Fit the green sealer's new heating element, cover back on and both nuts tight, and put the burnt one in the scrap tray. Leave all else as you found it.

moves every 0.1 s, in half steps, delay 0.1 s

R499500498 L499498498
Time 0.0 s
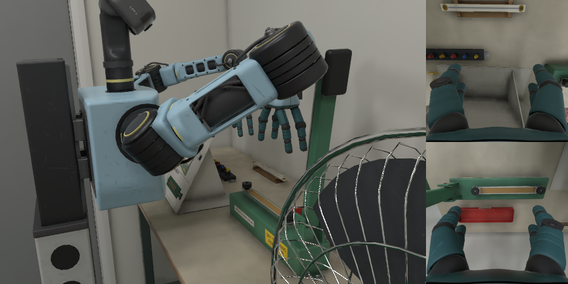C514 R537558486500600500465500594111t519434631i519566631m481566631r481434631e527509410 L517571584500600500536500407112t519566631i519434631m481434631r481566631e446531608

R499496498 L499496498
R499488498e501490502 L498488499e502488499
R498474499e501476502 L498474499e502476501
R498460499e501460502 L498460499e502460501
R498446499e501448502 L499446498e502450499
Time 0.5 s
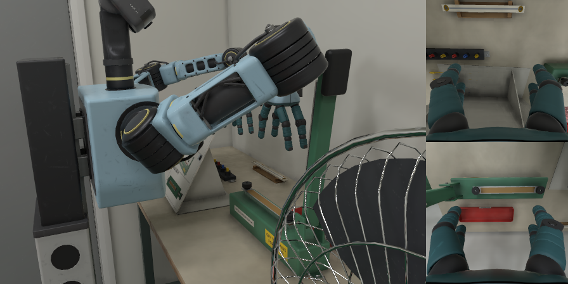C514 R537556486500600500465500594111t519434631i519566631m481566631r481434631e527507410 L517569584500600500536500407112t519566631i519434631m481434631r481566631e446530608

R499434498e499440502 L499434498e502440499
R499428498e498436501 L499428498e504438499
R499432498e499438502 L499430498e502438499
R496436499e499440502 L498436499e502440499
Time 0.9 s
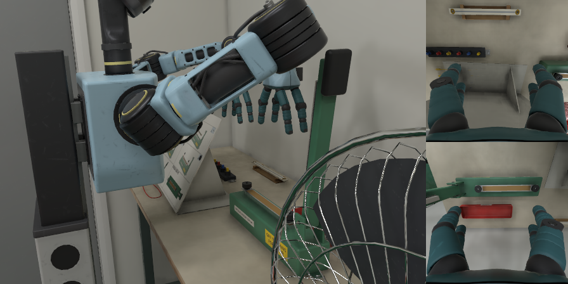C514 R537546486500600500465500594111t519434631i519566631m481566631r481434631e527499410 L517559584500600500536500407112t519566631i519434631m481434631r481566631e446521608

R496442499e501444502 L498442499e502442499
R498442499e501444502 L498442499e502444499
R499446498e502444501 L499444498e502444501
R499440498e502442501 L499438498e502440499
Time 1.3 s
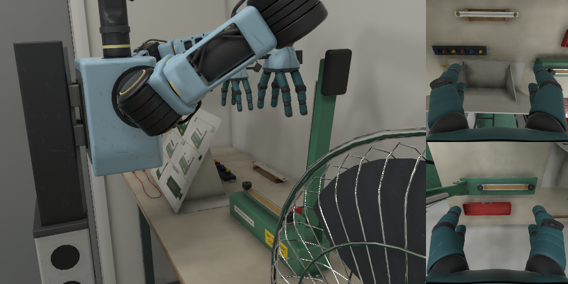C514 R537537486500600500465500594111t519434631i519566631m481566631r481434631e527490410 L517550584500600500536500407112t519566631i519434631m481434631r481566631e446512608

R499440498e500440500 L499438498e502440499
R499440498e501442502 L497440497e502442501
R498440499e501442502 L496440499e502442501
R498442499e501442502 L498442499e502442501
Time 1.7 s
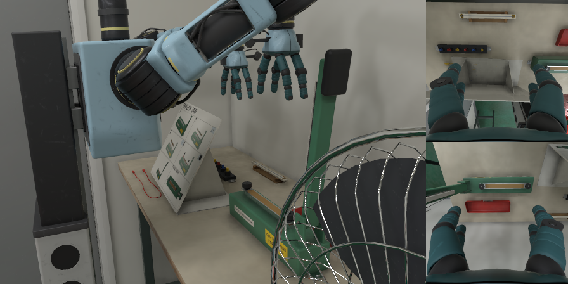C514 R537528486500600500465500594111t519434631i519566631m481566631r481434631e527481410 L517541584500600500536500407112t519566631i519434631m481434631r481566631e446503608

R498442499e501442502 L498440499e502440499
R497442497e502444501 L499442498e502442499
R497442497e500442500 L499440498e502442499
R497442497e502444501 L499442498e502442499
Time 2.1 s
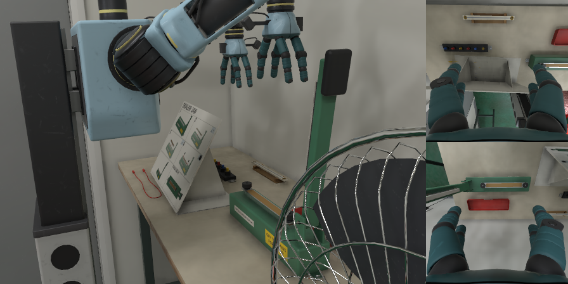C514 R537519486500600500465500594111t519434631i519566631m481566631r481434631e527472410 L517532584500600500536500407112t519566631i519434631m481434631r481566631e446494608

R499448498e502444501 L499448498e502444501
R499458498e504452501 L499458498e500450500
R499474498e504466501 L496472499
R499486498
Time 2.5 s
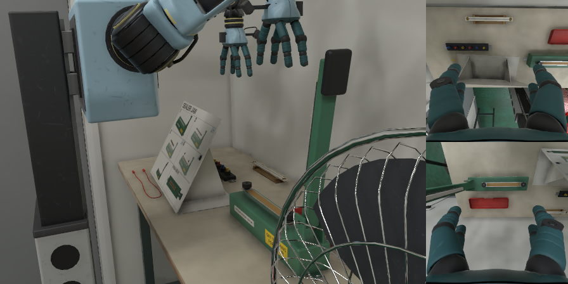C514 R537512486500600500465500594111t519434631i519566631m481566631r481434631e527463410 L517525584500600500536500407112t519566631i519434631m481434631r481566631e446485608

hold
L499496498
L499498498
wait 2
B500500499
B497502491
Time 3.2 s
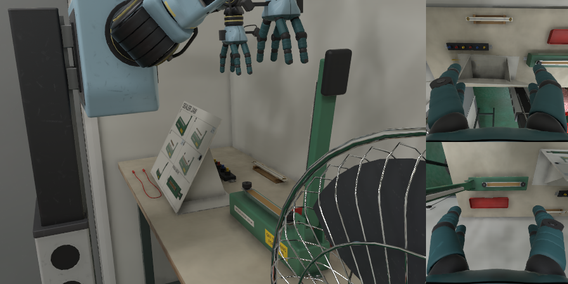C514 R537511486500600500465500594111t519434631i519566631m481566631r481434631e527461410 L517524584500600500536500407112t519566631i519434631m481434631r481566631e445483608

B494506476
B490510459
B486514446
B483516436
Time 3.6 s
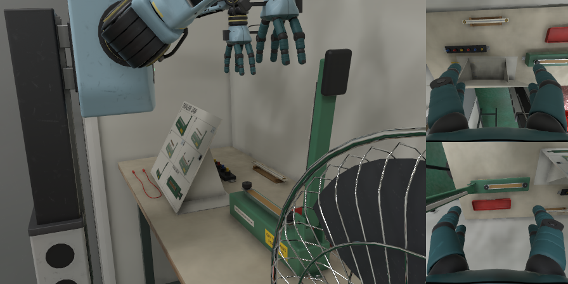C514 R535511481500600500471500596111t519434631i519566631m481566631r481434631e519461406 L521524580500600500530500404112t519566631i519434631m481434631r481566631e450483608

B482518430
B482518427
B482518429
B484516435
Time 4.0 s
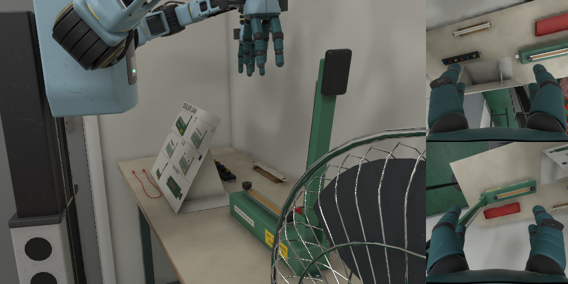C514 R523510465500600500490500600111t519434631i519566631m481566631r481434631e494461395 L529523565500600500510500401112t519566631i519434631m481434631r481566631e466483607

B486514445
B489511458
B493507473
hold
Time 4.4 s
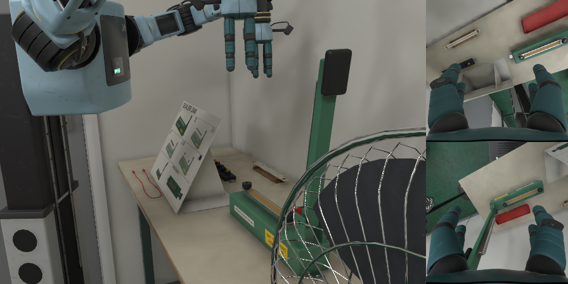C514 R512510455500600500507500600111t519434631i519566631m481566631r481434631e471461390 L534524553500600500494500400112t519566631i519434631m481434631r481566631e479483604

hold
hold
hold
hold
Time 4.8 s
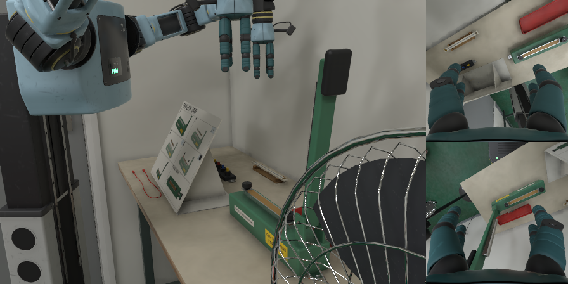C514 R511511454500600500509500600111t519434631i519566631m481566631r481434631e469461390 L535524551500600500492500400112t519566631i519434631m481434631r481566631e481483603

R495500493504502501500t500501500i500499500m500499500r500501500 L494500499500502500500t500499500i500501500m500501500r500499500
R500514458527512506500t500512500i500488500m500488500r500512500e462524451 L492514489500516500500t500488500i500512500m500512500r500488500
R506530418554522512500e419550409 L490532473500536502500
R503544384583534514500t500511500i500489500m500489500r500511500e377586379 L483556454503562504500t500489500i500511500m500511500r500489500
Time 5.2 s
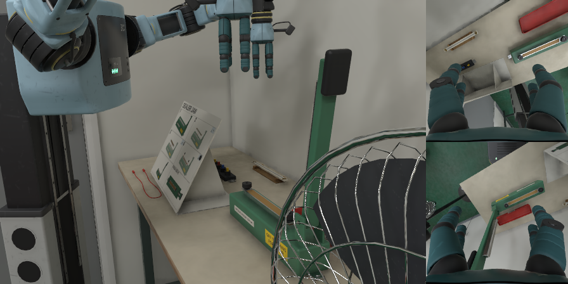C514 R511511453499600503510497599110t519437632i519563632m481563632r481437632e467461388 L535524551500600500490500401111t519563631i519436631m481436631r481564631e481483603

R495552371601544513500t500510499i500490499m500490499r500510499e350624375 L476574435503582504500t500489500i500511500m500511500r500489500
R484554381611554510500t500511500i500489500m500489500r500510500e336650395 L470588424503598504500t500489500i500511500m500511500r500489500
R479554400614560505500t500511500i500489500m500489500r500511500 L466598420503608506500t500489500i500511500m500511500r500489500
R477544429616564505500t500512500i500489500m500489500r500511500 L466604422503614506500t500489500i500511500m500511500r500489500
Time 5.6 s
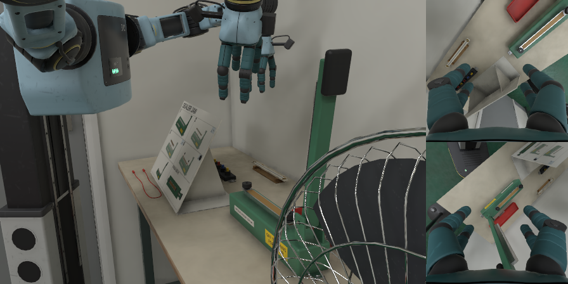C514 R511518436498587549531454583080t519452631i519549631m481549631r481451631e447477369 L532534543498600502454501411081t519547631i519451631m481451631r481549631e484485601

R479534455616566505500t500512500i500489500m500489500r500511500 L465608426503616506500t500489500i500511500m500511500r500489500
R487516480619566510500t500512500i500489500m500489500r500511500e367636514 L463608431505618503500t500489500i500511500m500511500r500489500
R496500501620562516500t500511500i500489500m500489500r500511500 L462610437505618503500t500488500i500511500m500511500r500489500
R505478519621554524500t500505500i500489500m500489500r500511500 L460610447504614501500t500495500i500511500m500511500r500489500
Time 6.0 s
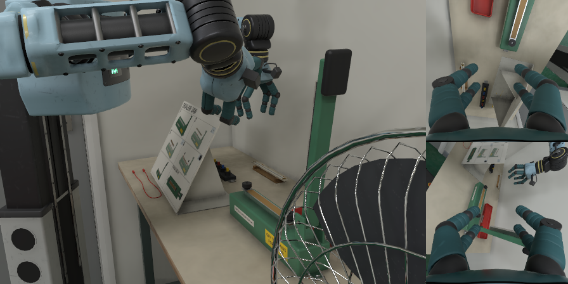C514 R508523427520542588553419526053t519467631i519537631m481537631r481463631e422502365 L527551531497600506411500454055t519534631i519463632m481463632r481537632e491490594

R515464534624544532500t500504500i500495500m500495500r500505500 L457608458504608501500t500495500i500505500m500505500r500495500e527532468
R525448547623530540500t500502500i500495500m500495500r500505500 L459598472504596499500i500505500m500505500r500495500
R535440557625516548500t500508499i500490498m500490498r500509498 L463584481502582500500t500492498i500510498m500510498r500490498
R543434568622498556500t500501499i500498499m500498499r500502499e540596534 L470564490502564498500t500498499i500502499m500502499r500498499
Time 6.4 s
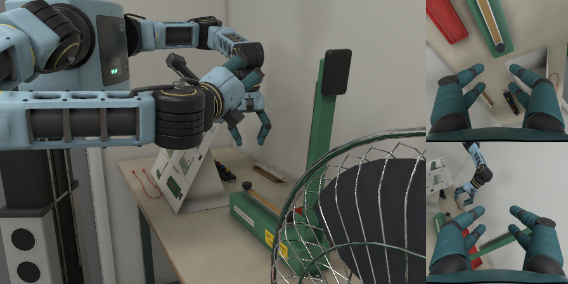C514 R511517431542486589562433460038t519473631i519528632m481528632r481472632e412516369 L521568523501599510401500511039t519527632i519472632m481472632r481528632e496496588

R548434580617484563500t500499500r500501500 L477546495500548500500i500501500m500501500r500499500
R553440593608468573500 L486528498t500503501
R557450609599456580500 L492514501500514500500
R562468626586448590500
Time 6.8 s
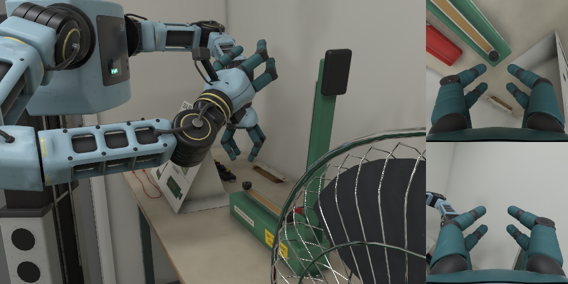C514 R519507441551449569577491437034t519475631i519525631m481525631r481475631e419531375 L517576522504599510409500540033t519525631i519475631m481475631r481525631e497498587

R564488642571442596500
R562516652550442602500
R556544655530446605500e610510532
R550576646510454606500e603496525
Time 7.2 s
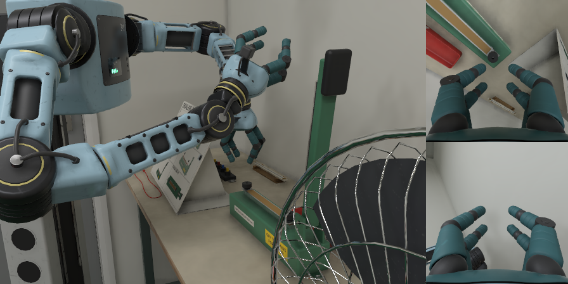C514 R529504461558447562580552469035t519474631i519526631m481526631r481475631e435543384 L517577522505599510409500543035t519526631i519475631m481475631r481525631e497498587

R543602635491460602500e592498531
R534624618474466597500e575508543
R525640601461472593500e567514553
R520654576449480589500e562510551
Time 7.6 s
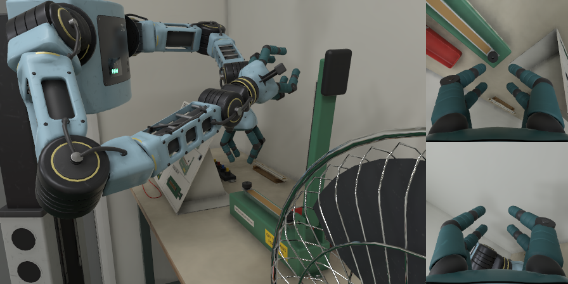C514 R538518483564479574546588486035t519474631i519526631m481526631r481475631e449544389 L517577522505599510409500542035t519526631i519475631m481475631r481525631e496498587

R516664552438486584500e568498546
R511670521427492580500e572482538
R505672493417494577500e580468534
R492666463406492575500
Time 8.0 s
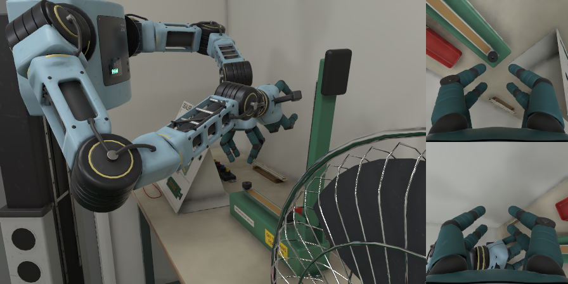C514 R541544494554528579506593463035t519474631i519526631m481526631r481475631e459545397 L517577522505599510409500542035t519526631i519475631m481475631r481525631e496498587

R482652436398490574500
R470624409394486575500
R461592391394484573500
R456552381399482568500
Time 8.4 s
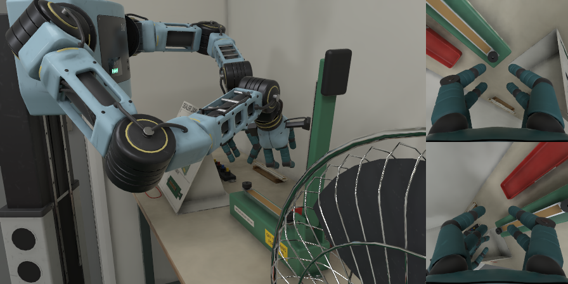C514 R539570487529579554478560423035t519474631i519526631m481526631r481475631e471539402 L517577522505599510409500542035t519526631i519475631m481475631r481525631e496498587

R457520387410482562500e573430544
R467498416434488544500e555442532
hold
R490494477
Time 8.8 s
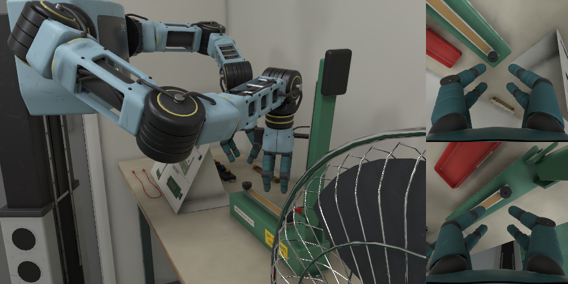C514 R532578470495599511474509404035t519474631i519526631m481526631r481475631e482529408 L517577522505599510409500542035t519526631i519475631m481475631r481525631e496498587

hold
R497498496
hold
hold
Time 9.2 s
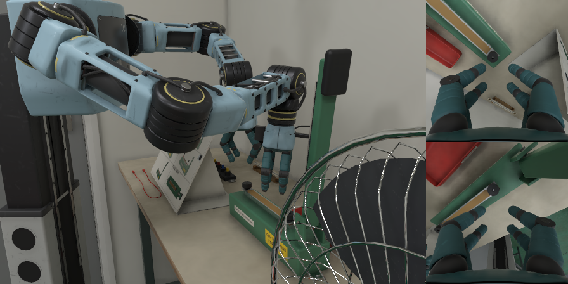C514 R531577467490599503475500403035t519474631i519526631m481526631r481475631e484527409 L517577522505599510409500542035t519526631i519475631m481475631r481525631e496499587

hold
hold
R496498499 L496498499
hold
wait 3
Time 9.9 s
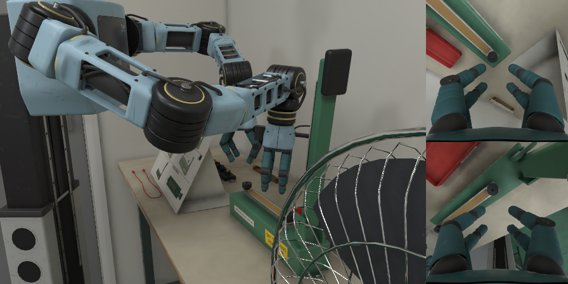C514 R530577466490599503475500403035t519474631i519526631m481526631r481475631e484527409 L517577522505599510409500542035t519526631i519475631m481475631r481525631e496499587

R504518501 L502520502
R509538505500500502500 L509540505
R513558506 L513558506
R515566506 L515566508
R513564506 L513564506
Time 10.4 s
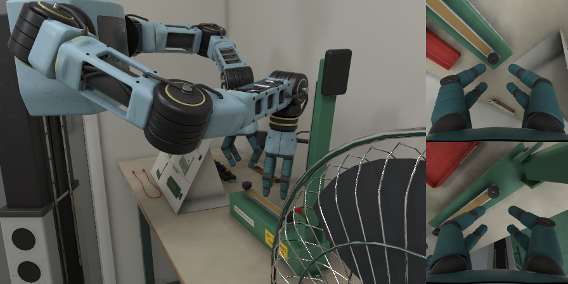C514 R532581467489599503475500403035t519474631i519526631m481526631r481475631e484528411 L518581522505599510409500542035t519526631i519475631m481475631r481525631e497501586

R511558504 L509560505
R506550501 L505552503
R502542500 L502542502
R500528500 L500528500
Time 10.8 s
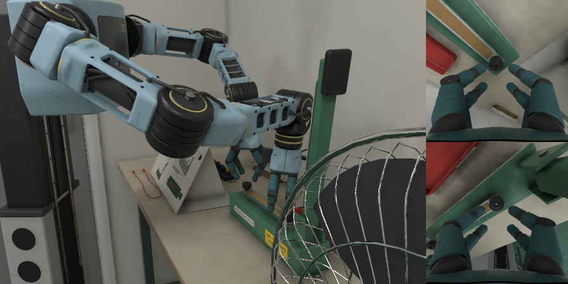C514 R534591468488599503475500403035t519474631i519526631m481526631r481475631e484531414 L520591523504599510409500542035t519526631i519475631m481475631r481525631e497505584

R498516500 L500514500
hold
hold
hold
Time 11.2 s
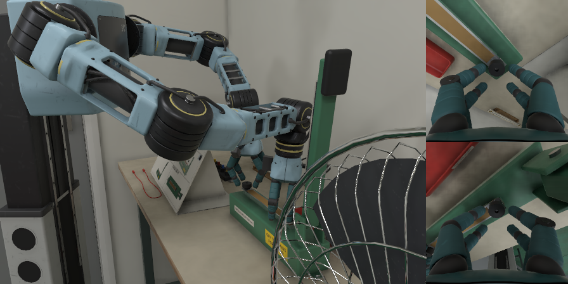C514 R534595468489599503475500403035t519474631i519526631m481526631r481475631e483532415 L521595523505599510409500542035t519526631i519475631m481475631r481525631e497507583

hold
R498498498500492500500t500512500i500489501m500489501r500512500 L498498500500494500500t500488500i500512500m500512500r500488500
R499498496500486500500 L496498501500488500500t500492498i500512497m500512497r500488497
R499498496500478500500t500508500i500489500m500489500r500506500 L496498501500478500500t500496500i500504500m500504500r500496500
R499498494500466500500t500500499i500499500r500505500 L494500499500466500500t500497499i500505499m500504499r500497499
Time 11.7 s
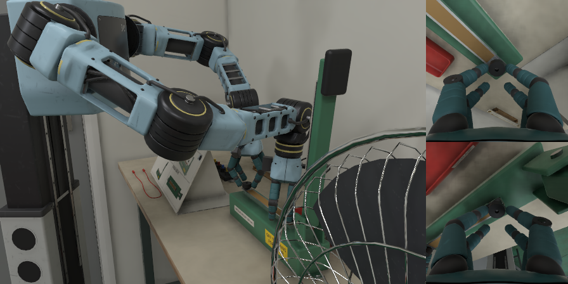C514 R534595468489599502478500403023t519481632i519520632m481520631r481482632e483532415 L521595523504599510408500540024t519520631i519480632m481482631r481518631e497507583

R500498488502430498500t500509497i500489496m500492497r500509497e510484499 L488498500500430500500t500484495i500523491m500519492r500481492
R501500482502392498500t500520491i500473487m500477488r500525487e512480498 L482498501500392500500t500473488i500538479m500535480r500465480
R505498479500362500500t500529485i500460475m500466477r500536476e514472498 L477498497500362500500t500469483i500544470m500537473r500462473
R507498477500346500500t500530483i500457471m500469477r500531476e516472498 L477498493500348500500m500528478r500471478
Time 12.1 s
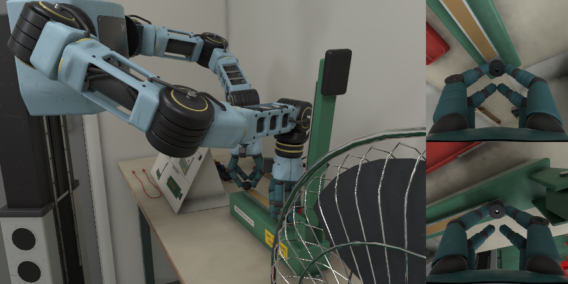C514 R534595467489599499508500400020t519482631i519519632m481508628r481493629e484530415 L519595524501599511401500511020t518518631i519481631m481495627r481506627e497508584

R513498478500340500500t500529485i500458473m500473481r500527480e514472498 L478498489500342500500t500470483i500545469m500529478r500471478
R517496481500338500500i500458472m500473480r500527479e514474498 L480498485500338500500
R520496485500338500500t500529484i500458471m500472479r500528479e512474496 L483498482500338500500
R523496490500338500500e509476495 L487498480500338500500
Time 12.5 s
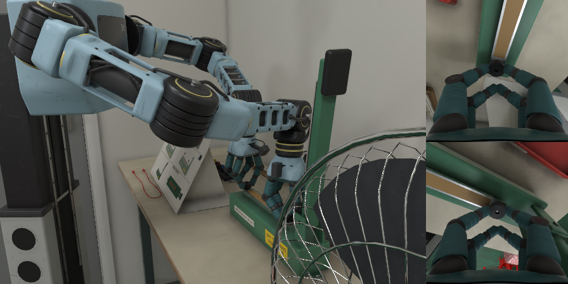C514 R536595464493599492579500439019t519483631i519518631m481505627r481496627e486526414 L516595522493599508425500434019t518517630i519481631m481495626r481505626e496511584

R523496494500338500500e509476495 L490498477500338500500
R524496500500338498500e509478493 L494498477500338500500
R523496507500338498500t500530484i500457471r500529478e507478493 L500498476500338500500
R520496511500338498500t500530483i500457470m500471478r500529477e507480493 L505498477500338500500
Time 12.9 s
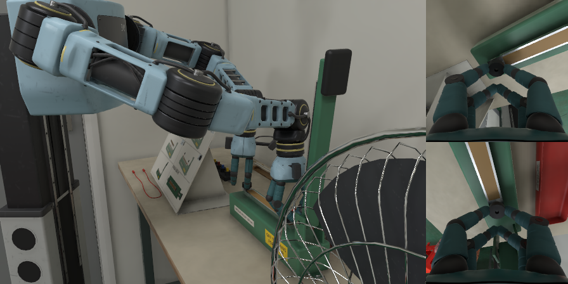C514 R539595462502599489598500520019t519483631i519518631m481505627r481496627e488523413 L514595519489599500501500400019t518517630i519481631m481495626r481505626e494514586

R517496516500338500500e505482493 L509498480500338500500
R513496518500338500500e505484495 L511498482498338498500
R509496521502338500500e503484493 L514498486498338498500
R503496522502336500500e503486495 L517498489498338498500
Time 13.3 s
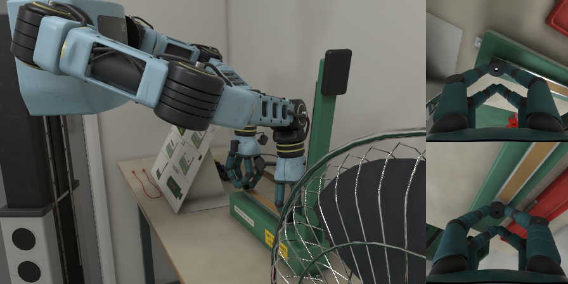C514 R542595465509599494548500588019t519483630i519518631m481505627r481496627e489520412 L516595516493599492577501436019t518517630i519481631m481495626r481505626e492517587

R497496523502336500500e501488494 L519498495500338500500
R493496521502336498500e504490497 L518498499500338500500
R489496520502338498500e504490499 L519498503500336498500
R484496517500342498500 L515498508500340498500
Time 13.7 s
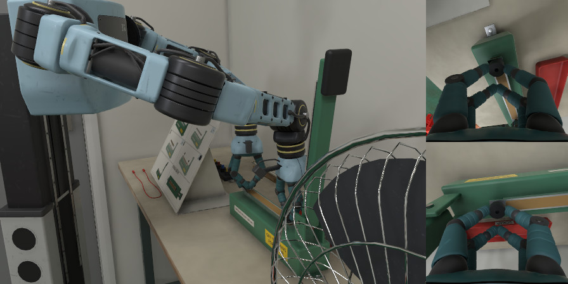C514 R543595468510599504464500593019t519483630i519518631m481505627r481496627e489518411 L520595515501599490599500517019t518517630i519482631m481495626r481505626e490520589

R484496513500362498500 L511498508500360498500
R485496508500388500500 L507498507500388498500
R488496504500428500500 L505498503500428498500
R494496501500460500500 L502498500500460498500
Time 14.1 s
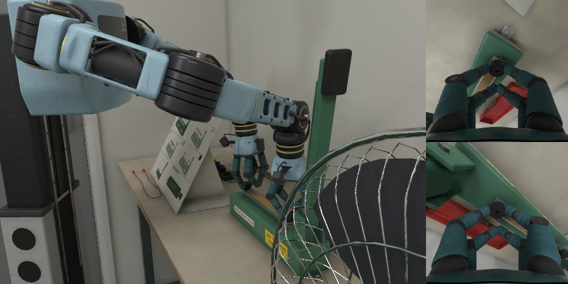C514 R541595471505599510409500542019t519483630i519518631m481505627r481496627e489517411 L522595517508599494559500581019t518517630i519482631m481495626r481505626e488523589

R496496501 L500498498
hold
hold
hold
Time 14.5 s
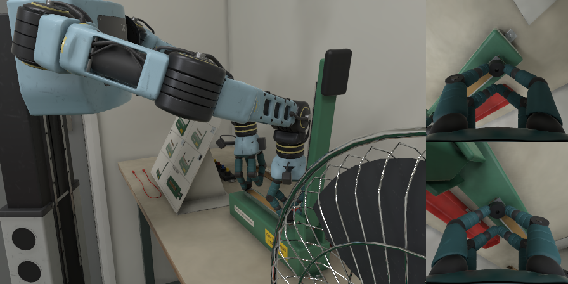C514 R540595471503599511403500526019t519483630i519518631m481505627r481496627e489517411 L523595518510599495544500590019t518517630i519482631m481495626r481505626e488524589

R500496500500508500500t499523489i501464479m500477484r500523484 L497498494500510500500t500477489i500536479m500523485r500477485
R502496498500522500500t500508497i500487495m500492495r500508495 L497498492500524500500t500492497i500514495m500508496r500492496
R507496495500560500500t500499500i500501500m500501500r500499500 L492498489500560500500t500501500i500499500m500499500r500501500
R511496492500598500500t500497500i500503500m500503500r500497500 L490498485500598500500t500503500i500497500m500497500r500503500
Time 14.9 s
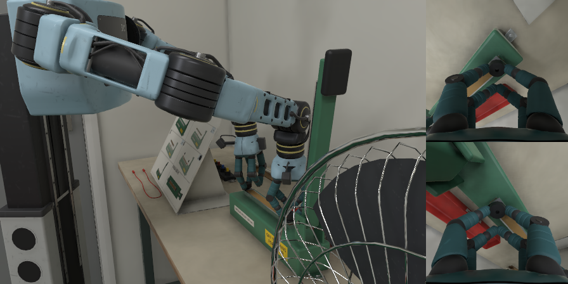C514 R540595471503599510404500529019t519483630i519519631m481506627r481496627e489517411 L523595517509599495547500588020t518518630i519482631m481495627r481505627e488524589

R512498488500628500500t500495500i500504500m500505500r500495500e500502500 L483498484500628500500t500504500i500494500m500495500r500505500e512478498
R512498484500642500500t500491500i500507499m500513502r500486502e500502502 L482500487500644498500t500507500i500492500m500487502r500513502e514476498
R509500480500648498500m500514503r500485503e501504504 L478498491500648498500t500507500i500495500m500485503r500515503
R505500479500650500500t500497500i500502499m500513503r500486503e499508506 L477498495500650500500t500503500m500487503r500513503
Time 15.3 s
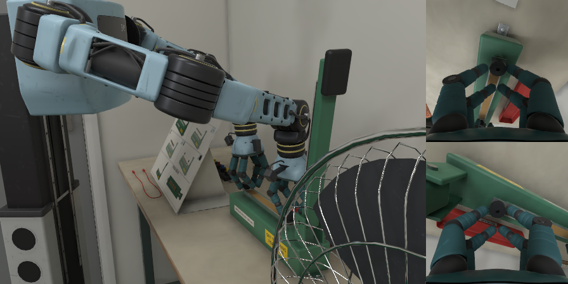C514 R542595470508599507435500576030t519477631i519524631m481512627r481490627e489517411 L521595515505599491587500548031t518523631i519477631m481489627r481511627e489521589

R501500480500650500500m500508502r500491502e499510508 L476498500500650500500t500499500m500491502r500509502
R497498478500650500500i500499500m500505501e499512508 L476498504500650500500
R495498479500650500500r500497501e500512510 L479498507500650500500m500497501r500503501
R491498479500650500500 L481498511500650500500
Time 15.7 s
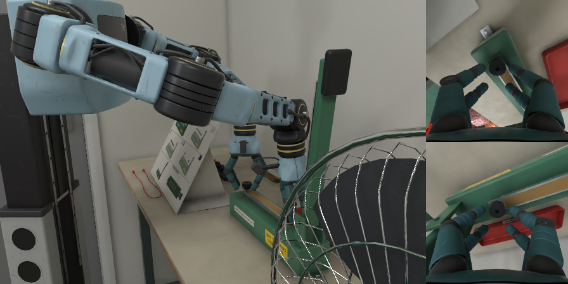C514 R543595466510599499509500600036t519474631i519526630m481524630r481476630e489519411 L517595515497599490596500471036t518526631i519474631m481476630r481524630e491518588

R487498482500650498500 L484498515500650500500
R481500485500650500500 L487500518500650500500
R478500487498650500500 L491500522500650500500
R476500491498650500500e498516514 L493498521500650502500
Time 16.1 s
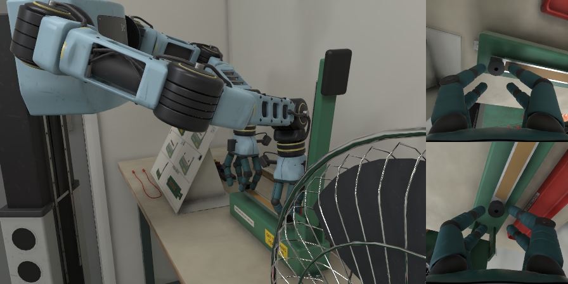C514 R542595463507599492578500563035t519474631i519526631m481525631r481475631e488521412 L515595517491599495546500411035t518525631i519474631m481475631r481525631e493516587

R477500495498650500500e496516513 L499498520502650500500
R478498499500650500500e496516511 L503498520502650500500
R476498504500650500500e493520509 L507498519500650500500
R477498508500650500500e493520507 L511498517500650502500
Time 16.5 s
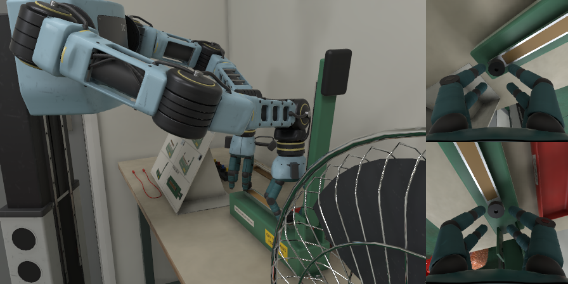C514 R538595462498599489599500487035t519474631i519526631m481525631r481475631e487524414 L515595521490599503468500405035t518525631i519474631m481475631r481525631e494513586

R480500513500650500500e491522507 L514498514500650500500
R482500515498650500500e491522507 L516500512502650500500
R487500518500650500500e491522507 L519498507502650500500
R491498520500648500500 L519498503502648500500
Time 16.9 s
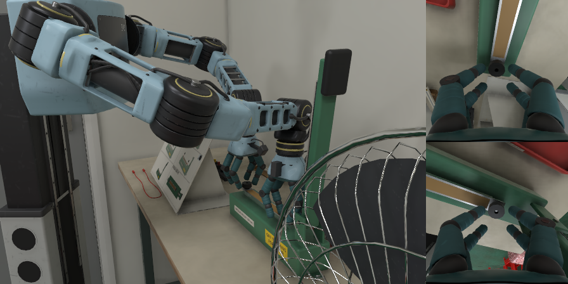C514 R535595464491599494560501420035t519474631i519526631m481525631r481475631e486527414 L517595523496599509410500457035t518525631i519474631m481475631r481525631e496510584

R494498517500630500500 L516498500500630500500
R496498515500606500500 L514498496500606500500
R497500509500570500500 L508500497500570500500
hold
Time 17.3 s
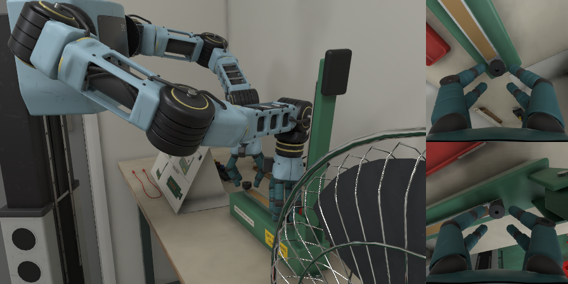C514 R534595467489599501492500400035t519474631i519526631m481525631r481475631e484530415 L520595523503599510404500527035t518525631i519474631m481475631r481525631e497508584

R498500502500516500500
R498498500
hold
hold
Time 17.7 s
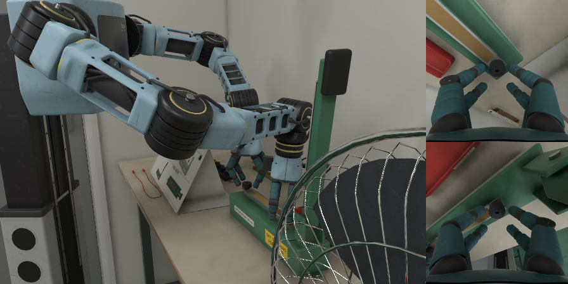C514 R534595468489599503476500403035t519474631i519526631m481525631r481475631e484531415 L521595523505599510410500543035t518525631i519474631m481475631r481525631e497507584

R498498498500494500500t500505501i500495501m500495501r500506500 L498498500500494500500t500495500i500507500m500506500r500494500
R497500496500486500500t500511501i500489501m500489501r500512500 L496498501500486500500t500489500i500512500m500512500r500488500
R497500496500478500500t500511500i500489500m500489500 L494498501500478500500t500496500i500504499m500504500r500496500
R497500494500466500500t500504498i500493498m500493498r500507498 L492498501500466500500t500492497i500513495m500513496r500487496
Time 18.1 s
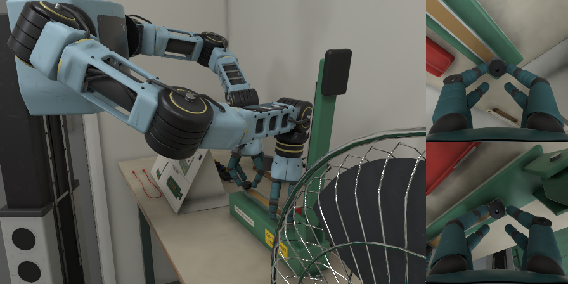C514 R534595468489599503479500402024t519480632i519521632m481519631r481481631e484531415 L521595523504599510408500539024t518520631i519480632m481481631r481519631e497507584

R498498488500430500500t499513494i500480491m500482492r500518492 L488498500500430500500t500482492i500529486m500526487r500474487
R499498482500392500500t499523488i500464480m500469481r500531481e512478500 L482498501500392500500t500472485i500542473m500538475r500462475e500512498
R503498479500362498500t499529484i500458472m500465475r500535475e516474500 L477498497500362500500t500472485i500542472
R505496479500346498500m500473479r500527479e516472498 L477498493500346500500t500471484i500543471m500527480r500473480
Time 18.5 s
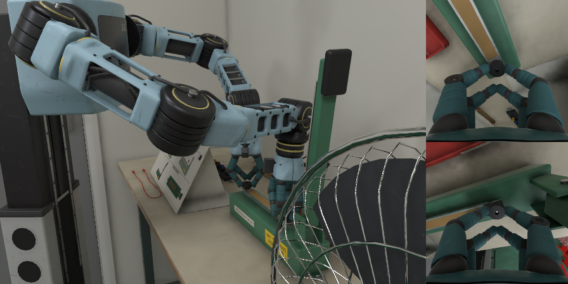C514 R535595466489599498518500402019t518482630i519518631m481505626r481495626e484530415 L519595524500599511400500502020t518518630i519482631m481495625r481505626e497508584

R509496478500340500500t500530484i500458471m500472479r500528479e514474498 L476496489500340500500t500471485
R513496480500338500500e514474496 L480496485500338500500
R518496483500338500500e511474494 L483496480500338500500
R520496487500338500500e511476494 L485498478500338500500
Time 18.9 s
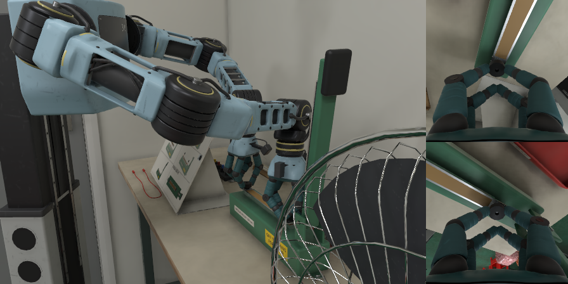C514 R537595464494599491585500448019t519483630i519518631m481505626r481496626e487526414 L516595522492599507432500427019t518518630i519482631m481495625r481505626e496511585

R521496493500338500500e509476495 L490498477500338500500
R522496497500338500500e507478493 L494498475500338500500
R523496503500338500500e507478493 L500498476500338500500
R521496507500340498500e507480493 L505498477500338500500
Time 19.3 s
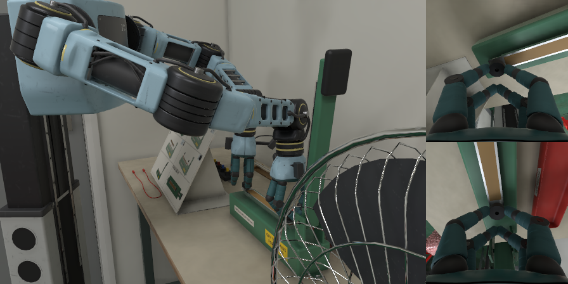C514 R540595463503599490595500532019t519483630i519518631m481505626r481496626e488522413 L514595519489599499512500401019t518517630i519482631m481495625r481505626e494514586

R518496511500340498500e505482493 L509498478500338500500
R514496514500338498500e505484493 L513498482500338500500
R511496519500338500500e503484493 L516498485500338500500
R507496519500338500500e503486495 L519496489500338498500
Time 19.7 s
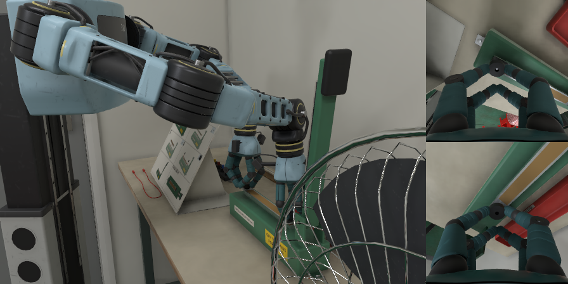C514 R542595465510599496538500593019t519483630i519518631m481505626r481496626e489520412 L516595516494599492583501445019t518518630i519482631m481495625r481505625e492517587

R503496520502338500500e504488497 L519496495500338498500
R497496521502338500500e504490499 L520498499500336498500
R493496519502338498500e504490501 L519498503500336498500
R489496518502342498500 L517498507500340498500
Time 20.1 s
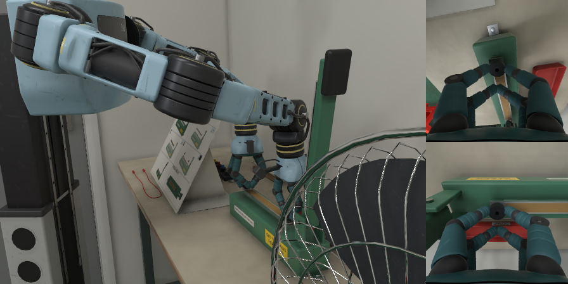C514 R542595469509599505454500589019t519483630i519518631m481505626r481496626e489518411 L520595515503599490596500528019t518518630i519482631m481495625r481505625e490520588

R488496514502362498500 L514496510500362498500
R489496510502388498500 L509496509500388498500
R493496507502426500500 L505498505500428498500
Rt500528485 L502498502500460498500
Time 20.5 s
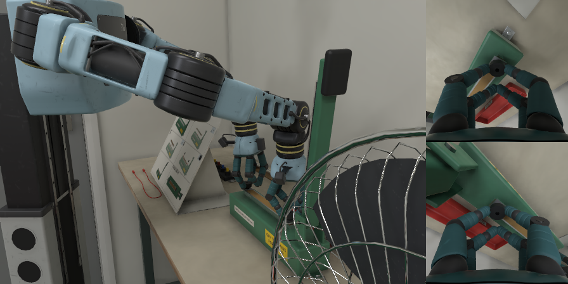C514 R540595470504599510407500537018t519483630i519518631m481505626r481496626e489517410 L523595517509599494554500584019t518518630i519482631m481495625r481505625e488523588

R499496504
hold
hold
R501496504500500498500
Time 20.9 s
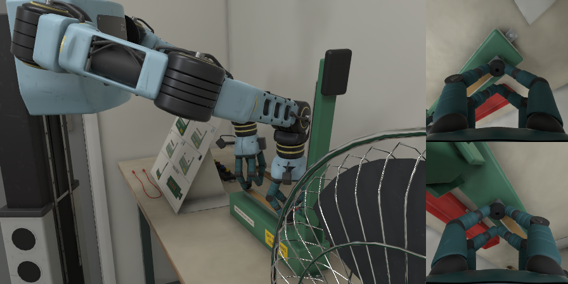C514 R540595471502599511403499526018t519483630i519518631m481505626r481496626e489517411 L523595517510599495544500590019t518518630i519482631m481495625r481505625e488524588

hold
hold
R501496504500508498500t499522490i500465480m500478485r500522485 L497496496500510500500t500478490i500534481m500521487r500479487
R504496501502522500500t500508497i500487495m500492496r500508496 L497496494500522500500t500492497i500513495m500508496r500492496
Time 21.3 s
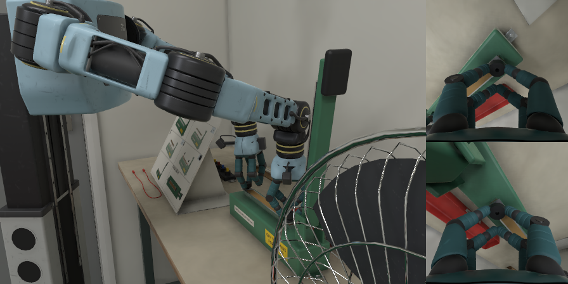C514 R540595471502599510403500525018t519483630i519518631m481505626r481496626e489517411 L523595517510599495544500590019t518518630i519482631m481495625r481505626e488524588

R508496499502560500500t500499500i500501500m500501500r500499500 L492498489500560500500t500501500i500499500m500499500r500501500
R512496496502598500500t500497500i500503500m500503500r500497500e502498502 L490498485500598500500t500503500i500497500m500497500r500503500
R513498492500628500500t500495500i500504500m500505500r500495500e500502502 L484498486500630500500t500504500i500495500m500495500r500505500
R514498486500644498500t500492501i500505500m500512503r500487503e501504504 L482498489500644500500t500506500i500493500m500488503r500512503
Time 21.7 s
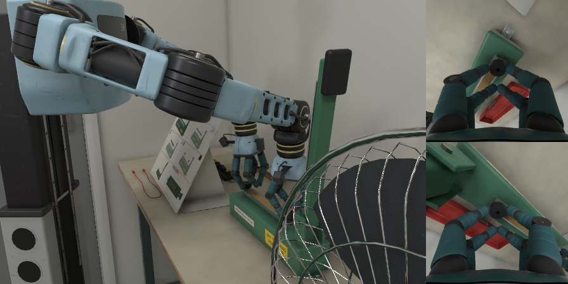C514 R541594470506599509416500555025t519480630i519522631m481508627r481493627e489517411 L522595516508599493570500571025t518521630i519480631m481493626r481508626e488523589

R509498482500650500500i500505500m500514504r500485504e499508504 L478498491500648500500t500507501i500495500m500486504r500514504
R507498479500650498500t499497501i500502500m500513504r500487504e499508506 L477498495500648500500t500502501m500487504r500513504
R503498479500650500500m500509502r500491502e499510508 L476500500500650500500m500491502r500509502
R499498478500650500500e499512508 L476498504500650500500m500494501
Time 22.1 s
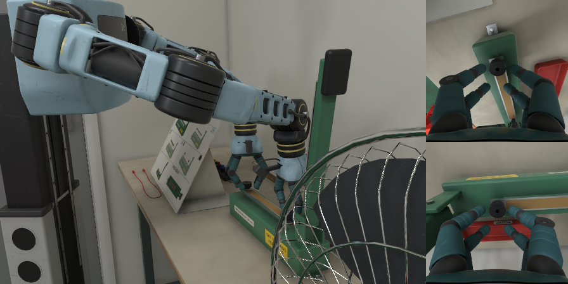C514 R543594468511599502480500598036t519474631i519526631m481521630r481479630e489517411 L519595515500599489600500501036t518527631i519475631m481479630r481521630e490520588

R493500479500650500500e497514509 L479498507500650500500r500503501
R489500479500650500500r500498500e498514510 L479498511500650500500m500498501
R485500482500650498500m500501500e498514510 L484498515500650500500
R481498485500650498500 L485500519500650502500r500501500
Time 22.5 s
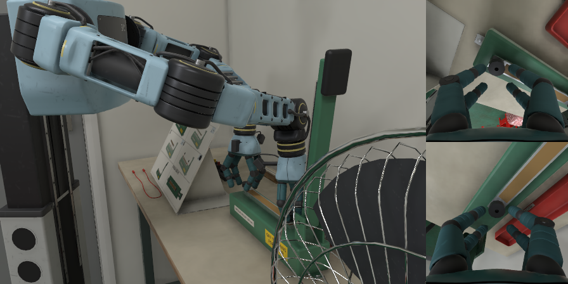C514 R543594464509599494556500583035t518475631i519526631m481525631r481475631e489519412 L516595516493599493570500429035t518526631i519475631m481475631r481525631e492517588

R478498487500650500500 L491498520500650502500
R478498491500650500500 L495498521500650502500
R477500495500650500500 L499498520500650500500
R476500500498650500500e496518513 L503498520500650500500e514478488
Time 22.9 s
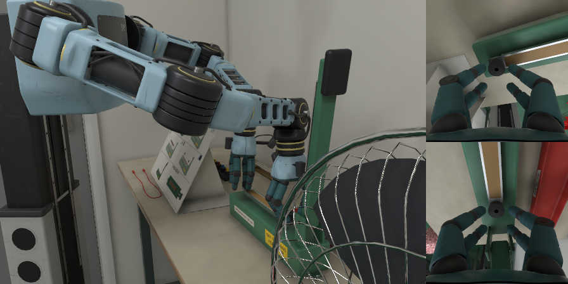C514 R540594462502599490598500517035t518475631i519526631m481525631r481475631e488522413 L514595519489599501498500400035t518526631i519475631m481475631r481526631e494515586

R476500504498650500500e496516511 L507498519500652500500
R479498509500650500500 L511498517500652500500
R482498513500650500500 L514498514500650500500
R482498515500650500500 L516498512500650500500
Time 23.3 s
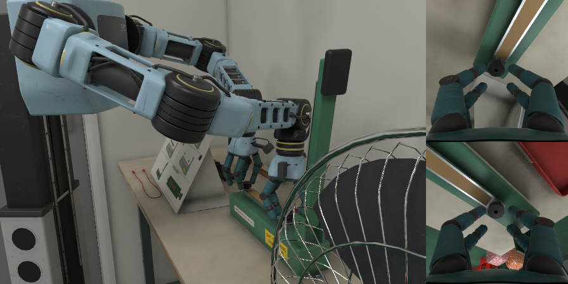C514 R536594463494599491581500441035t518475631i519526631m481525631r481475631e487525414 L516595522493599508426500432035t518526631i519475631m481475631r481526631e495511585

R486498516500650500500 L517500507502650500500
R489500518500648500500e490520503 L519498503502646500500
R493500517500630500500 L516500500502630500500
R496500515500606500500 L514498498500606500500
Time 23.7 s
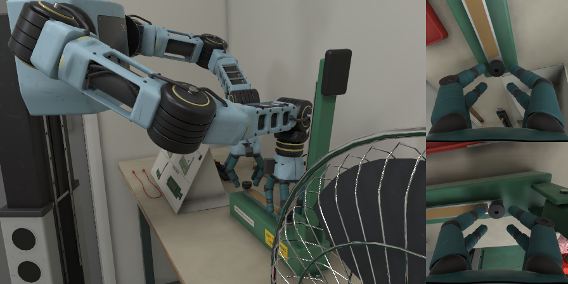C514 R534594466489599499515500401035t518475631i519526631m481525631r481475631e485529415 L519595524501599511400500505035t518526631i519475631m481475631r481526631e497509584

R498500510500570500500 L508498497500570500500
L504498497500538500500
R498498502500516500500
hold
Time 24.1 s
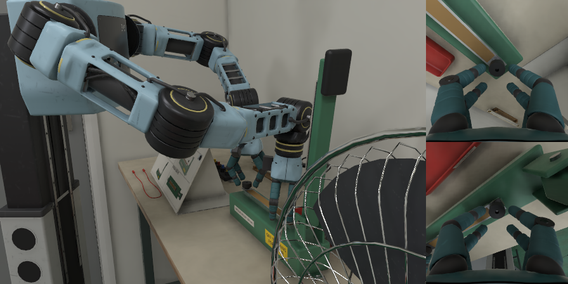C514 R534595468489599503477500403035t518475631i519526631m481525631r481475631e484531415 L521595523505599510409500542035t518526631i519475631m481475631r481526631e497507584

hold
hold
R498498498500494500500t500506500i500494500m500495500r500505500 L498500500500494500500t500494500i500505500m500506500r500494500
R497498496500486500500t500512500i500488500m500489500r500511500 L496500501500486500500t500488500i500511500m500512500r500488500
R497498494500478500500m500489500r500511500 L494500501500478500500i500511500
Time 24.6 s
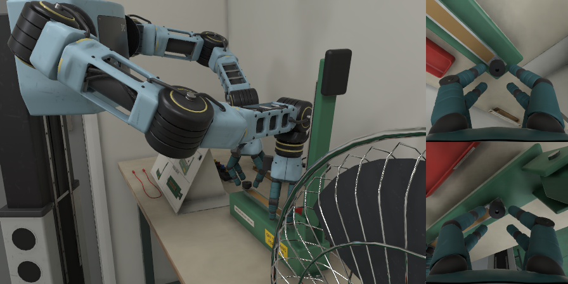C514 R534594468489599503476500403033t518476631i519525631m481525631r481475631e484531415 L521595523505599510409500542033t518525631i519475631m481475631r481525631e497507584

R497500494500466500500t500507498i500489497m500489497r500511497 L492498501500466500500t500493498i500511497m500511496r500489497
R498500488500432500500t500517492i500473487m500477489r500523489 L488498502500430500500t500483491i500526487m500524487r500477488
R499500482500392500500t500527485i500460474m500466477r500534477 L484500500500392500500t500474484i500540474m500534475r500466476e499512496
R503498479500362500500t500528484i500459472m500470478r500530478 L479498497500362500500t500475486i500538476m500527481r500473481
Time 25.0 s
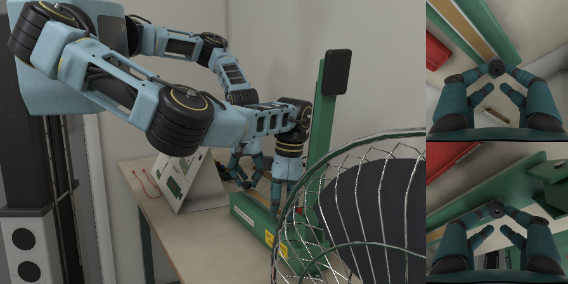C514 R534595467489599501493500400020t518482631i519519631m481510628r481490628e484530415 L520595524503599510403500526021t518518631i519481631m481491628r481510628e497508584

R507498479500346500500t500531483i500457470m500472480r500528480e514472498 L477496493500346500500t500473485i500540473m500525482r500475481
R513498480500340500500e514470498 L476496489500340500500t501474486r500475482
R515498481500338500500e514470496 L480496485500338500500
R520498485500338500500e512474496 L483496480500338500500
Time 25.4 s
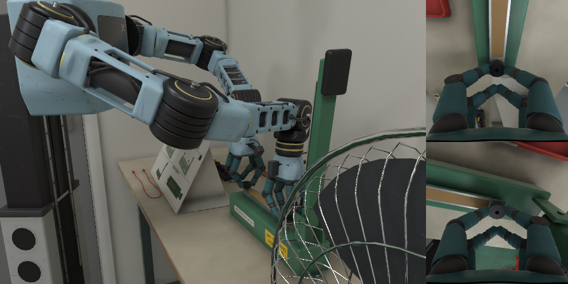C514 R535595464491599493564500423019t518483630i519518631m481505626r481495626e486527415 L517595523495599510412500452019t518517630i519482630m481496625r481505626e496510584

R521496489500338500500e509476495 L487496478500338500500
R523498494500338500500e509478495 L490496475500338500500
R522498501500338500500e507478493 L496496474500338500500
R521498505500338500500e507480493 L500496476500338500500
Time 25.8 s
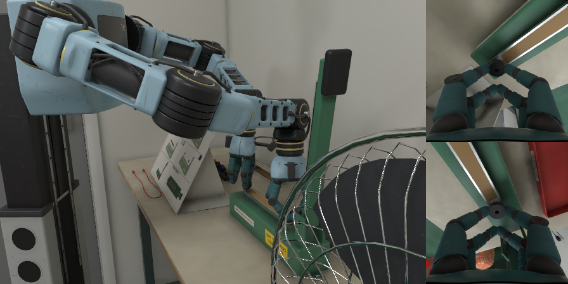C514 R539595462500599489600500499019t518483630i519518631m481505626r481495626e488523413 L514595520489599503480500402019t519517630i519482630m481496625r481505626e494513585

R520496509500338500500e505480493 L507496477500338500500
R516498514500338500500e505482493 L511498478500338498500
R513498518502338500500e505484495 L513496482500338498500
R509498521502338500500e503486495 L516496485500338498500
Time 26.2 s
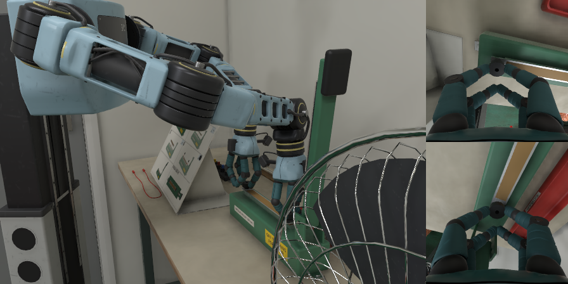C514 R542595464508599493565501576019t519483630i519518631m481505626r481495626e489520412 L515595516491599494561501421019t519517629i519482630m481496625r481505626e492516587

R505496521502338500500e503486495 L519496491500338498500
R499496522500338498500e504488497 L519496495500338500500
R493498521500338498500e504490499 L520496501500336498500
R489498520500338498500e502492500 L519496505500336498500
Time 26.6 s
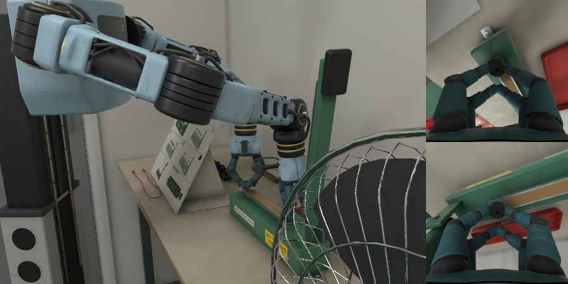C514 R543595467510599502485500599019t519483630i519518631m481505626r481495626e489518411 L519595515499599490600500495019t519517630i519482630m481496625r481505626e490519588

R486496516502342500500e502494502 L518496509500340498500
R486496512502362500500e503494504 L514496510500362498500
R487498508502388500500 L507496509500388500500
R491498505502426500500 L503496506500428500500
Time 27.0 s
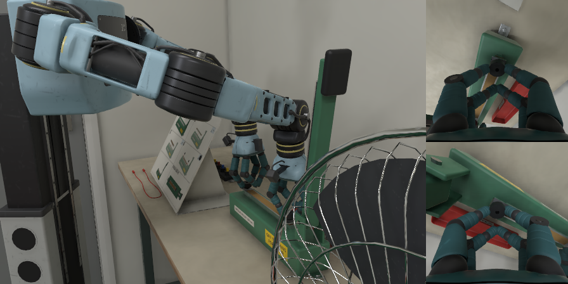C514 R541594470506599509417500555019t519483630i519518631m481505626r481495626e489516411 L522595516508599492570500571019t519518630i519482630m481496625r481505626e489522589

L500498502500460500500
hold
R498498500
hold
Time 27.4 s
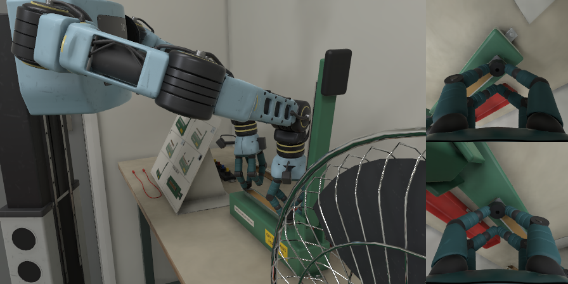C514 R540594471502599511404499526019t519483630i519518631m481505626r481495626e489516411 L523595517510599495545500589019t519518630i519483630m481496625r481505626e488523589

R498498500500500498500
Rt500529484i500456469 Lt499474487i501539473
Li501539473
Li501539473
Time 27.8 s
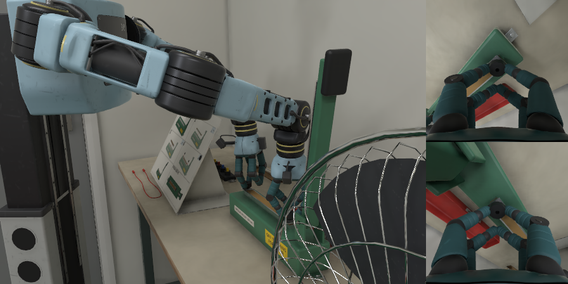C514 R540594471503599511403500526019t519483630i519518631m481505626r481495626e489516411 L523595517510599495544500590019t519518630i519483630m481496625r481505626e488523589

R500498500500502500500t500523489i500464479m500478485r500522485 L498496498502502500500t500479491i501532482m500519488r500481488
R500498500500508500500t500508497i500487495m500492496r500508496 L497496496502508500500t500493498i500512496m500507497r500493497
R502498500500522500500t500499500i500501500m500501500r500499500 L497496494502522500500t500501500i500499500m500499500r500501500
R506498497500560500500t500497500i500503500m500503500r500497500 L493498491500560500500t500503500i500497500m500497500r500503500
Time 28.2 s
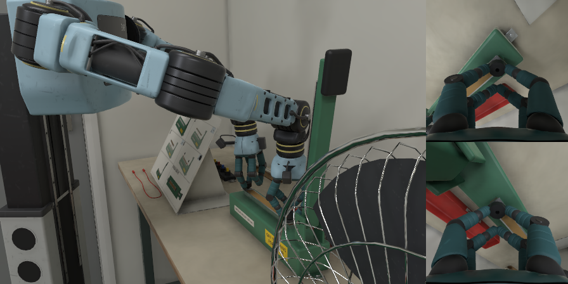C514 R540594471503599510404500526019t519483630i519519631m481505626r481495626e489516411 L523595517510599495544500590020t518519630i519482630m481495625r481506626e488523589

R511498492500598500500t500495500i500504500m500505500r500495500 L488498488500598500500t500504500i500495500m500495500r500504500
R512498488500628498500t500492500i500506499m500513502r500487502 L484498486500628500500t500506500i500494500m500488503r500512503
R512498484500642498500t500493501i500506500m500515504r500486504e500504502 L482498489500642500500t500506500m500486504r500514503
R509498482500648498500t500497501i500502500m500513504r500487504e500502502 L479500493500648500500t500502500m500487504r500513503
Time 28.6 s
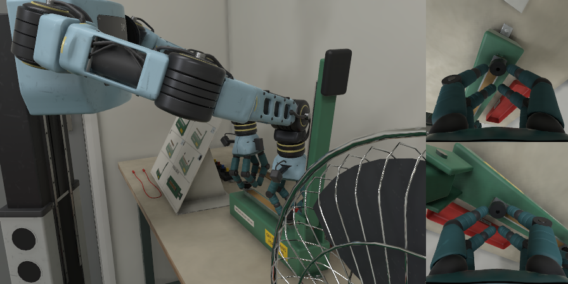C514 R542594470506599508422500563029t519478630i519524631m481511627r481489627e489517411 L522594515507599492577500564030t519524630i519478631m481490626r481511627e489522589

R507498481502650498500m500509502e501504504 L477498495500648500500t500499501m500491503r500509503
R503498479502650500500m500505501r500495501e499508506 L476500500500650500500m500494502
R499498478500650500500e500510510 L476498504500650500500r500503501
R493500479500650500500e500512510 L479498507500650500500
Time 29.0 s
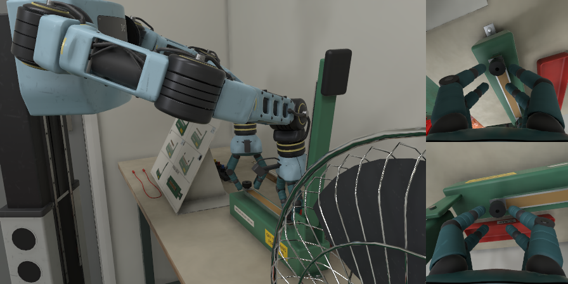C514 R543594467511599501490500599035t519474631i519526631m481524630r481477631e489518411 L518595515499599489600500491035t519526631i519475631m481477631r481524631e490519588

R489500479500650500500 L479498511500650500500r500501500
R485500482500650498500r500499500 L484498515500650500500m500499500
R483498484500650498500 L487498518500650502500e516480487
R478498487500650500500 L491498520500650500500e516480485
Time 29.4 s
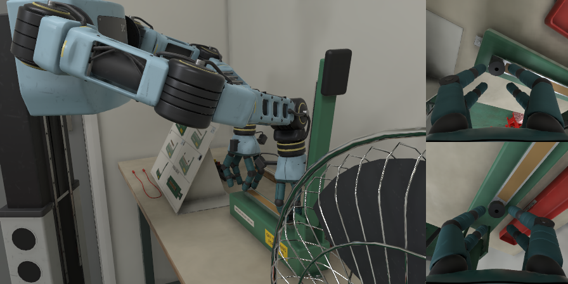C514 R542594464508599493564500577035t519475631i519526631m481525631r481475631e489520412 L515595516492599493563500422034t519525631i519475631m481475631r481525631e492517588

R476498491500650500500 L493498521500650500500e516478485
R475498496500650500500 L499498522500650500500
R476500500498650500500 L503498520500650500500
R478498503500650500500e496518511 L507500519500650500500
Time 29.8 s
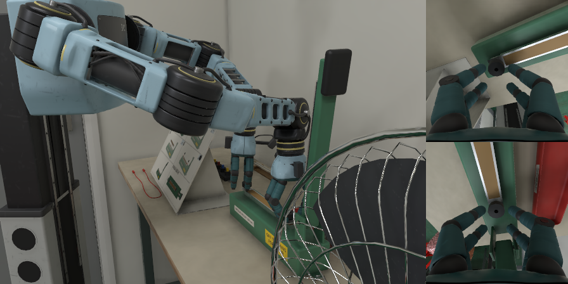C514 R539594462501599490600500507035t519475631i519526631m481525631r481475631e488523413 L514594520489599501488500401034t519525631i519475631m481475631r481525631e494513586

R479500507500650500500e495518509 L511500517502650500500
R481498511500650500500 L514498514502650500500
R482500515500650500500 L516498510502650500500
R487498518500650500500 L517498506500650502500
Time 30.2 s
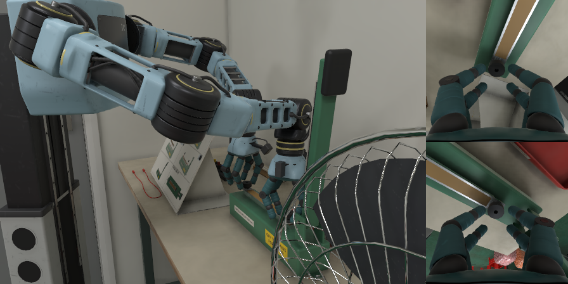C514 R536594463493599492574500433035t519475631i519526631m481525631r481475631e487526414 L516595523494599509420500440034t519525631i519475631m481475631r481525631e496511585

R489500520500648500500 L519498503500648500500
R494498517500630500500e491518505 L516500500500630500500
R496500515500606500500e492512503 L514498498500606500500
R497500509500570500500 L508498497502570500500
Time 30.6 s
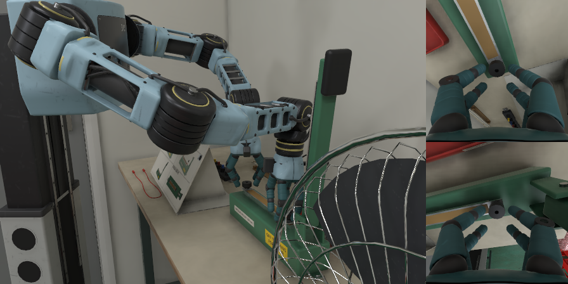C514 R534594467489599500506500400035t519475631i519526631m481525631r481475631e485530415 L519594523502599511401500513034t519525631i519475631m481475631r481525631e497508584

L504498497
hold
R498498500 L498500500500506500500
R498498500500502500500
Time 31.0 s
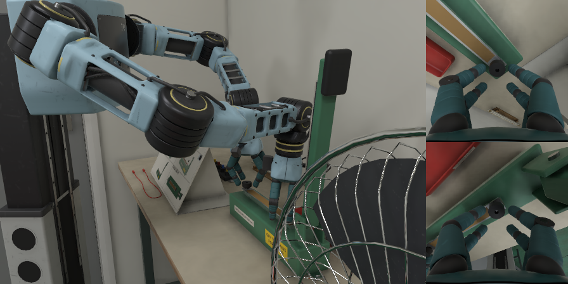C514 R534594468489599503476500403035t519475631i519526631m481525631r481475631e484530415 L521594523505599510409500542034t519525631i519475631m481475631r481525631e497507583

hold
L498498500
R498498498500498500500t500506500i500494500m500495500r500505500 L498498500500498500500t500494500i500505501m500506500r500494500
R498498498500492500500t500512500i500488500m500489500r500511500 L498498498500492500500t500488500i500511501m500512500r500488500
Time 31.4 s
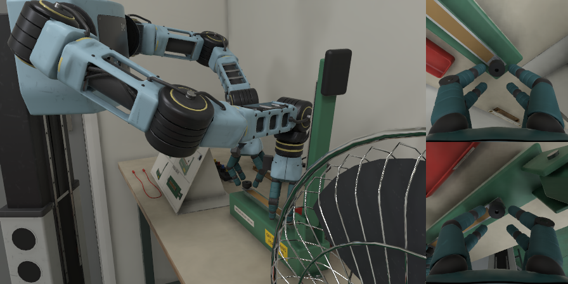C514 R534594468489599503475500403034t519475631i519526631m481525631r481475631e484530415 L521595523505599510410500543034t519525631i519475631m481475631r481525631e497507584

R497498496500486500500r500511500 L496498501500486500500t500492500i500511500r500489500
R497500496500478500500t500507497i500489496m500489497r500511497 L496498501500478500500t500493497i500511496m500511496r500489496
R497500494500466500500t500517491i500473486m500477488r500523488 L494500501500466500500t500482491i500526487m500524488r500477488
R498500488500432500500t500527484i500460474m500466477r500534477 L488500500500430500500t500473484i500539474m500534476r500466476
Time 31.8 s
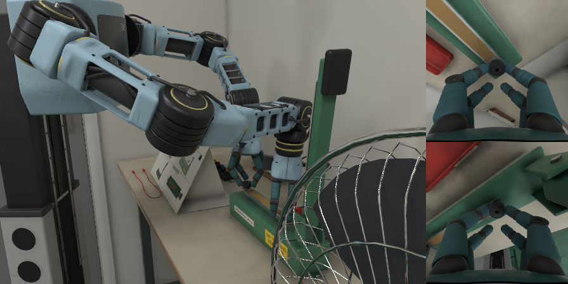C514 R534594468489599502483500402021t519481631i519519631m481513630r481487630e484530415 L520594523504599510407500536022t518519631i519481631m481487630r481512629e497507584

R500498484500392500500t500528484i500460472m500470478r500530478 L482498499500392500500t500472484i500540473m500530478r500470478
R503496479500362498500t500530484i500458471m500473481r500527481 L479498497500362500500t500470484i500542472m500528480r500472480e496512503
R507496479500346500500 L477496493500346500500m500527480
R513496480500340500500e516470498 L478496489500342500500i500542471
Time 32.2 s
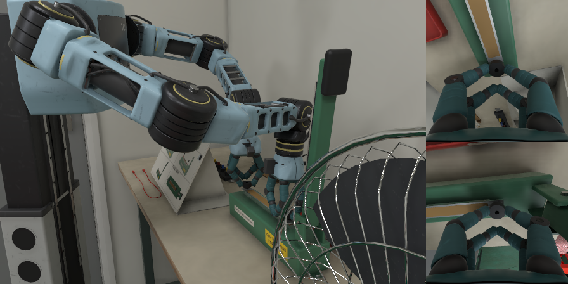C514 R535595465490599496537500407019t519483630i519518631m481505625r481495625e485529415 L518595524498599511402500482019t518517630i519482631m481495626r481505625e497509584

R515496481500338500500e516470496 L480496485500338500500
R520496487500338500500e513470494 L483496480500338500500
R521496491500338500500e511474494 L487496478500338500500
R523496494500338500500e509476495 L490496477500338500500
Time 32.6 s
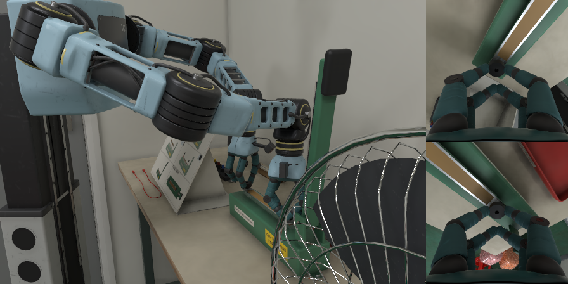C514 R537594463496599489595500467019t519483630i519518631m481505626r481495626e487524414 L515595521490599505450500414019t518517630i519482631m481495626r481505626e495512585

R522496501500338500500e507478495 L496496476500338500500
R521496505500340500500e507480495 L500498476500338500500
R520498511500340500500e505482495 L505498477500338500500
R516498514502338500500e505482491 L509496478500338500500
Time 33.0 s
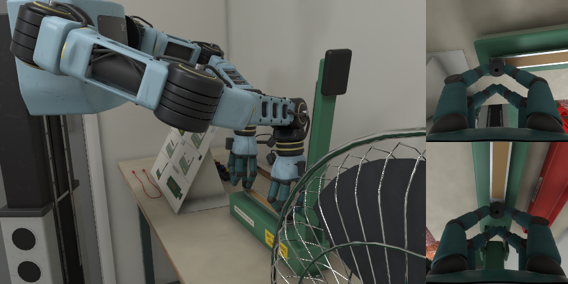C514 R541594463505599490586500551019t519483630i519518631m481505626r481495626e488521413 L515595518489599497533500406019t518517630i519482631m481495626r481505626e493514586

R513496518502338500500 L513496482500338500500
R509496521502338500500 L516496485500338500500
R503496522500338500500 L519496491500336498500
R499496522500338500500 L519498495500336498500
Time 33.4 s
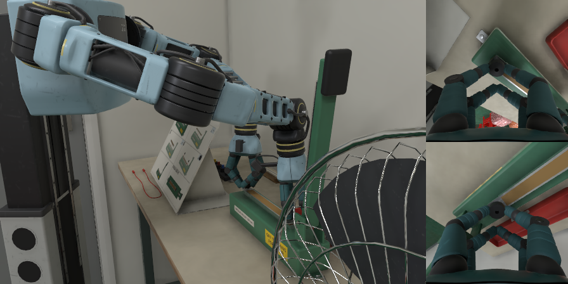C514 R543594466510599498518500598019t519483630i519518631m481505626r481495626e489519411 L517595515495599490593501464019t518517630i519482631m481495626r481505626e491517588

R493496521500338500500e504488499 L520496499500336498500
R489496520502338500500e504488501 L519496505500338500500
R486496516502342500500e505488503 L517496507500342500500
R486496512502360500500 L514498510500362500500
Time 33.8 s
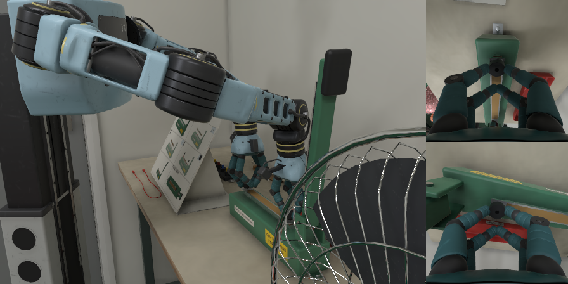C514 R542594470508599506437500577019t519483630i519518631m481505626r481495626e489517411 L521594515505599490588500548019t518517630i519482631m481495626r481505626e489521589

R485496508502388498500 L509496509502388498500
R490496503502426498500 L503498506502426498500
Rt499529485i501457470
hold
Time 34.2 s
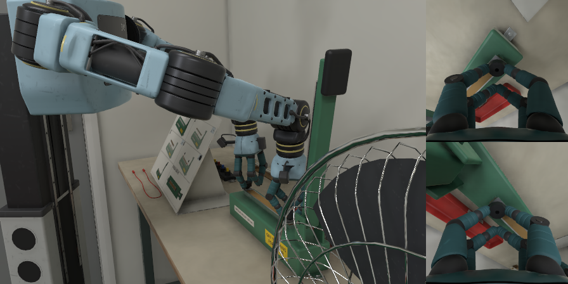C514 R540594471503599511405500530019t519483630i519518631m481505626r481495626e489516411 L523595517510599495548500588019t518517630i519482631m481495626r481505626e488523589

hold
hold
R500498500500500500500 L497496496500500500500
hold
hold
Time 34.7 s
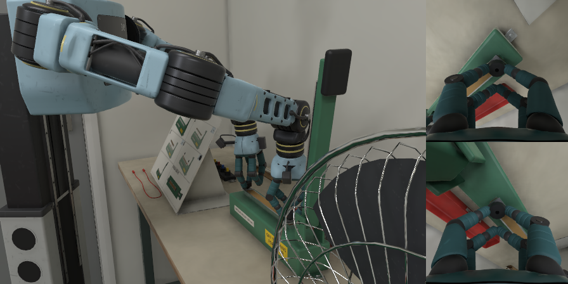C514 R540594471503599511403500526019t519483630i519518631m481505626r481495626e489516411 L523594517510599495544500590019t518517630i519482631m481495626r481505626e488524589

R500496500500508500500t500522490i501465480m500479486r500521486 L497498494500508500500t500477490i500534481m500522486r500479486
R502496500500522500500t500508497i500487495m500492496r500508496 L497498492500522500500t500492497i500513495m500508496r500492496
R508496497500560500500t500499500i500501500m500501500r500499500 L492498489500560500500t500501500i500499500m500499500r500501500
R511498494500598498500t500497500i500503500m500503500r500497500 L488498486500598500500t500503500i500497500m500497500r500503500
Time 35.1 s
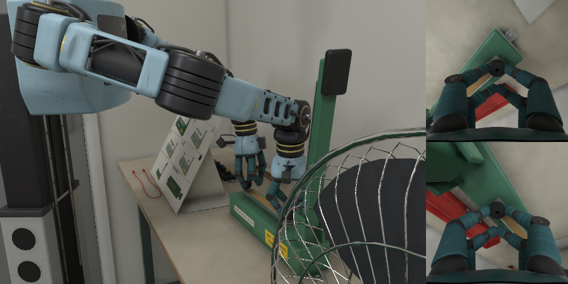C514 R540594471503599510404500529020t519483630i519519631m481505626r481495626e489516411 L523594517510599495546500589020t518518630i519482631m481495626r481505626e488523589

R513498490500628498500t500495500i500504500m500505500r500495500e500502502 L484498486502630500500t500504500i500494500m500496500r500505500e514478500
R512498484500642498500t500492501i500506500m500513503r500488503e500502502 L482498487500644500500t500506500i500492500m500488503r500513503e516476498
R509498480500648500500t500493501m500514504r500486504e501504504 L478498491500648500500t500506500i500495500m500486504r500514504e516476496
R507498479500650500500t500497501i500502500m500513504r500487504e499506506 L477498495500650500500t500503500m500487503r500513503
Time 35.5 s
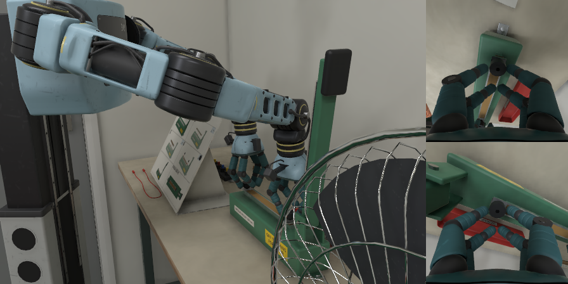C514 R542594470508599507435500576030t519478630i519524631m481511627r481489627e489517411 L521594515505599491587500549030t519523631i519477631m481490627r481511627e489521589

R501500480500650500500m500509502r500491502e497512507 L478498501500650500500t500500501m500491502r500509502
R497500478500650498500r500495501e499510508 L477498506500650500500t500499500
R493498479500650498500r500497501 L479498509500650500500t500499500m500497501
R489498479500650498500m500502501 L481498511500650500500m500498501r500502501
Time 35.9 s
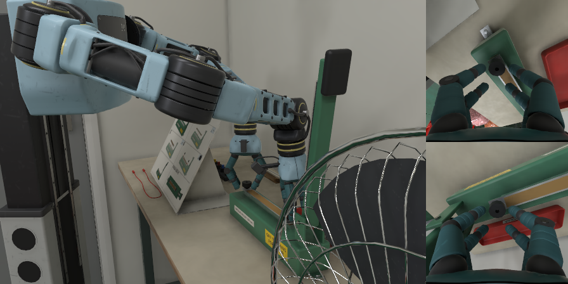C514 R543594466510599499510500600035t519475631i519526631m481523630r481476630e489518411 L517594515497599490596500471036t519526631i519474631m481477630r481523630e491518588

R485498482500650500500 L482500515500650500500
R483498484500650500500 L486498516500650500500m500499500
R480500487500650500500e498516510 L489498520500650500500
R478500491500650498500e498514510 L495498521500650500500
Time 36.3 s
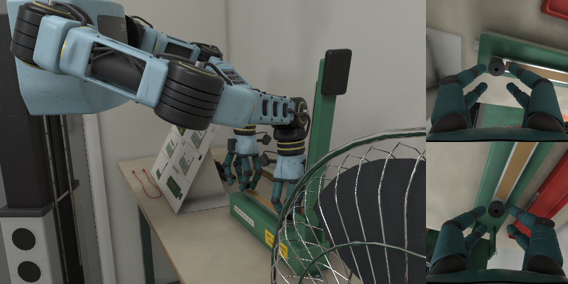C514 R542594463506599492578500562035t519475631i519526631m481525631r481475631e488520412 L515594517491599495546500411035t519526631i519474631m481475631r481525631e493515587

R477500495500652498500e498514510 L499498522500650500500
R476498500500652500500 L503498520500650502500
R477498506500650500500 L507498519500650502500
R477498510500650500500 L511498517500650500500
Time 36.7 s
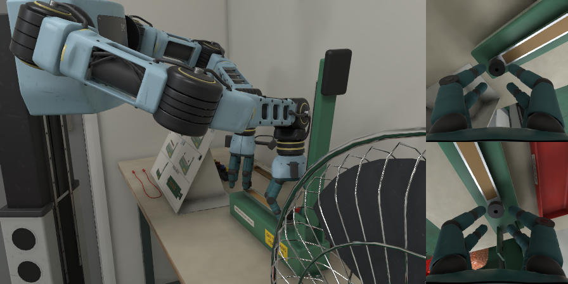C514 R538594462499599489599500487035t519475631i519526631m481525631r481475631e488523413 L515594521490599503469500405035t519526631i519474631m481475631r481525631e494513586

R479500511498650500500 L514500514500650500500
R482500515500650500500e493520507 L516500510500650500500e515476490
R486500516500650500500 L517498506502650500500
R491500518500646500500 L519498503502648500500
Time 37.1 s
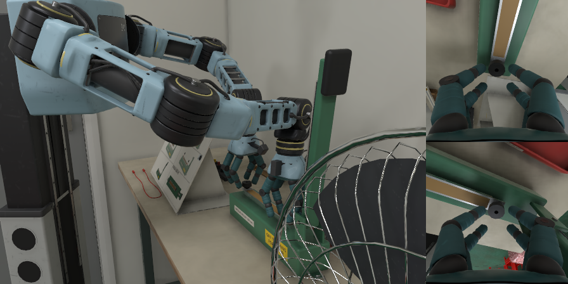C514 R535594464491599494559500420035t519475631i519526631m481525631r481475631e486527415 L517594523495599509410500457035t519526631i519474631m481475631r481525631e496510584

R494498517500630500500 L516498500502630500500
R496498515500606500500 L514498498500606500500
R498498510500570500500 L510498497500570500500
hold
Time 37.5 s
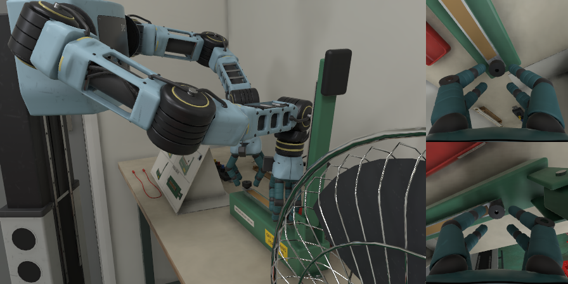C514 R534594467489599501492500400035t519475631i519526631m481525631r481475631e484530415 L520594523503599511404500527035t519526631i519474631m481475631r481525631e497507583

R498498502500516500500 L500500500500516500500
hold
hold
hold
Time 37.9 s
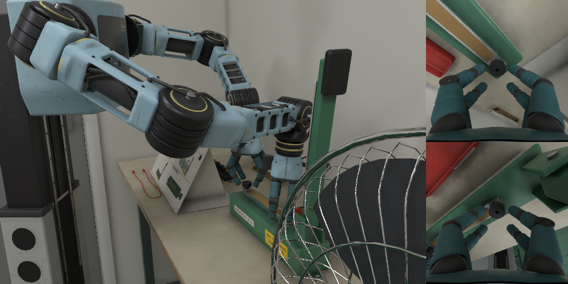C514 R534594468489599503475500403035t519475631i519526631m481525631r481475631e484531415 L521594523505599510410500543035t519526631i519474631m481475631r481525631e497506583

R498500498500494500500t500506500i500494500m500493500r500506500 L496498499500494500500t500495500i500505500m500506500r500494500
R497500496500486500500t500512500i500488500m500488500r500512500 L496498499500486500500t500489500i500511500m500512500r500488500
R497500494500478500500t500504500i500496500m500496500r500504500 L494498501500478500500t500489500i500511500
R497498494500466500500t500508497i500487496m500487495r500513496 L494498501500466500500t500493498i500511497m500511497r500488497
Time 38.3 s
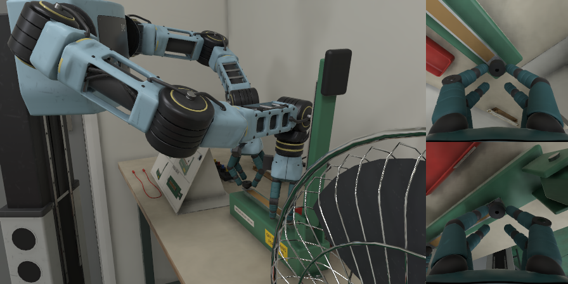C514 R534594468489599503479500402023t519481632i519520631m481519631r481481631e484531415 L521594523504599510408500539024t519520631i519480631m481481631r481519631e497506583

R498498488500430500500t500518491i500472486m500474486r500526486e510484500 L488500502500430500500t500484492i500526487m500523488r500476487
R500498484500392500500t500529484i500459474m500461474r500539474e514476500 L482500501500392500500t500474485i500540474m500534476r500465475
R503498479500362498500i500459472e516472500 L477498497500362500500t500472484i500541472m500531477r500470477
R507496477500346498500t500529484i500458472m500472480r500528480 L475498494500346500500t500470484i500542471m500528479r500472479
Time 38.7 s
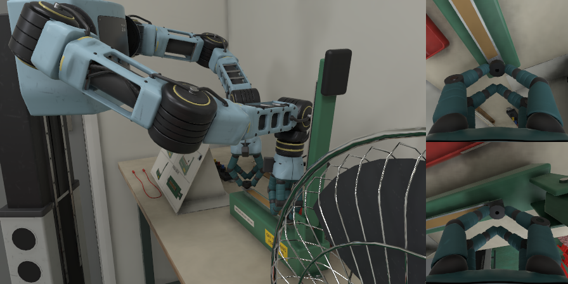C514 R534594466489599498517500401019t519483630i519518630m481505625r481495626e485529415 L519594524500599511400500502020t518518630i519482630m481495626r481504626e497508584

R511496478500340500500 L476496489502340500500t500471485m500528480r500473480
R517496481500338500500 L480498485500338500500
R520496485500338500500m500473480 L483498480500338500500
R523496488500338500500e511474494 L487498478500338500500
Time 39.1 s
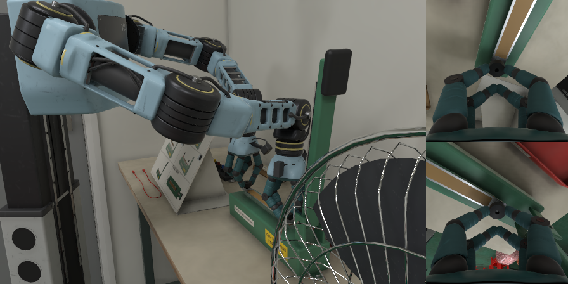C514 R536594463494599491585500447019t519483630i519518630m481504626r481495626e487525414 L516594522492599507432500426019t518517630i519482631m481495626r481505626e496511585

R523496494500338500500e511472494 L490498475500338500500e491516507
R524496500500338500500e511474494 L494496475500338500500e491514507
R523496505500338500500e507478495 L500496476500338500500e489512510
R522496509500338500500e505480493 L505498477500338500500
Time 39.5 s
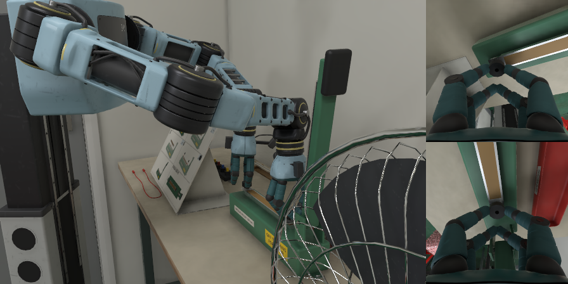C514 R540594463503599489595500531019t519483630i519518630m481504626r481495626e488522413 L514594519489599499512500401019t518517630i519482631m481495626r481505626e494514586

R518496513500338500500e505482495 L509498478500338500500
R513496518502336500500e505484493 L513498482500338500500
R509496521502336500500e503486493 L516498485500338498500
R505496521502338500500e503486495 L519496489500338498500
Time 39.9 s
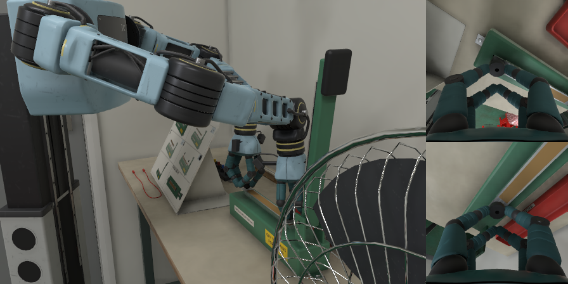C514 R543594465510599496538500592019t519483630i519518630m481504626r481495626e489519412 L516594516493599491583501445019t518517630i519482630m481495626r481505626e492517587

R499496522500338498500e504488497 L519496495500338498500
R493496521500338498500e504490499 L520496499498338498500
R489496520500336500500e502494502 L519498505500338498500
R484496517502340500500e505492503 L517498507500340498500
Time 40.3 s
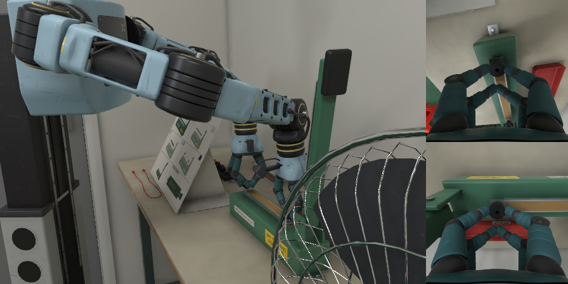C514 R543594469510599504455500589019t519483630i519518630m481504626r481495626e489517411 L520594515503599490596500528019t518518630i519482630m481495626r481505626e490519589

R484496513502360500500 L514498510500360498500
R485496508502388500500 L509498509500388498500
R491496505500428500500 L505496505500426498500
R494496503500460500500t499528485i501458471
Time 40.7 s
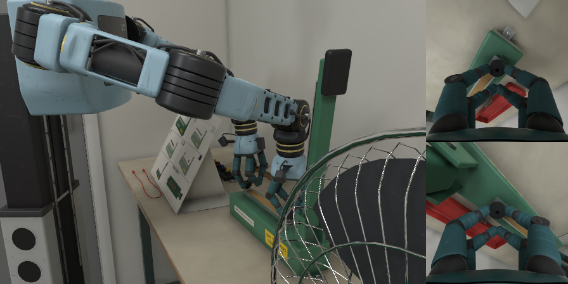C514 R540594471504599510407500537019t519483630i519518630m481504626r481495626e490516411 L523594517509599494554500584019t518518630i519482630m481495626r481505626e488522589

hold
hold
hold
hold
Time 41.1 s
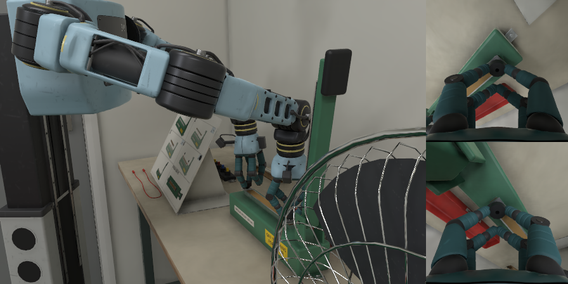C514 R540594471502599510403499526019t519483630i519518630m481504626r481495626e490516411 L523594517510599495543500590019t518518630i519482630m481495626r481505626e488523589

R500496500500508498500t500522491i501466481m500479486r500522486 L497498496500508500500t500478490i499534481m500522486r500478486
R502496500500522498500t500508497i500487495m500492496r500508496 L497498494500522500500t500492497i500513495m500508496r500492496
R508498497500560498500t500499500i500501500m500501500r500499500 L492498489500560500500t500501500i500499500m500499500r500501500
R511498492500598500500t500497500i500503500m500503500r500497500 L490498485500598500500t500503500i500497500m500497500r500503500
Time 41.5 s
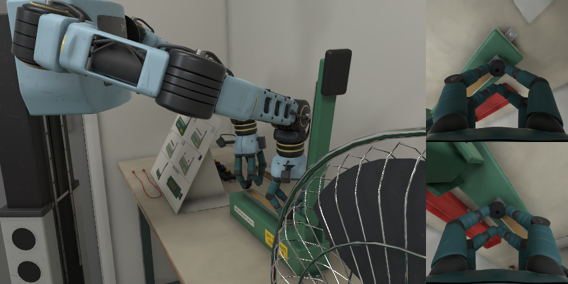C514 R540594471503599510405500531021t519482630i519520631m481505626r481494627e490516411 L523594517510599494548500587021t518519630i519482631m481494627r481505626e488523589

R512498488500628500500t500495500i500504500m500505500r500495500e500504502 L486498486500628500500t500504500i500495500m500495500r500505500
R512498486500644500500t500492501i500506500m500513503r500487503e501502504 L482498489500644500500t500506500i500493500m500487502r500513502
R509498482500648498500t500494501m500515504r500486504 L479498493500648500500t500506501m500486504r500514504
R507498481500650498500t500497501i500502500m500513504r500487503 L477498495500650500500t500502501i500497501m500487504r500513504
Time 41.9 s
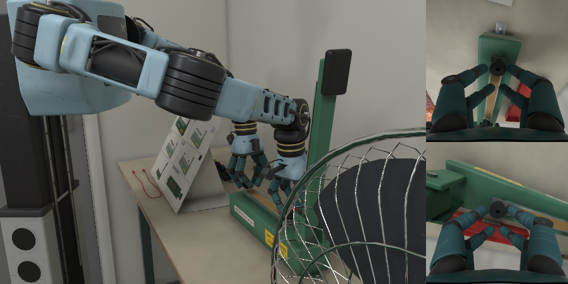C514 R543594469508599506443500582033t519476631i519525631m481513628r481486628e489516411 L521594515504599490592500540032t518525630i519476631m481486628r481513627e489521589

R501498480500650498500m500509502r500492502 L476498500500650500500r500509503e515478494
R497500478500650498500r500495501 L476498504500650500500m500495501
R492500477500650498500 L479498507500650500500
R491500479500650500500e500510512 L481498511500650500500m500498500r500502500
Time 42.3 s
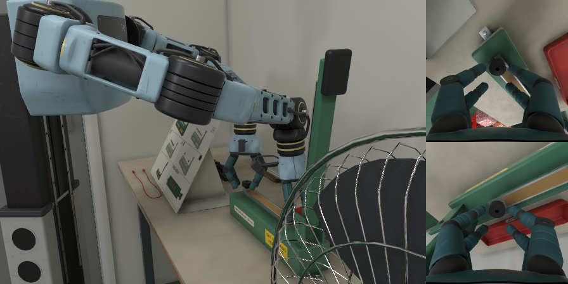C514 R543594466511599498519500598035t519474631i519526631m481524631r481476631e489518411 L517594515496599490593500462035t518526631i519474631m481476631r481524631e491518588

R487498482500650500500m500501500r500499500 L484500515500650500500
R483498484500650498500 L487498518500650500500
R478498487500650498500 L489500520500650500500
R476498491500650498500 L495498521500650500500
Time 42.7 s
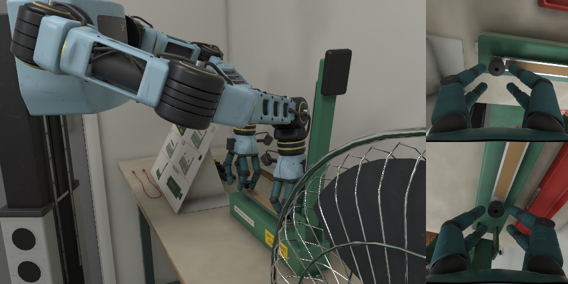C514 R541594463506599491584500554035t519474631i519526631m481525631r481475631e489520413 L515594517490599496537500407035t518526631i519475632m481475631r481525631e493515587

R477498495500650500500e496516511 L499498520500650500500
R476500500500650500500e496516511 L503498520500650500500
R476500504500650500500e495516509 L507498519500650502500
R477500510500650500500e493520507 L511498517500650502500
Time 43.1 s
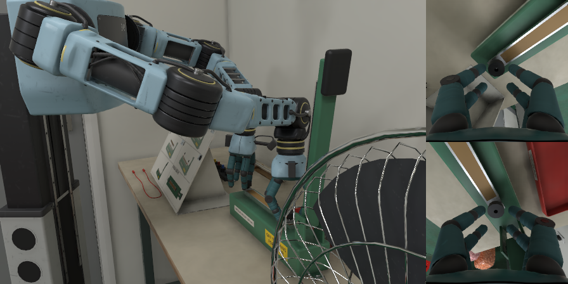C514 R538594462497599490597500477035t519474631i519526631m481525631r481475631e488523414 L515594521490599504459500409035t518526631i519475632m481475631r481525631e494513586

R479498511500650500500e493522507 L514498514500650500500
R484498515500650500500e491522507 L516498512500650500500
R486500516500650500500e491522505 L517498507500650500500
R491500520500648500500 L519500503502648500500
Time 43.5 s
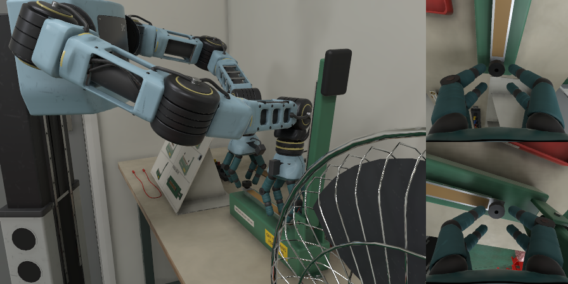C514 R535594464491599495551500414035t519474631i519526631m481525631r481475631e486526414 L517594523496599510406500466035t518526631i519475632m481475631r481525631e496510585

R494500517498630500500 L516500500502630500500
R496498515500606500500 L514498498502606500500
R497498509500570500500 L508498497500570500500
L504498497
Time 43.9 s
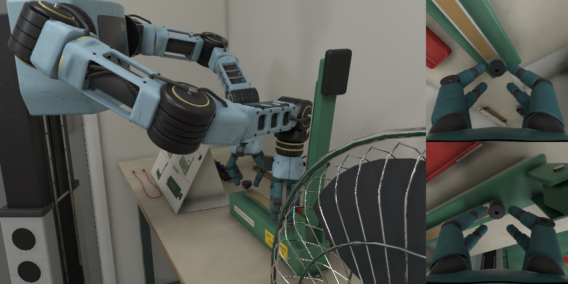C514 R534594467489599502486500401035t519474631i519526631m481525631r481475631e485529415 L520594523503599511405500532035t518526631i519475632m481475631r481525631e497507584

L500498498500516500500
R498498500500506500500
hold
hold
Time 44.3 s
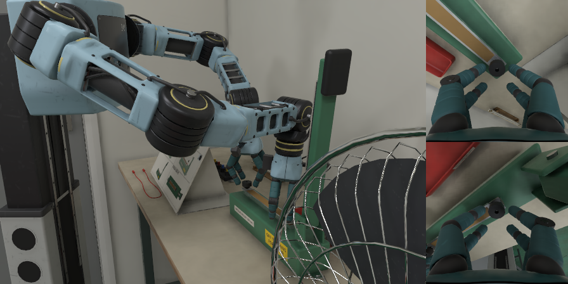C514 R534594468489599503475500403035t519474631i519526631m481525631r481475631e484530414 L521594523505599510410500543035t518526631i519475632m481475631r481525631e497507584

hold
R498500498500492500500t500506500i500494500m500495500r500506500 L498500500500494500500t500494500i500507499m500505500r500494500
R497500496500486500500t500512500i500488500m500489500r500512500 L496500501500486500500t500488500i500512499m500512500r500488500e503496495
R497500496500478498500i500488500r500511500 L496500501500478500500t500493500i500506499m500506500r500494500
R497498494500466498500t500507497i500489496m500489497r500511496 L494498501500466500500t500492497i500513496m500512496r500488496
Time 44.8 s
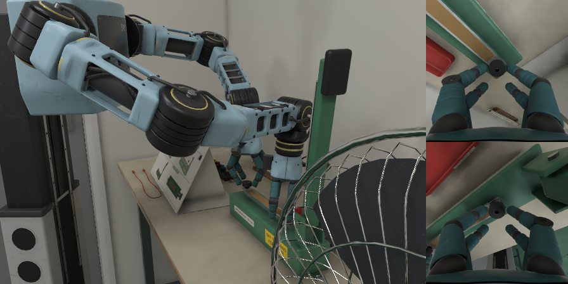C514 R534594468489599503478500402026t519479631i519522631m481521631r481479631e484530415 L521594523504599510409500540025t518521631i519479631m481479631r481521631e497507584

R498498488500430500500t500517492i500474487m500477489r500524488 L488498502500430500500t500482491i500529486m500525487r500475487
R499498482500392500500t500527484i500460474m500466477r500534476e512480500 L482498501500392500500t500472484i500542473m500537475r500463475
R505498479500362500500t500528484i500459473m500470478r500530478e516472502 L477498497500362498500t500472484i500542471m500531478r500469478
R507496479500348500500t499530483i500458471m500472479r500527480 L477498493500346498500t501471485i500544470m500527481r500473481
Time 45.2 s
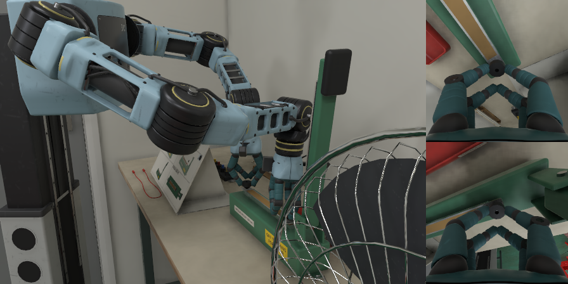C514 R534594466489599499508500400019t519482630i519518631m481506626r481495626e485529415 L519594524501599511401500511020t518518630i519482631m481495625r481505625e497507584

R513496480500340500500t499530484m500472480 L478498489500340500500
R517496481500338500500 L480498485500338500500
R520496485500338500500 L483498482500338500500t500472485
R523496489500338500500e511474494 L487498478500338500500
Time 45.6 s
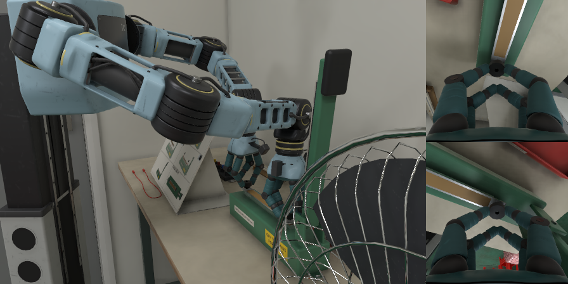C514 R536594464493599491579500439019t518483630i519518631m481505626r481496625e487525414 L516594522493599508425500434019t519517630i519482631m481495626r481505626e496511585

R523496494500338500500e511472494 L492498477500338500500e489516510
R524496500500338500500e509474493 L496498476500338500500e489514510
R523496505500338500500e507478493 L500498476500338500500e489514510
R520496509500338500500e505480493 L505498477500338500500e487516510
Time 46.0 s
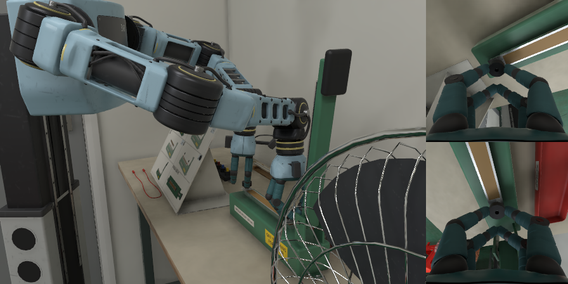C514 R539594463502599489598500520019t518483630i519518630m481505626r481496625e488521413 L514594519489599500501500400019t519517630i519482631m481495626r481505626e494514586

R518496513500338500500e505482493 L509498478498338500500e487516510
R515496518500338500500e503482493 L513496482498338498500
R509496521502338500500e503484493 L516496485500338498500
R503496522502338500500e503486495 L519496491500338500500
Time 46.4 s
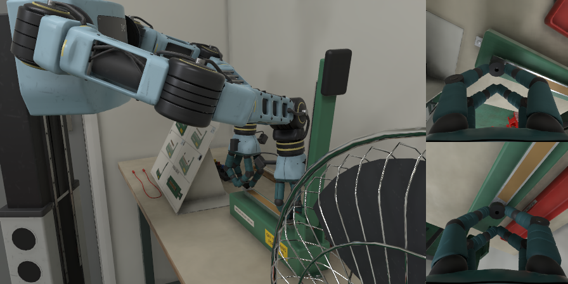C514 R542594465509599494548501588019t518483630i519518631m481505626r481495625e489519412 L516594516493599492577500436019t519517630i519482631m481495626r481505626e492516588

R497494523502338500500e503488495 L521496495500338500500
R493494521500336500500e504488497 L520496501500336500500
R489494520500336500500e502490498 L519494505500336500500
R484494517500342500500e502492502 L518494509500340498500
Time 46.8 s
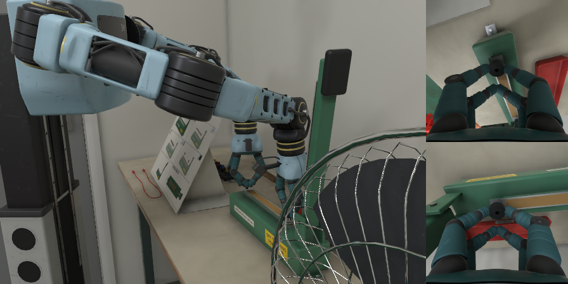C514 R543594468510599504465500593019t518483630i519518631m481505626r481495625e489516411 L520594515502599490599500517019t519517630i519482631m481495626r481505626e490519588

R484496513502362500500t501529485i499457471e502494502 L514496512500362498500
R485496508502388500500 L510498511500388498500
R488498504502426500500 L503498508500428500500
L501498504500460500500i501544469
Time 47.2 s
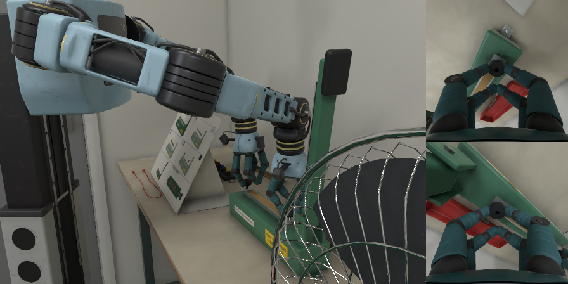C514 R541593471504599510409500542019t519483630i519518631m481505626r481495625e490515411 L522593517509599494559500581019t519517630i519482631m481495626r481505626e489521589

hold
hold
hold
hold
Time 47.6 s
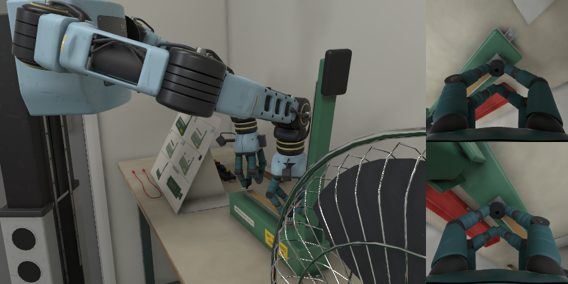C514 R540593471503599511403500526019t519483630i519518631m481505626r481495625e490515410 L523593517510599496544500590019t519517630i519482631m481495626r481505626e489522589

R498482498 L498484498
R491468497 L504470499
R464462487 L528462510
R427468475 L558464524
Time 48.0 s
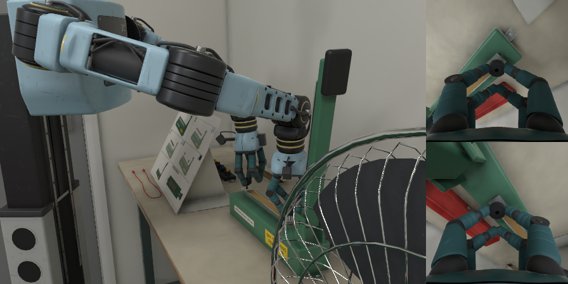C514 R540591471503599511403500526019t519483630i519518631m481505626r481495625e490514410 L523591517510599495544500590019t519517630i519482631m481495626r481505626e489521589

R389484460 L593484541
R363508450 L617510549t499472486i501544469
R361548448e445510419 L616552547i501544468
R374584454 L599588542500500498500i501544468
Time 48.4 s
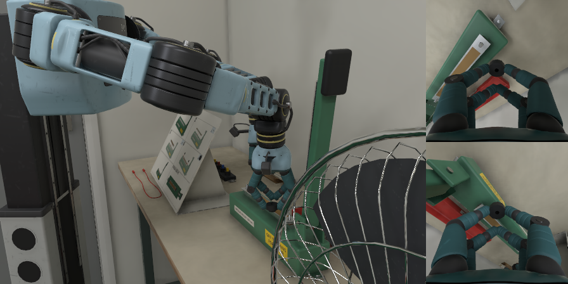C514 R527588466504599511403501526019t519483630i519518631m481505626r481495625e485513398 L535588522509599495544500590019t519517630i519482631m481495626r481505626e490519588

R408608469i499457470 L565610529i501544468
R443614482 L535612519i501544468
R471600492 L513596508i501544468
R485582496 L503578504i501544468
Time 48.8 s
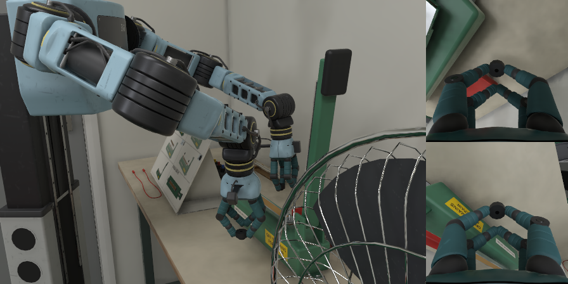C514 R511602460503599511403500526019t519483630i519518631m481505626r481495625e478517392 L548603527509600495544501590019t518517630i519482631m481495626r481505626e492524582

R494562499 L498558500i501544468
R496548499 L496546501
R496530499 L498528500
R498516500500500498500
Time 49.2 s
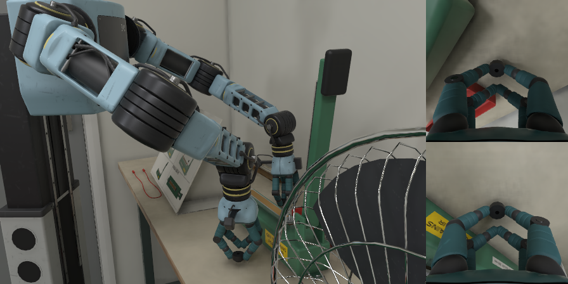C514 R510614460502599511403499526019t519483630i519518631m481505626r481495625e478523394 L548614528509599495544500590019t518517630i519482631m481495626r481505626e492528578

L498506500
hold
hold
hold
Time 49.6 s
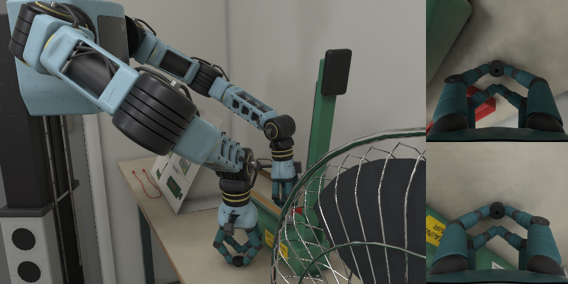C514 R510616460503599511403500526019t519483630i519518631m481505626r481495625e477524395 L548616528510599495544500590019t518517630i519482631m481495626r481505626e491529577

R498498498t499522490i500465480m500478486r500521486 L498496500t501479491i501536479m500521486r500479486
Rt500508497i500487495m500492496r500508496 Lt500492498i500514495m500508496r500492496
R498496500t500499500i500501500m500501500r500499500 Lt500501500i500499500m500499500r500501500
R498494500t501497500i500503500m500503500r500497500 L498494500t499503500i500497500m500497500r500503500
R498476500500502500500t500495500i500504500m500505500r500495500 L498480500t500504500i500495500m500495500r500505500
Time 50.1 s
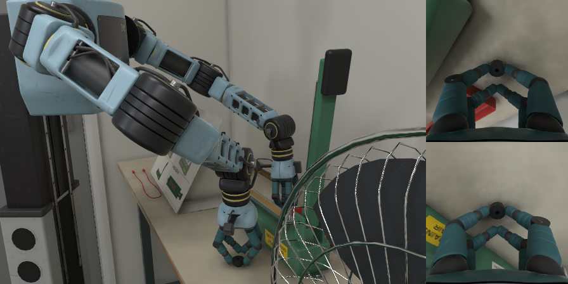C514 R510616460503599510403500526021t519482630i519520631m481506627r481494626e477524395 L548616528510599495544500590022t518518630i519481631m481494626r481506626e491529578

R498456500500510500500t500491501i500508500m500514503r500486503 L498462500500504500500t500507500i500494500m500488503r500512503
R498432502498538500500m500515504r500484504 L496444501503526504500m500486504r500514504
R501416506496570501500t500496501i500504500m500514504r500485504e502474486 L492432501505552505500t501503501i500498500m500487504r500513504
R504406514496600503500m500509502e507476495 L484424504507574509500m500491503r500509503
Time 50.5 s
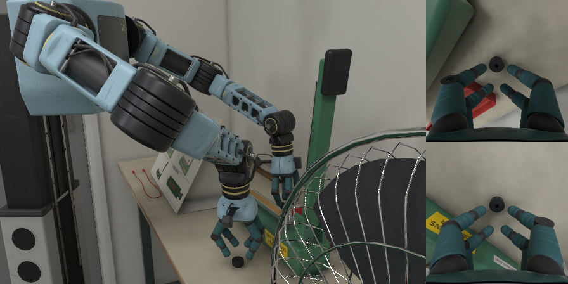C514 R510611460504599510405500531036t519474631i519526631m481517629r481484628e477522393 L548611528510599495547500588034t518525630i519475631m481484628r481516628e492527579

R510406523497618505500m500506501r500494501 L477424506508588511500r500506501
R520412537497628505500r500497501 L471430508509586509500m500497501
R528424550497632505500t499500500 L469440509509578509500m500498500r500502500
R536438565497634505500 L471456508507562507500
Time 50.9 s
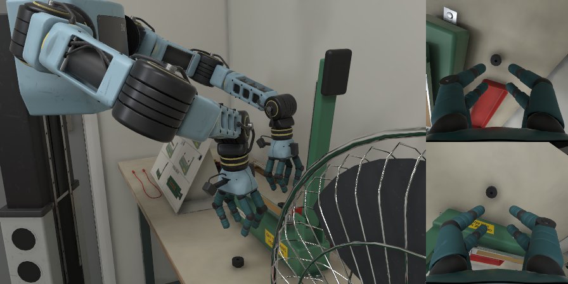C514 R511597463506600505437500577038t519473631i519527631m481526631r481474631e479519393 L546600528504600497578499562035t519526631i519474631m481476631r481525631e493522583

R544450578499634506500r500499500 L477468508505546505500
R550462590501634506500e546516600 L484482504505528503500
R553472595501632506500e541514609 L490490503502514502500
R550484592501632504500e533516610
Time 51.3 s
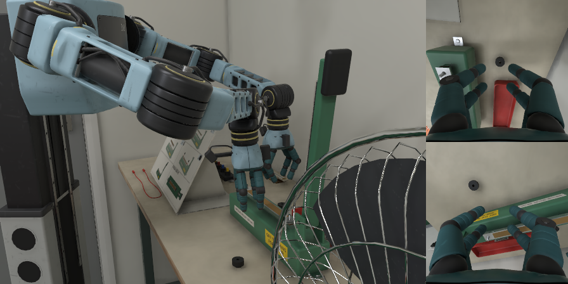C514 R518588474505600500503500600038t518473631i519527631m481527631r481473631e485521404 L542594530500600499593500538035t519526631i519474631m481475631r481525631e493518585

R545496584503632504500e522518604
R537512573504626501500
R534528562504618501500
R523546543504594499500
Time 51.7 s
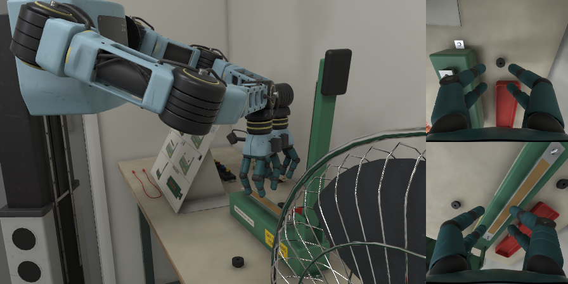C514 R526587487501600498567501574038t518473631i519527631m481527631r481473631e489524421 L542594530500600500594500535035t519526631i519474631m481475631r481525631e493518585

R514556524504570499500
R504558512502542498500
R500552502502522498500
R498536498
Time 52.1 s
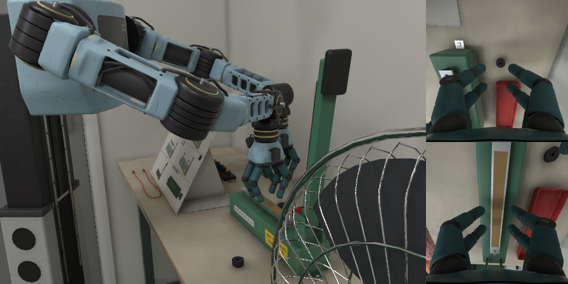C514 R529594493499600499592501539038t518473631i519527631m481527631r481473631e488528429 L542594530500600500594500535035t519526631i519474631m481475631r481525631e493518585

R498520498
R498508498 L498498498
hold
hold
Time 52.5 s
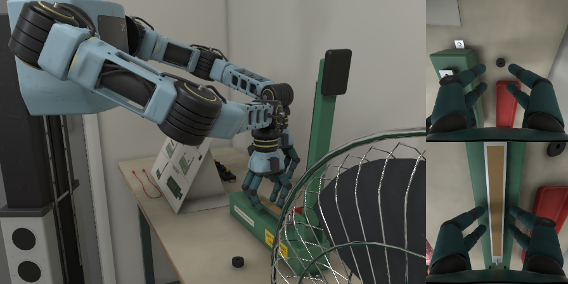C514 R529599493499600500594501535038t518473631i519527631m481527631r481473631e487530430 L542594530500600500594500535035t519526631i519474631m481475631r481525631e493518585

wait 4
L497498496
hold
hold
hold
Rt500506500i500494500m500494500r500506500 Lt500499500
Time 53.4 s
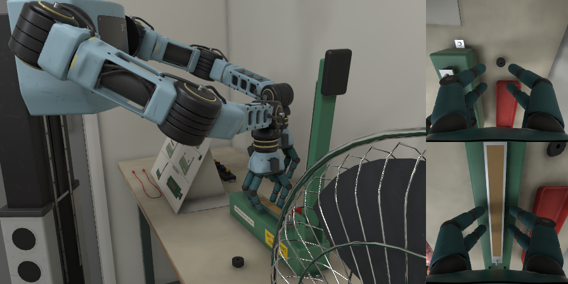C514 R529599493500600500594500535038t518473631i519527631m481527631r481473631e487530430 L542594530500600500594500535035t519526631i519474631m481475631r481525631e493518585

Rt500512500i500488500m500488500r500512500 Lt500492498i500511498m500510498r500490498
Rt500512500i500488500m500488500 Lt500497500i500503500m500503500r500497500
Rt500503499i500496499m500496499r500504499 Lt500490497i500514496m500514496r500486496
Rt500511495i500484493m500483493r500516493 Lt500502501i500498501m500498501r500502501
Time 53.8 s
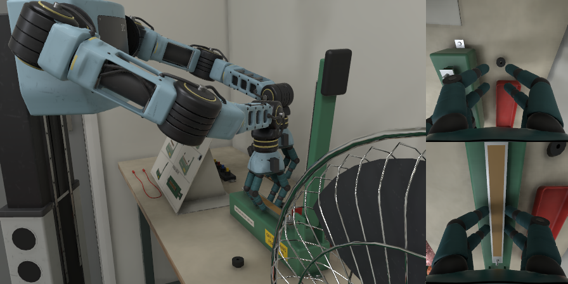C514 R529599493500600500594500535021t518481632i519519631m481519632r481481631e487530430 L541594530500600500594500535025t519521631i519480630m481480630r481520630e493518585

Rt500522488i500468482m500467481r500532482 Li500497501
Rt500529484i500460473m500459472r500540473
Rt500527485i500461474r500539474
Rr500538475
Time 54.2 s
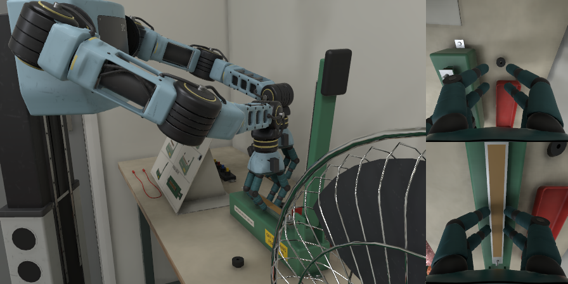C514 R529599493500600500594500535018t518483630i519517630m481517630r481483630e487530430 L541594530500600500594500535027t519522631i519479631m481479631r481521631e493518585

hold
R500496498
R500486498
R500472498
R498462498
R498456498
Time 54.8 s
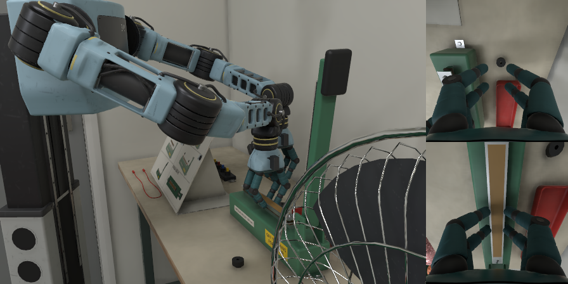C514 R529597493500600500594500535018t518483630i519517630m481517630r481483630e487530430 L541594530500600500594500535028t519523631i519478631m481478631r481522631e493518585

R490448489
R476440477 L497498496
R455434454e499482429 L488492477
R433432431 L481484452
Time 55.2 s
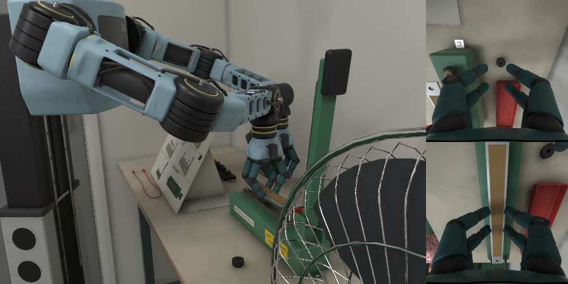C514 R527589491500600500594500535018t518483630i519518630m481517630r481483630e488528427 L542594530500600500594500535028t519523631i519478631m481478631r481522631e493518585

R414438412500500500500 L469476418
R406444403 L459470389e532498443
R407452405 L451466366
R414458414 L448468358
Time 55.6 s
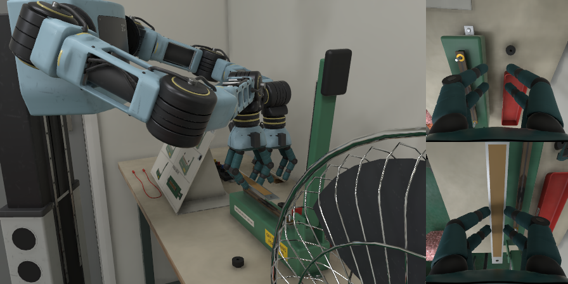C514 R515580479502600501594498535018t518483629i519518630m481517630r481483630e485526411 L537590517500600500594500535028t519523631i519478631m481478631r481522631e495519581

R429466432 L449490364
R446476450 L456514381
R467486469 L469542418
R481492485 L481556452
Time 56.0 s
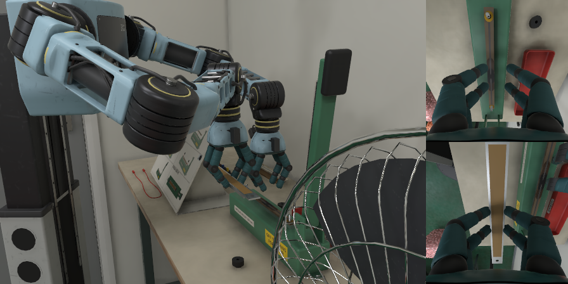C514 R505574469501600501594499535018t518484629i519518630m481517630r481483630e479524397 L530589497500600500594500535028t519523631i519478631m481478631r481522631e500520568

L491558479
L495552495
L498534498
Rt501525487 L496518501
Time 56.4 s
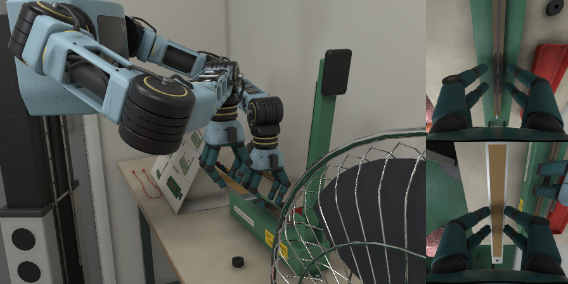C514 R504574467500600500594500535018t518484629i519518630m481517630r481483630e478524395 L529598493500600500594500535028t519523631i519478631m481478631r481522631e500524561

hold
hold
hold
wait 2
L498500502
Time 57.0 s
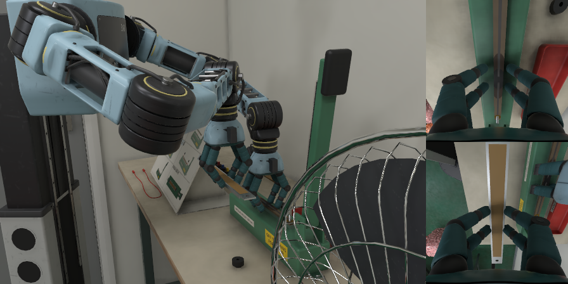C514 R504574467500600500594500535018t519483630i519518630m481517630r481483630e478524396 L528600493500600500594500535028t519523631i519478631m481478631r481522631e499525561

L499500504
hold
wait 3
Lt500494500i500505500m500505500r500495500
hold
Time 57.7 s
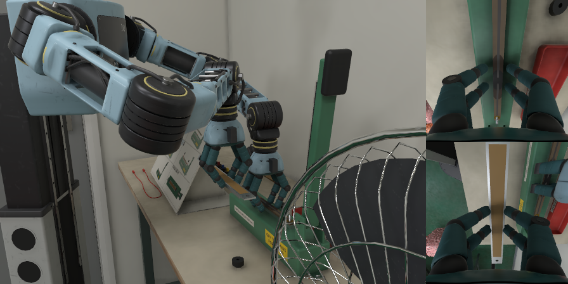C514 R504574467500600500594500535018t519483630i519518630m481517630r481483630e478524396 L529600493500600500594500535028t519523631i519478631m481478631r481522631e499525561

Lt500494500i500505500m500505500r500495500
Lt500494500i500505500m500505500r500495500
Lt500494500i500505500m500505500r500495500
Lt500494500i500505500m500505500r500495500
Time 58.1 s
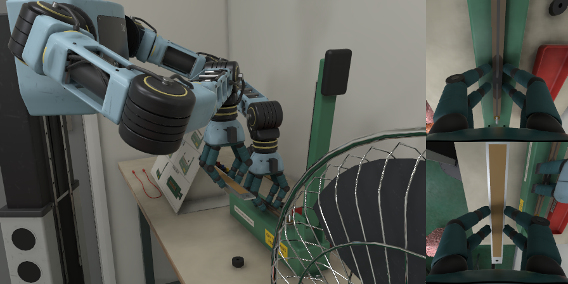C514 R504574467500600500594500535018t519483630i519518630m481517630r481483630e478524396 L529600493500600500594500535016t519516631i519483631m481483631r481517631e499525561

Lt500500499i500501500m500501500r500495500
Lt500492496i500510496m500510496r500491496
Lt500481490i500527486m500527486r500475486
Lt500472484i500539474m500539474r500463474
L498492500t500470482i500541469m500541469r500460470
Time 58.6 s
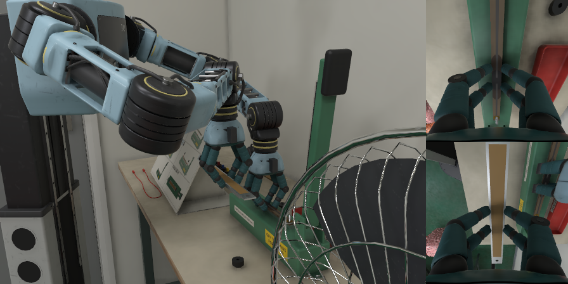C514 R504574467500600500594500535018t519483630i519518630m481517630r481483630e478524396 L529600493500600500594500535011t519513631i519486631m481486631r481513631e499525561

L498480500i500541469m500541469
L498468500
L498462500
L500458502
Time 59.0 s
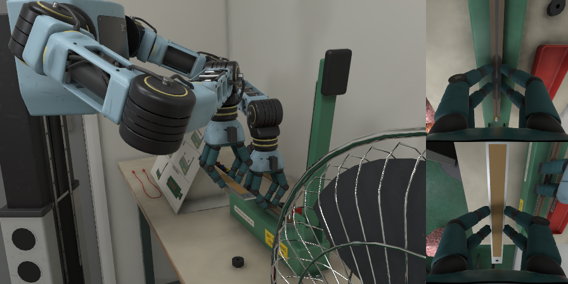C514 R504574467500600500594500535018t519483630i519518630m481517630r481483630e478524396 L529598493500600500594500535009t519512630i519487631m481487631r481512630e499524562

L507454505500498500500
Rt499525488i501461473m501460472r501538475 L527458518502492500500
L556470534502488500500
L580486551502484500500
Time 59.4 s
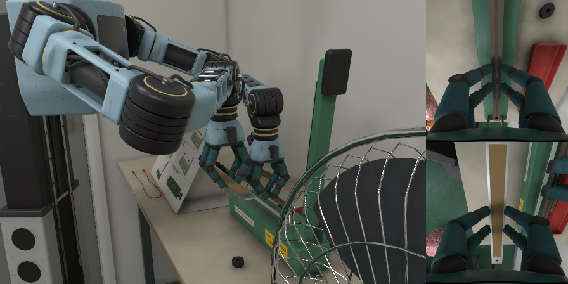C514 R504574467500600500594500535018t519483630i519518630m481517630r481483630e478524396 L530591494500600500593500536009t519512630i519487631m481487631r481512630e500522563

L598504560500482500500
L601514564500484500500
L594518559500484498500
L577518551500488498500
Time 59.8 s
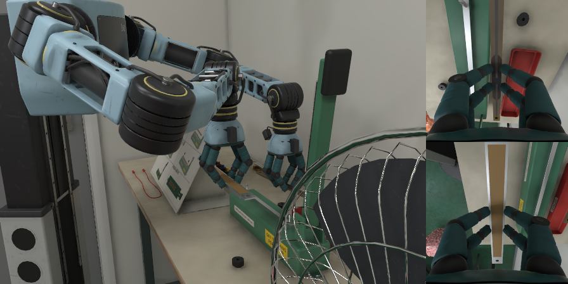C514 R504574467500600500594500535018t518483630i519517630m481517630r481483630e478524396 L544591502499600500590500544009t519512630i519487631m481487631r481512630e501520563

L559514540500490498500
L538510527
L522504515
hold
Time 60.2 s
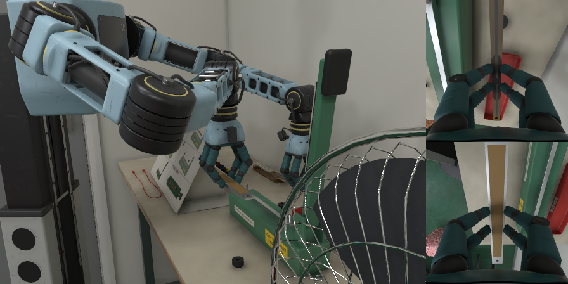C514 R504574467500600500594500535018t518483630i519517630m481517630r481483630e478524396 L554593508499600500587501549009t519512630i519487631m481487631r481512630e501520561

hold
Lt500472484
hold
hold
B503499495
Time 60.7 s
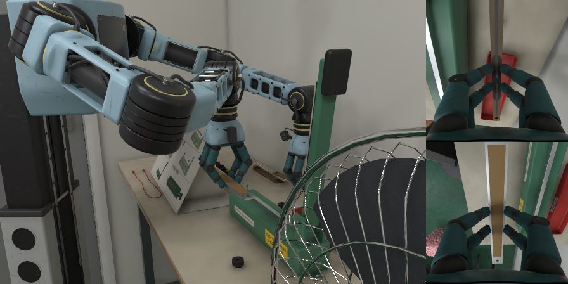C514 R504574467500600500594500535018t518483630i519517630m481517630r481483630e478524396 L556594509500600500587500550009t519512630i519487631m481487631r481512630e502520560

B512497481
R500500498 B522494463
B528492452
L503502493502500500500 B528492453
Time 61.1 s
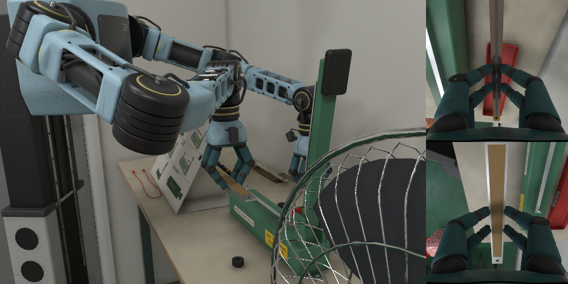C514 R506573462501600500595500530018t518483630i519517630m481517630r481483630e477524391 L560593501500600500589500545009t519512630i519487631m481487631r481512630e509520554

B522494464
L490494503 B511497482
hold
hold
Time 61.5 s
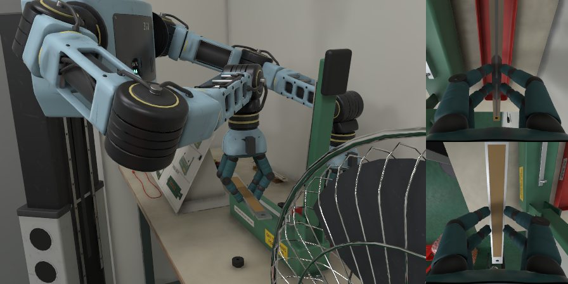C514 R513575447500600501598500520018t518483630i519517630m481517630r481483630e475524381 L571594480500600501593500535009t519512630i519487631m481487631r481512630e524520541

hold
Li500541468m500541469
hold
hold
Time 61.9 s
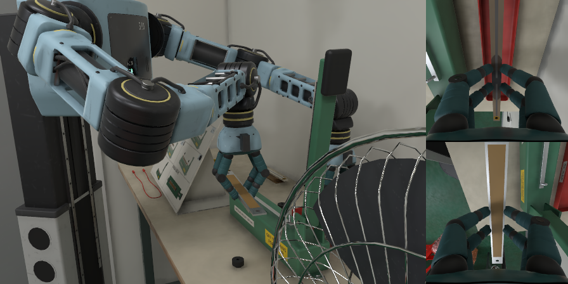C514 R511574449500600500598500520018t518483630i519517630m481517630r481483630e475524382 L569593482501600500593499536009t519512630i519487631m481487631r481512630e524520541

hold
hold
hold
hold
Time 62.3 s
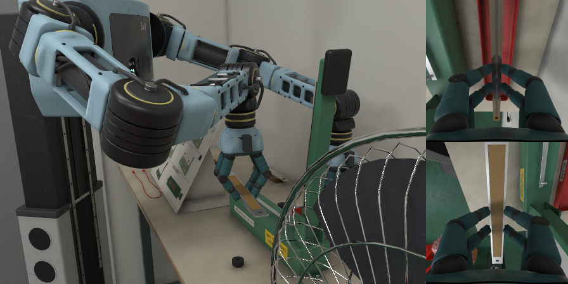C514 R511574448500600500598500520018t518483630i519517630m481517630r481483630e475524381 L569594482500600500593499536009t519512630i519487631m481487631r481512630e524520541

hold
hold
hold
L497514503
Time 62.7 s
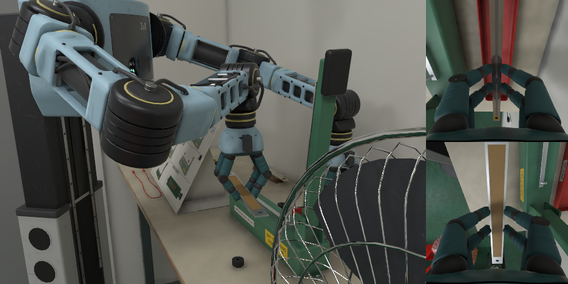C514 R511574448500600500598500520018t518483630i519517630m481517630r481483630e475524382 L569594482500600500593499536009t519512630i519487631m481487631r481512630e524520541

L497532503
L495542504
L495538504498500501500
L495526504
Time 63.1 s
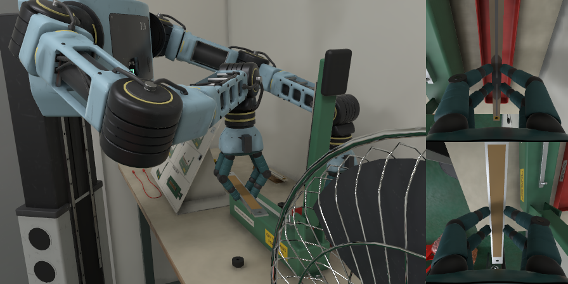C514 R511574448500600500598500520018t518483630i519517630m481517630r481483630e475524382 L569597482500600501593500536009t519512630i519487631m481487631r481512630e523521540

hold
hold
hold
hold
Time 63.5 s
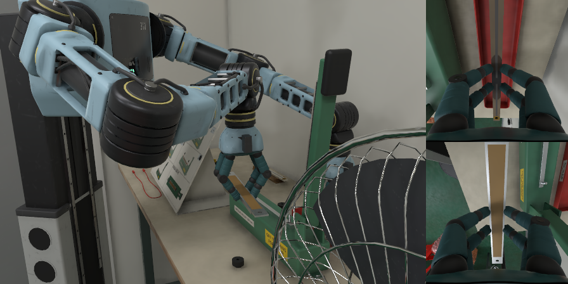C514 R511574448500600500598500520018t518483630i519517630m481517630r481483630e475524382 L569601482500600500593500536009t519512630i519487631m481487631r481512630e523523540

L500520500t500473485m500541468
L504538499500502500500
Rt500525488m500460471 L504550499
L502550499
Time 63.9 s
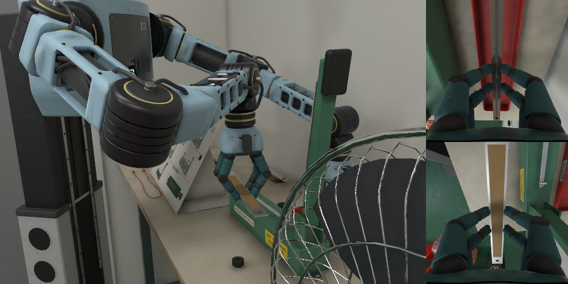C514 R511574448500600500598500520018t518483630i519517630m481517630r481483630e475524382 L569604482500600500594500535009t519512630i519487631m481487631r481512630e522524538

L500546500501502497500
L498542501
L498538501
L498534501
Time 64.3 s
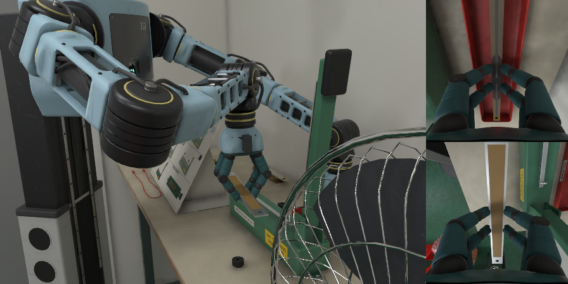C514 R511574448500600500598500520018t518483630i519517630m481517630r481483630e475524382 L570612482500600500594500534009t519512630i519487631m481487631r481512630e520527533

L498524501
hold
hold
hold
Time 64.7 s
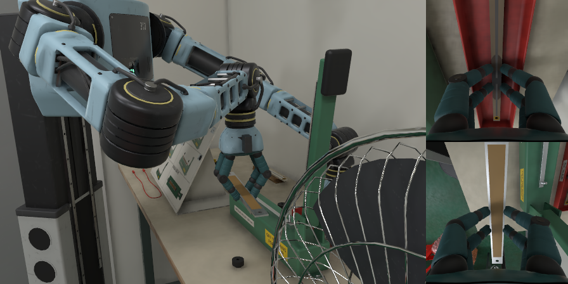C514 R511574448500600500598500520018t518483630i519517630m481517630r481483630e475524382 L570616482500600500594500534009t519512630i519487631m481487631r481512630e519528530

hold
Lt500479490i500534478m500533479r500468480
L498496501t500493497i500513495m500513495r500488495
Lt500501500i500499500m500499500r500501500
L498492501t500503500i500497500m500497500r500503500
L496474501t500504500i500495500m500495500r500505500
L497454505t500509500i500492500m500492500r500508500
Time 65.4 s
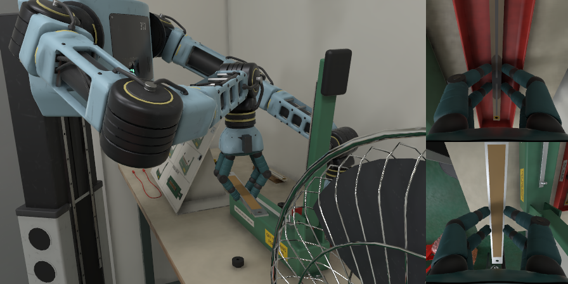C514 R511574448500600500598500520018t518483630i519517630m481517630r481483630e475524382 L570615482500600500594499534015t519515631i519484631m481484631r481515631e519528530

L495432516
L493422538501502502500t500505500i500496500m500496500
L489424579501506502500
L484436621499508503500
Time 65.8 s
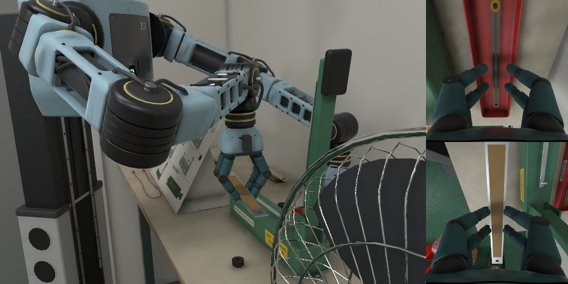C514 R511574448500600500598500520018t518483630i519517630m481517630r481483630e475524382 L570606485501600500594499534029t519523631i519477631m481478631r481522631e521525537

L480450655499510503500
L477460671499510503500
L475468678501510502500
L473470679501508502500
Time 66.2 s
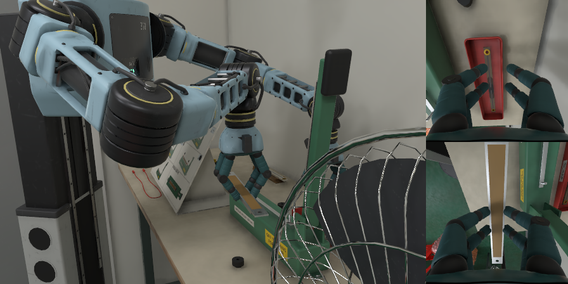C514 R511574449500600500598500520018t518483630i519517630m481517630r481483630e475524381 L568598507501600500596499529029t519523631i519477631m481478631r481523631e520520560

L475472678501508502500
L475472674501508502500
L479476658501508502500
L479478639501508502500
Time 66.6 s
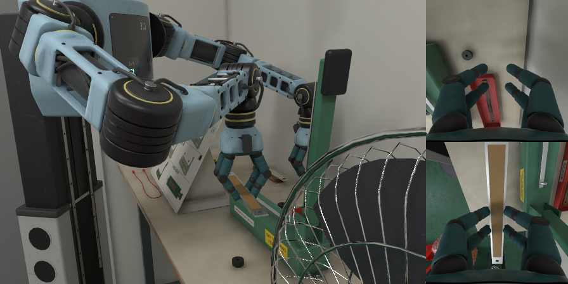C514 R511574449500600500598500520018t518483630i519517630m481517630r481483630e475524382 L564594534501600499597499525029t519523631i519477631m481478631r481523631e511515581

L484482608
L488486581501504502500
L492490549
hold
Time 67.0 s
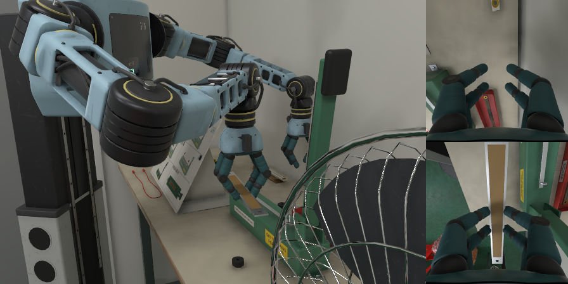C514 R511574449500600500598500520018t518483630i519517630m481517630r481483630e475524382 L562591551500600499598500522029t519523631i519477631m481478631r481523631e503510592

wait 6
L497498497
hold
hold
hold
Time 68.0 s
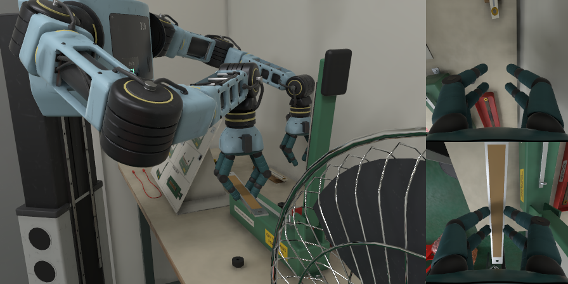C514 R511574449500600500598500520018t518483630i519517630m481517630r481483630e475524382 L562591553500600500598500522029t519523631i519477631m481478631r481523631e502509593

B499500501
B493502511
B482504528
B472505544
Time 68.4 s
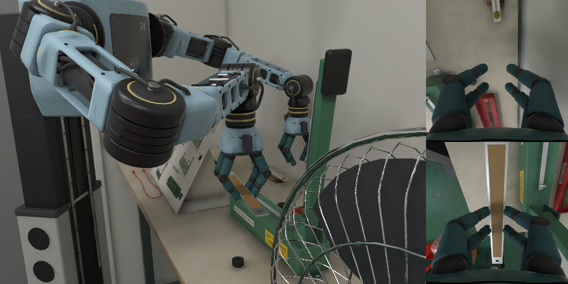C514 R511574451500600500597500522018t518483630i519517630m481517630r481483630e475524383 L559591556499600500597501524029t519523631i519477631m481478631r481523631e500509594

B468506549
B473506542
B484504524
L509502490
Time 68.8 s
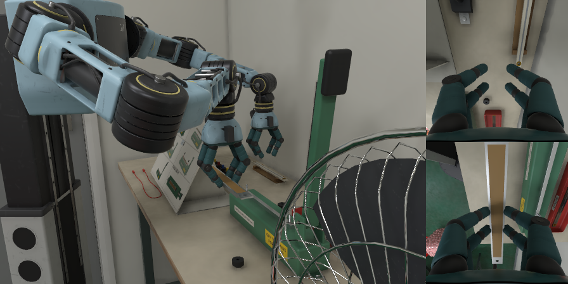C514 R502573468501600499594499535018t518483630i519517630m481517630r481483630e477524394 L536590579501600499593500536029t519523631i519477631m481478631r481523631e474509608

hold
hold
hold
hold
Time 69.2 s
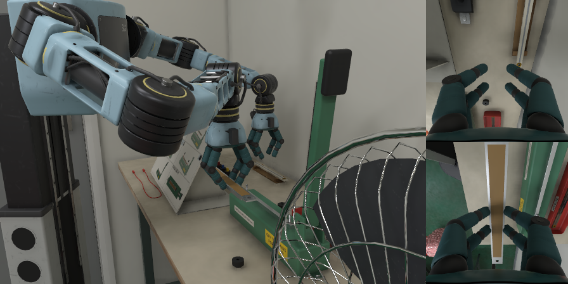C514 R504574466500600500594500535018t518483630i519517630m481517630r481483630e477524395 L539591577499600500593501536029t519523631i519477631m481478631r481523631e473510608

hold
hold
hold
hold
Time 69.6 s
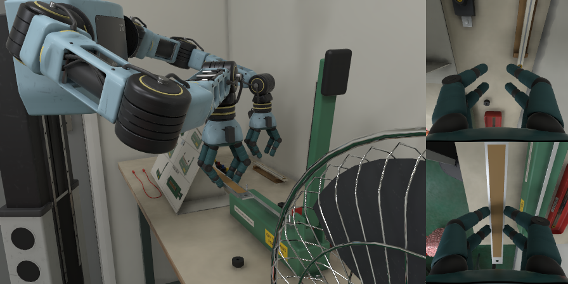C514 R503574467500600500594500535018t518483630i519517630m481517630r481483630e477524395 L537591578500600499593500536029t519523631i519477631m481478631r481523631e472509609

hold
hold
Rt501524488m500460470 L497498521
L501498544
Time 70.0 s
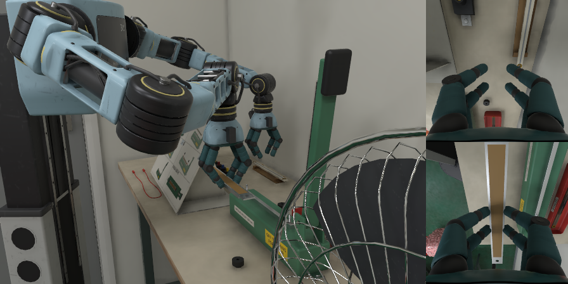C514 R503574467500600500594500535018t518483630i519517630m481517630r481483630e477524395 L537591578500600500593500536029t519523631i519477631m481478631r481523631e472509609

L506498580
L509498608
L510498628
L509498634
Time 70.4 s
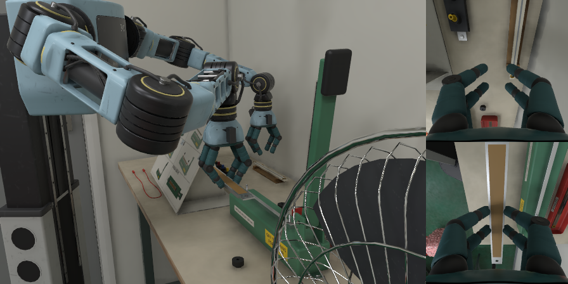C514 R503574467500600500594500535018t519483630i519517630m481517630r481483630e477524395 L539591590500600499593501536029t519523631i519477631m481478631r481523631e470509610

L507498624
L507498608
L505498584
L503496560
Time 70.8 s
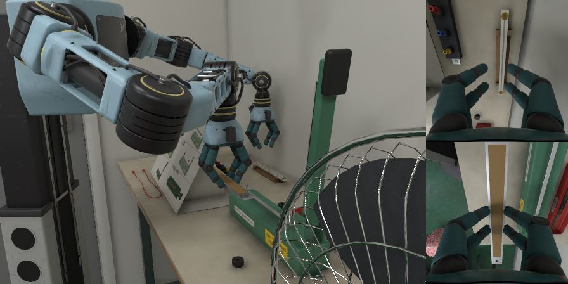C514 R503574467500600500594500535018t519483630i519517630m481517630r481483630e477524395 L540591609499600499593501536029t519523631i519477631m481478631r481523631e469508611

L500496536
hold
L497498507
hold
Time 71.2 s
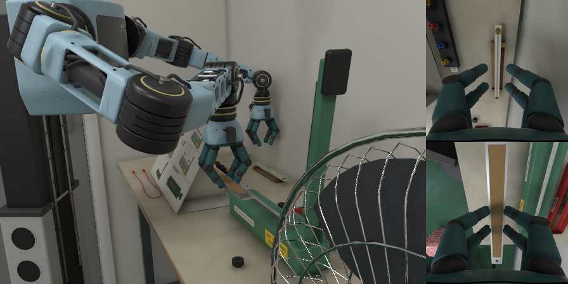C514 R503574467500600500594500535018t519483630i519517630m481517630r481483630e477524395 L541591615500600499593501536029t519523631i519477631m481478631r481523631e469508610

hold
hold
L500518486
L504542473
L510570458502502498500
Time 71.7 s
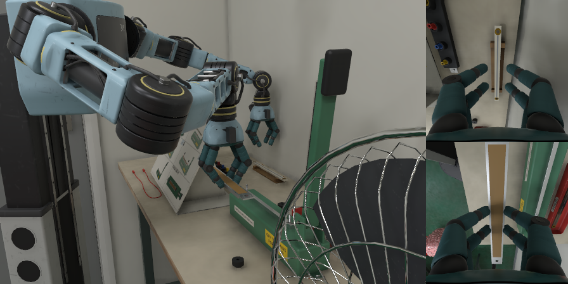C514 R503574467500600500594500535018t519483630i519517630m481517630r481483630e477524395 L541592615500600500593500536029t519523631i519477631m481478631r481523631e469509610

L517588451
L519592454
L516586463
L508572474
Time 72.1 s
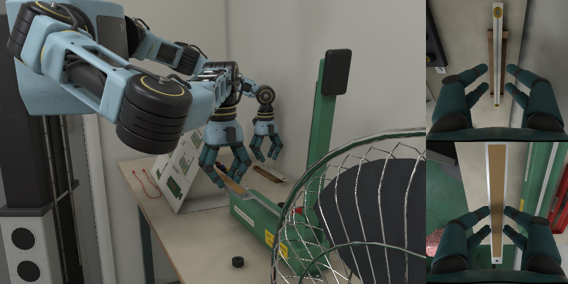C514 R503574467500600500594500535018t519483630i519517630m481517630r481483630e477524395 L544605608500600500594500535029t519523631i519477631m481478631r481523631e474514606

L504556485
L501536492
hold
hold
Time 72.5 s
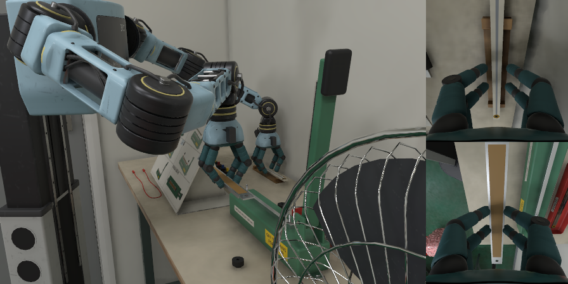C514 R503574467500600500594500535018t519483630i519517630m481517630r481483630e477524395 L545614606500600500594500535029t519523631i519477631m481478631r481523631e478520601

hold
hold
Lt500496500i500505500m500505500r500495500
hold
Lt500496500i500505500m500505500
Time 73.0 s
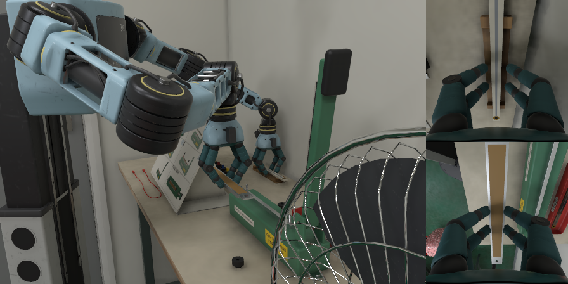C514 R503574467500600500594500535018t519483630i519517630m481517630r481483630e477524395 L545615606501600500594499535026t519521631i519479631m481479631r481521631e478521600

Lt500496500i500505500m500505500r500495500
Lt500496500i500505500m500505500r500495500
Lt500496500i500505500m500505500
Lt500496500i500505500m500505500r500495500
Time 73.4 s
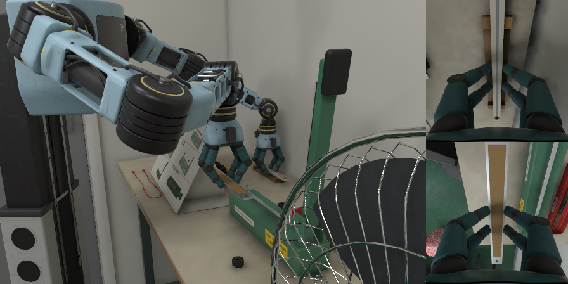C514 R503574467500600500594500535018t519483630i519517630m481517630r481483630e477524395 L545615606501600500594499535015t519516631i519485631m481485631r481516631e478521600

Lt499500500i500501499m500501499r500499499
Lt500490496i500518492m500518492r500482493
Lt500479489i500533480m500533480r500467481
L498494498t500471483i500542469m500542469r500458469
L496480499
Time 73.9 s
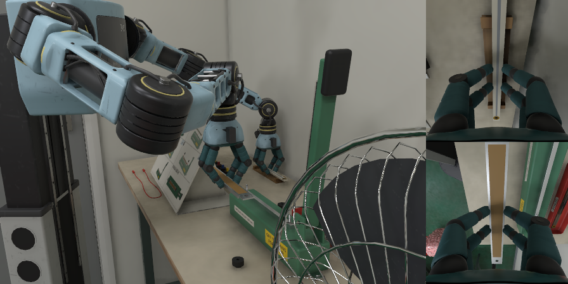C514 R503574467500600500594500535018t519483630i519517630m481517630r481483630e477524395 L545615606501600500594499535010t519514630i519488631m481487631r481513631e478521600

L496460499t500473484
L497432496r500460470
L497408492
L494388477
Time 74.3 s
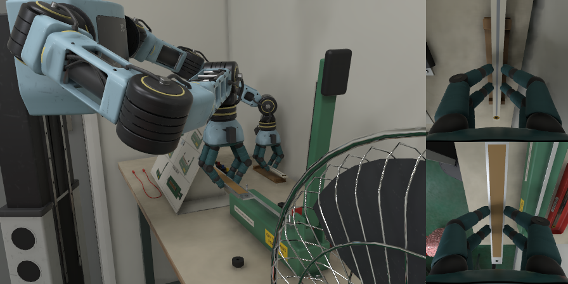C514 R503574467500600500594500535018t519483630i519517630m481517630r481483630e477524395 L545610606501600500594499535009t519513630i519488631m481488631r481513631e477518603

Rt499524489i501461473m501460471r501539474 L491380455500500502500
L488394421
L483418391e496470511
L480448370e504482501
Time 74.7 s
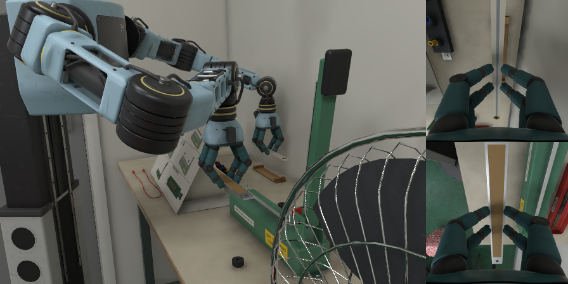C514 R503574467500600500594500535018t518483630i519517630m481517630r481483630e477524395 L544593601501600501594499535009t519513629i519488631m481488631r481513631e472511608

L477470356
L476486350
L478492348
L476494348
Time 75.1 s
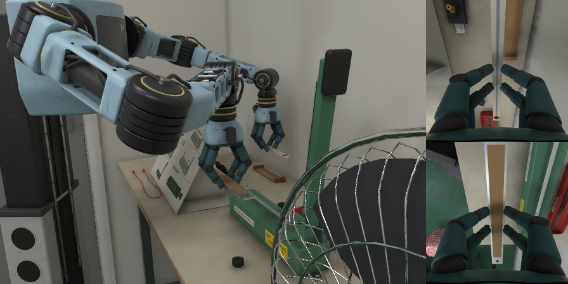C514 R503574467500600500594500535018t518483630i519517630m481517630r481483630e477524395 L541587580501600501594499535009t519513629i519488631m481488631r481513631e473509608

L476494348
L476494348
L476494348
L476494350
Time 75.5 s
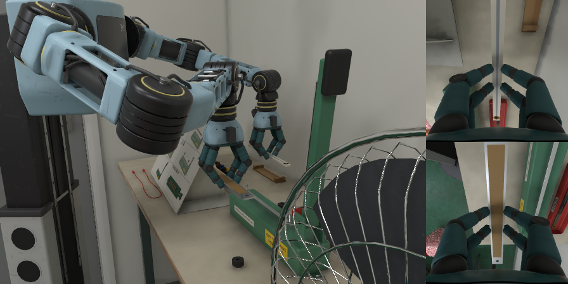C514 R503574467500600500594500535018t518483630i519517630m481517630r481483630e477524395 L538587557500600501594500535009t519513629i519488631m481488631r481513631e480512603

L476494350e560520430
L476494350
L477496352
L478500360t500474485i500540469m500541468
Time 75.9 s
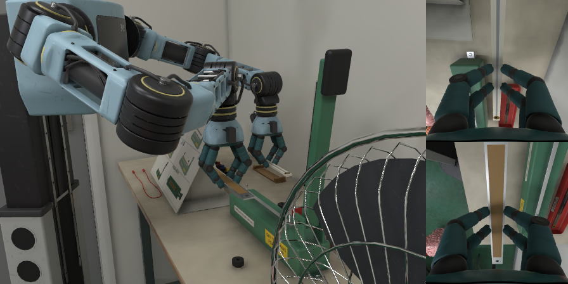C514 R503574467500600500594500535018t518483630i519517630m481517630r481483630e477524395 L535586534500600501594500535009t519513629i519488631m481488631r481513631e489515593

L480506374
L483512403
L487518433
L492516463
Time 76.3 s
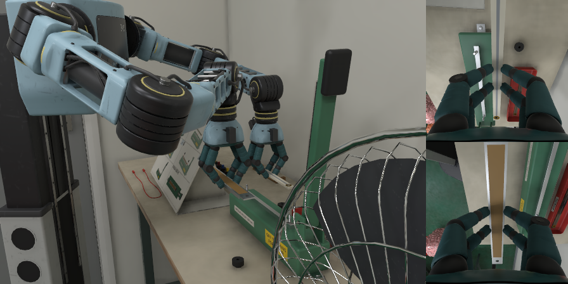C514 R503574467500600500594500535018t518483630i519517630m481517630r481483630e477524395 L532587514500600501594500535009t519513629i519488631m481488631r481513631e496519580

hold
hold
hold
hold
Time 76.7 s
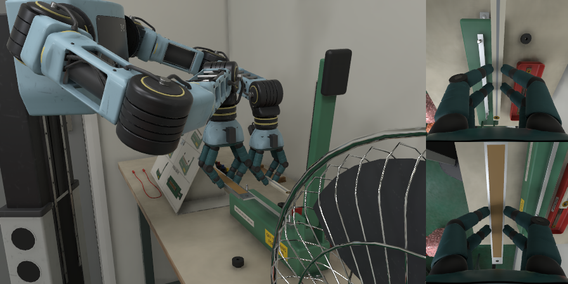C514 R503574467500600500594500535018t518483630i519517630m481517630r481483630e477524395 L531589509500600501594500535009t519513629i519488631m481488631r481513631e497521576

hold
hold
hold
L498498502
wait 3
L496504485
L493508467
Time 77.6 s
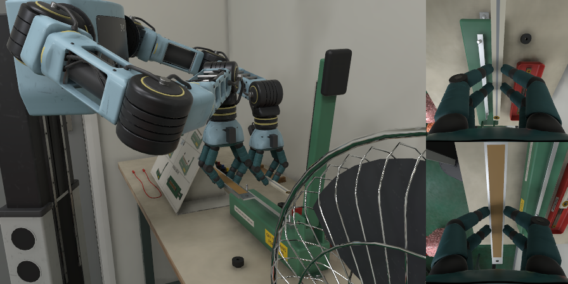C514 R503574467500600500594500535018t518483630i519517630m481517630r481483630e477524395 L531589509500600500594500535009t519513629i519488631m481488631r481513631e497521576

L490512449
L488514439
L488516437498500498500
L486514439
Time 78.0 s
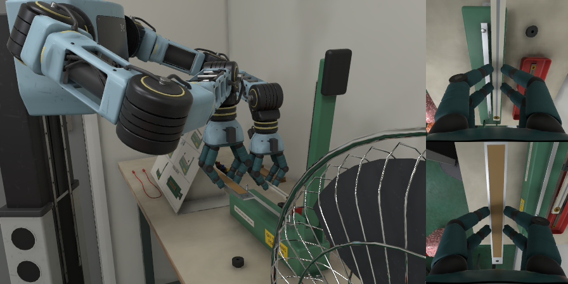C514 R503574467500600500594500535018t518483630i519517630m481517630r481483630e477524395 L530591503500600501594500535009t519513629i519488631m481488631r481513631e498522571

L488512449
L492508461t500475486r500460469
L494510477
L496512488
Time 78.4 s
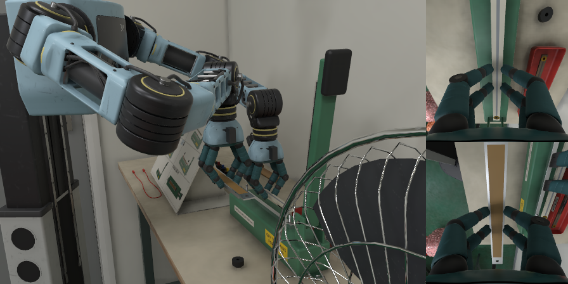C514 R503574467500600500594500535018t518483630i519517630m481517630r481483630e477524395 L529593495500600500594500535009t519513629i519488631m481488631r481513630e499524564

L497514496
L498514500
hold
hold
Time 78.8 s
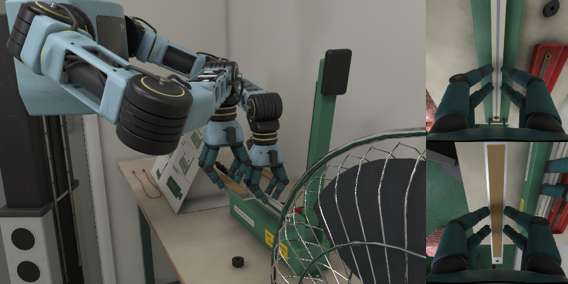C514 R503574467500600500594500535018t518483630i519517630m481517630r481483630e477524395 L529595493500600499594500535009t519513629i519488631m481488631r481513630e499525562

hold
L498500500
hold
hold
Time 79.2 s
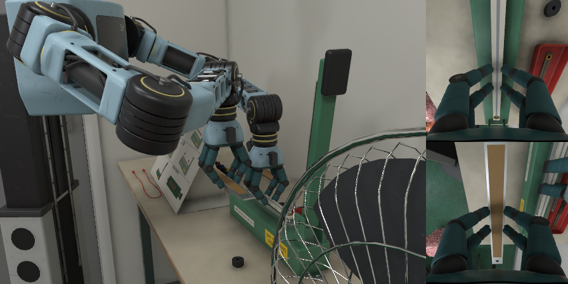C514 R503574467500600500594500535018t518483630i519517630m481517630r481483630e477524395 L529596493500600500594500535009t519513629i519488631m481488631r481513630e499525562

L498502500
L498506500
L498510500
L498512500
L498514500
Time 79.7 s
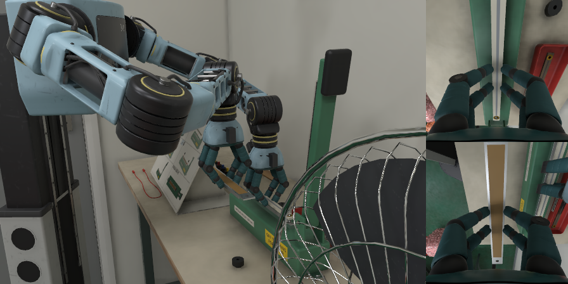C514 R503574467500600500594500535018t518483630i519517630m481517630r481483630e477524395 L529597493500600499594500535009t519513629i519488631m481488631r481513630e499526562

L498514500
L498512502
L498510502
L498508502
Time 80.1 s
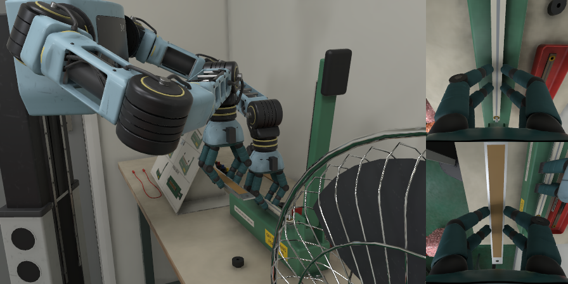C514 R503574467500600500594500535018t518483630i519517630m481517630r481483630e477524395 L529599493500600499594500535009t519513629i519488631m481488631r481513630e498527562

L498506500
hold
hold
L498500500t500477488i499537473m499538472r499463473
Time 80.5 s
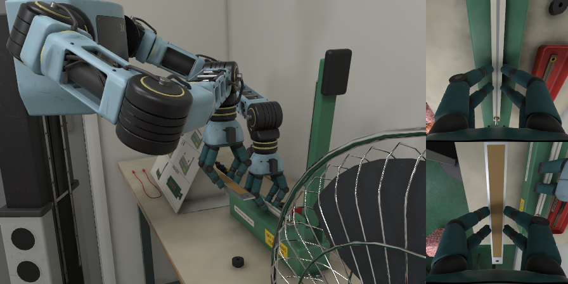C514 R503574467500600500594500535018t518483630i519517630m481517630r481483630e477524395 L529600493500600499594500535009t519513629i519488631m481488631r481513630e498527561

L498498500t500489496i500519491m500520491r500481491
Lt500501500i500499500m500499500r500501500
L498494500t500503500i500497500m500497500r500503500
L498478500500498500500t500504500i500496500m500496500r500504500
R499500504 L499456504500494500500t500510501i500489500m500488500r500511500
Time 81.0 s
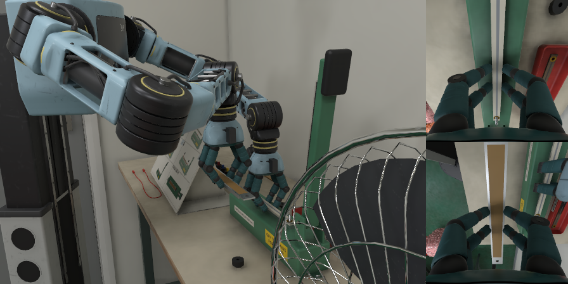C514 R503574467500600500594500535018t518483630i519517630m481517630r481483630e477524395 L529600493500600499594500535015t519516630i519485631m481485631r481516631e498527561

R505508521 L505430519498476498500t500511501i500489500
R515518544 L516418540495458497500t500507501i500492500m500492500
R526532575 L536440577493444497500r500503500
R534542602 L554476609491436497500
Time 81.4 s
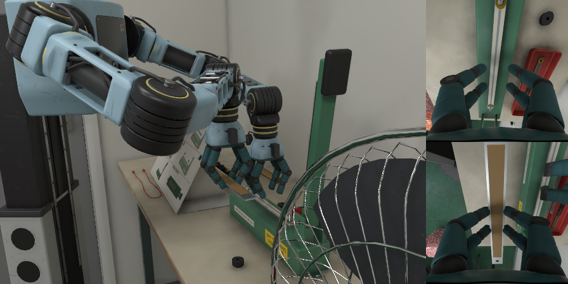C514 R505576470500600500594500535018t518483630i519517630m481517630r481483630e478525398 L530590496502600498588499547034t519526631i519475631m481475631r481525631e499524565

R541550617 L567514627491430495500
R544552623 L571538631493428493500
R540550615 L565546617495434493500
R535544604 L556546600497444494500
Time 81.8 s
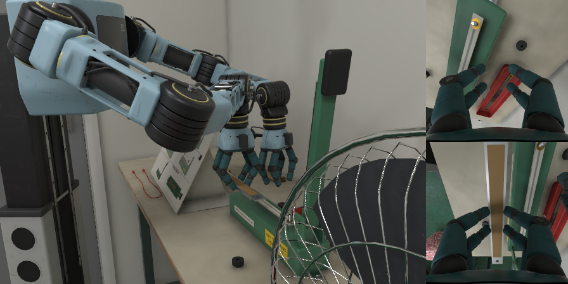C514 R511583488499600499594501535018t518483630i519517630m481517630r481483630e484528414 L541591515505600495565500576035t519525631i519475631m481474631r481525631e495523578

R527534583 L542538576497458494500
R520526562 L529528554499470496500
R510516537 L517516532499482496500
hold
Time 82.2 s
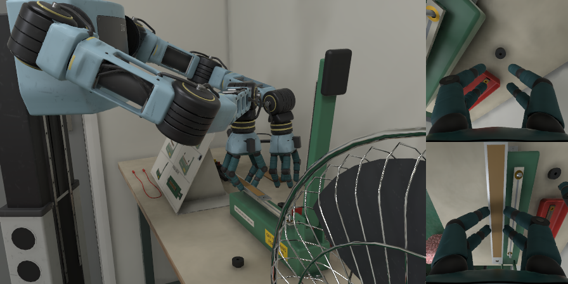C514 R516589501499600499594501535018t518483630i519517630m481517630r481483630e486530429 L548597527509599495546501589035t519525631i519475631m481474631r481525631e491524583

hold
hold
hold
hold
hold
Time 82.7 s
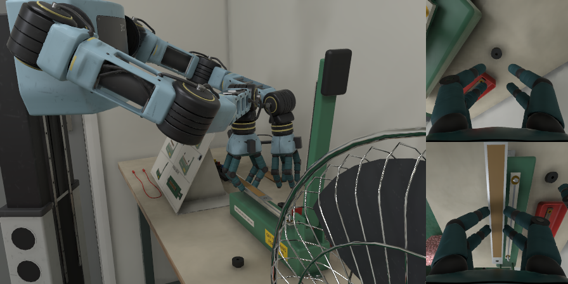C514 R517590502500600500594500535018t518483630i519517630m481517630r481483630e486530432 L548598528510599495544500590035t519525631i519475631m481474631r481525631e491524584

hold
L497498496
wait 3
R511502490
R523506480
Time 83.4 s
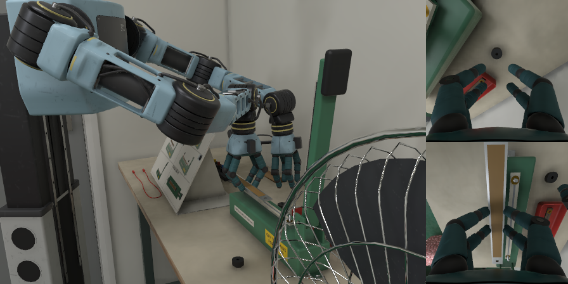C514 R517590502500600500594500535018t518483630i519517630m481517630r481483630e486530432 L548598528510599495544500590035t519525631i519475631m481474631r481525631e491525583

R538510470
R545514463
R547514462e506488489
R545514463 Le506494497
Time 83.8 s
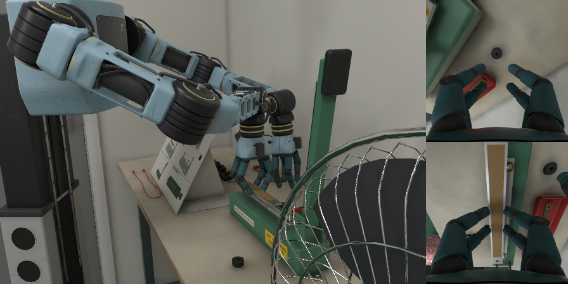C514 R522592498500600500594500535018t518483630i519517630m481517630r481483630e487530431 L548598528510599495544500590035t519525631i519475631m481474631r481525631e491525583

R536510470
R527508478
R516508485
R507510491
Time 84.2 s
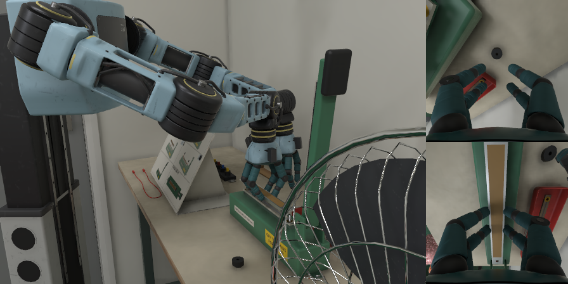C514 R528593494500600500594500535018t518483630i519517630m481517630r481483630e487528429 L548598528510599495544500590035t519525631i519475631m481474631r481525631e491524584

R501514496
R498514498
R498510498500498500500t501524489i500462475
hold
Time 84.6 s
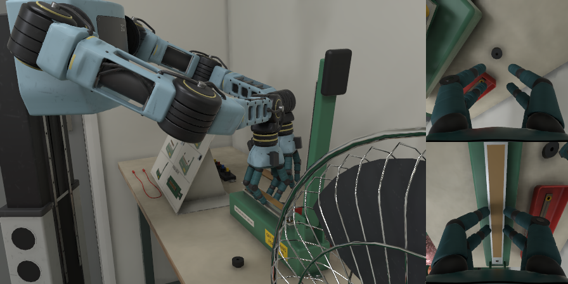C514 R529596493500600500594500535018t518483630i519517630m481517630r481483630e487529430 L548598528510599495544500590035t519525631i519475631m481474631r481525631e491524584

hold
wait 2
R498500498
R498504498
R498508498
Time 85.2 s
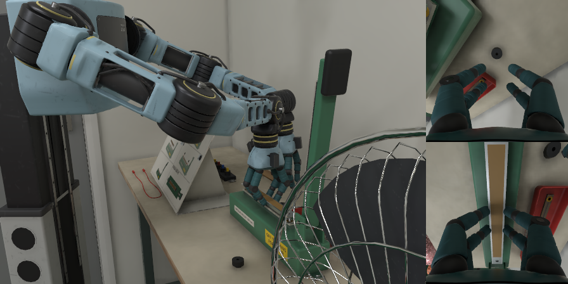C514 R529596493500600500593500536018t519483630i519517630m481517630r481483630e487529430 L548598528510599495544500590035t519525631i519475631m481474631r481525631e491524584

R498510498
R498510498
R498510498
R498508498
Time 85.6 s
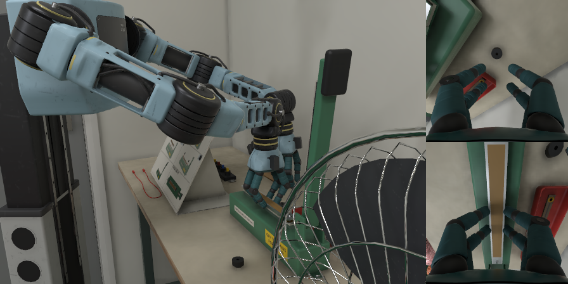C514 R529598493500600500593500535018t519483630i519517630m481517630r481483630e487529430 L548598528510599495544500590035t519525631i519475631m481474631r481525631e491524584

R496506499
R496504499
hold
R498500498
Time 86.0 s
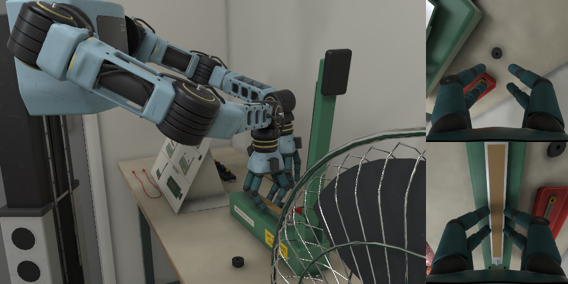C514 R529599493500600500593500536018t519483630i519517630m481517630r481483630e486530431 L548598528510599495544500590035t519525631i519475631m481474631r481525631e491524584

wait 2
Rt500513496i500478490m500477489r500522490
R498496498t500499500i500499500m500501500r500499500
Rt500498500i500502500m500502500r500498500
R498494498t500496500i500504500m500504500r500497500
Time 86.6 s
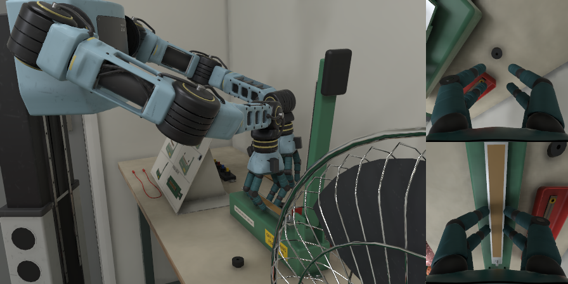C514 R529599493500600500593500536019t519482631i519517630m481517630r481481630e486530431 L548598528510599495544500590035t519525631i519475631m481474631r481525631e491524584

R498478498t500494500i500506500m500506500r500495500
R498462498500494500500t500494500i500507500m500507500r500493500
R495450495500470498500i500505501m500505501r500495501
R493448491498440498500m500503501
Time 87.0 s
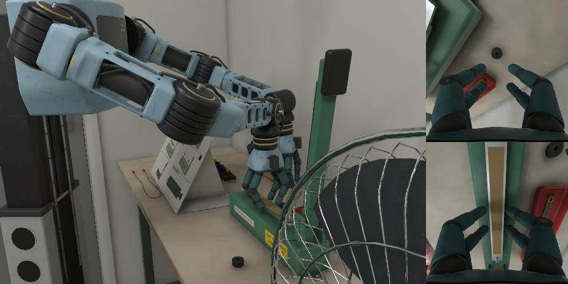C514 R529597493500600500593500536031t519475631i519523630m481523630r481476630e487529430 L548598528510599495544500590035t519525631i519475631m481474631r481525631e491524584

R487452480497412496500
R481460471495394497500
R473474458495384497500e505472444
R467486446495380497500e500474433
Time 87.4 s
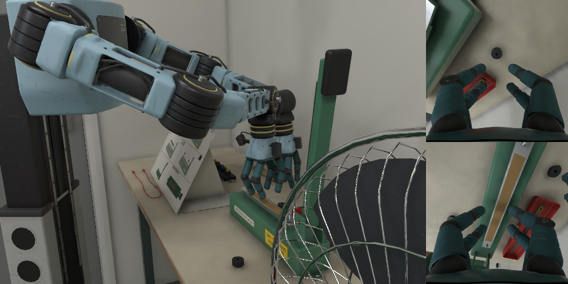C514 R528589491502600499573499568036t519474631i519526631m481526631r481473631e488526425 L548598528510599495544500590035t519525631i519475631m481474631r481525631e491524584

R459500436497378496500e492476422
R454510428497376496500
R454518424499376496500
R454522426499376496500
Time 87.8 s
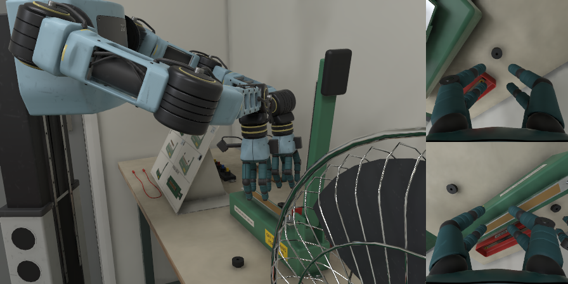C514 R522588483506600500517499599036t519474631i519526631m481526631r481473631e487522414 L548598528510599495544500590035t519525631i519475631m481474631r481525631e491524583

R457524432499378496500
R459526436501378496500
R462526439501380496500
R465526443502384498500
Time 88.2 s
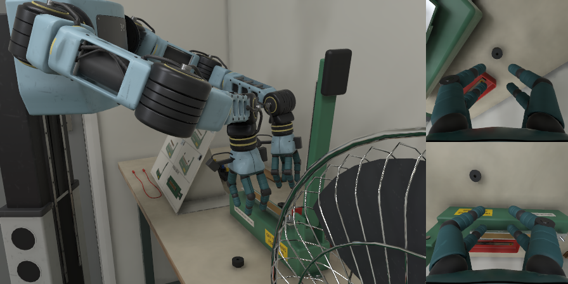C514 R516592472507600504453500588036t519474631i519526631m481526631r481473631e483520401 L548598528510599495544500590035t519525631i519475631m481474631r481525631e491523583

R468524448502396498500e474480449
R473522456502410498500e480482461
R478518465502430498500
R484514474502448500500
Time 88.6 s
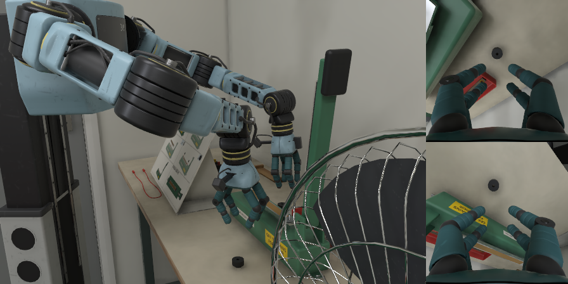C514 R511596464505599509412500548036t519474631i519526631m481526631r481473631e478517392 L548598527510599495544500590035t519525631i519475631m481474631r481525631e491524583

R489508483502468500500
hold
hold
hold
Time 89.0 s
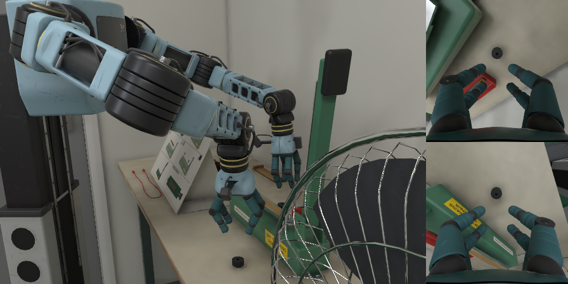C514 R509598460503599511404500527036t519474631i519526631m481526631r481473631e476516390 L548598527510599495544500590035t519525631i519475631m481474631r481525631e491524584

hold
hold
R498520498t500501500i500497499m500496499r500504499 L498518500
R498540498t500506499i500490498m500490498r500510498 L498538498
R497558496t500502500i500496499m500496499r500504499 L498558498
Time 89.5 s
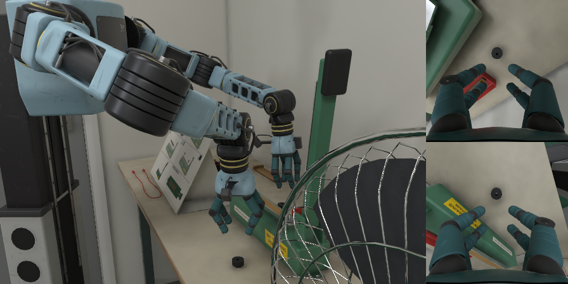C514 R509598460503599511404500526036t519474631i519526631m481526631r481474631e476516390 L548599527510599495544500590035t519525631i519475631m481474631r481525631e491524583

R499566496t500499501i500502501m500502501r500498501 L498568498
R499564496500500500500r500495501 L498566498
R499560496 L498560500
R498550498 L498550500
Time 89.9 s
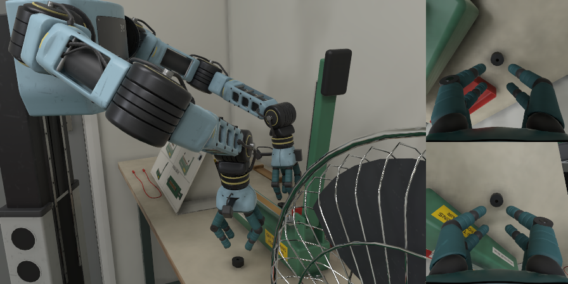C514 R509608460503599511404500526032t519475631i519523631m481523631r481476631e476521392 L548608527509599495544500590035t519525631i519475631m481474631r481525631e491528580

R496542499 L498540500
R498528498m500501500 L498526500
hold
R498506500500500500500
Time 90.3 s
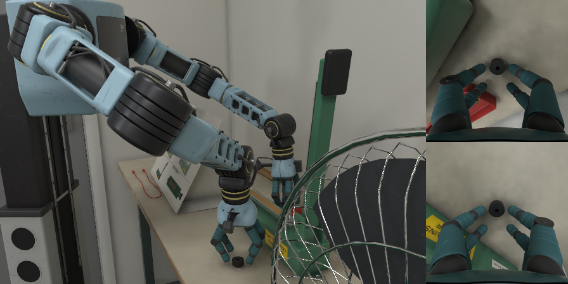C514 R509615459503599511404500526034t519474631i519525631m481525631r481475631e476524394 L548615527509599495544500590035t519525631i519475631m481474631r481525631e491531577

hold
hold
R498498500
Rt500507500i500494500m500493500r500506500 Lt500494500i500506500m500506500r500494500
Rt500505499i500495499m500495499r500504499 Lt500495500i500504500m500505500r500496500
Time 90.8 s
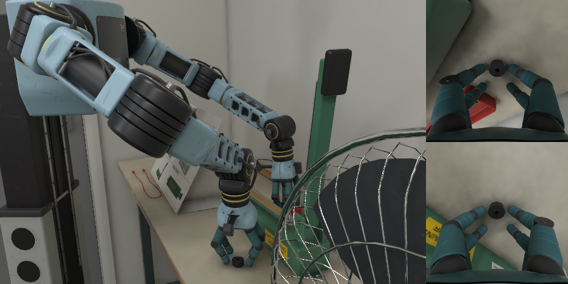C514 R509616459503599511403500526034t519474631i519525631m481525631r481475631e476524394 L548616527510599495544500590035t519525631i519475631m481474631r481525631e491531577

Rt500514496i500480494m500480494r500519494 Lt500491497i500514496m500514496r500487496
Rt500506500i500495500m500495500r500505500 Lt500496500i500504500m500505500r500496500
Rt500499501i500502501m500497501 Lt500501500i500499500m500504500r500497500
Rm500501503r500499503 Lm500502502r500499502
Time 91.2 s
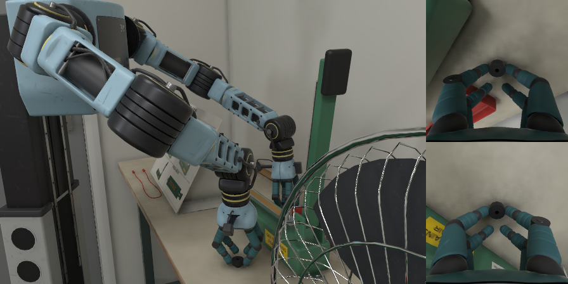C514 R509616459503599511403500526022t519481631i519520631m481513629r481486629e476524394 L549616527510599495544500590024t519520631i519480631m481484630r481517630e491531577

Rt500506498i500492497m500495498r500504499 Li500499500m500503501r500498501
Rt500519493i500473489m500477489r500522490 Lr500497500
Rt500529486i500460476m500465476r500535477 Lt500488496i500519493m500517492r500484493
Rt500530483i500456471m500466474r500534474 Lt500496500i500504500m500501500r500498500
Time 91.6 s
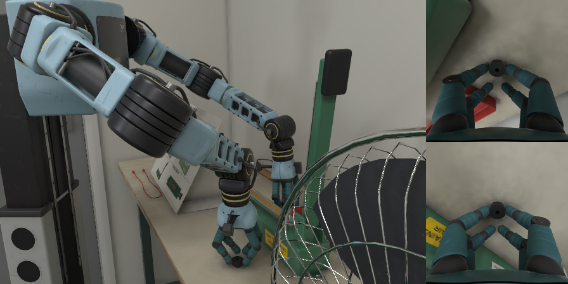C514 R509616459503599511404500526020t519483631i519519631m481505627r481493627e476524394 L549616527510599495544500590026t519521631i519479631m481486631r481515631e491531577

Rt500530483i500456470m500471477r500530477 Lt500498500i500504500m500504499r500497500
Rt500529484 Lt500487495i500521491m500515492r500485493
Lt500476488i500537479m500531479r500469480
Lt500472484i500541472m500534472r500466473
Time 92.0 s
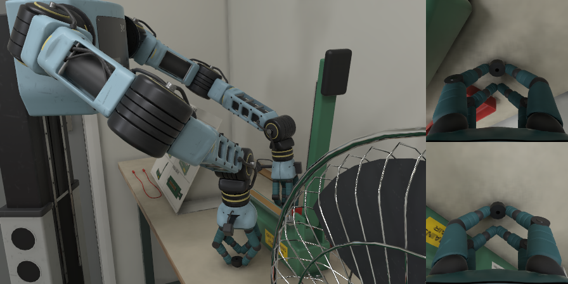C514 R509616459503599511403500526019t519484630i519519631m481504626r481494627e476524394 L548616527510599495544500590021t519518630i519482631m481495628r481507628e491531577

R498496500 L498496500t500472485i500542472m500533474r500467474
R498484500 L498480500i500542471
R498466500 L498460500500498500500
R498442500 L498430498500496500500
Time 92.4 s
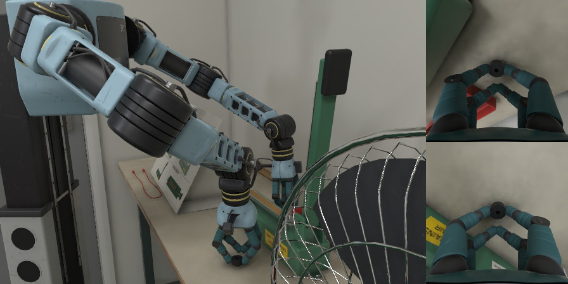C514 R509615459503599511404500526019t519484630i519519631m481504626r481494627e476524394 L548615527510599495544500590019t519517629i519482631m481496627r481506628e491531577

R500418500500498500500 L496404499500494500500
R504396501500496500500e507448479 L491378495500492500500
R511382506500494500500 L480366491502490500500
R535382515498494500500 L456374477502488500500
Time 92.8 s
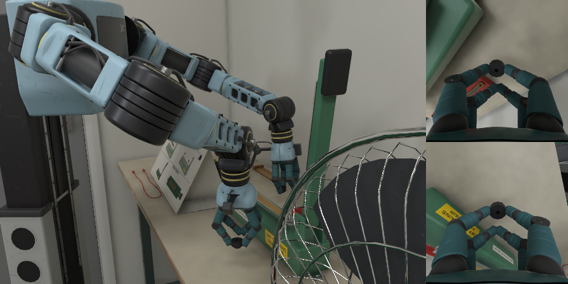C514 R510602460503599511403500525019t519484630i519519631m481504626r481494627e476519391 L548600527510599495541500591019t519517629i519482631m481496627r481506628e491526582

R559392525498494500500 L428396465500488502500
R586418535498494502500 L400430455500490502500
R604446542500494502500 L386464455500490502500
R606474544500494500500 L391496464500492502500e488506512
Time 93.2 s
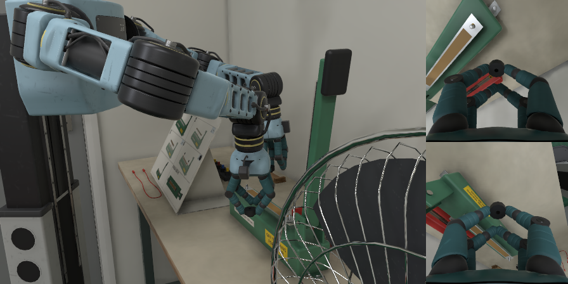C514 R519587463502599510403500522019t519484630i519519631m481504626r481494627e480512392 L537585522511599496536500593019t519517629i519482631m481496627r481506628e490521587

R600492543502494500500 L409518476500492502500
R583508536 L437532486
R565518528500496498500 L462538492500496502500
R543526517 L481530495
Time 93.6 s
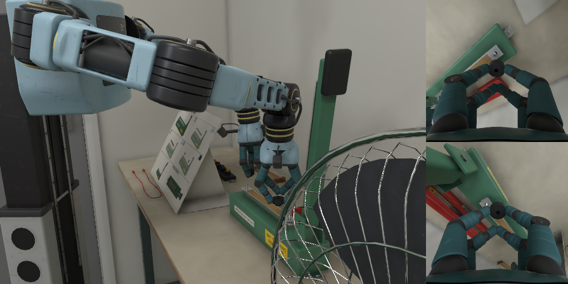C514 R535586470501599511402499519019t519484630i519519631m481504626r481494627e487512404 L525587518511599497532499595019t519517629i519482631m481496627r481506628e488522589

R526530510
R513524504
hold
hold
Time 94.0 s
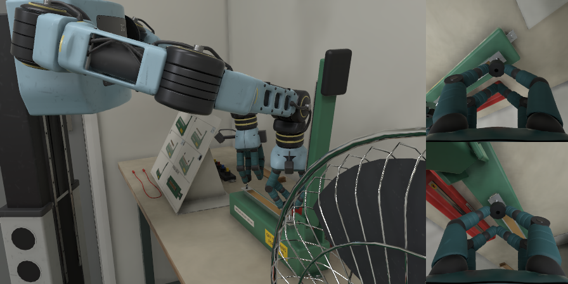C514 R539590471501599510402499518019t519484630i519519631m481504626r481494627e489514410 L523590518510599497531500595019t519517629i519482631m481496627r481506628e488524589

Lt500474487i500543470
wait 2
R498502498 L498502500
R500506500502500498500 L500506502
R500510500 L500508502
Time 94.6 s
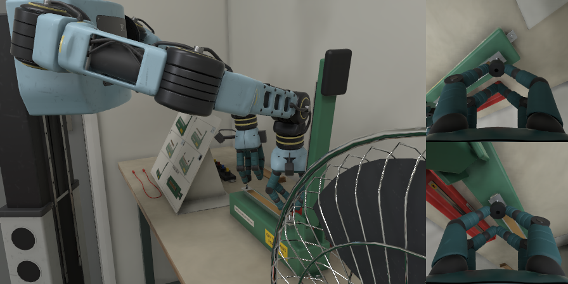C514 R539590471502599510402500518019t519484630i519519631m481504626r481494627e489515411 L523590518510599497531500595019t519517629i519482631m481496627r481506628e488524589

R500510500 L500510502
R498510498 L498510500
R498510498 L498510500
R498510500 L496510499
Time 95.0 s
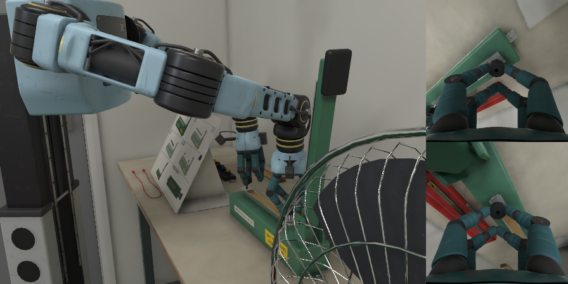C514 R540592471503599511402500519019t519484630i519519631m481504626r481494627e489516411 L523592518510599497531499595019t519517629i519482631m481496627r481506628e487524589

R498512500 L496510499
R498510500 L498510500
R498510500 L498510500
hold
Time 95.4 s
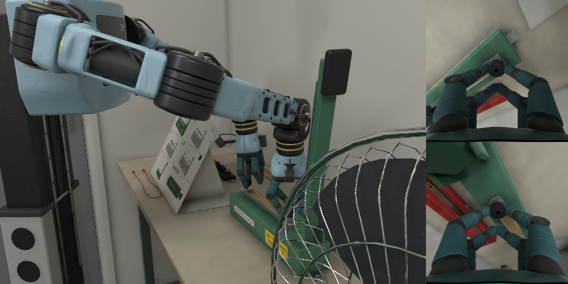C514 R540594471503599511402500518019t519484630i519519631m481504626r481494627e489516411 L523594518510599497531500595019t519517629i519482631m481496627r481506628e487525588

hold
L500500500498500498500
hold
hold
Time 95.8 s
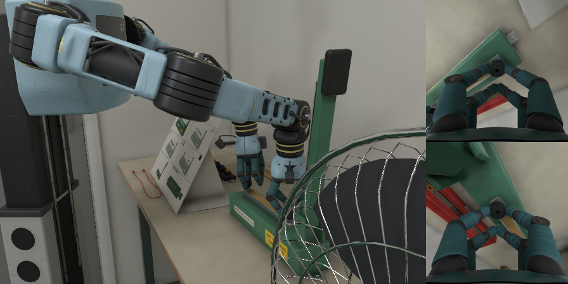C514 R540594471502599511402500518019t519484630i519519631m481504626r481494627e489517411 L523595518510599497531500595019t519517630i519482630m481496627r481506628e487525588

hold
R498500500
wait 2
R498500500500500500500
hold
Rt500528485i500456469
R498500502500502500500 L498500500502502500500
R500500502500514500500 L498500498502514500500
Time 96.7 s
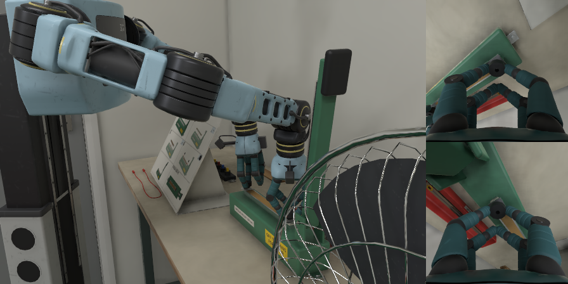C514 R540594471502599511402500518019t519484630i519519631m481504626r481494627e489517412 L523595518511599496531500595019t519517630i519482630m481496627r481506628e487525589

R504502501500534500500 L497500494502534500500
R508502497500574500500 L494502491502574500500
R513502494500610500500 L490502485502610500500
R515502490500636498500 L486502486500636500500
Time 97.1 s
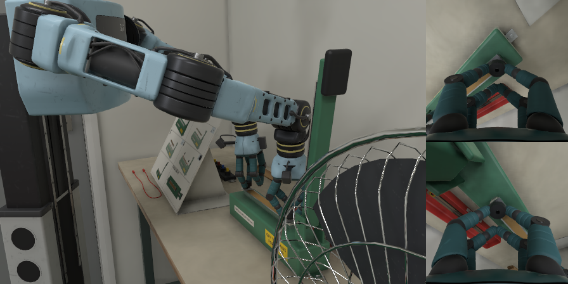C514 R540594471503599510406500533019t519484630i519519631m481504626r481494627e489517412 L523595517510599495545500589019t519517630i519482630m481496627r481506628e487525588

R514502486500650498500e498506502 L482502487500648500500
R509502482500654498500e498506502 L478502491500652500500
R505502479500656498500e499506504 L477502494500654500500
R501502478500656498500e497510505 L478502499500656500500
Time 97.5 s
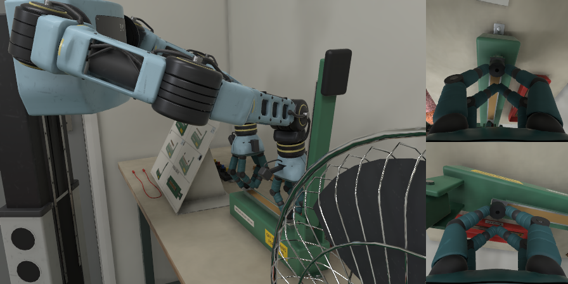C514 R543594469509599505452500588019t519484630i519519631m481504626r481494627e488518412 L520595515504599490594500535019t519517630i519482630m481496627r481506628e489522589

R497502478500658498500e497512507 L476500504500656502500
R493502479500658500500e497516509 L477502508500656502500
R489502481500658500500e498516510 L480500511500656502500
R483502484500658500500 L482500515500656502500
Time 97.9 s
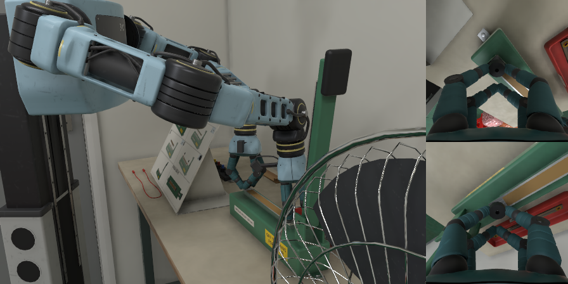C514 R543594465510599497532500595019t519483630i519518630m481504626r481494627e488520412 L517595515495600491589500455019t519517630i519482630m481496627r481506628e491519588

R480502487500658498500 L487500518498656502500
R476502492498658498500 L491500522498656502500
R475502496498656500500 L496500523498656502500e515478490
R476502500498656500500 L499500522500656500500
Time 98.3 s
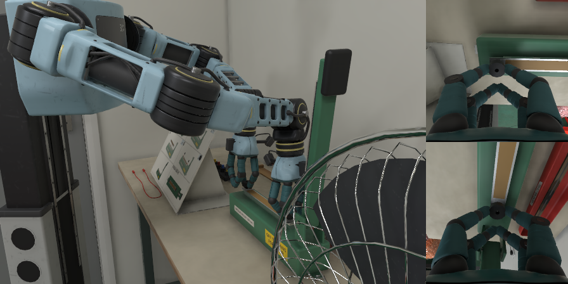C514 R540595463504599491592500540019t519483630i519518630m481504626r481494627e487523413 L514595518489599498527501404019t519517630i519482630m481496627r481506628e493517587

R474502504500656500500e496518513 L503500522500656500500
R477502510500658500500 L507500521500656500500
R478502514500658500500 L513500518500656502500
R480500517500658502500 L516500514500656502500
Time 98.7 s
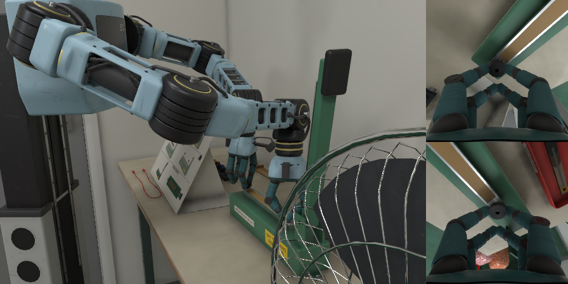C514 R537595463496599491591500459019t519484630i519519630m481504626r481494627e486526415 L515595522491599506447501415019t519517630i519482630m481496627r481506628e495513585

R485500521500656502500 L518500511502656502500
R490500524500656502500e490522512 L519500507502656502500
R494500523500652500500e489522508 L521500503500650502500
R497502521500632500500e491518507 L518500499500632502500
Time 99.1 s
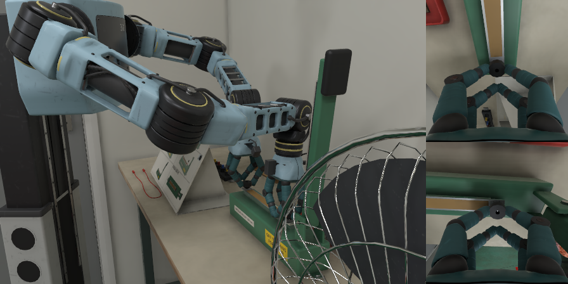C514 R534595466490599497532500405019t519484630i519519630m481504626r481494627e484530416 L518595524498599511402500482019t519517630i519482630m481496627r481506628e496510584

R499500518500606500500 L514500498500606500500
R500500512500568502500 L508500499500568500500
hold
R499500504500516500500 Li501542469
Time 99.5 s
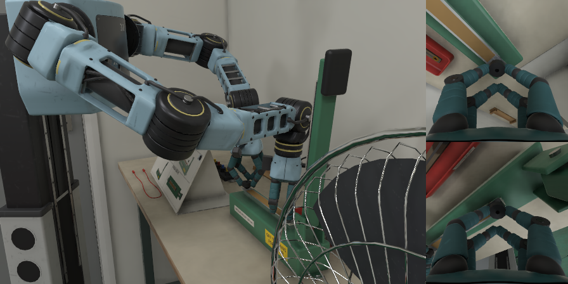C514 R534595468490599503471500404019t519484630i519519630m481504626r481494627e483532416 L521595523505599510410500543019t519517630i519482630m481496627r481506628e497508584

hold
hold
hold
R496500501500492500500t500521491i501466481m500478486r500522486 L498500500502494500500t500481492i501533481m500524483r500475483
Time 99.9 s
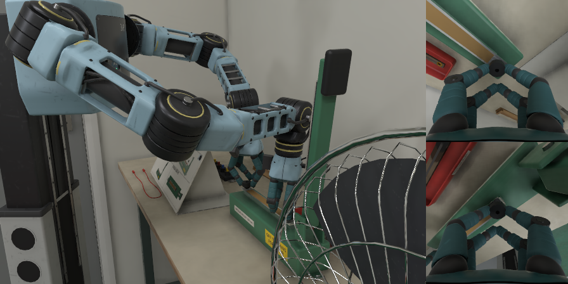C514 R534595469490599504464500407019t519484630i519519630m481504626r481494627e482532417 L521595523505599510412500548019t519517630i519482630m481496627r481506628e497508584

R496500499500478500500t500506498i500489496m500493496r500507496 L496500501502478500500t500494498i500510496m500508496r500492496
R496500490500440500500t500499500i500501500m500501500r500499500 L490500502500440500500t500501500i500499500m500499500r500501500
R496500485502398500500t500497500i500503500m500503500r500497500 L484500502500398500500t500503500i500496500m500497500r500503500
R499500480500366500500t500495500i500504500m500507501r500494501 L480500501500368498500t500505500i500495500m500494500r500506500e496516501
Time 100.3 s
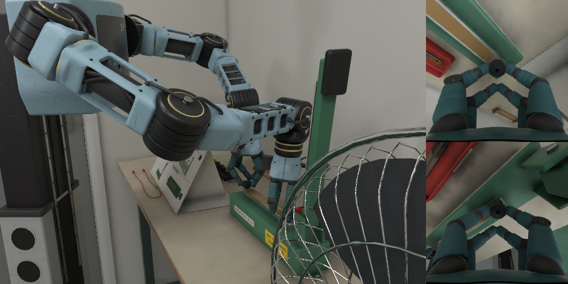C514 R534595468490599502474500403021t519483630i519520631m481505627r481493627e483532417 L521595523504599511408500539022t519519630i519481630m481495628r481507628e497508584

R503500477500352500500t500491500i500507500m500514502r500487502 L478500499500352498500t500508501i500492501m500484502r500514502e496516501
R507500479500346502500t499493500i500507500m500515503r500486503 L477500494500346498500t500508501m500484503r500514502
R511498480500344502500t499497501i500502500m500513503r500488503e515470496 L478498489500344500500t500502501i500498501m500486503r500512502
R514498484500344500500i500499500m500509502e515470496 L479498485500344500500m500492501r500507501
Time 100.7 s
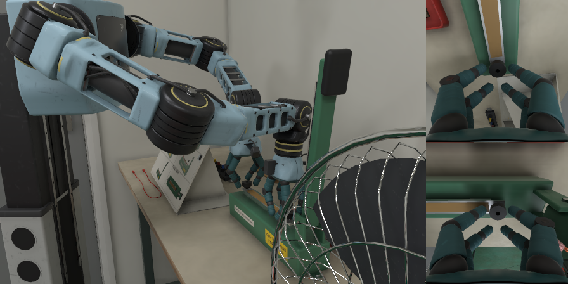C514 R535595465491599495545500411036t519475630i519527631m481516629r481483629e484529416 L518595524497599511406500467036t519527631i519474631m481483630r481518630e496511584

R518496485500344500500r500496501e513470494 L483498482500344500500i500501500
R519496491500344500500m500503501e511474494 L487498480500344500500m500497500
R519498495500342500500r500498500e509478494 L491498479500342498500
R520498501500342500500e507480495 L497500478500342498500r500501500
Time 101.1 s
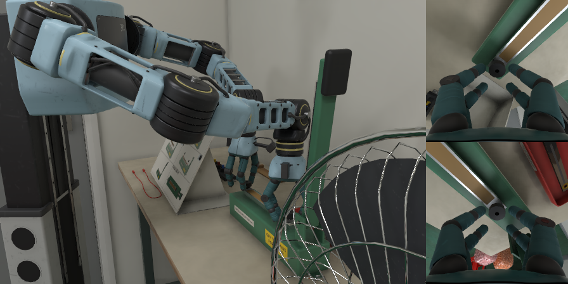C514 R538595463497599490597500474035t518475631i519526631m481525631r481476631e486525415 L515595521490599505461500408035t519526631i519474631m481476631r481524631e494514585

R519498505500342500500e507480495 L501500478500342498500
R518498509500344500500e507482495 L505500479500344500500
R514498514500344500500e505482493 L509498480500344500500
R511498517500344500500e505484493 L514498484500344500500
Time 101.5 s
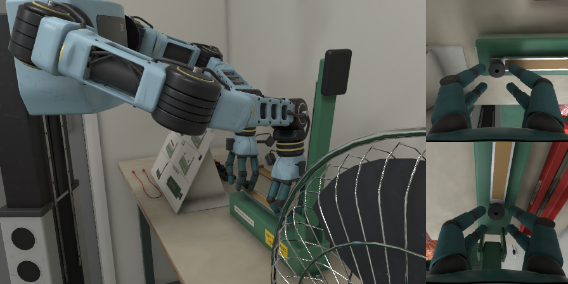C514 R541595464506599491584500555035t518475631i519526631m481525631r481475631e487522413 L515595517490599496543500410035t519526631i519474631m481475631r481525631e492517587

R507498519500342500500e503486493 L516498487500342500500
R503498520500342498500e503486493 L519498491500342498500
R499498520500342498500 L519498495500342498500
R495498521500344500500 L520498501500344498500
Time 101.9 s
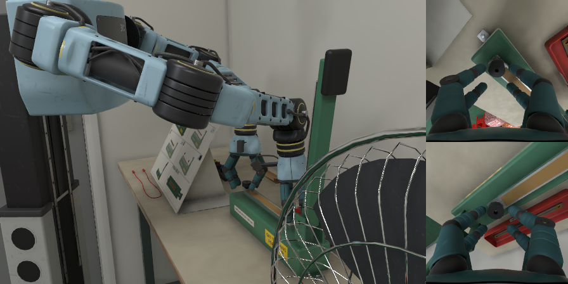C514 R543595467510599498515500599035t518475631i519526631m481525631r481474631e488519412 L518595515497599490596500471035t519526631i519474631m481474631r481525631e490519588

R489498520500344500500 L519498505500344498500
R485498519500344500500 L518500509500344498500
R482498515502346500500 L516498512500346498500
R481498511502364500500e505492503 L512500512500364498500
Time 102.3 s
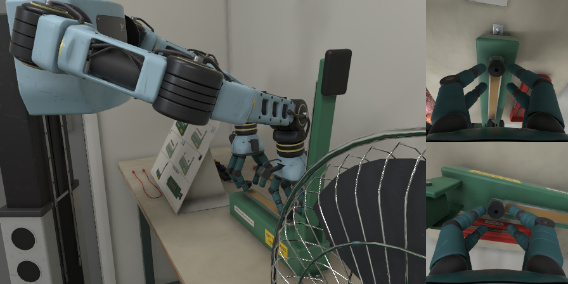C514 R542594470508599507437500578035t518475631i519526631m481525631r481474631e488518411 L521594516506599492586500551035t519526631i519474631m481474631r481525631e488522589

R485498506502390500500 L506498511500390498500
R488498504500428500500 L503498508500428498500
hold
L498500502500484500500
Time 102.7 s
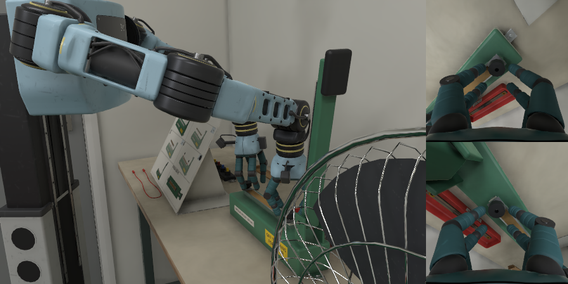C514 R540594472502599511403500525035t518475631i519526631m481525631r481474631e489517412 L523594518510599497538499593035t519526631i519474631m481474631r481525631e487526588

L498500500
hold
hold
R498498498502506500500t500507500i500495500m500494500r500505500 L498498498500506500500t500494500i500506500m500506500r500495500
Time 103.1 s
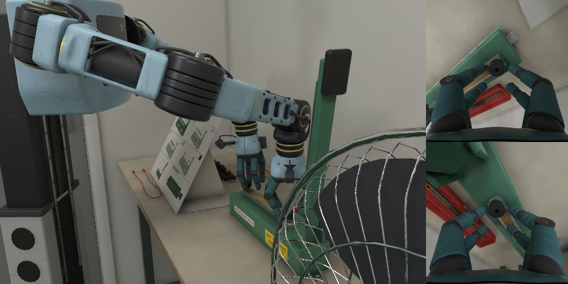C514 R539594472501599511402500518035t518475631i519526631m481525631r481474631e489517412 L523594518510599497531499595035t519526631i519474631m481474631r481525631e487526588

R500498498502514500500t500512500i500489500m500488500r500511500 L498498498500514500500t500488500i500512500m500512500r500489500
R502500498500522498500t500508500i500489500r500511500 L497498496500522500500t500493500i500506500m500506500r500494500
R501500496500534498500t500501499i500495500m500495500r500504500 L495500495500534500500t500492497i500514495m500513496r500487496e506490501
R505500495500568500500i500501500m500497500r500504500 L493500491500568500500t500482491i500529485m500526487r500474487
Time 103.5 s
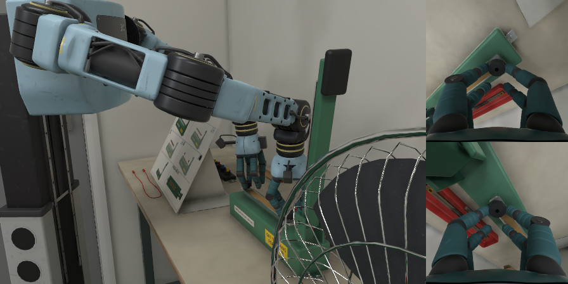C514 R540594472503599511403500525022t518481632i519520632m481516631r481484631e489517411 L523594518510599497538499592023t519519632i519480632m481482631r481518631e487526588

R511500490500604500500t500515495i500482493m500484493r500515494 L488500488500604500500t499472484i500542472m500537475r500462475
R512500488500632500500t500526489i500467483m500469482r500531483e498504502 L484498486500632500500i500542472m500531478
R512498484500646500500t501533482i500456470m500461471r500538472e501502504 L480498487500646500500t500471484i500543470m500527480r500473480
R507498483500652500500m500470476r500530477 L478498491500652500500t500471485
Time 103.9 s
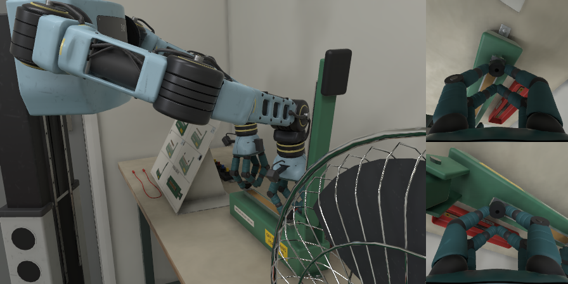C514 R542594470508599508429500571019t518483631i519519631m481505627r481494627e488518411 L522595516507599492580499560019t518517630i519482631m481495625r481505625e488523589

R503498481500654500500t501530483i500457471m500472478r500528478 L477496496500654500500
R499498480500654500500t500529484m500472479r500528479 L476498500500654500500
R495498481500654500500 L476498504500654500500
R491498481500654500500e500512512 L477498510500654500500
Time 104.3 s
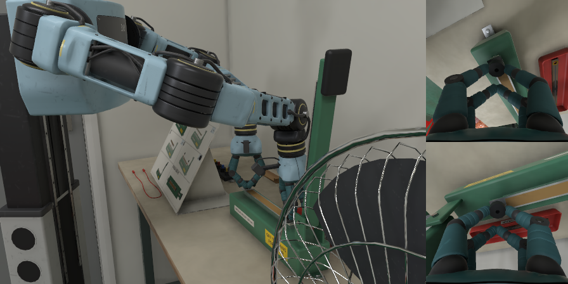C514 R543594466510599500503500600019t519484630i519519631m481504627r481494627e488519411 L518595515498599490599500483019t518517630i519482631m481495625r481505625e489520589

R487498482500654500500e500512512 L480498513500654502500
R484498486500656500500e500512514 L482498517500654502500
R480498489500656500500 L487498520500654502500
R479498493498656500500 L491496522500656500500e517476489
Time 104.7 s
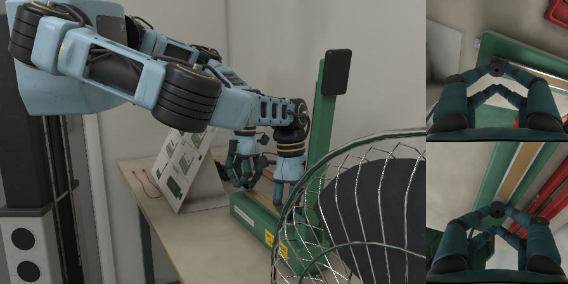C514 R542595463507599492575500566019t519483631i519519631m481504627r481494627e488521412 L515595517491599495555501417019t518517630i519482631m481495625r481505625e491518588

R477498497498654500500 L496498523500656500500
R476498502498654500500 L499498522500654500500
R477498506500654500500 L505498521500654502500
R479498509500656500500e494520511 L509498521500654502500
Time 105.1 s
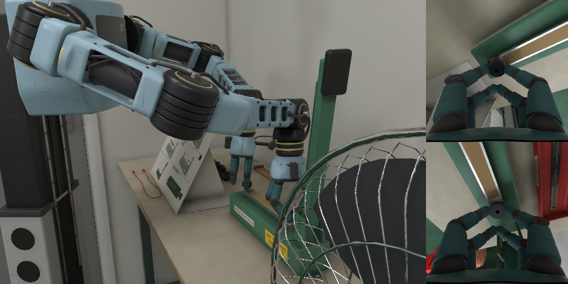C514 R538595462499599489599500490019t519483631i519519631m481504627r481494627e487524414 L514595520490599503476501403019t518517630i519482631m481495625r481505625e494515586

R480498513500656500500e493518509 L513498518500654502500
R484498517500656500500 L517498516500654500500
R487498520500654500500 L520498511500654500500
R491498522500654500500 L521498507500654500500
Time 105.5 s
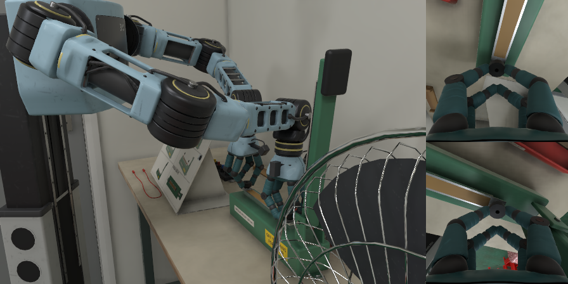C514 R535595464491599494560500420019t519483630i519519631m481504627r481494627e485527415 L517595523495599510413500451019t518517630i519482631m481495625r481505625e495512585

R495498521500652500500 L521498503500652500500
R499498518500634500500e490518504 L518498499500634500500
R501498516500610500500 L515498496500608500500
R502498510500572500500 L510496496500570500500
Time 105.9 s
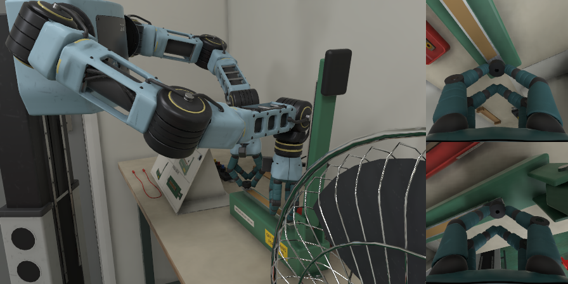C514 R534595468489599501487500401019t519484630i519519631m481504627r481494627e483531416 L520595524503599511404500527019t518517630i519482631m481495625r481505625e496509584

L506498497500538500500
hold
Rt500529485i501458471m500473479r500527480
Lt500472485i499543469
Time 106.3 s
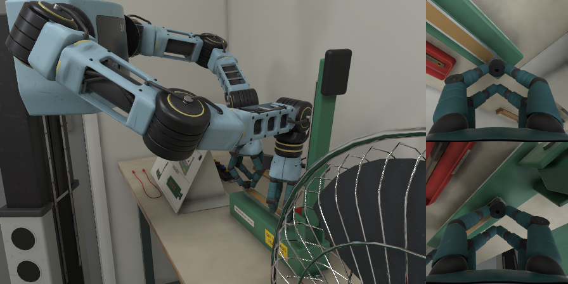C514 R534595469489599504464500407019t519484630i519519631m481504627r481494627e483532416 L521595523506599510413500548019t518517630i519482631m481495625r481505625e497508584

Li499543469
R498498498t500522490i501466481m500478486r500522486 Lt500478490i499535480m500521487r500479487
R498498498500492500500t500508497i500487495m500492496r500508496 L498496500500492500500t500492497i500513495m500508496r500492496e503494495
R497498496500478500500t500499500i500501500m500501500r500499500 L496496501500476500500t500501500i500499500m500499500r500501500
R496498490500440500500t500497500i500503500m500503500r500497500 L490498502500438500500t500503500i500497500m500497500r500503500
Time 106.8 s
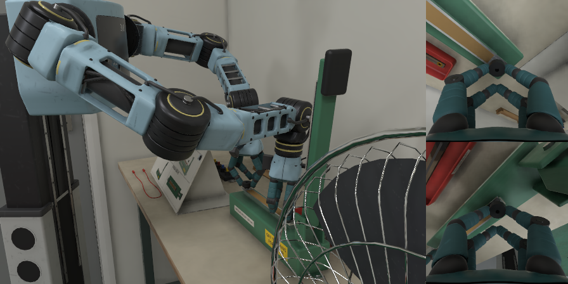C514 R534595469489599504466500406020t519483631i519520631m481505627r481494627e483532416 L521595523506599510412500548021t518518630i519482631m481495626r481506626e497508584

R498498484502400498500t500495500i500505500m500505500r500495500 L484498502500396500500t500504500i500495500m500495500r500505500
R499498480502368498500t500491500i500508500m500514502r500487502 L478498501500366500500t500506500i500493500m500488503r500512503
R501498478500352500500t500493500m500515503r500486503 L475498498500352500500t500507501i500495500m500486504r500514504
R505500479500346500500t500497500i500502500m500514503r500487503e516472498 L475500494500346500500t500503501m500487504r500513504
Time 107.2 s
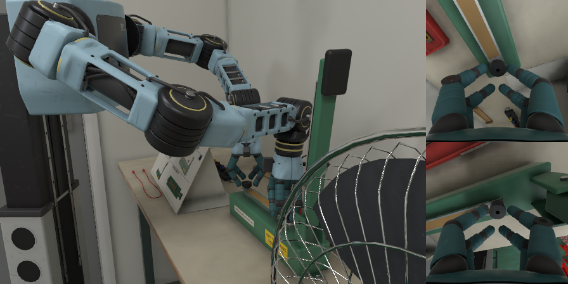C514 R534595466490599499516500401034t519476631i519526631m481513628r481486628e483530416 L519594524500599511400500497032t518524630i519476631m481487628r481513627e496509584

R509498480500344500500i500499500m500509502 L476500490500344500500m500491502r500509502
R514498484500342500500r500495501 L480500487500344500500r500505501
R516498487500342500500 L483498482500344500500t500499500m500497501r500503501
R519498491500342500500m500502500 L489498480500342500500m500498501r500502501e491518506
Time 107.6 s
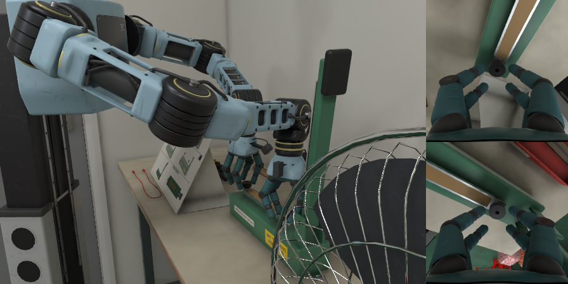C514 R536594463494599491584500445036t519474631i519527631m481524631r481476631e485527415 L516595522492599507434500425036t518526631i519474631m481476630r481524630e495513585

R519500495498344500500 L490500477500342500500e491514507
R520498499500344500500 L496500476500342500500
R519498505500344500500e509476494 L501500478500344500500
R518498509500344500500e509476494 L505498479500344500500
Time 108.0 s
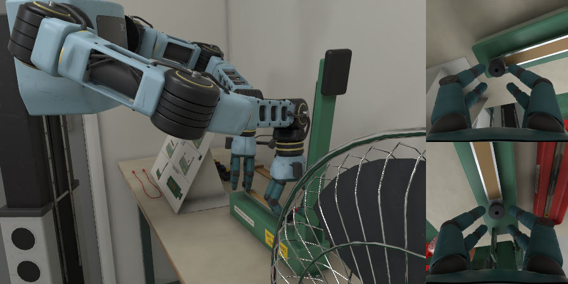C514 R540595463503599490597500526035t519474631i519526631m481526631r481475631e487524414 L515595519489599499513500401035t518526631i519474631m481475631r481525631e493515586

R514498514500342500500e507478495 L509498480500344500500
R513498516500342498500e505482493 L514498484500342500500
R507498519500342498500e505484493 L516500487500342500500
R503498520500344498500 L519498491500342498500
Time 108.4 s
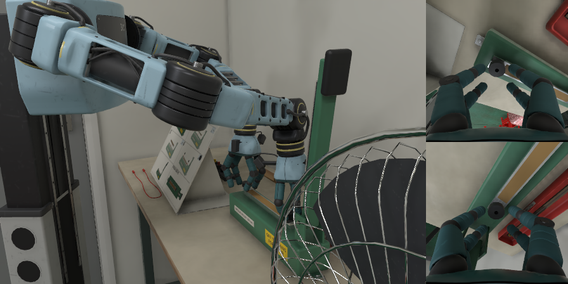C514 R543594465510599495545500589035t519474631i519526631m481526631r481475631e488520412 L516595516494599491582500443035t518526631i519474631m481475631r481525631e491518588

R499500520500344500500 L519500495500344498500
R495498521500344500500 L520498501500344498500
R491498520500344500500 L519500505500344500500
R485498519500342500500e502490500 L518500509500342500500
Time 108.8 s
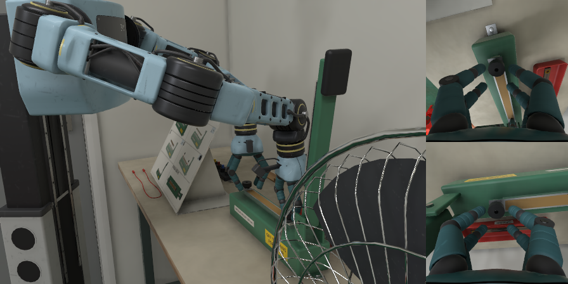C514 R543594469510599504464500593035t519474631i519526631m481526631r481475631e488518411 L520595515503599490597500522035t518526631i519474631m481475631r481525631e489521589

R482498515500346500500e505488503 L516498512500346498500
R481498511502364500500 L512498512500364498500
R485498506502390498500 L506498511500390498500
R488498504502428498500 L503500508500428498500
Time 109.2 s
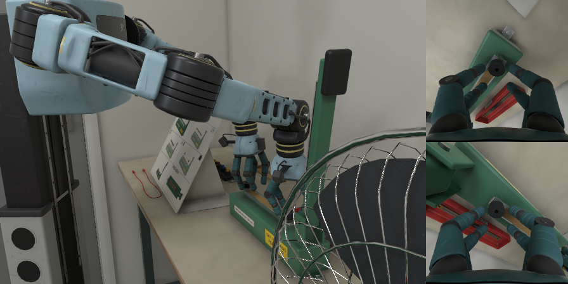C514 R540594471504599510409500541035t519474631i519526631m481526631r481475631e489517411 L523595517509599495553500585035t518526631i519474631m481475631r481525631e487524588

hold
R496500499500484500500 L498500502500484500500
L498498500
L498498500
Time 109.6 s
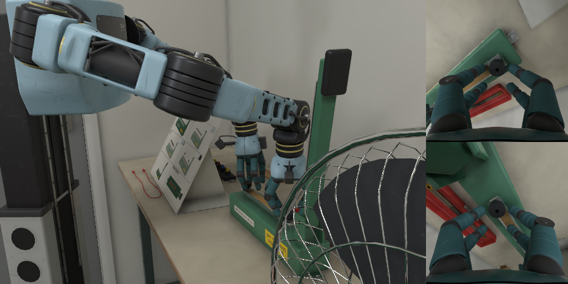C514 R539594472502599511402500518035t519474631i519526631m481526631r481475631e489517411 L523595518511599497532499595035t518526631i519474631m481475631r481525631e487526588

hold
R498498500500502500500t500505500i500493499m500495500r500505500 L498498500500502500500t500494500i500506500m500506500r500494500
R498498500500508500500t500511500i500487499m500489500r500511500 L498498498500508500500t500488500i500512500m500512500r500488500
R500498500500514500500t500511500i500488500m500489500r500511500 L498498498500514500500
R500498498500522500500t500503499i500494499m500494499r500506499 L497500496500522500500t500493497i500511496m500512496r500488496
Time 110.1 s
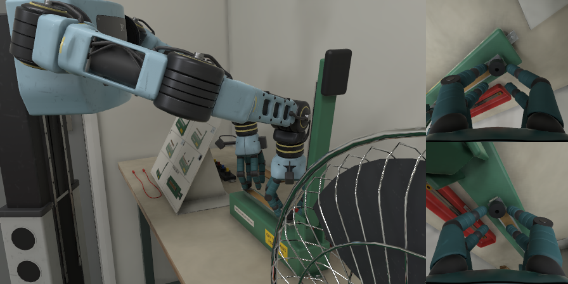C514 R540594472502599511402500519026t519479631i519521631m481522631r481478631e489517411 L523595518510599497532500595026t518521631i519479631m481479631r481521631e487526588

R502500498500534500500t500513494i500478490m500481491r500519491 L495500495500534500500t500483491i500527487m500524487r500476487
R505500495500566500500t500524487i500463477m500468480r500532480 L493500491500566500500t500473485i500540474m500534476r500466476e508486501
R511498492500604500500t500529484i500459472m500466476r500534475 L488498488500602500500t500473485i500541473m500530478r500470478e510478502
R512498486500632500500t500527485m500475482r500525481 L484498486500632500500t500471485i500542472m500528480r500472480
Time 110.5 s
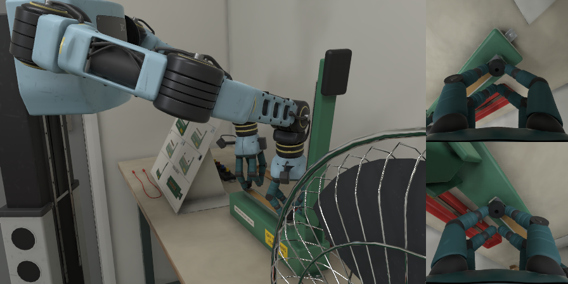C514 R540595471504599511406500535019t518482630i519518631m481506626r481495626e489517411 L523595517509599495548500588020t518517630i519482631m481495626r481505626e487525588

R512498484500646500500t500530485i500458471m500473481r500527481 L480498487500646500500i500542471
R509498480500652500500e501504506 L476498492500652500500
R505498479498654500500 L475498496500654500500
R499498478498654500500 L476498500500654500500
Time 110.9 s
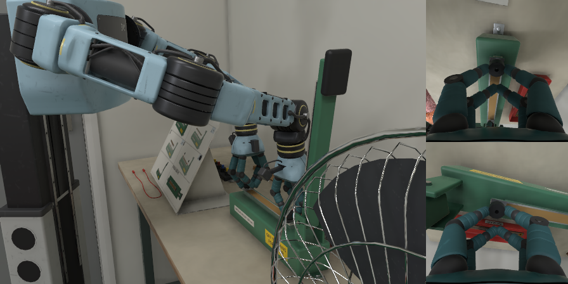C514 R543595469509599506453499588019t518482630i519517631m481505626r481495626e488518411 L521595515504599490594500534019t518517630i519482631m481495626r481505626e489522589

R495498479498654500500 L474498504500654500500
R491498479500654498500 L477498510500654500500
R487496480500654498500e500512510 L480498513500654500500
R481498483500656500500e500512510 L482498517500654500500
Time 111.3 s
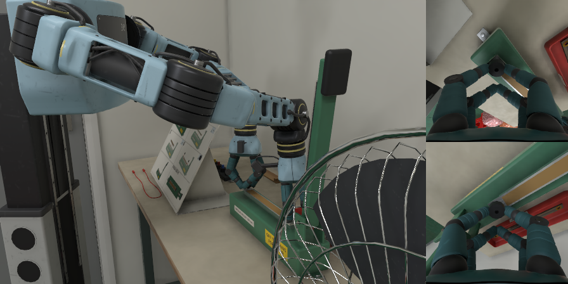C514 R543595465510599497533500594019t518482630i519517631m481505626r481495626e488520412 L517595515495599491589500454019t518517630i519482631m481495626r481505626e490519588

R480498487500656500500 L487498520500654500500e518478487
R476498492500656500500 L491498522500656500500
R475498496500654500500 L496498523500656500500
R476498500500654500500 L500498524500656500500
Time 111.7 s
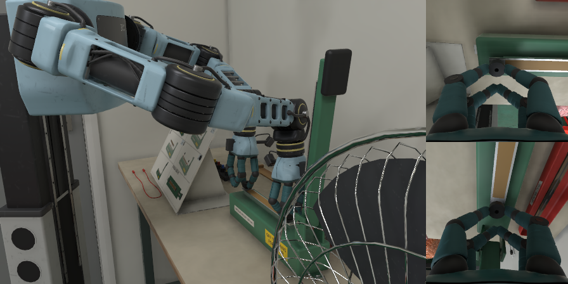C514 R540595463505599490592500540019t518482630i519517631m481505626r481495626e487522413 L514595518490599497527500404019t518517630i519482631m481495626r481505626e493516587

R475498506500654500500 L506498523500654500500
R477498510500654502500e494520513 L509498521500654500500
R478498514500654502500e494520511 L513498518502654500500
R482498517500654502500e494518511 L516498514500654500500
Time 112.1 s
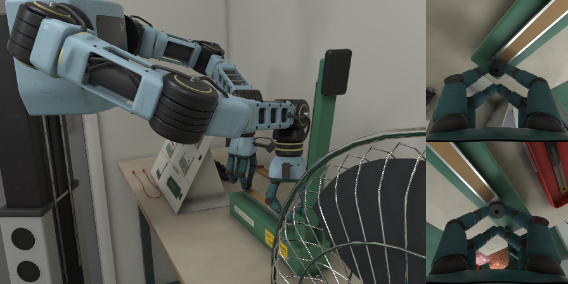C514 R537595463496599490592500460019t518482630i519517631m481505626r481495626e486526414 L515595522491599506448500415019t518517630i519482631m481495626r481505626e494513586

R485498521500654500500 L520498511500654500500
R489498522500656500500 L521498505500654500500
R494498523500652500500i499457470m500473480r500527479 L522498501502652500500
R497498521502634500500 L520498497502634500500
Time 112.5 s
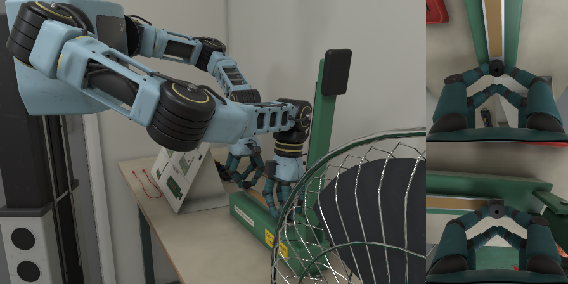C514 R534595465490599496533500406019t518482630i519518631m481505626r481495626e484529416 L518595524498599510402500480019t518517630i519482631m481495626r481505626e496511585

R501498516502608500500 L515498496500608500500
R502498512502572500500 L510498496500572500500e506484497
Re500500502
hold
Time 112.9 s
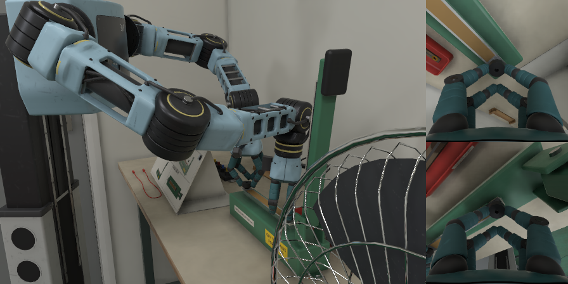C514 R534595468489599503471500404019t518483630i519518631m481505626r481495626e482532416 L521595524505599510409500542019t518517630i519482631m481495626r481505626e497508584

hold
hold
hold
R498498498500490498500t501522490i499465480m500479486r500522486 L498498500500492500500t500478490i500535480m500522485r500478485
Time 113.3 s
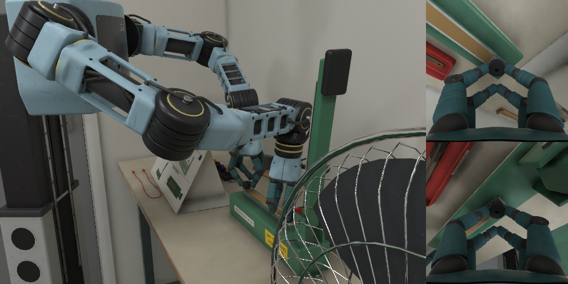C514 R534595469489599504463500407019t518483630i519518631m481505626r481495626e483532416 L521595523506599510413500549019t519517630i519482631m481495626r481505626e497507584

R497498496500476498500t500508497i500487495m500492496r500508496 L496498501500478500500t500492497i500513495m500508496r500492496
R496498490500438500500t500499500i500501500m500501500r500499500 L490498502500438500500t500501500i500499500m500499500r500501500
R498498484500398500500t500497500i500503500m500503500r500497500 L484498502500398500500t500503500i500497500m500497500r500503500
R501498480500366500500t500495500i500504500m500505500r500495500 L480498501500368500500t500504500i500495500m500495500r500505500
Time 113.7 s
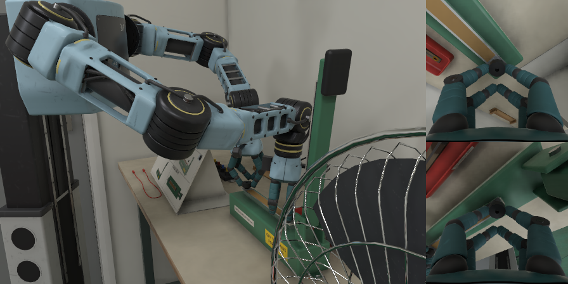C514 R534595468489599502480500402022t518481630i519520631m481507626r481494627e483532416 L520595524504599510406500533023t518519630i519480631m481493627r481507627e497507584

R503498477500352500500t500492501i500506500m500512503r500487503e516474498 L477498497500352500500t500507500i500493500m500487502r500513502
R507498479500346500500i500506500m500514504r500486504e516472498 L477498494500346500500t500508500i500495500m500486503r500514503
R509498480500344500500t500498501i500503500m500513504r500487504e515472496 L476500490500344500500t500504501m500487504r500513504
R514498484500344500500m500509502r500491502e514474498 L480500487500344500500t500500501i500500501m500491503r500509503
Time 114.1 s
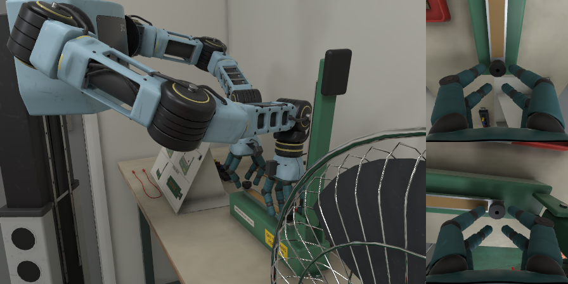C514 R535595465491599494554500416036t518473631i519526631m481518629r481482629e485528415 L517595523495599510409500458037t518527630i519474631m481482629r481518629e496511584

R516498487500342500500t500501500e512476496 L483500482500344500500
R519498491500342500500m500503501e510478496 L487498480500342500500i500501500
R519498495500342500500e509478494 L490498477500342500500r500502500
R520498501500344500500 L496498476500342500500m500499500
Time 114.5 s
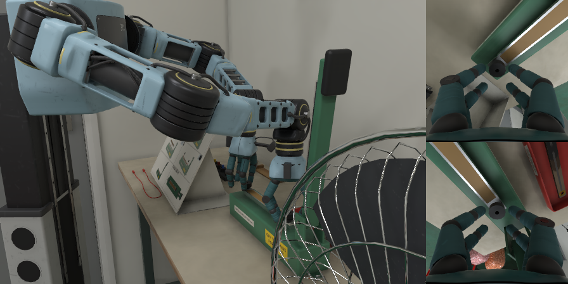C514 R538595463499599490599500484035t518474631i519526631m481525631r481476631e487524414 L515595521489599503471500404035t518526631i519475631m481476631r481524631e494514586

R519498505500344500500r500499500 L501500478500344500500
R518498509500344500500 L505500479500344500500
R514498514500344500500 L509500480500344500500
R511498517500344500500e505482495 L514498484500342500500e491514506
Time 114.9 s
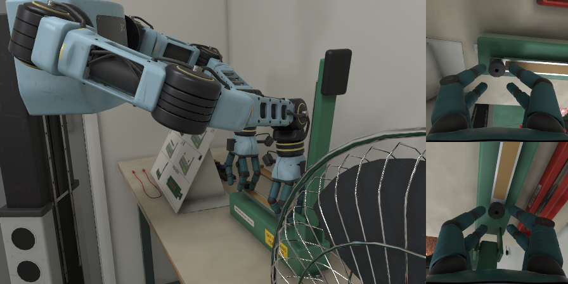C514 R541595464507599492578500563035t518474631i519526631m481525631r481475631e487522413 L515595517491599494551500414035t518526631i519475631m481475631r481526631e492517587

R507498519500342500500e505482495 L516498487500342500500i500499500
R503498520500342498500e505482493 L519500491500342500500
R499500520500342498500e506486497 L519498495500344500500
R495498521500344498500 L520498501500344498500
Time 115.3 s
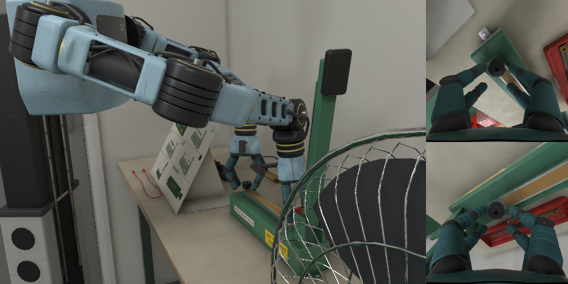C514 R543595467511599500505500600035t518474631i519526631m481525631r481475631e488519412 L518595515498599489598500481035t518526631i519474631m481475631r481526631e490519588

R489498520500344500500 L519498505500344498500
R485498519500344500500 L518500509500342498500
R482498515500346500500 L516500512500346500500
R483498511500364500500 L510500513500364500500
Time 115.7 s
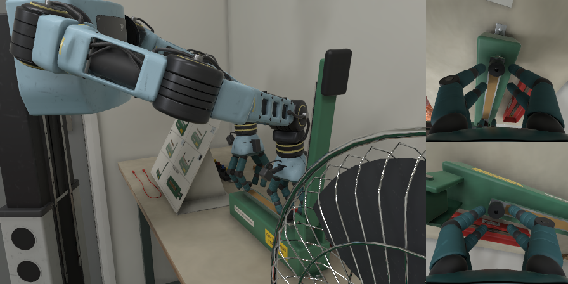C514 R542595470508599508430500571035t518474631i519526631m481525631r481475631e488517411 L522595516507599492580500560036t518526631i519474631m481475631r481526631e488522589

R485498506500390500500 L508500513500390500500
R488498504502428500500 L504498510500428498500
Re502494502
hold
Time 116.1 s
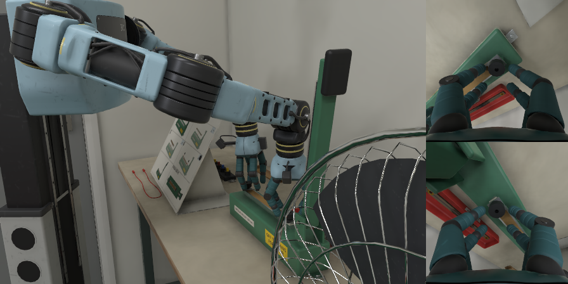C514 R540594472502599511402500522035t518474631i519526631m481525631r481475631e489517412 L523595518510599496535500594036t518526631i519474631m481475631r481526631e487526588

hold
hold
hold
R498500498500506500500t500506500i500494500m500494500r500505500 L498500498500506500500t500494500i500506500m500506500r500495500
R500500498498514500500t500512500i500488500m500488500r500511500 L497500496500514500500t500488500i500512500m500512500r500488500
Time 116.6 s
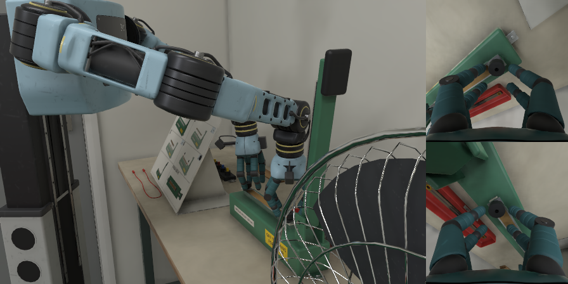C514 R539594472502599511402500518035t518474631i519526631m481525631r481475631e489516411 L523595518511599497531500595036t518526631i519474631m481475631r481526631e487526588

R502500498498522500500i500488500m500489500 L497500494500522500500
R502498498500534500500t500508497i500488496m500488496r500511497 L495498495500534500500t500492497i500512496m500512496r500488496e508488499
R505500495500568500500t500517491i500473486m500475487r500524488 L493498491500568500500t500482491i500527487m500525487r500476488
R511500492500604498500t500527485i500460474m500465476r500534477 L488500488500604500500t500473484i500540474m500535476r500466477
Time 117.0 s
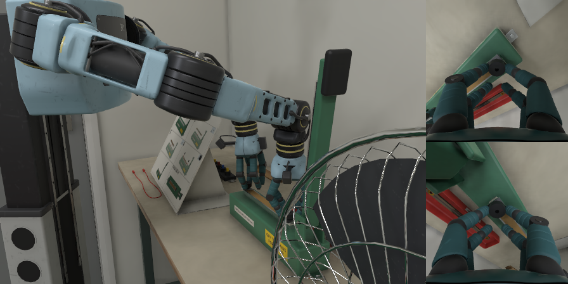C514 R540595471503599510404500528022t518481632i519519632m481514631r481485630e489517412 L523595518510599496541500591022t519519632i519481632m481486631r481515630e487525588

R512498488500632498500t500528484i500460473m500471478r500530479 L484498486500632500500t500472484i500541472m500530478r500470479
R512496484500646498500t500530484i500458472m500473480r500528480e500504502 L480498487500646500500t500470484i500543471m500528480r500472480
R509496480500652500500i500458471m500473480e501504506 L476498492500650500500i500543470
R505496479500654500500e501504508 L475496494500652500500
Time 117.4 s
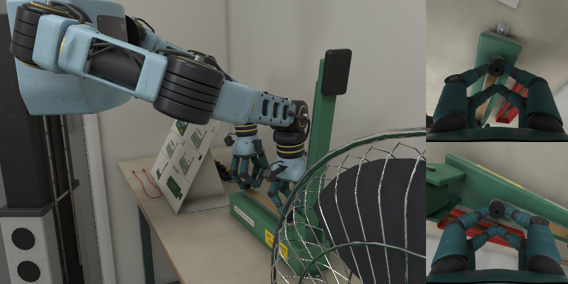C514 R542595470508599507437500577019t518483630i519518631m481504626r481494626e488518411 L521595515506599491585500552019t519517630i519482631m481496626r481505626e488523589

R501496478500654500500 L474496500500654500500m500527479
R495496479500654498500 L474496504500654500500
R491496479500654498500 L477498510500656500500
R487496480500654498500 L478498514500654500500
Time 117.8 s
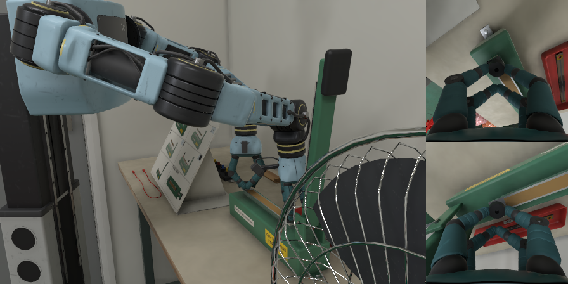C514 R543595466510599499513500599019t518483630i519518631m481504626r481494626e488519412 L518595515497599489596500474019t519517630i519482631m481496626r481505626e490520588

R483498482500654500500e500514514 L482496517500654500500e517478489
R480498487500656500500e500512514 L487498520500654500500
R478498491500656500500 L491496522500654500500
R475498496500654500500 L496498523500656500500
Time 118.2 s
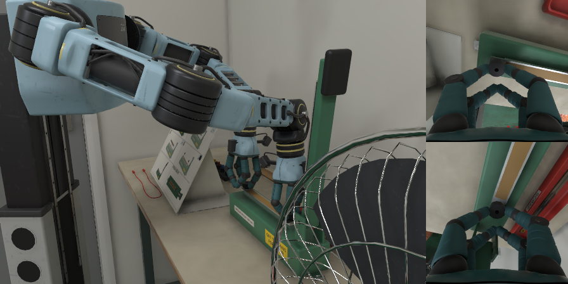C514 R541595463507599491582500558019t518483630i519518631m481504626r481494626e487521413 L515595517490599495546500411019t519517630i519482631m481496626r481505626e492517587

R476496500500654500500 L500498524500656500500
R476496504500654500500 L506498523500654500500
R477498508500654500500e496518513 L509498521500654500500
R480498513500654500500 L513498518500654500500
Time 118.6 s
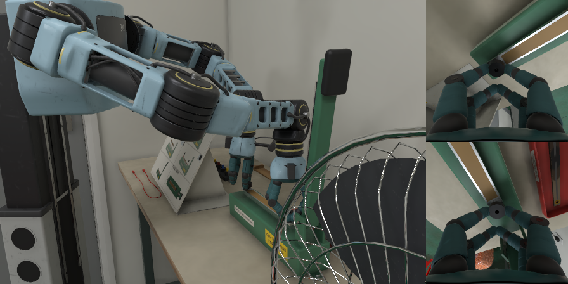C514 R538595462498599489598500479019t518483630i519518631m481504626r481494626e486525414 L514595521489599504466500406019t519517630i519482631m481496626r481505626e494514586

R482498517500654500500 L516498514500654500500
R485498519500654500500 L520496511500654500500
R489496522500656500500 L521498505500654500500e511472494
R493498521502652500500 L522498501500652500500
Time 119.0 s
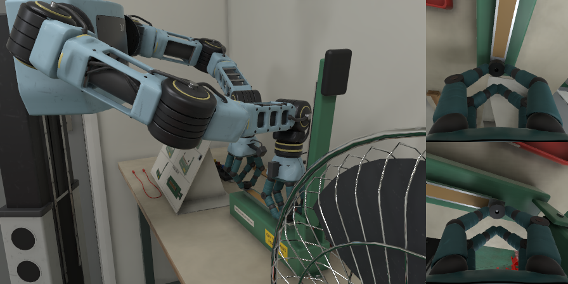C514 R535595465491599494551499414019t518483630i519518631m481504626r481494626e485528415 L517595524496599511408500461019t519517630i519482631m481496626r481505626e496512584

R497498521502634500500e490518504 L520498497500634500500
R501498516502608500500t501529485i499457470 L515496496500608500500
R500498510500570500500 L510496496500572500500
R499496506500538500500
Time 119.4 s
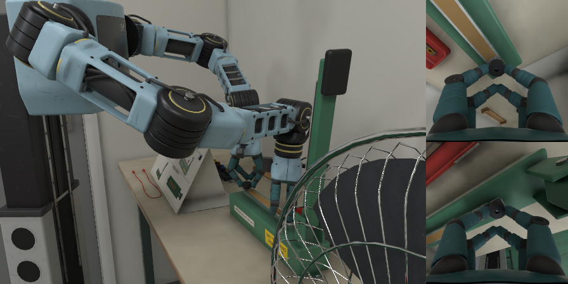C514 R534595468489599502480500402019t518483630i519518631m481504626r481494626e483531416 L520595524504599511406500533019t519517630i519482631m481496626r481505626e497508584

L502498498
hold
hold
hold
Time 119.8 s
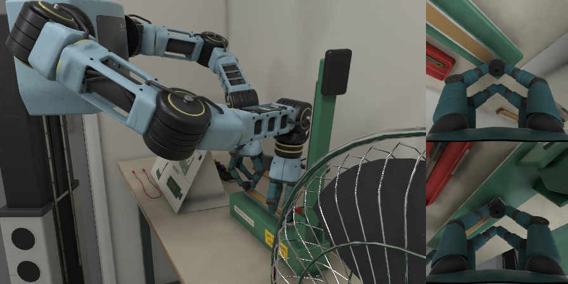C514 R534595469489599504464499407019t519483630i519518631m481504626r481494626e483532416 L521595523505599510413500549019t519517630i519482631m481496626r481505626e497507584

R498498498500492498500t500523490i499465480m500478486r500522486 L498498498500492500500t500478490i500535480m500522486r500478486
R497498496500478498500t500508497i500487495m500492496r500508496 L496496499500476500500t500492497i500513495m500508496r500492496
R498498490500440500500t500499500i500501500m500501500r500499500 L490498502500438500500t500501500i500499500m500499500r500501500
R498498484500400500500t500497500i500503500m500503500r500497500 L484498502498398500500t500503500i500497500m500497500r500503500
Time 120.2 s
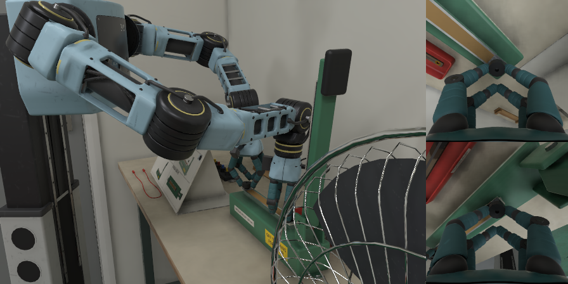C514 R534595468490599503470500405020t519482630i519519631m481505626r481494626e483532416 L521595523505599510410500544021t519518630i519481631m481495627r481506627e497507584

R501498480500368500500t500495500i500504500m500505500r500496500 L478498501500366500500t500504500i500495500m500495500r500505500
R503498477500352500500t500492500i500506499m500513502r500488502e516474498 L477498497500352500500t500507500i500493500m500486502r500512502
R507498479500346500500i500506500m500515504r500486504e515470496 L477498494500346500500t500508500i500495500m500485503r500514503
R509498480500344502500t500497501i500503500m500514504r500487504 L478500489500344500500t500503501i500497500m500486504r500512504
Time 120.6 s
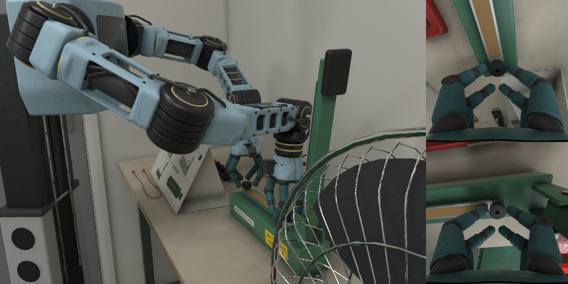C514 R535595465490599496536499407032t519475630i519524631m481513627r481486628e484529416 L518595524497599511403500477033t519524631i519476631m481487628r481514628e496510584

R514498484500342502500t500500501m500509503 L479500485500342500500r500508503
R516498487500342502500i500499500m500505501r500495501 L483498482500342500500m500495502r500505502
R519498491500342500500m500503500 L487498480500342500500t500499500
R519498495500344500500m500502500e509476493 L491498479500344500500m500498500r500502500e491514507
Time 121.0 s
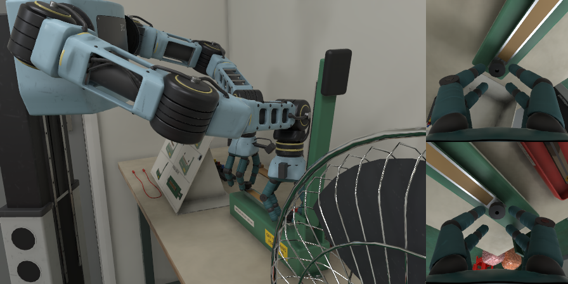C514 R537595463496599490593500464035t519474631i519526631m481524631r481476631e486525415 L515595521490599505452500412036t519526631i519474631m481476631r481524631e495514585

R520498501500344500500e509476493 L495500479500344500500
R519498503500344500500e509476493 L501500478502344500500
R518498509500344500500e507480493 L505500479500344500500
R514498514500342500500e505482493 L509498480500342500500
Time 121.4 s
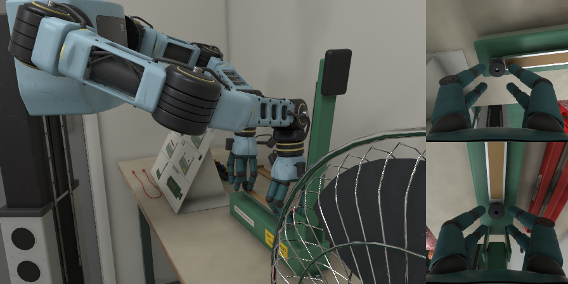C514 R541595463505599490589500545035t519474631i519526631m481525631r481475631e487522414 L515595518490599497533500405036t519526631i519474631m481475631r481525631e493516587

R511500517500342500500e505484495 L512498484500342500500
R507498519500342500500 L516498485500342500500
R503500520500344500500 L519500491500344500500
R499498520500344500500 L521500495500344500500
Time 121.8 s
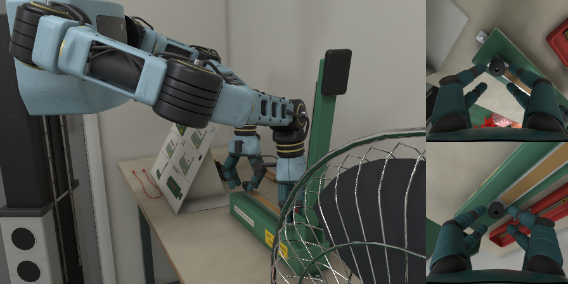C514 R543595466510599497526500597035t519474631i519526631m481525631r481475631e488519412 L517595515496599490592500461036t519526631i519474631m481475631r481525631e491518588

R495498519500344500500 L522498501500344498500
R489498520500344500500e504488499 L519498505500342498500
R485498519500342500500 L518498509500342498500
R482498515500346500500 L514498512500346498500
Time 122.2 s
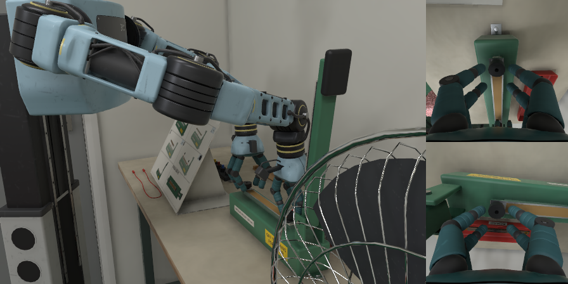C514 R542595469509599506446500584035t519474631i519526631m481525631r481475631e488518411 L521595515505599490591500542036t519526631i519474631m481474631r481525631e489522589

R483498511502364500500 L510500513500364500500
R485498506502390500500 L506500513500390500500
R488498504502428500500 L504500510500428500500
hold
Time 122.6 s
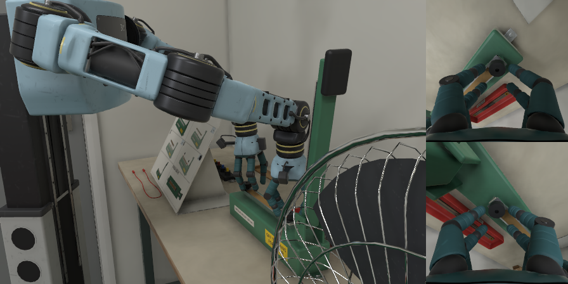C514 R540595471503599510404500529035t519474631i519526631m481525631r481475631e489517412 L523595517510599496542500591036t519526631i519474631m481474631r481525631e487525588

hold
hold
hold
hold
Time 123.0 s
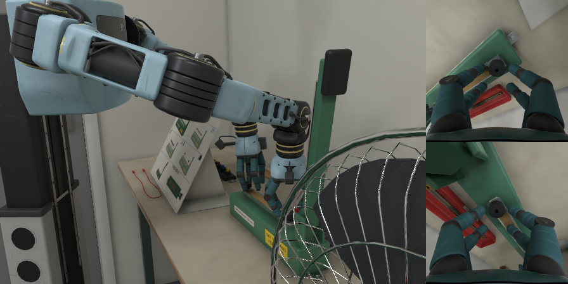C514 R539595472502599511402500518035t519474631i519526631m481525631r481475631e489517412 L523595518510599497531500595036t519526631i519474631m481474631r481525631e487526588

R500500498500506498500t500507500i500494500m500495500r500505500 L497498496500506500500t500494500i500506500m500506500r500494500e506492499
R500500498500514498500t500512500i500488500m500489500r500511500 L497498496500514500500t500488500i500512500m500512500r500488500
R502500498500522498500t500507500i500494500m500494500r500506500 L497498496500522500500t500495500i500504500m500504500r500496500
R502498498500534500500t500508497i500488496m500488496r500512496 L497498494500534500500t500491497i500513496m500513496r500487496
R505498495500568500500t500518491i500473486m500475487r500525487e502498502 L493498491500568500500t500481491i500528486m500526487r500474487
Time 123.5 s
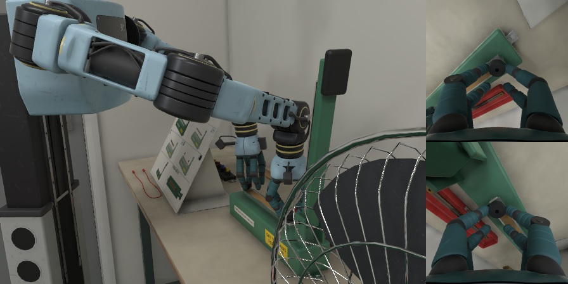C514 R540595471503599511403500523022t519481632i519520632m481518631r481482631e489517411 L523595518510599496537500593023t519519632i519480632m481482631r481518631e487525588

R511498490500604500500t500528484i500460474m500463476r500537476 L488500486500604500500t500472484i500541473m500538474r500462474
R512498486500632500500t500528484i500459473 L483498484500632500500t500472484i500542472m500531477r500469477
R512496484500646500500t500530484i500458472m500473481r500527481 L480498487500646500500t500471484i500543471m500528480r500472480
R507496481500652500500e499504504 L476496490500650500500m500527481r500473481
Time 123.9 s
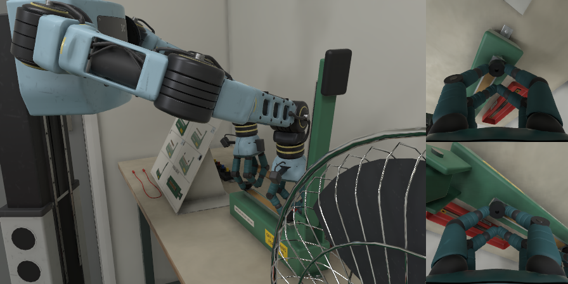C514 R542595470507599508423500563019t519483630i519518630m481505625r481495625e489517411 L522595516507599492574500568019t519517630i519482630m481495625r481505625e488523589

R505496479500654498500e501504508 L475496494500652500500
R499496478500654498500e499506508 L476496500500654500500r500473480
R495496479500654498500e500510510 L474498504500654500500
R491496479500654500500e498514511 L477498508500656500500
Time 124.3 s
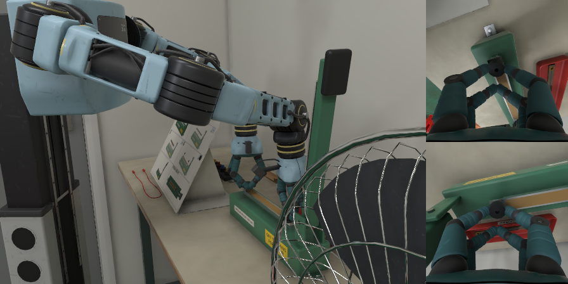C514 R543595467511599501493500600019t519483630i519518630m481505626r481495626e488518411 L519595515499599490600500494019t519517630i519482630m481495626r481505626e490520588

R487498480500654500500e498514512 L478498514500654500500
R483498484500656500500e498516514 L482496517500654500500
R480498487500656500500e498516514 L485496519500654500500
R478496491500656500500 L491498522500654500500
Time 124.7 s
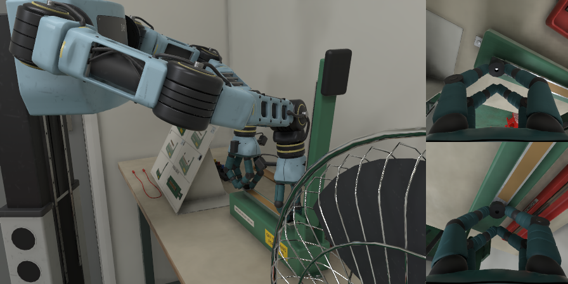C514 R542595464508599493568500573019t519483630i519518630m481505626r481495626e488520413 L515595516492599494563500423019t519517630i519482630m481495626r481505626e492518587

R477496496500654500500 L496498523500656500500
R476496500500654500500 L499498522500654500500
R476498504500654500500 L503498522500654500500
R477498510500654500500e494520511 L509496521500654500500e514476488
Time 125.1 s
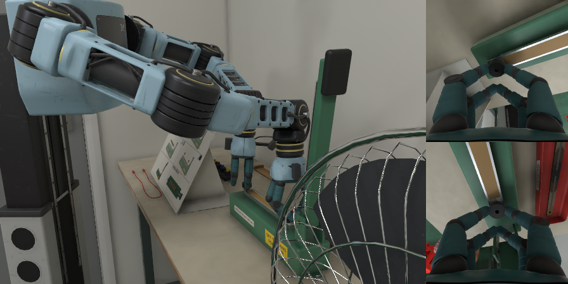C514 R538595462500599489600500500019t519483630i519518630m481505626r481495626e487523414 L514595520490599502486500401019t519517630i519482630m481495626r481505626e493515586

R480498513500656500500e493518509 L513496518500656500500e514474488
R482496517500656500500e493518509 L516496514500654500500
R487496518500656500500e491520507 L520496511500654500500
R491498522500654500500e489522506 L521498505500654500500
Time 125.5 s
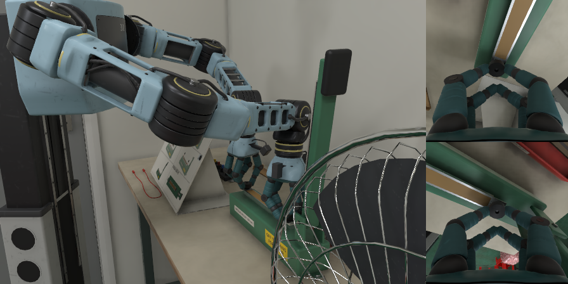C514 R535595464492599492568500426019t519483630i519518630m481505626r481495626e486527415 L516595523494599509418500443019t519517630i519482630m481495626r481505626e495512585

R495498521500650500500t500529485i500457471e489522506 L520498501500652500500
R499498518500634500500 L520498497500634500500
R501498516500608498500 L515496496502608500500
R500498510502572498500 L510496496502570500500
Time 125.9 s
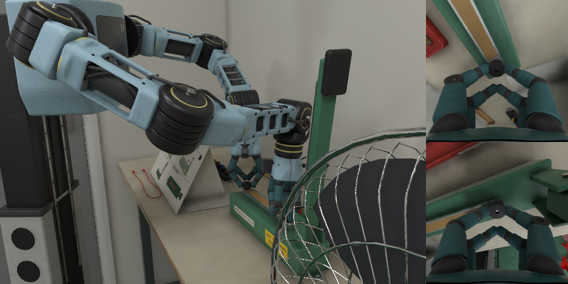C514 R534595467489599500495499400019t518483630i519518630m481505626r481495626e484530416 L520595524502599510402500519019t519517630i519482630m481495626r481505626e497508584

L504496497500538500500
L502498498
R500496500500506500500
hold
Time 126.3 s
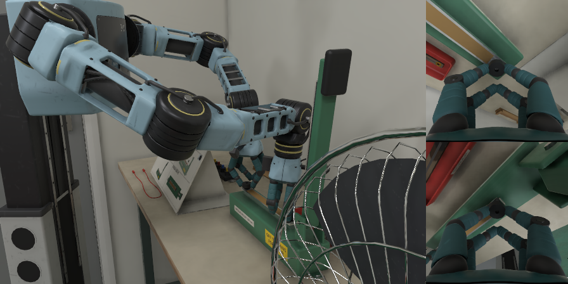C514 R534595469490599504464500407019t518483630i519518630m481505626r481495626e483532416 L521595523505599510412500548019t519517630i519482630m481495626r481505626e497507584

hold
hold
R498498498500492500500t500522490i500465480m500479486r500521486 L498496498500492500500t500478490i501535480m500522486r500478486
R497498494500478500500t500508497i500487495m500492496r500508496 L496496501500476500500t500492497i500513495m500508496r500492496
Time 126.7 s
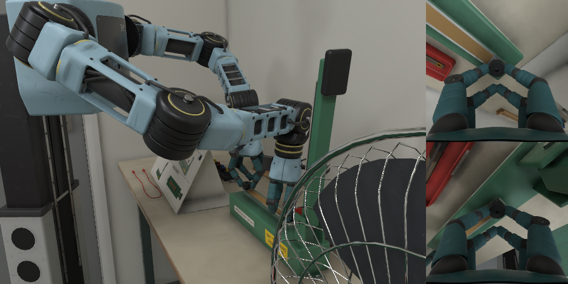C514 R534595469490599504464500407019t518483630i519518630m481505626r481495626e483532416 L521595523505599510413500549019t519517630i519482630m481495626r481505626e497507584

R496498490500438500500t500499500i500501500m500501500r500499500 L490498502500438500500t500501500i500499500m500499500r500501500
R498498484500398500500t500497500i500503500m500503500r500497500 L484498502500398500500t500503500i500497500m500497500r500503500
R499498480500368500500t500495500i500505500m500505500r500495500e512476498 L478498501500366500500t500504500i500495500m500495500r500505500
R503498477500352500500t500493500i500506500m500512503r500488503e514472496 L477498497500350500500t500507500i500493500m500488502r500513502
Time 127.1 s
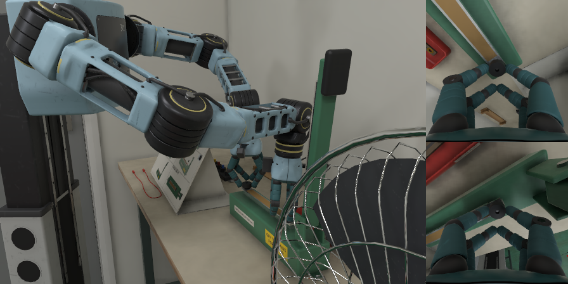C514 R534595467489599500497499400025t518480630i519521631m481508626r481493626e483531416 L520595524502599511402500517025t519520630i519479631m481492627r481507627e497508584

R506498477500346500500t500494501i500506500m500514504r500486504e515472496 L477498494500346500500t500507501i500495501m500486504r500514504
R509498480500344500500t500497501i500502500m500513504r500487504e514474496 L476500490500344500500t500503501m500487504r500513504
R514498484500344500500m500509502r500491502e512476496 L479500485500344500500m500491502r500509502
R516498487500344500500r500494501e512476496 L483498482500342500500m500495501r500505501
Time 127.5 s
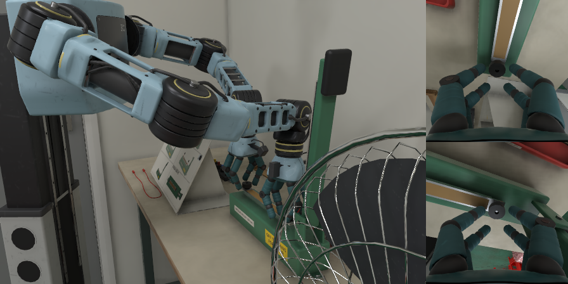C514 R536595464493599492570499429036t518474631i519526631m481521630r481479630e486527415 L516595523493599508420500440037t519527631i519474631m481479630r481521630e495512585

R519498491500342502500m500503501 L487500480500342500500i500501500m500497501r500503501
R519498495500342502500m500502501r500498501 L491498479500344500500
R520498499498342500500 L497498478500344500500
R519498505500344500500 L501498478500344500500m500499500e489514508
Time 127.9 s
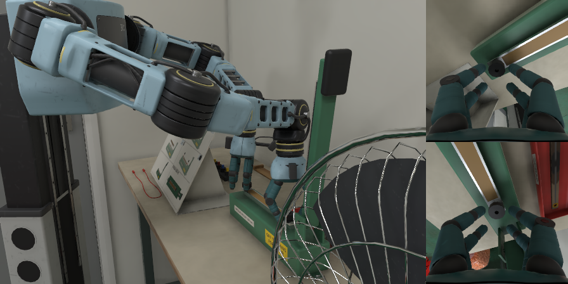C514 R539595463501599489600500505035t518474631i519526631m481525631r481475631e487523414 L514595520489599501491500400036t519526631i519474632m481475631r481525631e494515586

R518498509500344500500 L505500479500342500500e491514506
R514498514500344500500 L509500480500342500500
R511500517500344500500e507480495 L514500484500342500500
R507500519500342500500 L516498485500344500500
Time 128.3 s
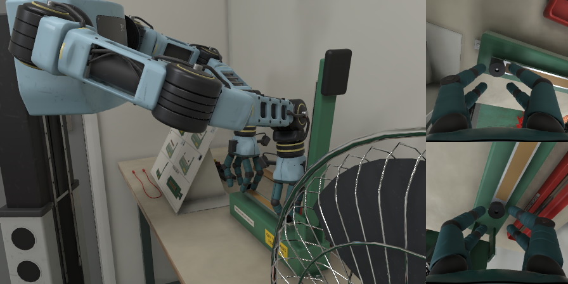C514 R542595464508599493563500578035t518474631i519526631m481525631r481475631e488521413 L516595516492599493568500427035t519526631i519474632m481474631r481525631e492517587

R503498520500342500500 L519498491500344500500
R499498520500342500500 L519498495500344500500
R495498521500344498500 L520498501500342498500
R489498520500344500500e502490498 L519500505500342498500
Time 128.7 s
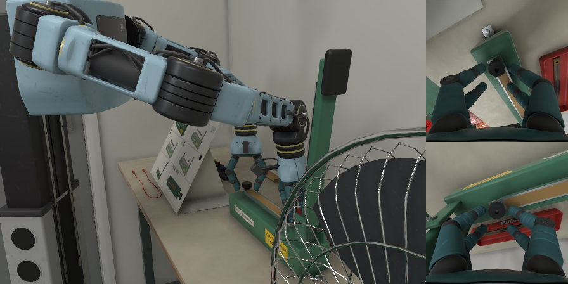C514 R543595468510599502484500599035t518474631i519526631m481525631r481475631e488518412 L519595515500599490600500502035t519526631i519474632m481474631r481525631e490520588

R485498519500344500500e504488501 L518500509500342498500
R482498515500346500500e505490503 L516500512498346498500
R483498511500364500500e503494504 L512498512498366498500
R485498506500390500500e503496506 L506500511498392500500
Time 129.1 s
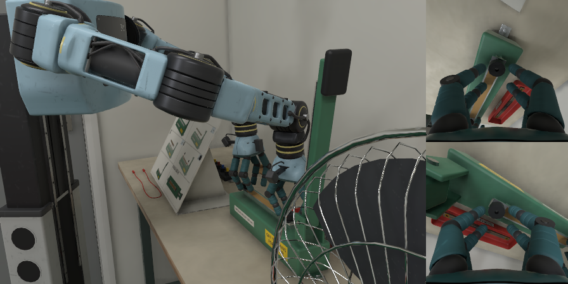C514 R541595471506599509417500555035t518474631i519526631m481525631r481475631e489517411 L522595516508599493566500575035t519526631i519474632m481474631r481525631e488524589

R488498504500428500500 L503498508500428500500
hold
hold
hold
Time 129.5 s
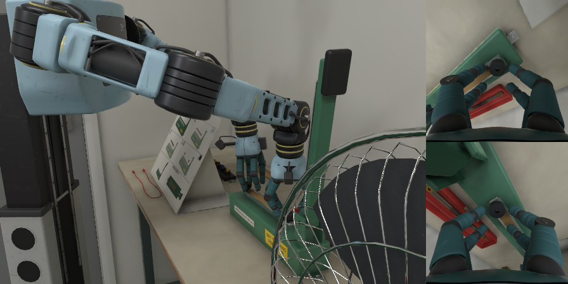C514 R540595471502599510402500519035t518474631i519526631m481525631r481475631e489516412 L523595518510599496532500595035t519526631i519474632m481474631r481525631e487526588

hold
hold
R498500498502506500500t500506500i500495500m500494500r500506500 L498500500500506500500t500494500i500507500m500506500r500494500
R500500498502514500500t500512500i500488500m500488500r500512500 L498500498500514500500t500488500i500513500m500512500r500488500
R502500498500522500500t500512500m500488500r500512500 L495498497500522500500t500488500i500513500m500512500r500488500
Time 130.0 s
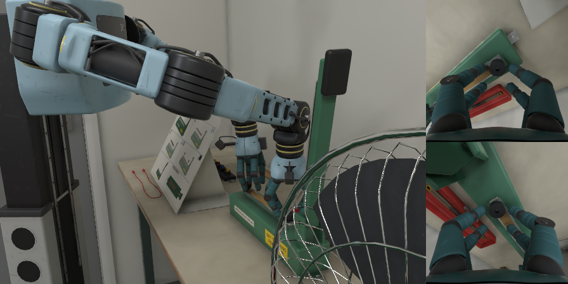C514 R539595471502599510402500519033t518475631i519525631m481525631r481475631e489516412 L523595518510599497532500595033t519525631i519475632m481475631r481524631e487526588

R502498498500534500500i500489500m500492500r500508500 L495498495500534500500t500494500i500503499m500506500r500494500
R505498495500568500500t500499499i500501500m500494500r500506500 L491498491500568500500t499489495i500518492m500514494r500486494
R511500492500606500500t500509497i500489496m500492497r500508497 L488500488500606500500t499478488i500534480m500527483r500472483e510480502
R512500486500636498500t500522490i500472486m500476487r500524487 L484500486500636500500t500471482i500544469m500535473r500464472e514476500
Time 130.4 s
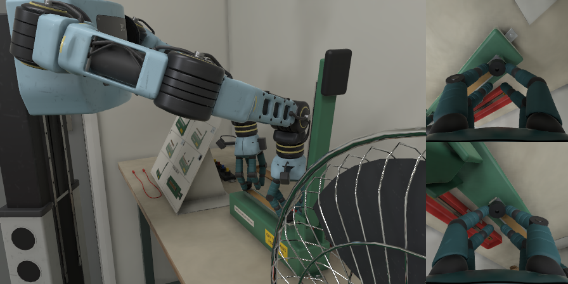C514 R540595471504599510406500535022t518481632i519520632m481513631r481487631e489517411 L523595517510599495548500588022t519519632i519481632m481487630r481513631e487525588

R512498484500650498500t500531483i500459474m500465474r500535474 L480498487500650500500i500542470m500527479r500473478e514474500
R507498481500654498500t501533481i500456469m500467473r500533473 L476496492500654500500t500469484i500544469m500528480r500472479e514476498
R505498479502656500500m500469475r500531475 L475496496500656500500t500470484r500472479
R499498478502658500500t501531482e501508508 L474496500500658500500
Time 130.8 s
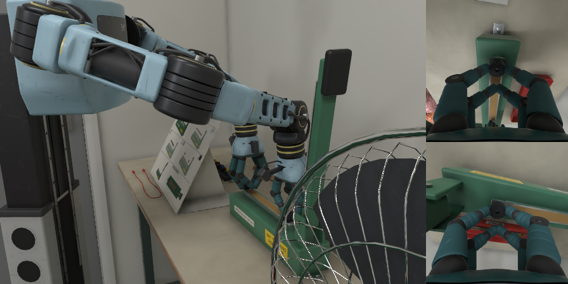C514 R543595469510599505455500589019t518484631i519519631m481505627r481495627e488518411 L520596515503599490595500532019t519517630i519482631m481495626r481504626e489521589

R495498479500658500500i500456469 L474496504500658500500
R489498480500658500500t499531483 L477496510500658500500
R487498482500658500500 L480496513500658500500
R483498484500658498500 L485496519500658500500
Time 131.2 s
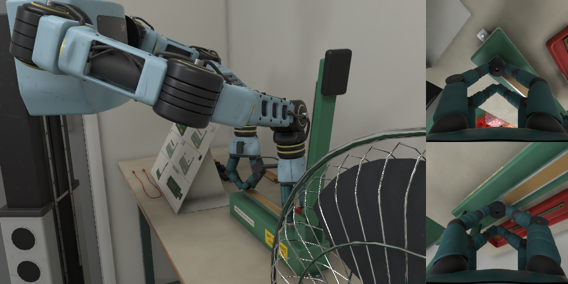C514 R543595465510599496536500593019t519484631i519519631m481505627r481495627e488519412 L517595515494599491587500451019t519517630i519482631m481495626r481504626e491519588

R480498487500660500500e498514512 L487496520500658500500
R478498491500660500500 L491496522500658500500
R477498496500654500500 L496496523500654500500e517474489
R482498499498628500500 L499496518500628500500
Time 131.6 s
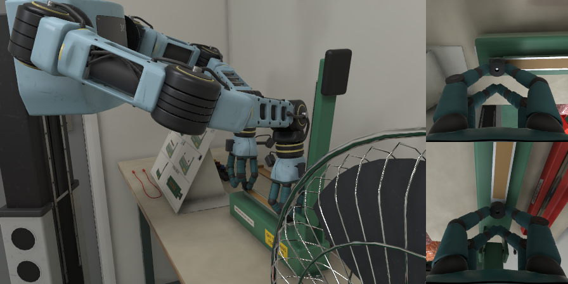C514 R540595462504599490594500535019t518484631i519519631m481505627r481495627e487522413 L514595518489599498522500402019t519517630i519482631m481495626r481504626e493516587

R486498500498598500500 L502496514500598500500
R488498502500576500500 L502498510500574500500
R490498502500564500500 L503496508500564500500
R490498502500560500500 L503496508500560500500
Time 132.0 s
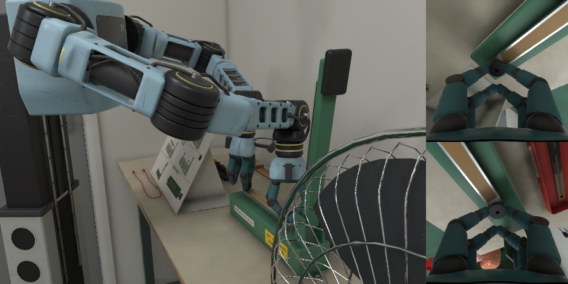C514 R537595463497599489597500475019t517484631i519519631m481505627r481495627e487524414 L514595521490599505462500407019t519517630i519482631m481495626r481504626e494514585

R492498501500556500500 L503496508500556500500
R492498501500546500500 L503496506498546500500
R494498501500536500500 L503496504498534500500
R496498501500526500500 L502496502500526498500
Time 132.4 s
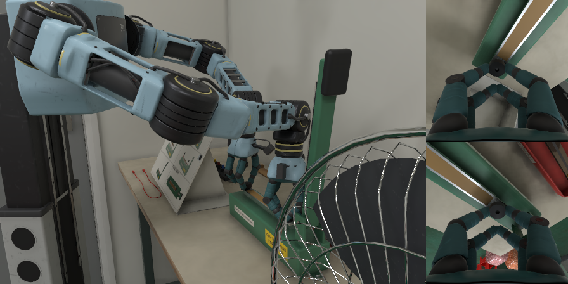C514 R536595463494599491585500448019t517484631i519519631m481505627r481495627e486526415 L515595522491599508436500423019t520518630i519482631m481495626r481504626e495513585

R496498501500522500500 L500496502500522498500
R496498501500520500500 L500496502500520498500
R496498501500520500500 L500498502500518500500
R496498501502520500500e502496500 L502498500500518500500
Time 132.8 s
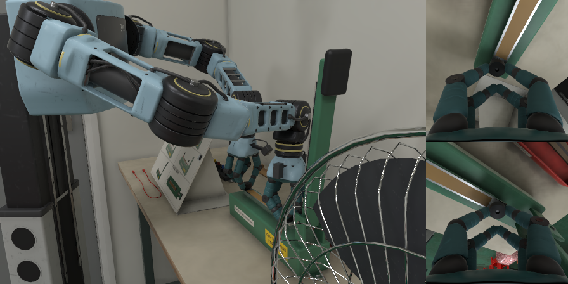C514 R536595464493599491578500437019t517484631i519519631m481505627r481495627e486527415 L516595523493599508427500432019t520518630i519482631m481495626r481504626e495512585

R496498501502520500500 L502496500500520500500
R496498501500520500500 L502496500500520500500
R496498501500520500500t502531483i499456469 L502496500500520500500
R496498501500520500500i499456469 L502496500498520500500
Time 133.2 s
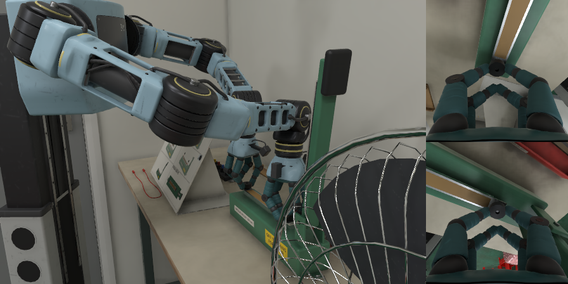C514 R535595464492599492571500430019t517484631i519519631m481505627r481495627e486526415 L516595523493599509421500439019t520518630i519482631m481495626r481504626e496512584

R496498501500520500500i499456468 L502496500498520498500
R498498498500498500500i498456468 L498498498500498500500i501545468m500528479
Ri498456468
Ri498456468
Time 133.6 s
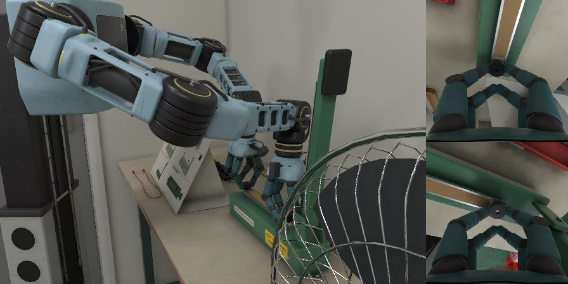C514 R535595464492599492566500425019t517484631i519519631m481505627r481495627e486527415 L516596523494599509416500446019t520518630i519482631m481495626r481504626e496512584

Ri498456468 L498498498
Rt501530483i498456468
R498498498500502500500i498456468 L498498498500502500500
R498498500500514500500i498456468 L500498500500512500500
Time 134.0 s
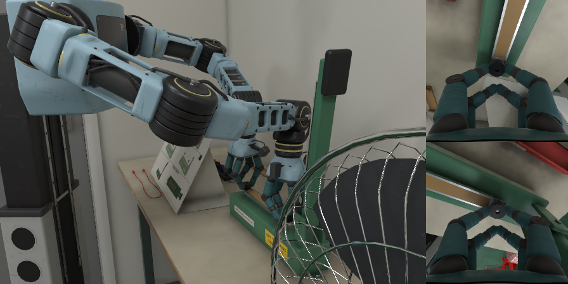C514 R535595464492599492569500428019t518484631i519519631m481505627r481495627e486526415 L516596523493599510419500442019t520518630i519482631m481495626r481504626e496512584

R496498501502526500500i498456468 L502498500498522498500
R496498503502538500500i498456468 L502498502498532498500
R494498503502544500500i498456468 L504498501498538498500
R494498503500548500500i498456468 L504496501498540500500
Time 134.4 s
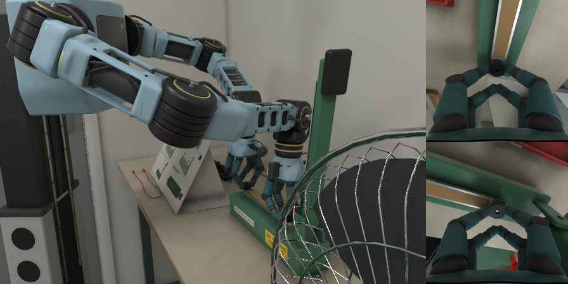C514 R535595464491599493560500420019t518483631i519519631m481505627r481495627e485527415 L516596523495599510413500451019t520518630i519482631m481495626r481504626e496512584

R495498505500548500500i498456468 L504496501500540500500i501545467
R497498505500548500500i498456468 L504496501500540500500i501545467
R499496506502548500500i498456468 L504496499500540500500i501545467
R501496506500538500500i498456469 L504496497500532500500i501545467
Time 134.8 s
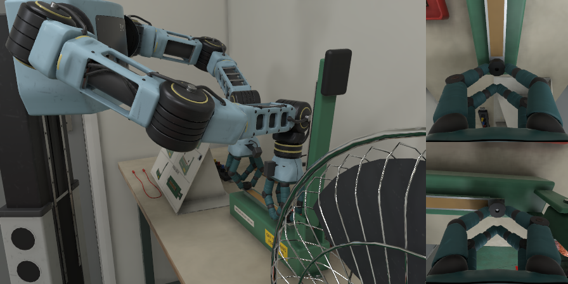C514 R534595465489599496538500408018t517484631i519518631m481505627r481495627e485528415 L517595524497599511405500469019t520517630i519482631m481495626r481504626e496511584

Ri498456469 Lt498471485i502545467
Ri498456469 Li502545467
Ri498456469 L501496494498506500500i502545467
R502498500502502498500i497456469 Li502544467
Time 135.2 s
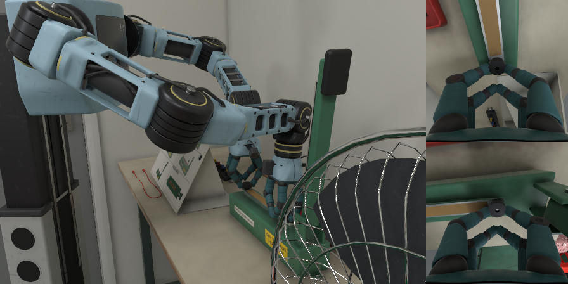C514 R533595466488599497526500404018t517484631i519518631m481505627r481495627e484529416 L518595525498599511402500479019t519517630i519483631m481495626r481504626e496510584

Ri497456469 Lt500471485i502544467
Rt503530484i497456469 Li502544467
R504496499t502526487i498461475m500473480r500527480 Lt500474488i502540474m500524483r500475482
Rt501512496i499482493m500488493r500512493 L499496492t499489496i501519492m500511494r500489494
R504494499t500499500i500501500m500501500r500499500 L499494492t499501500i500499500m500499500r500501500
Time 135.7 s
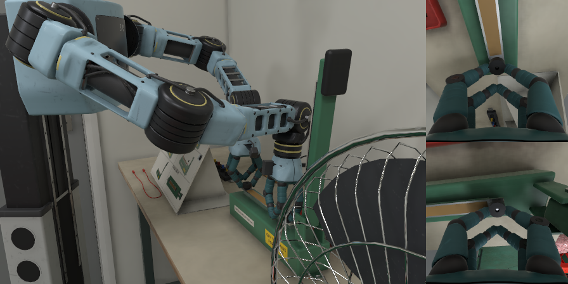C514 R533595466489599497526500404018t517484631i519518631m481505627r481495627e484529415 L518595525498599511402500480019t519517630i519483631m481495626r481505626e496510584

R504480499t500497500i500503500m500503500r500497500 L499480492t499503500i500497500m500497500r500503500
R502462500t500496500i500504500m500504500r500496500e507482491 L499462494t500504500i500496500m500496500r500504500
R491440497t501487499i500514499m500518502r500482502e507476481 L491440495t500514500i500487499m500482503r500519503
R477424496t502483499i500514500m500522503r500477503 L478424491t500515501i500487500m500479504r500522504
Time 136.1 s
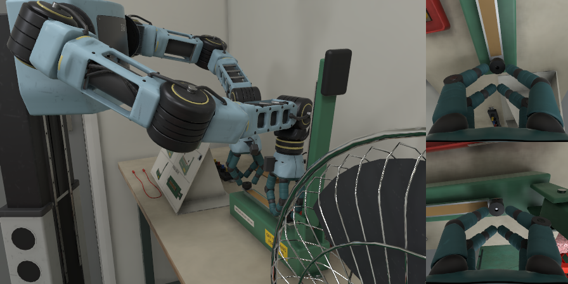C514 R534592466489599497526500403026t516479631i519522631m481509628r481491628e485529415 L518592524498599510402500481027t518522630i519479631m481491627r481508627e496509585

R452418489t502489500i500510500m500521503r500479503 L454418479t500509500m500480503r500520503
R426416483t501497500i500504500 L432416466i500496500m500487502r500513502
R413428477m500507500r500493500 L421428460
R411442477 L419442460m500496501
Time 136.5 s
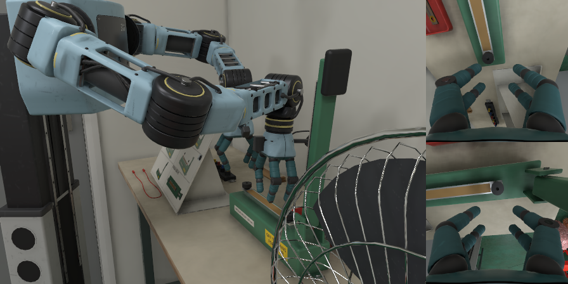C514 R527580464490600498526500403051t518466631i519533631m481530631r481470631e484525408 L512580520498599510402500481049t518533631i519467631m481470630r481530631e496505587

R424458480m500502500r500498500 L432458466r500502500
R441470485 L445472474
R460482490 L465484483r500501500
hold
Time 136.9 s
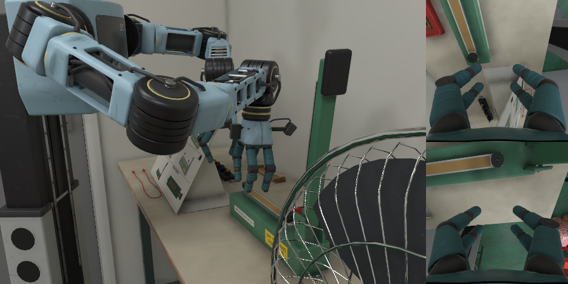C514 R516573461491600498526500403050t518467631i519533631m481533631r481467631e479525400 L501573515498599510402500481049t518533631i519467631m481468631r481532631e497503584

hold
hold
L496498501
hold
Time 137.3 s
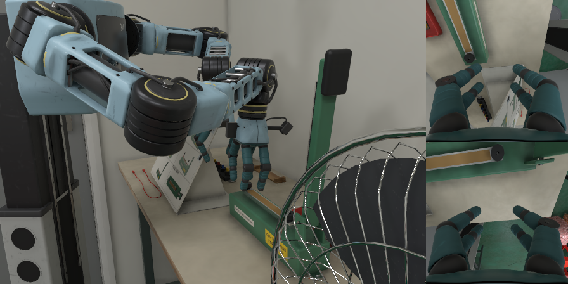C514 R515573461490599497526500403050t518467631i519533631m481533631r481467631e479525399 L500573515498599510402500481049t518533631i519467631m481468631r481533631e498503584

hold
hold
hold
hold
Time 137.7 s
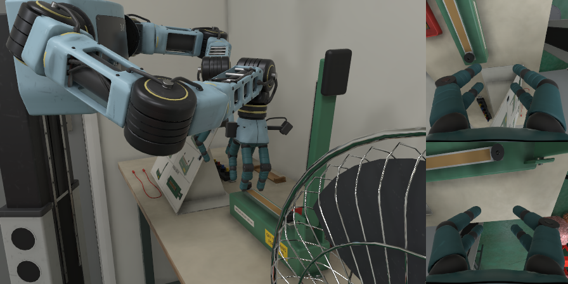C514 R515573461489599497526500403050t518467631i519533631m481533631r481467631e479525399 L500573515498599510402500481049t518533631i519467631m481468631r481533631e498503584

hold
hold
hold
hold
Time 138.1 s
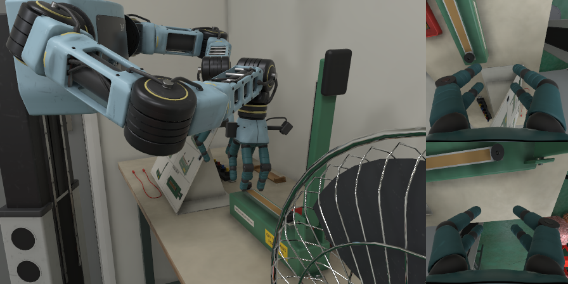C514 R515573461489599497526500403050t518467631i519533631m481533631r481467631e479525399 L500573515498599510402500481049t518533631i519467631m481468631r481533631e498503584

done
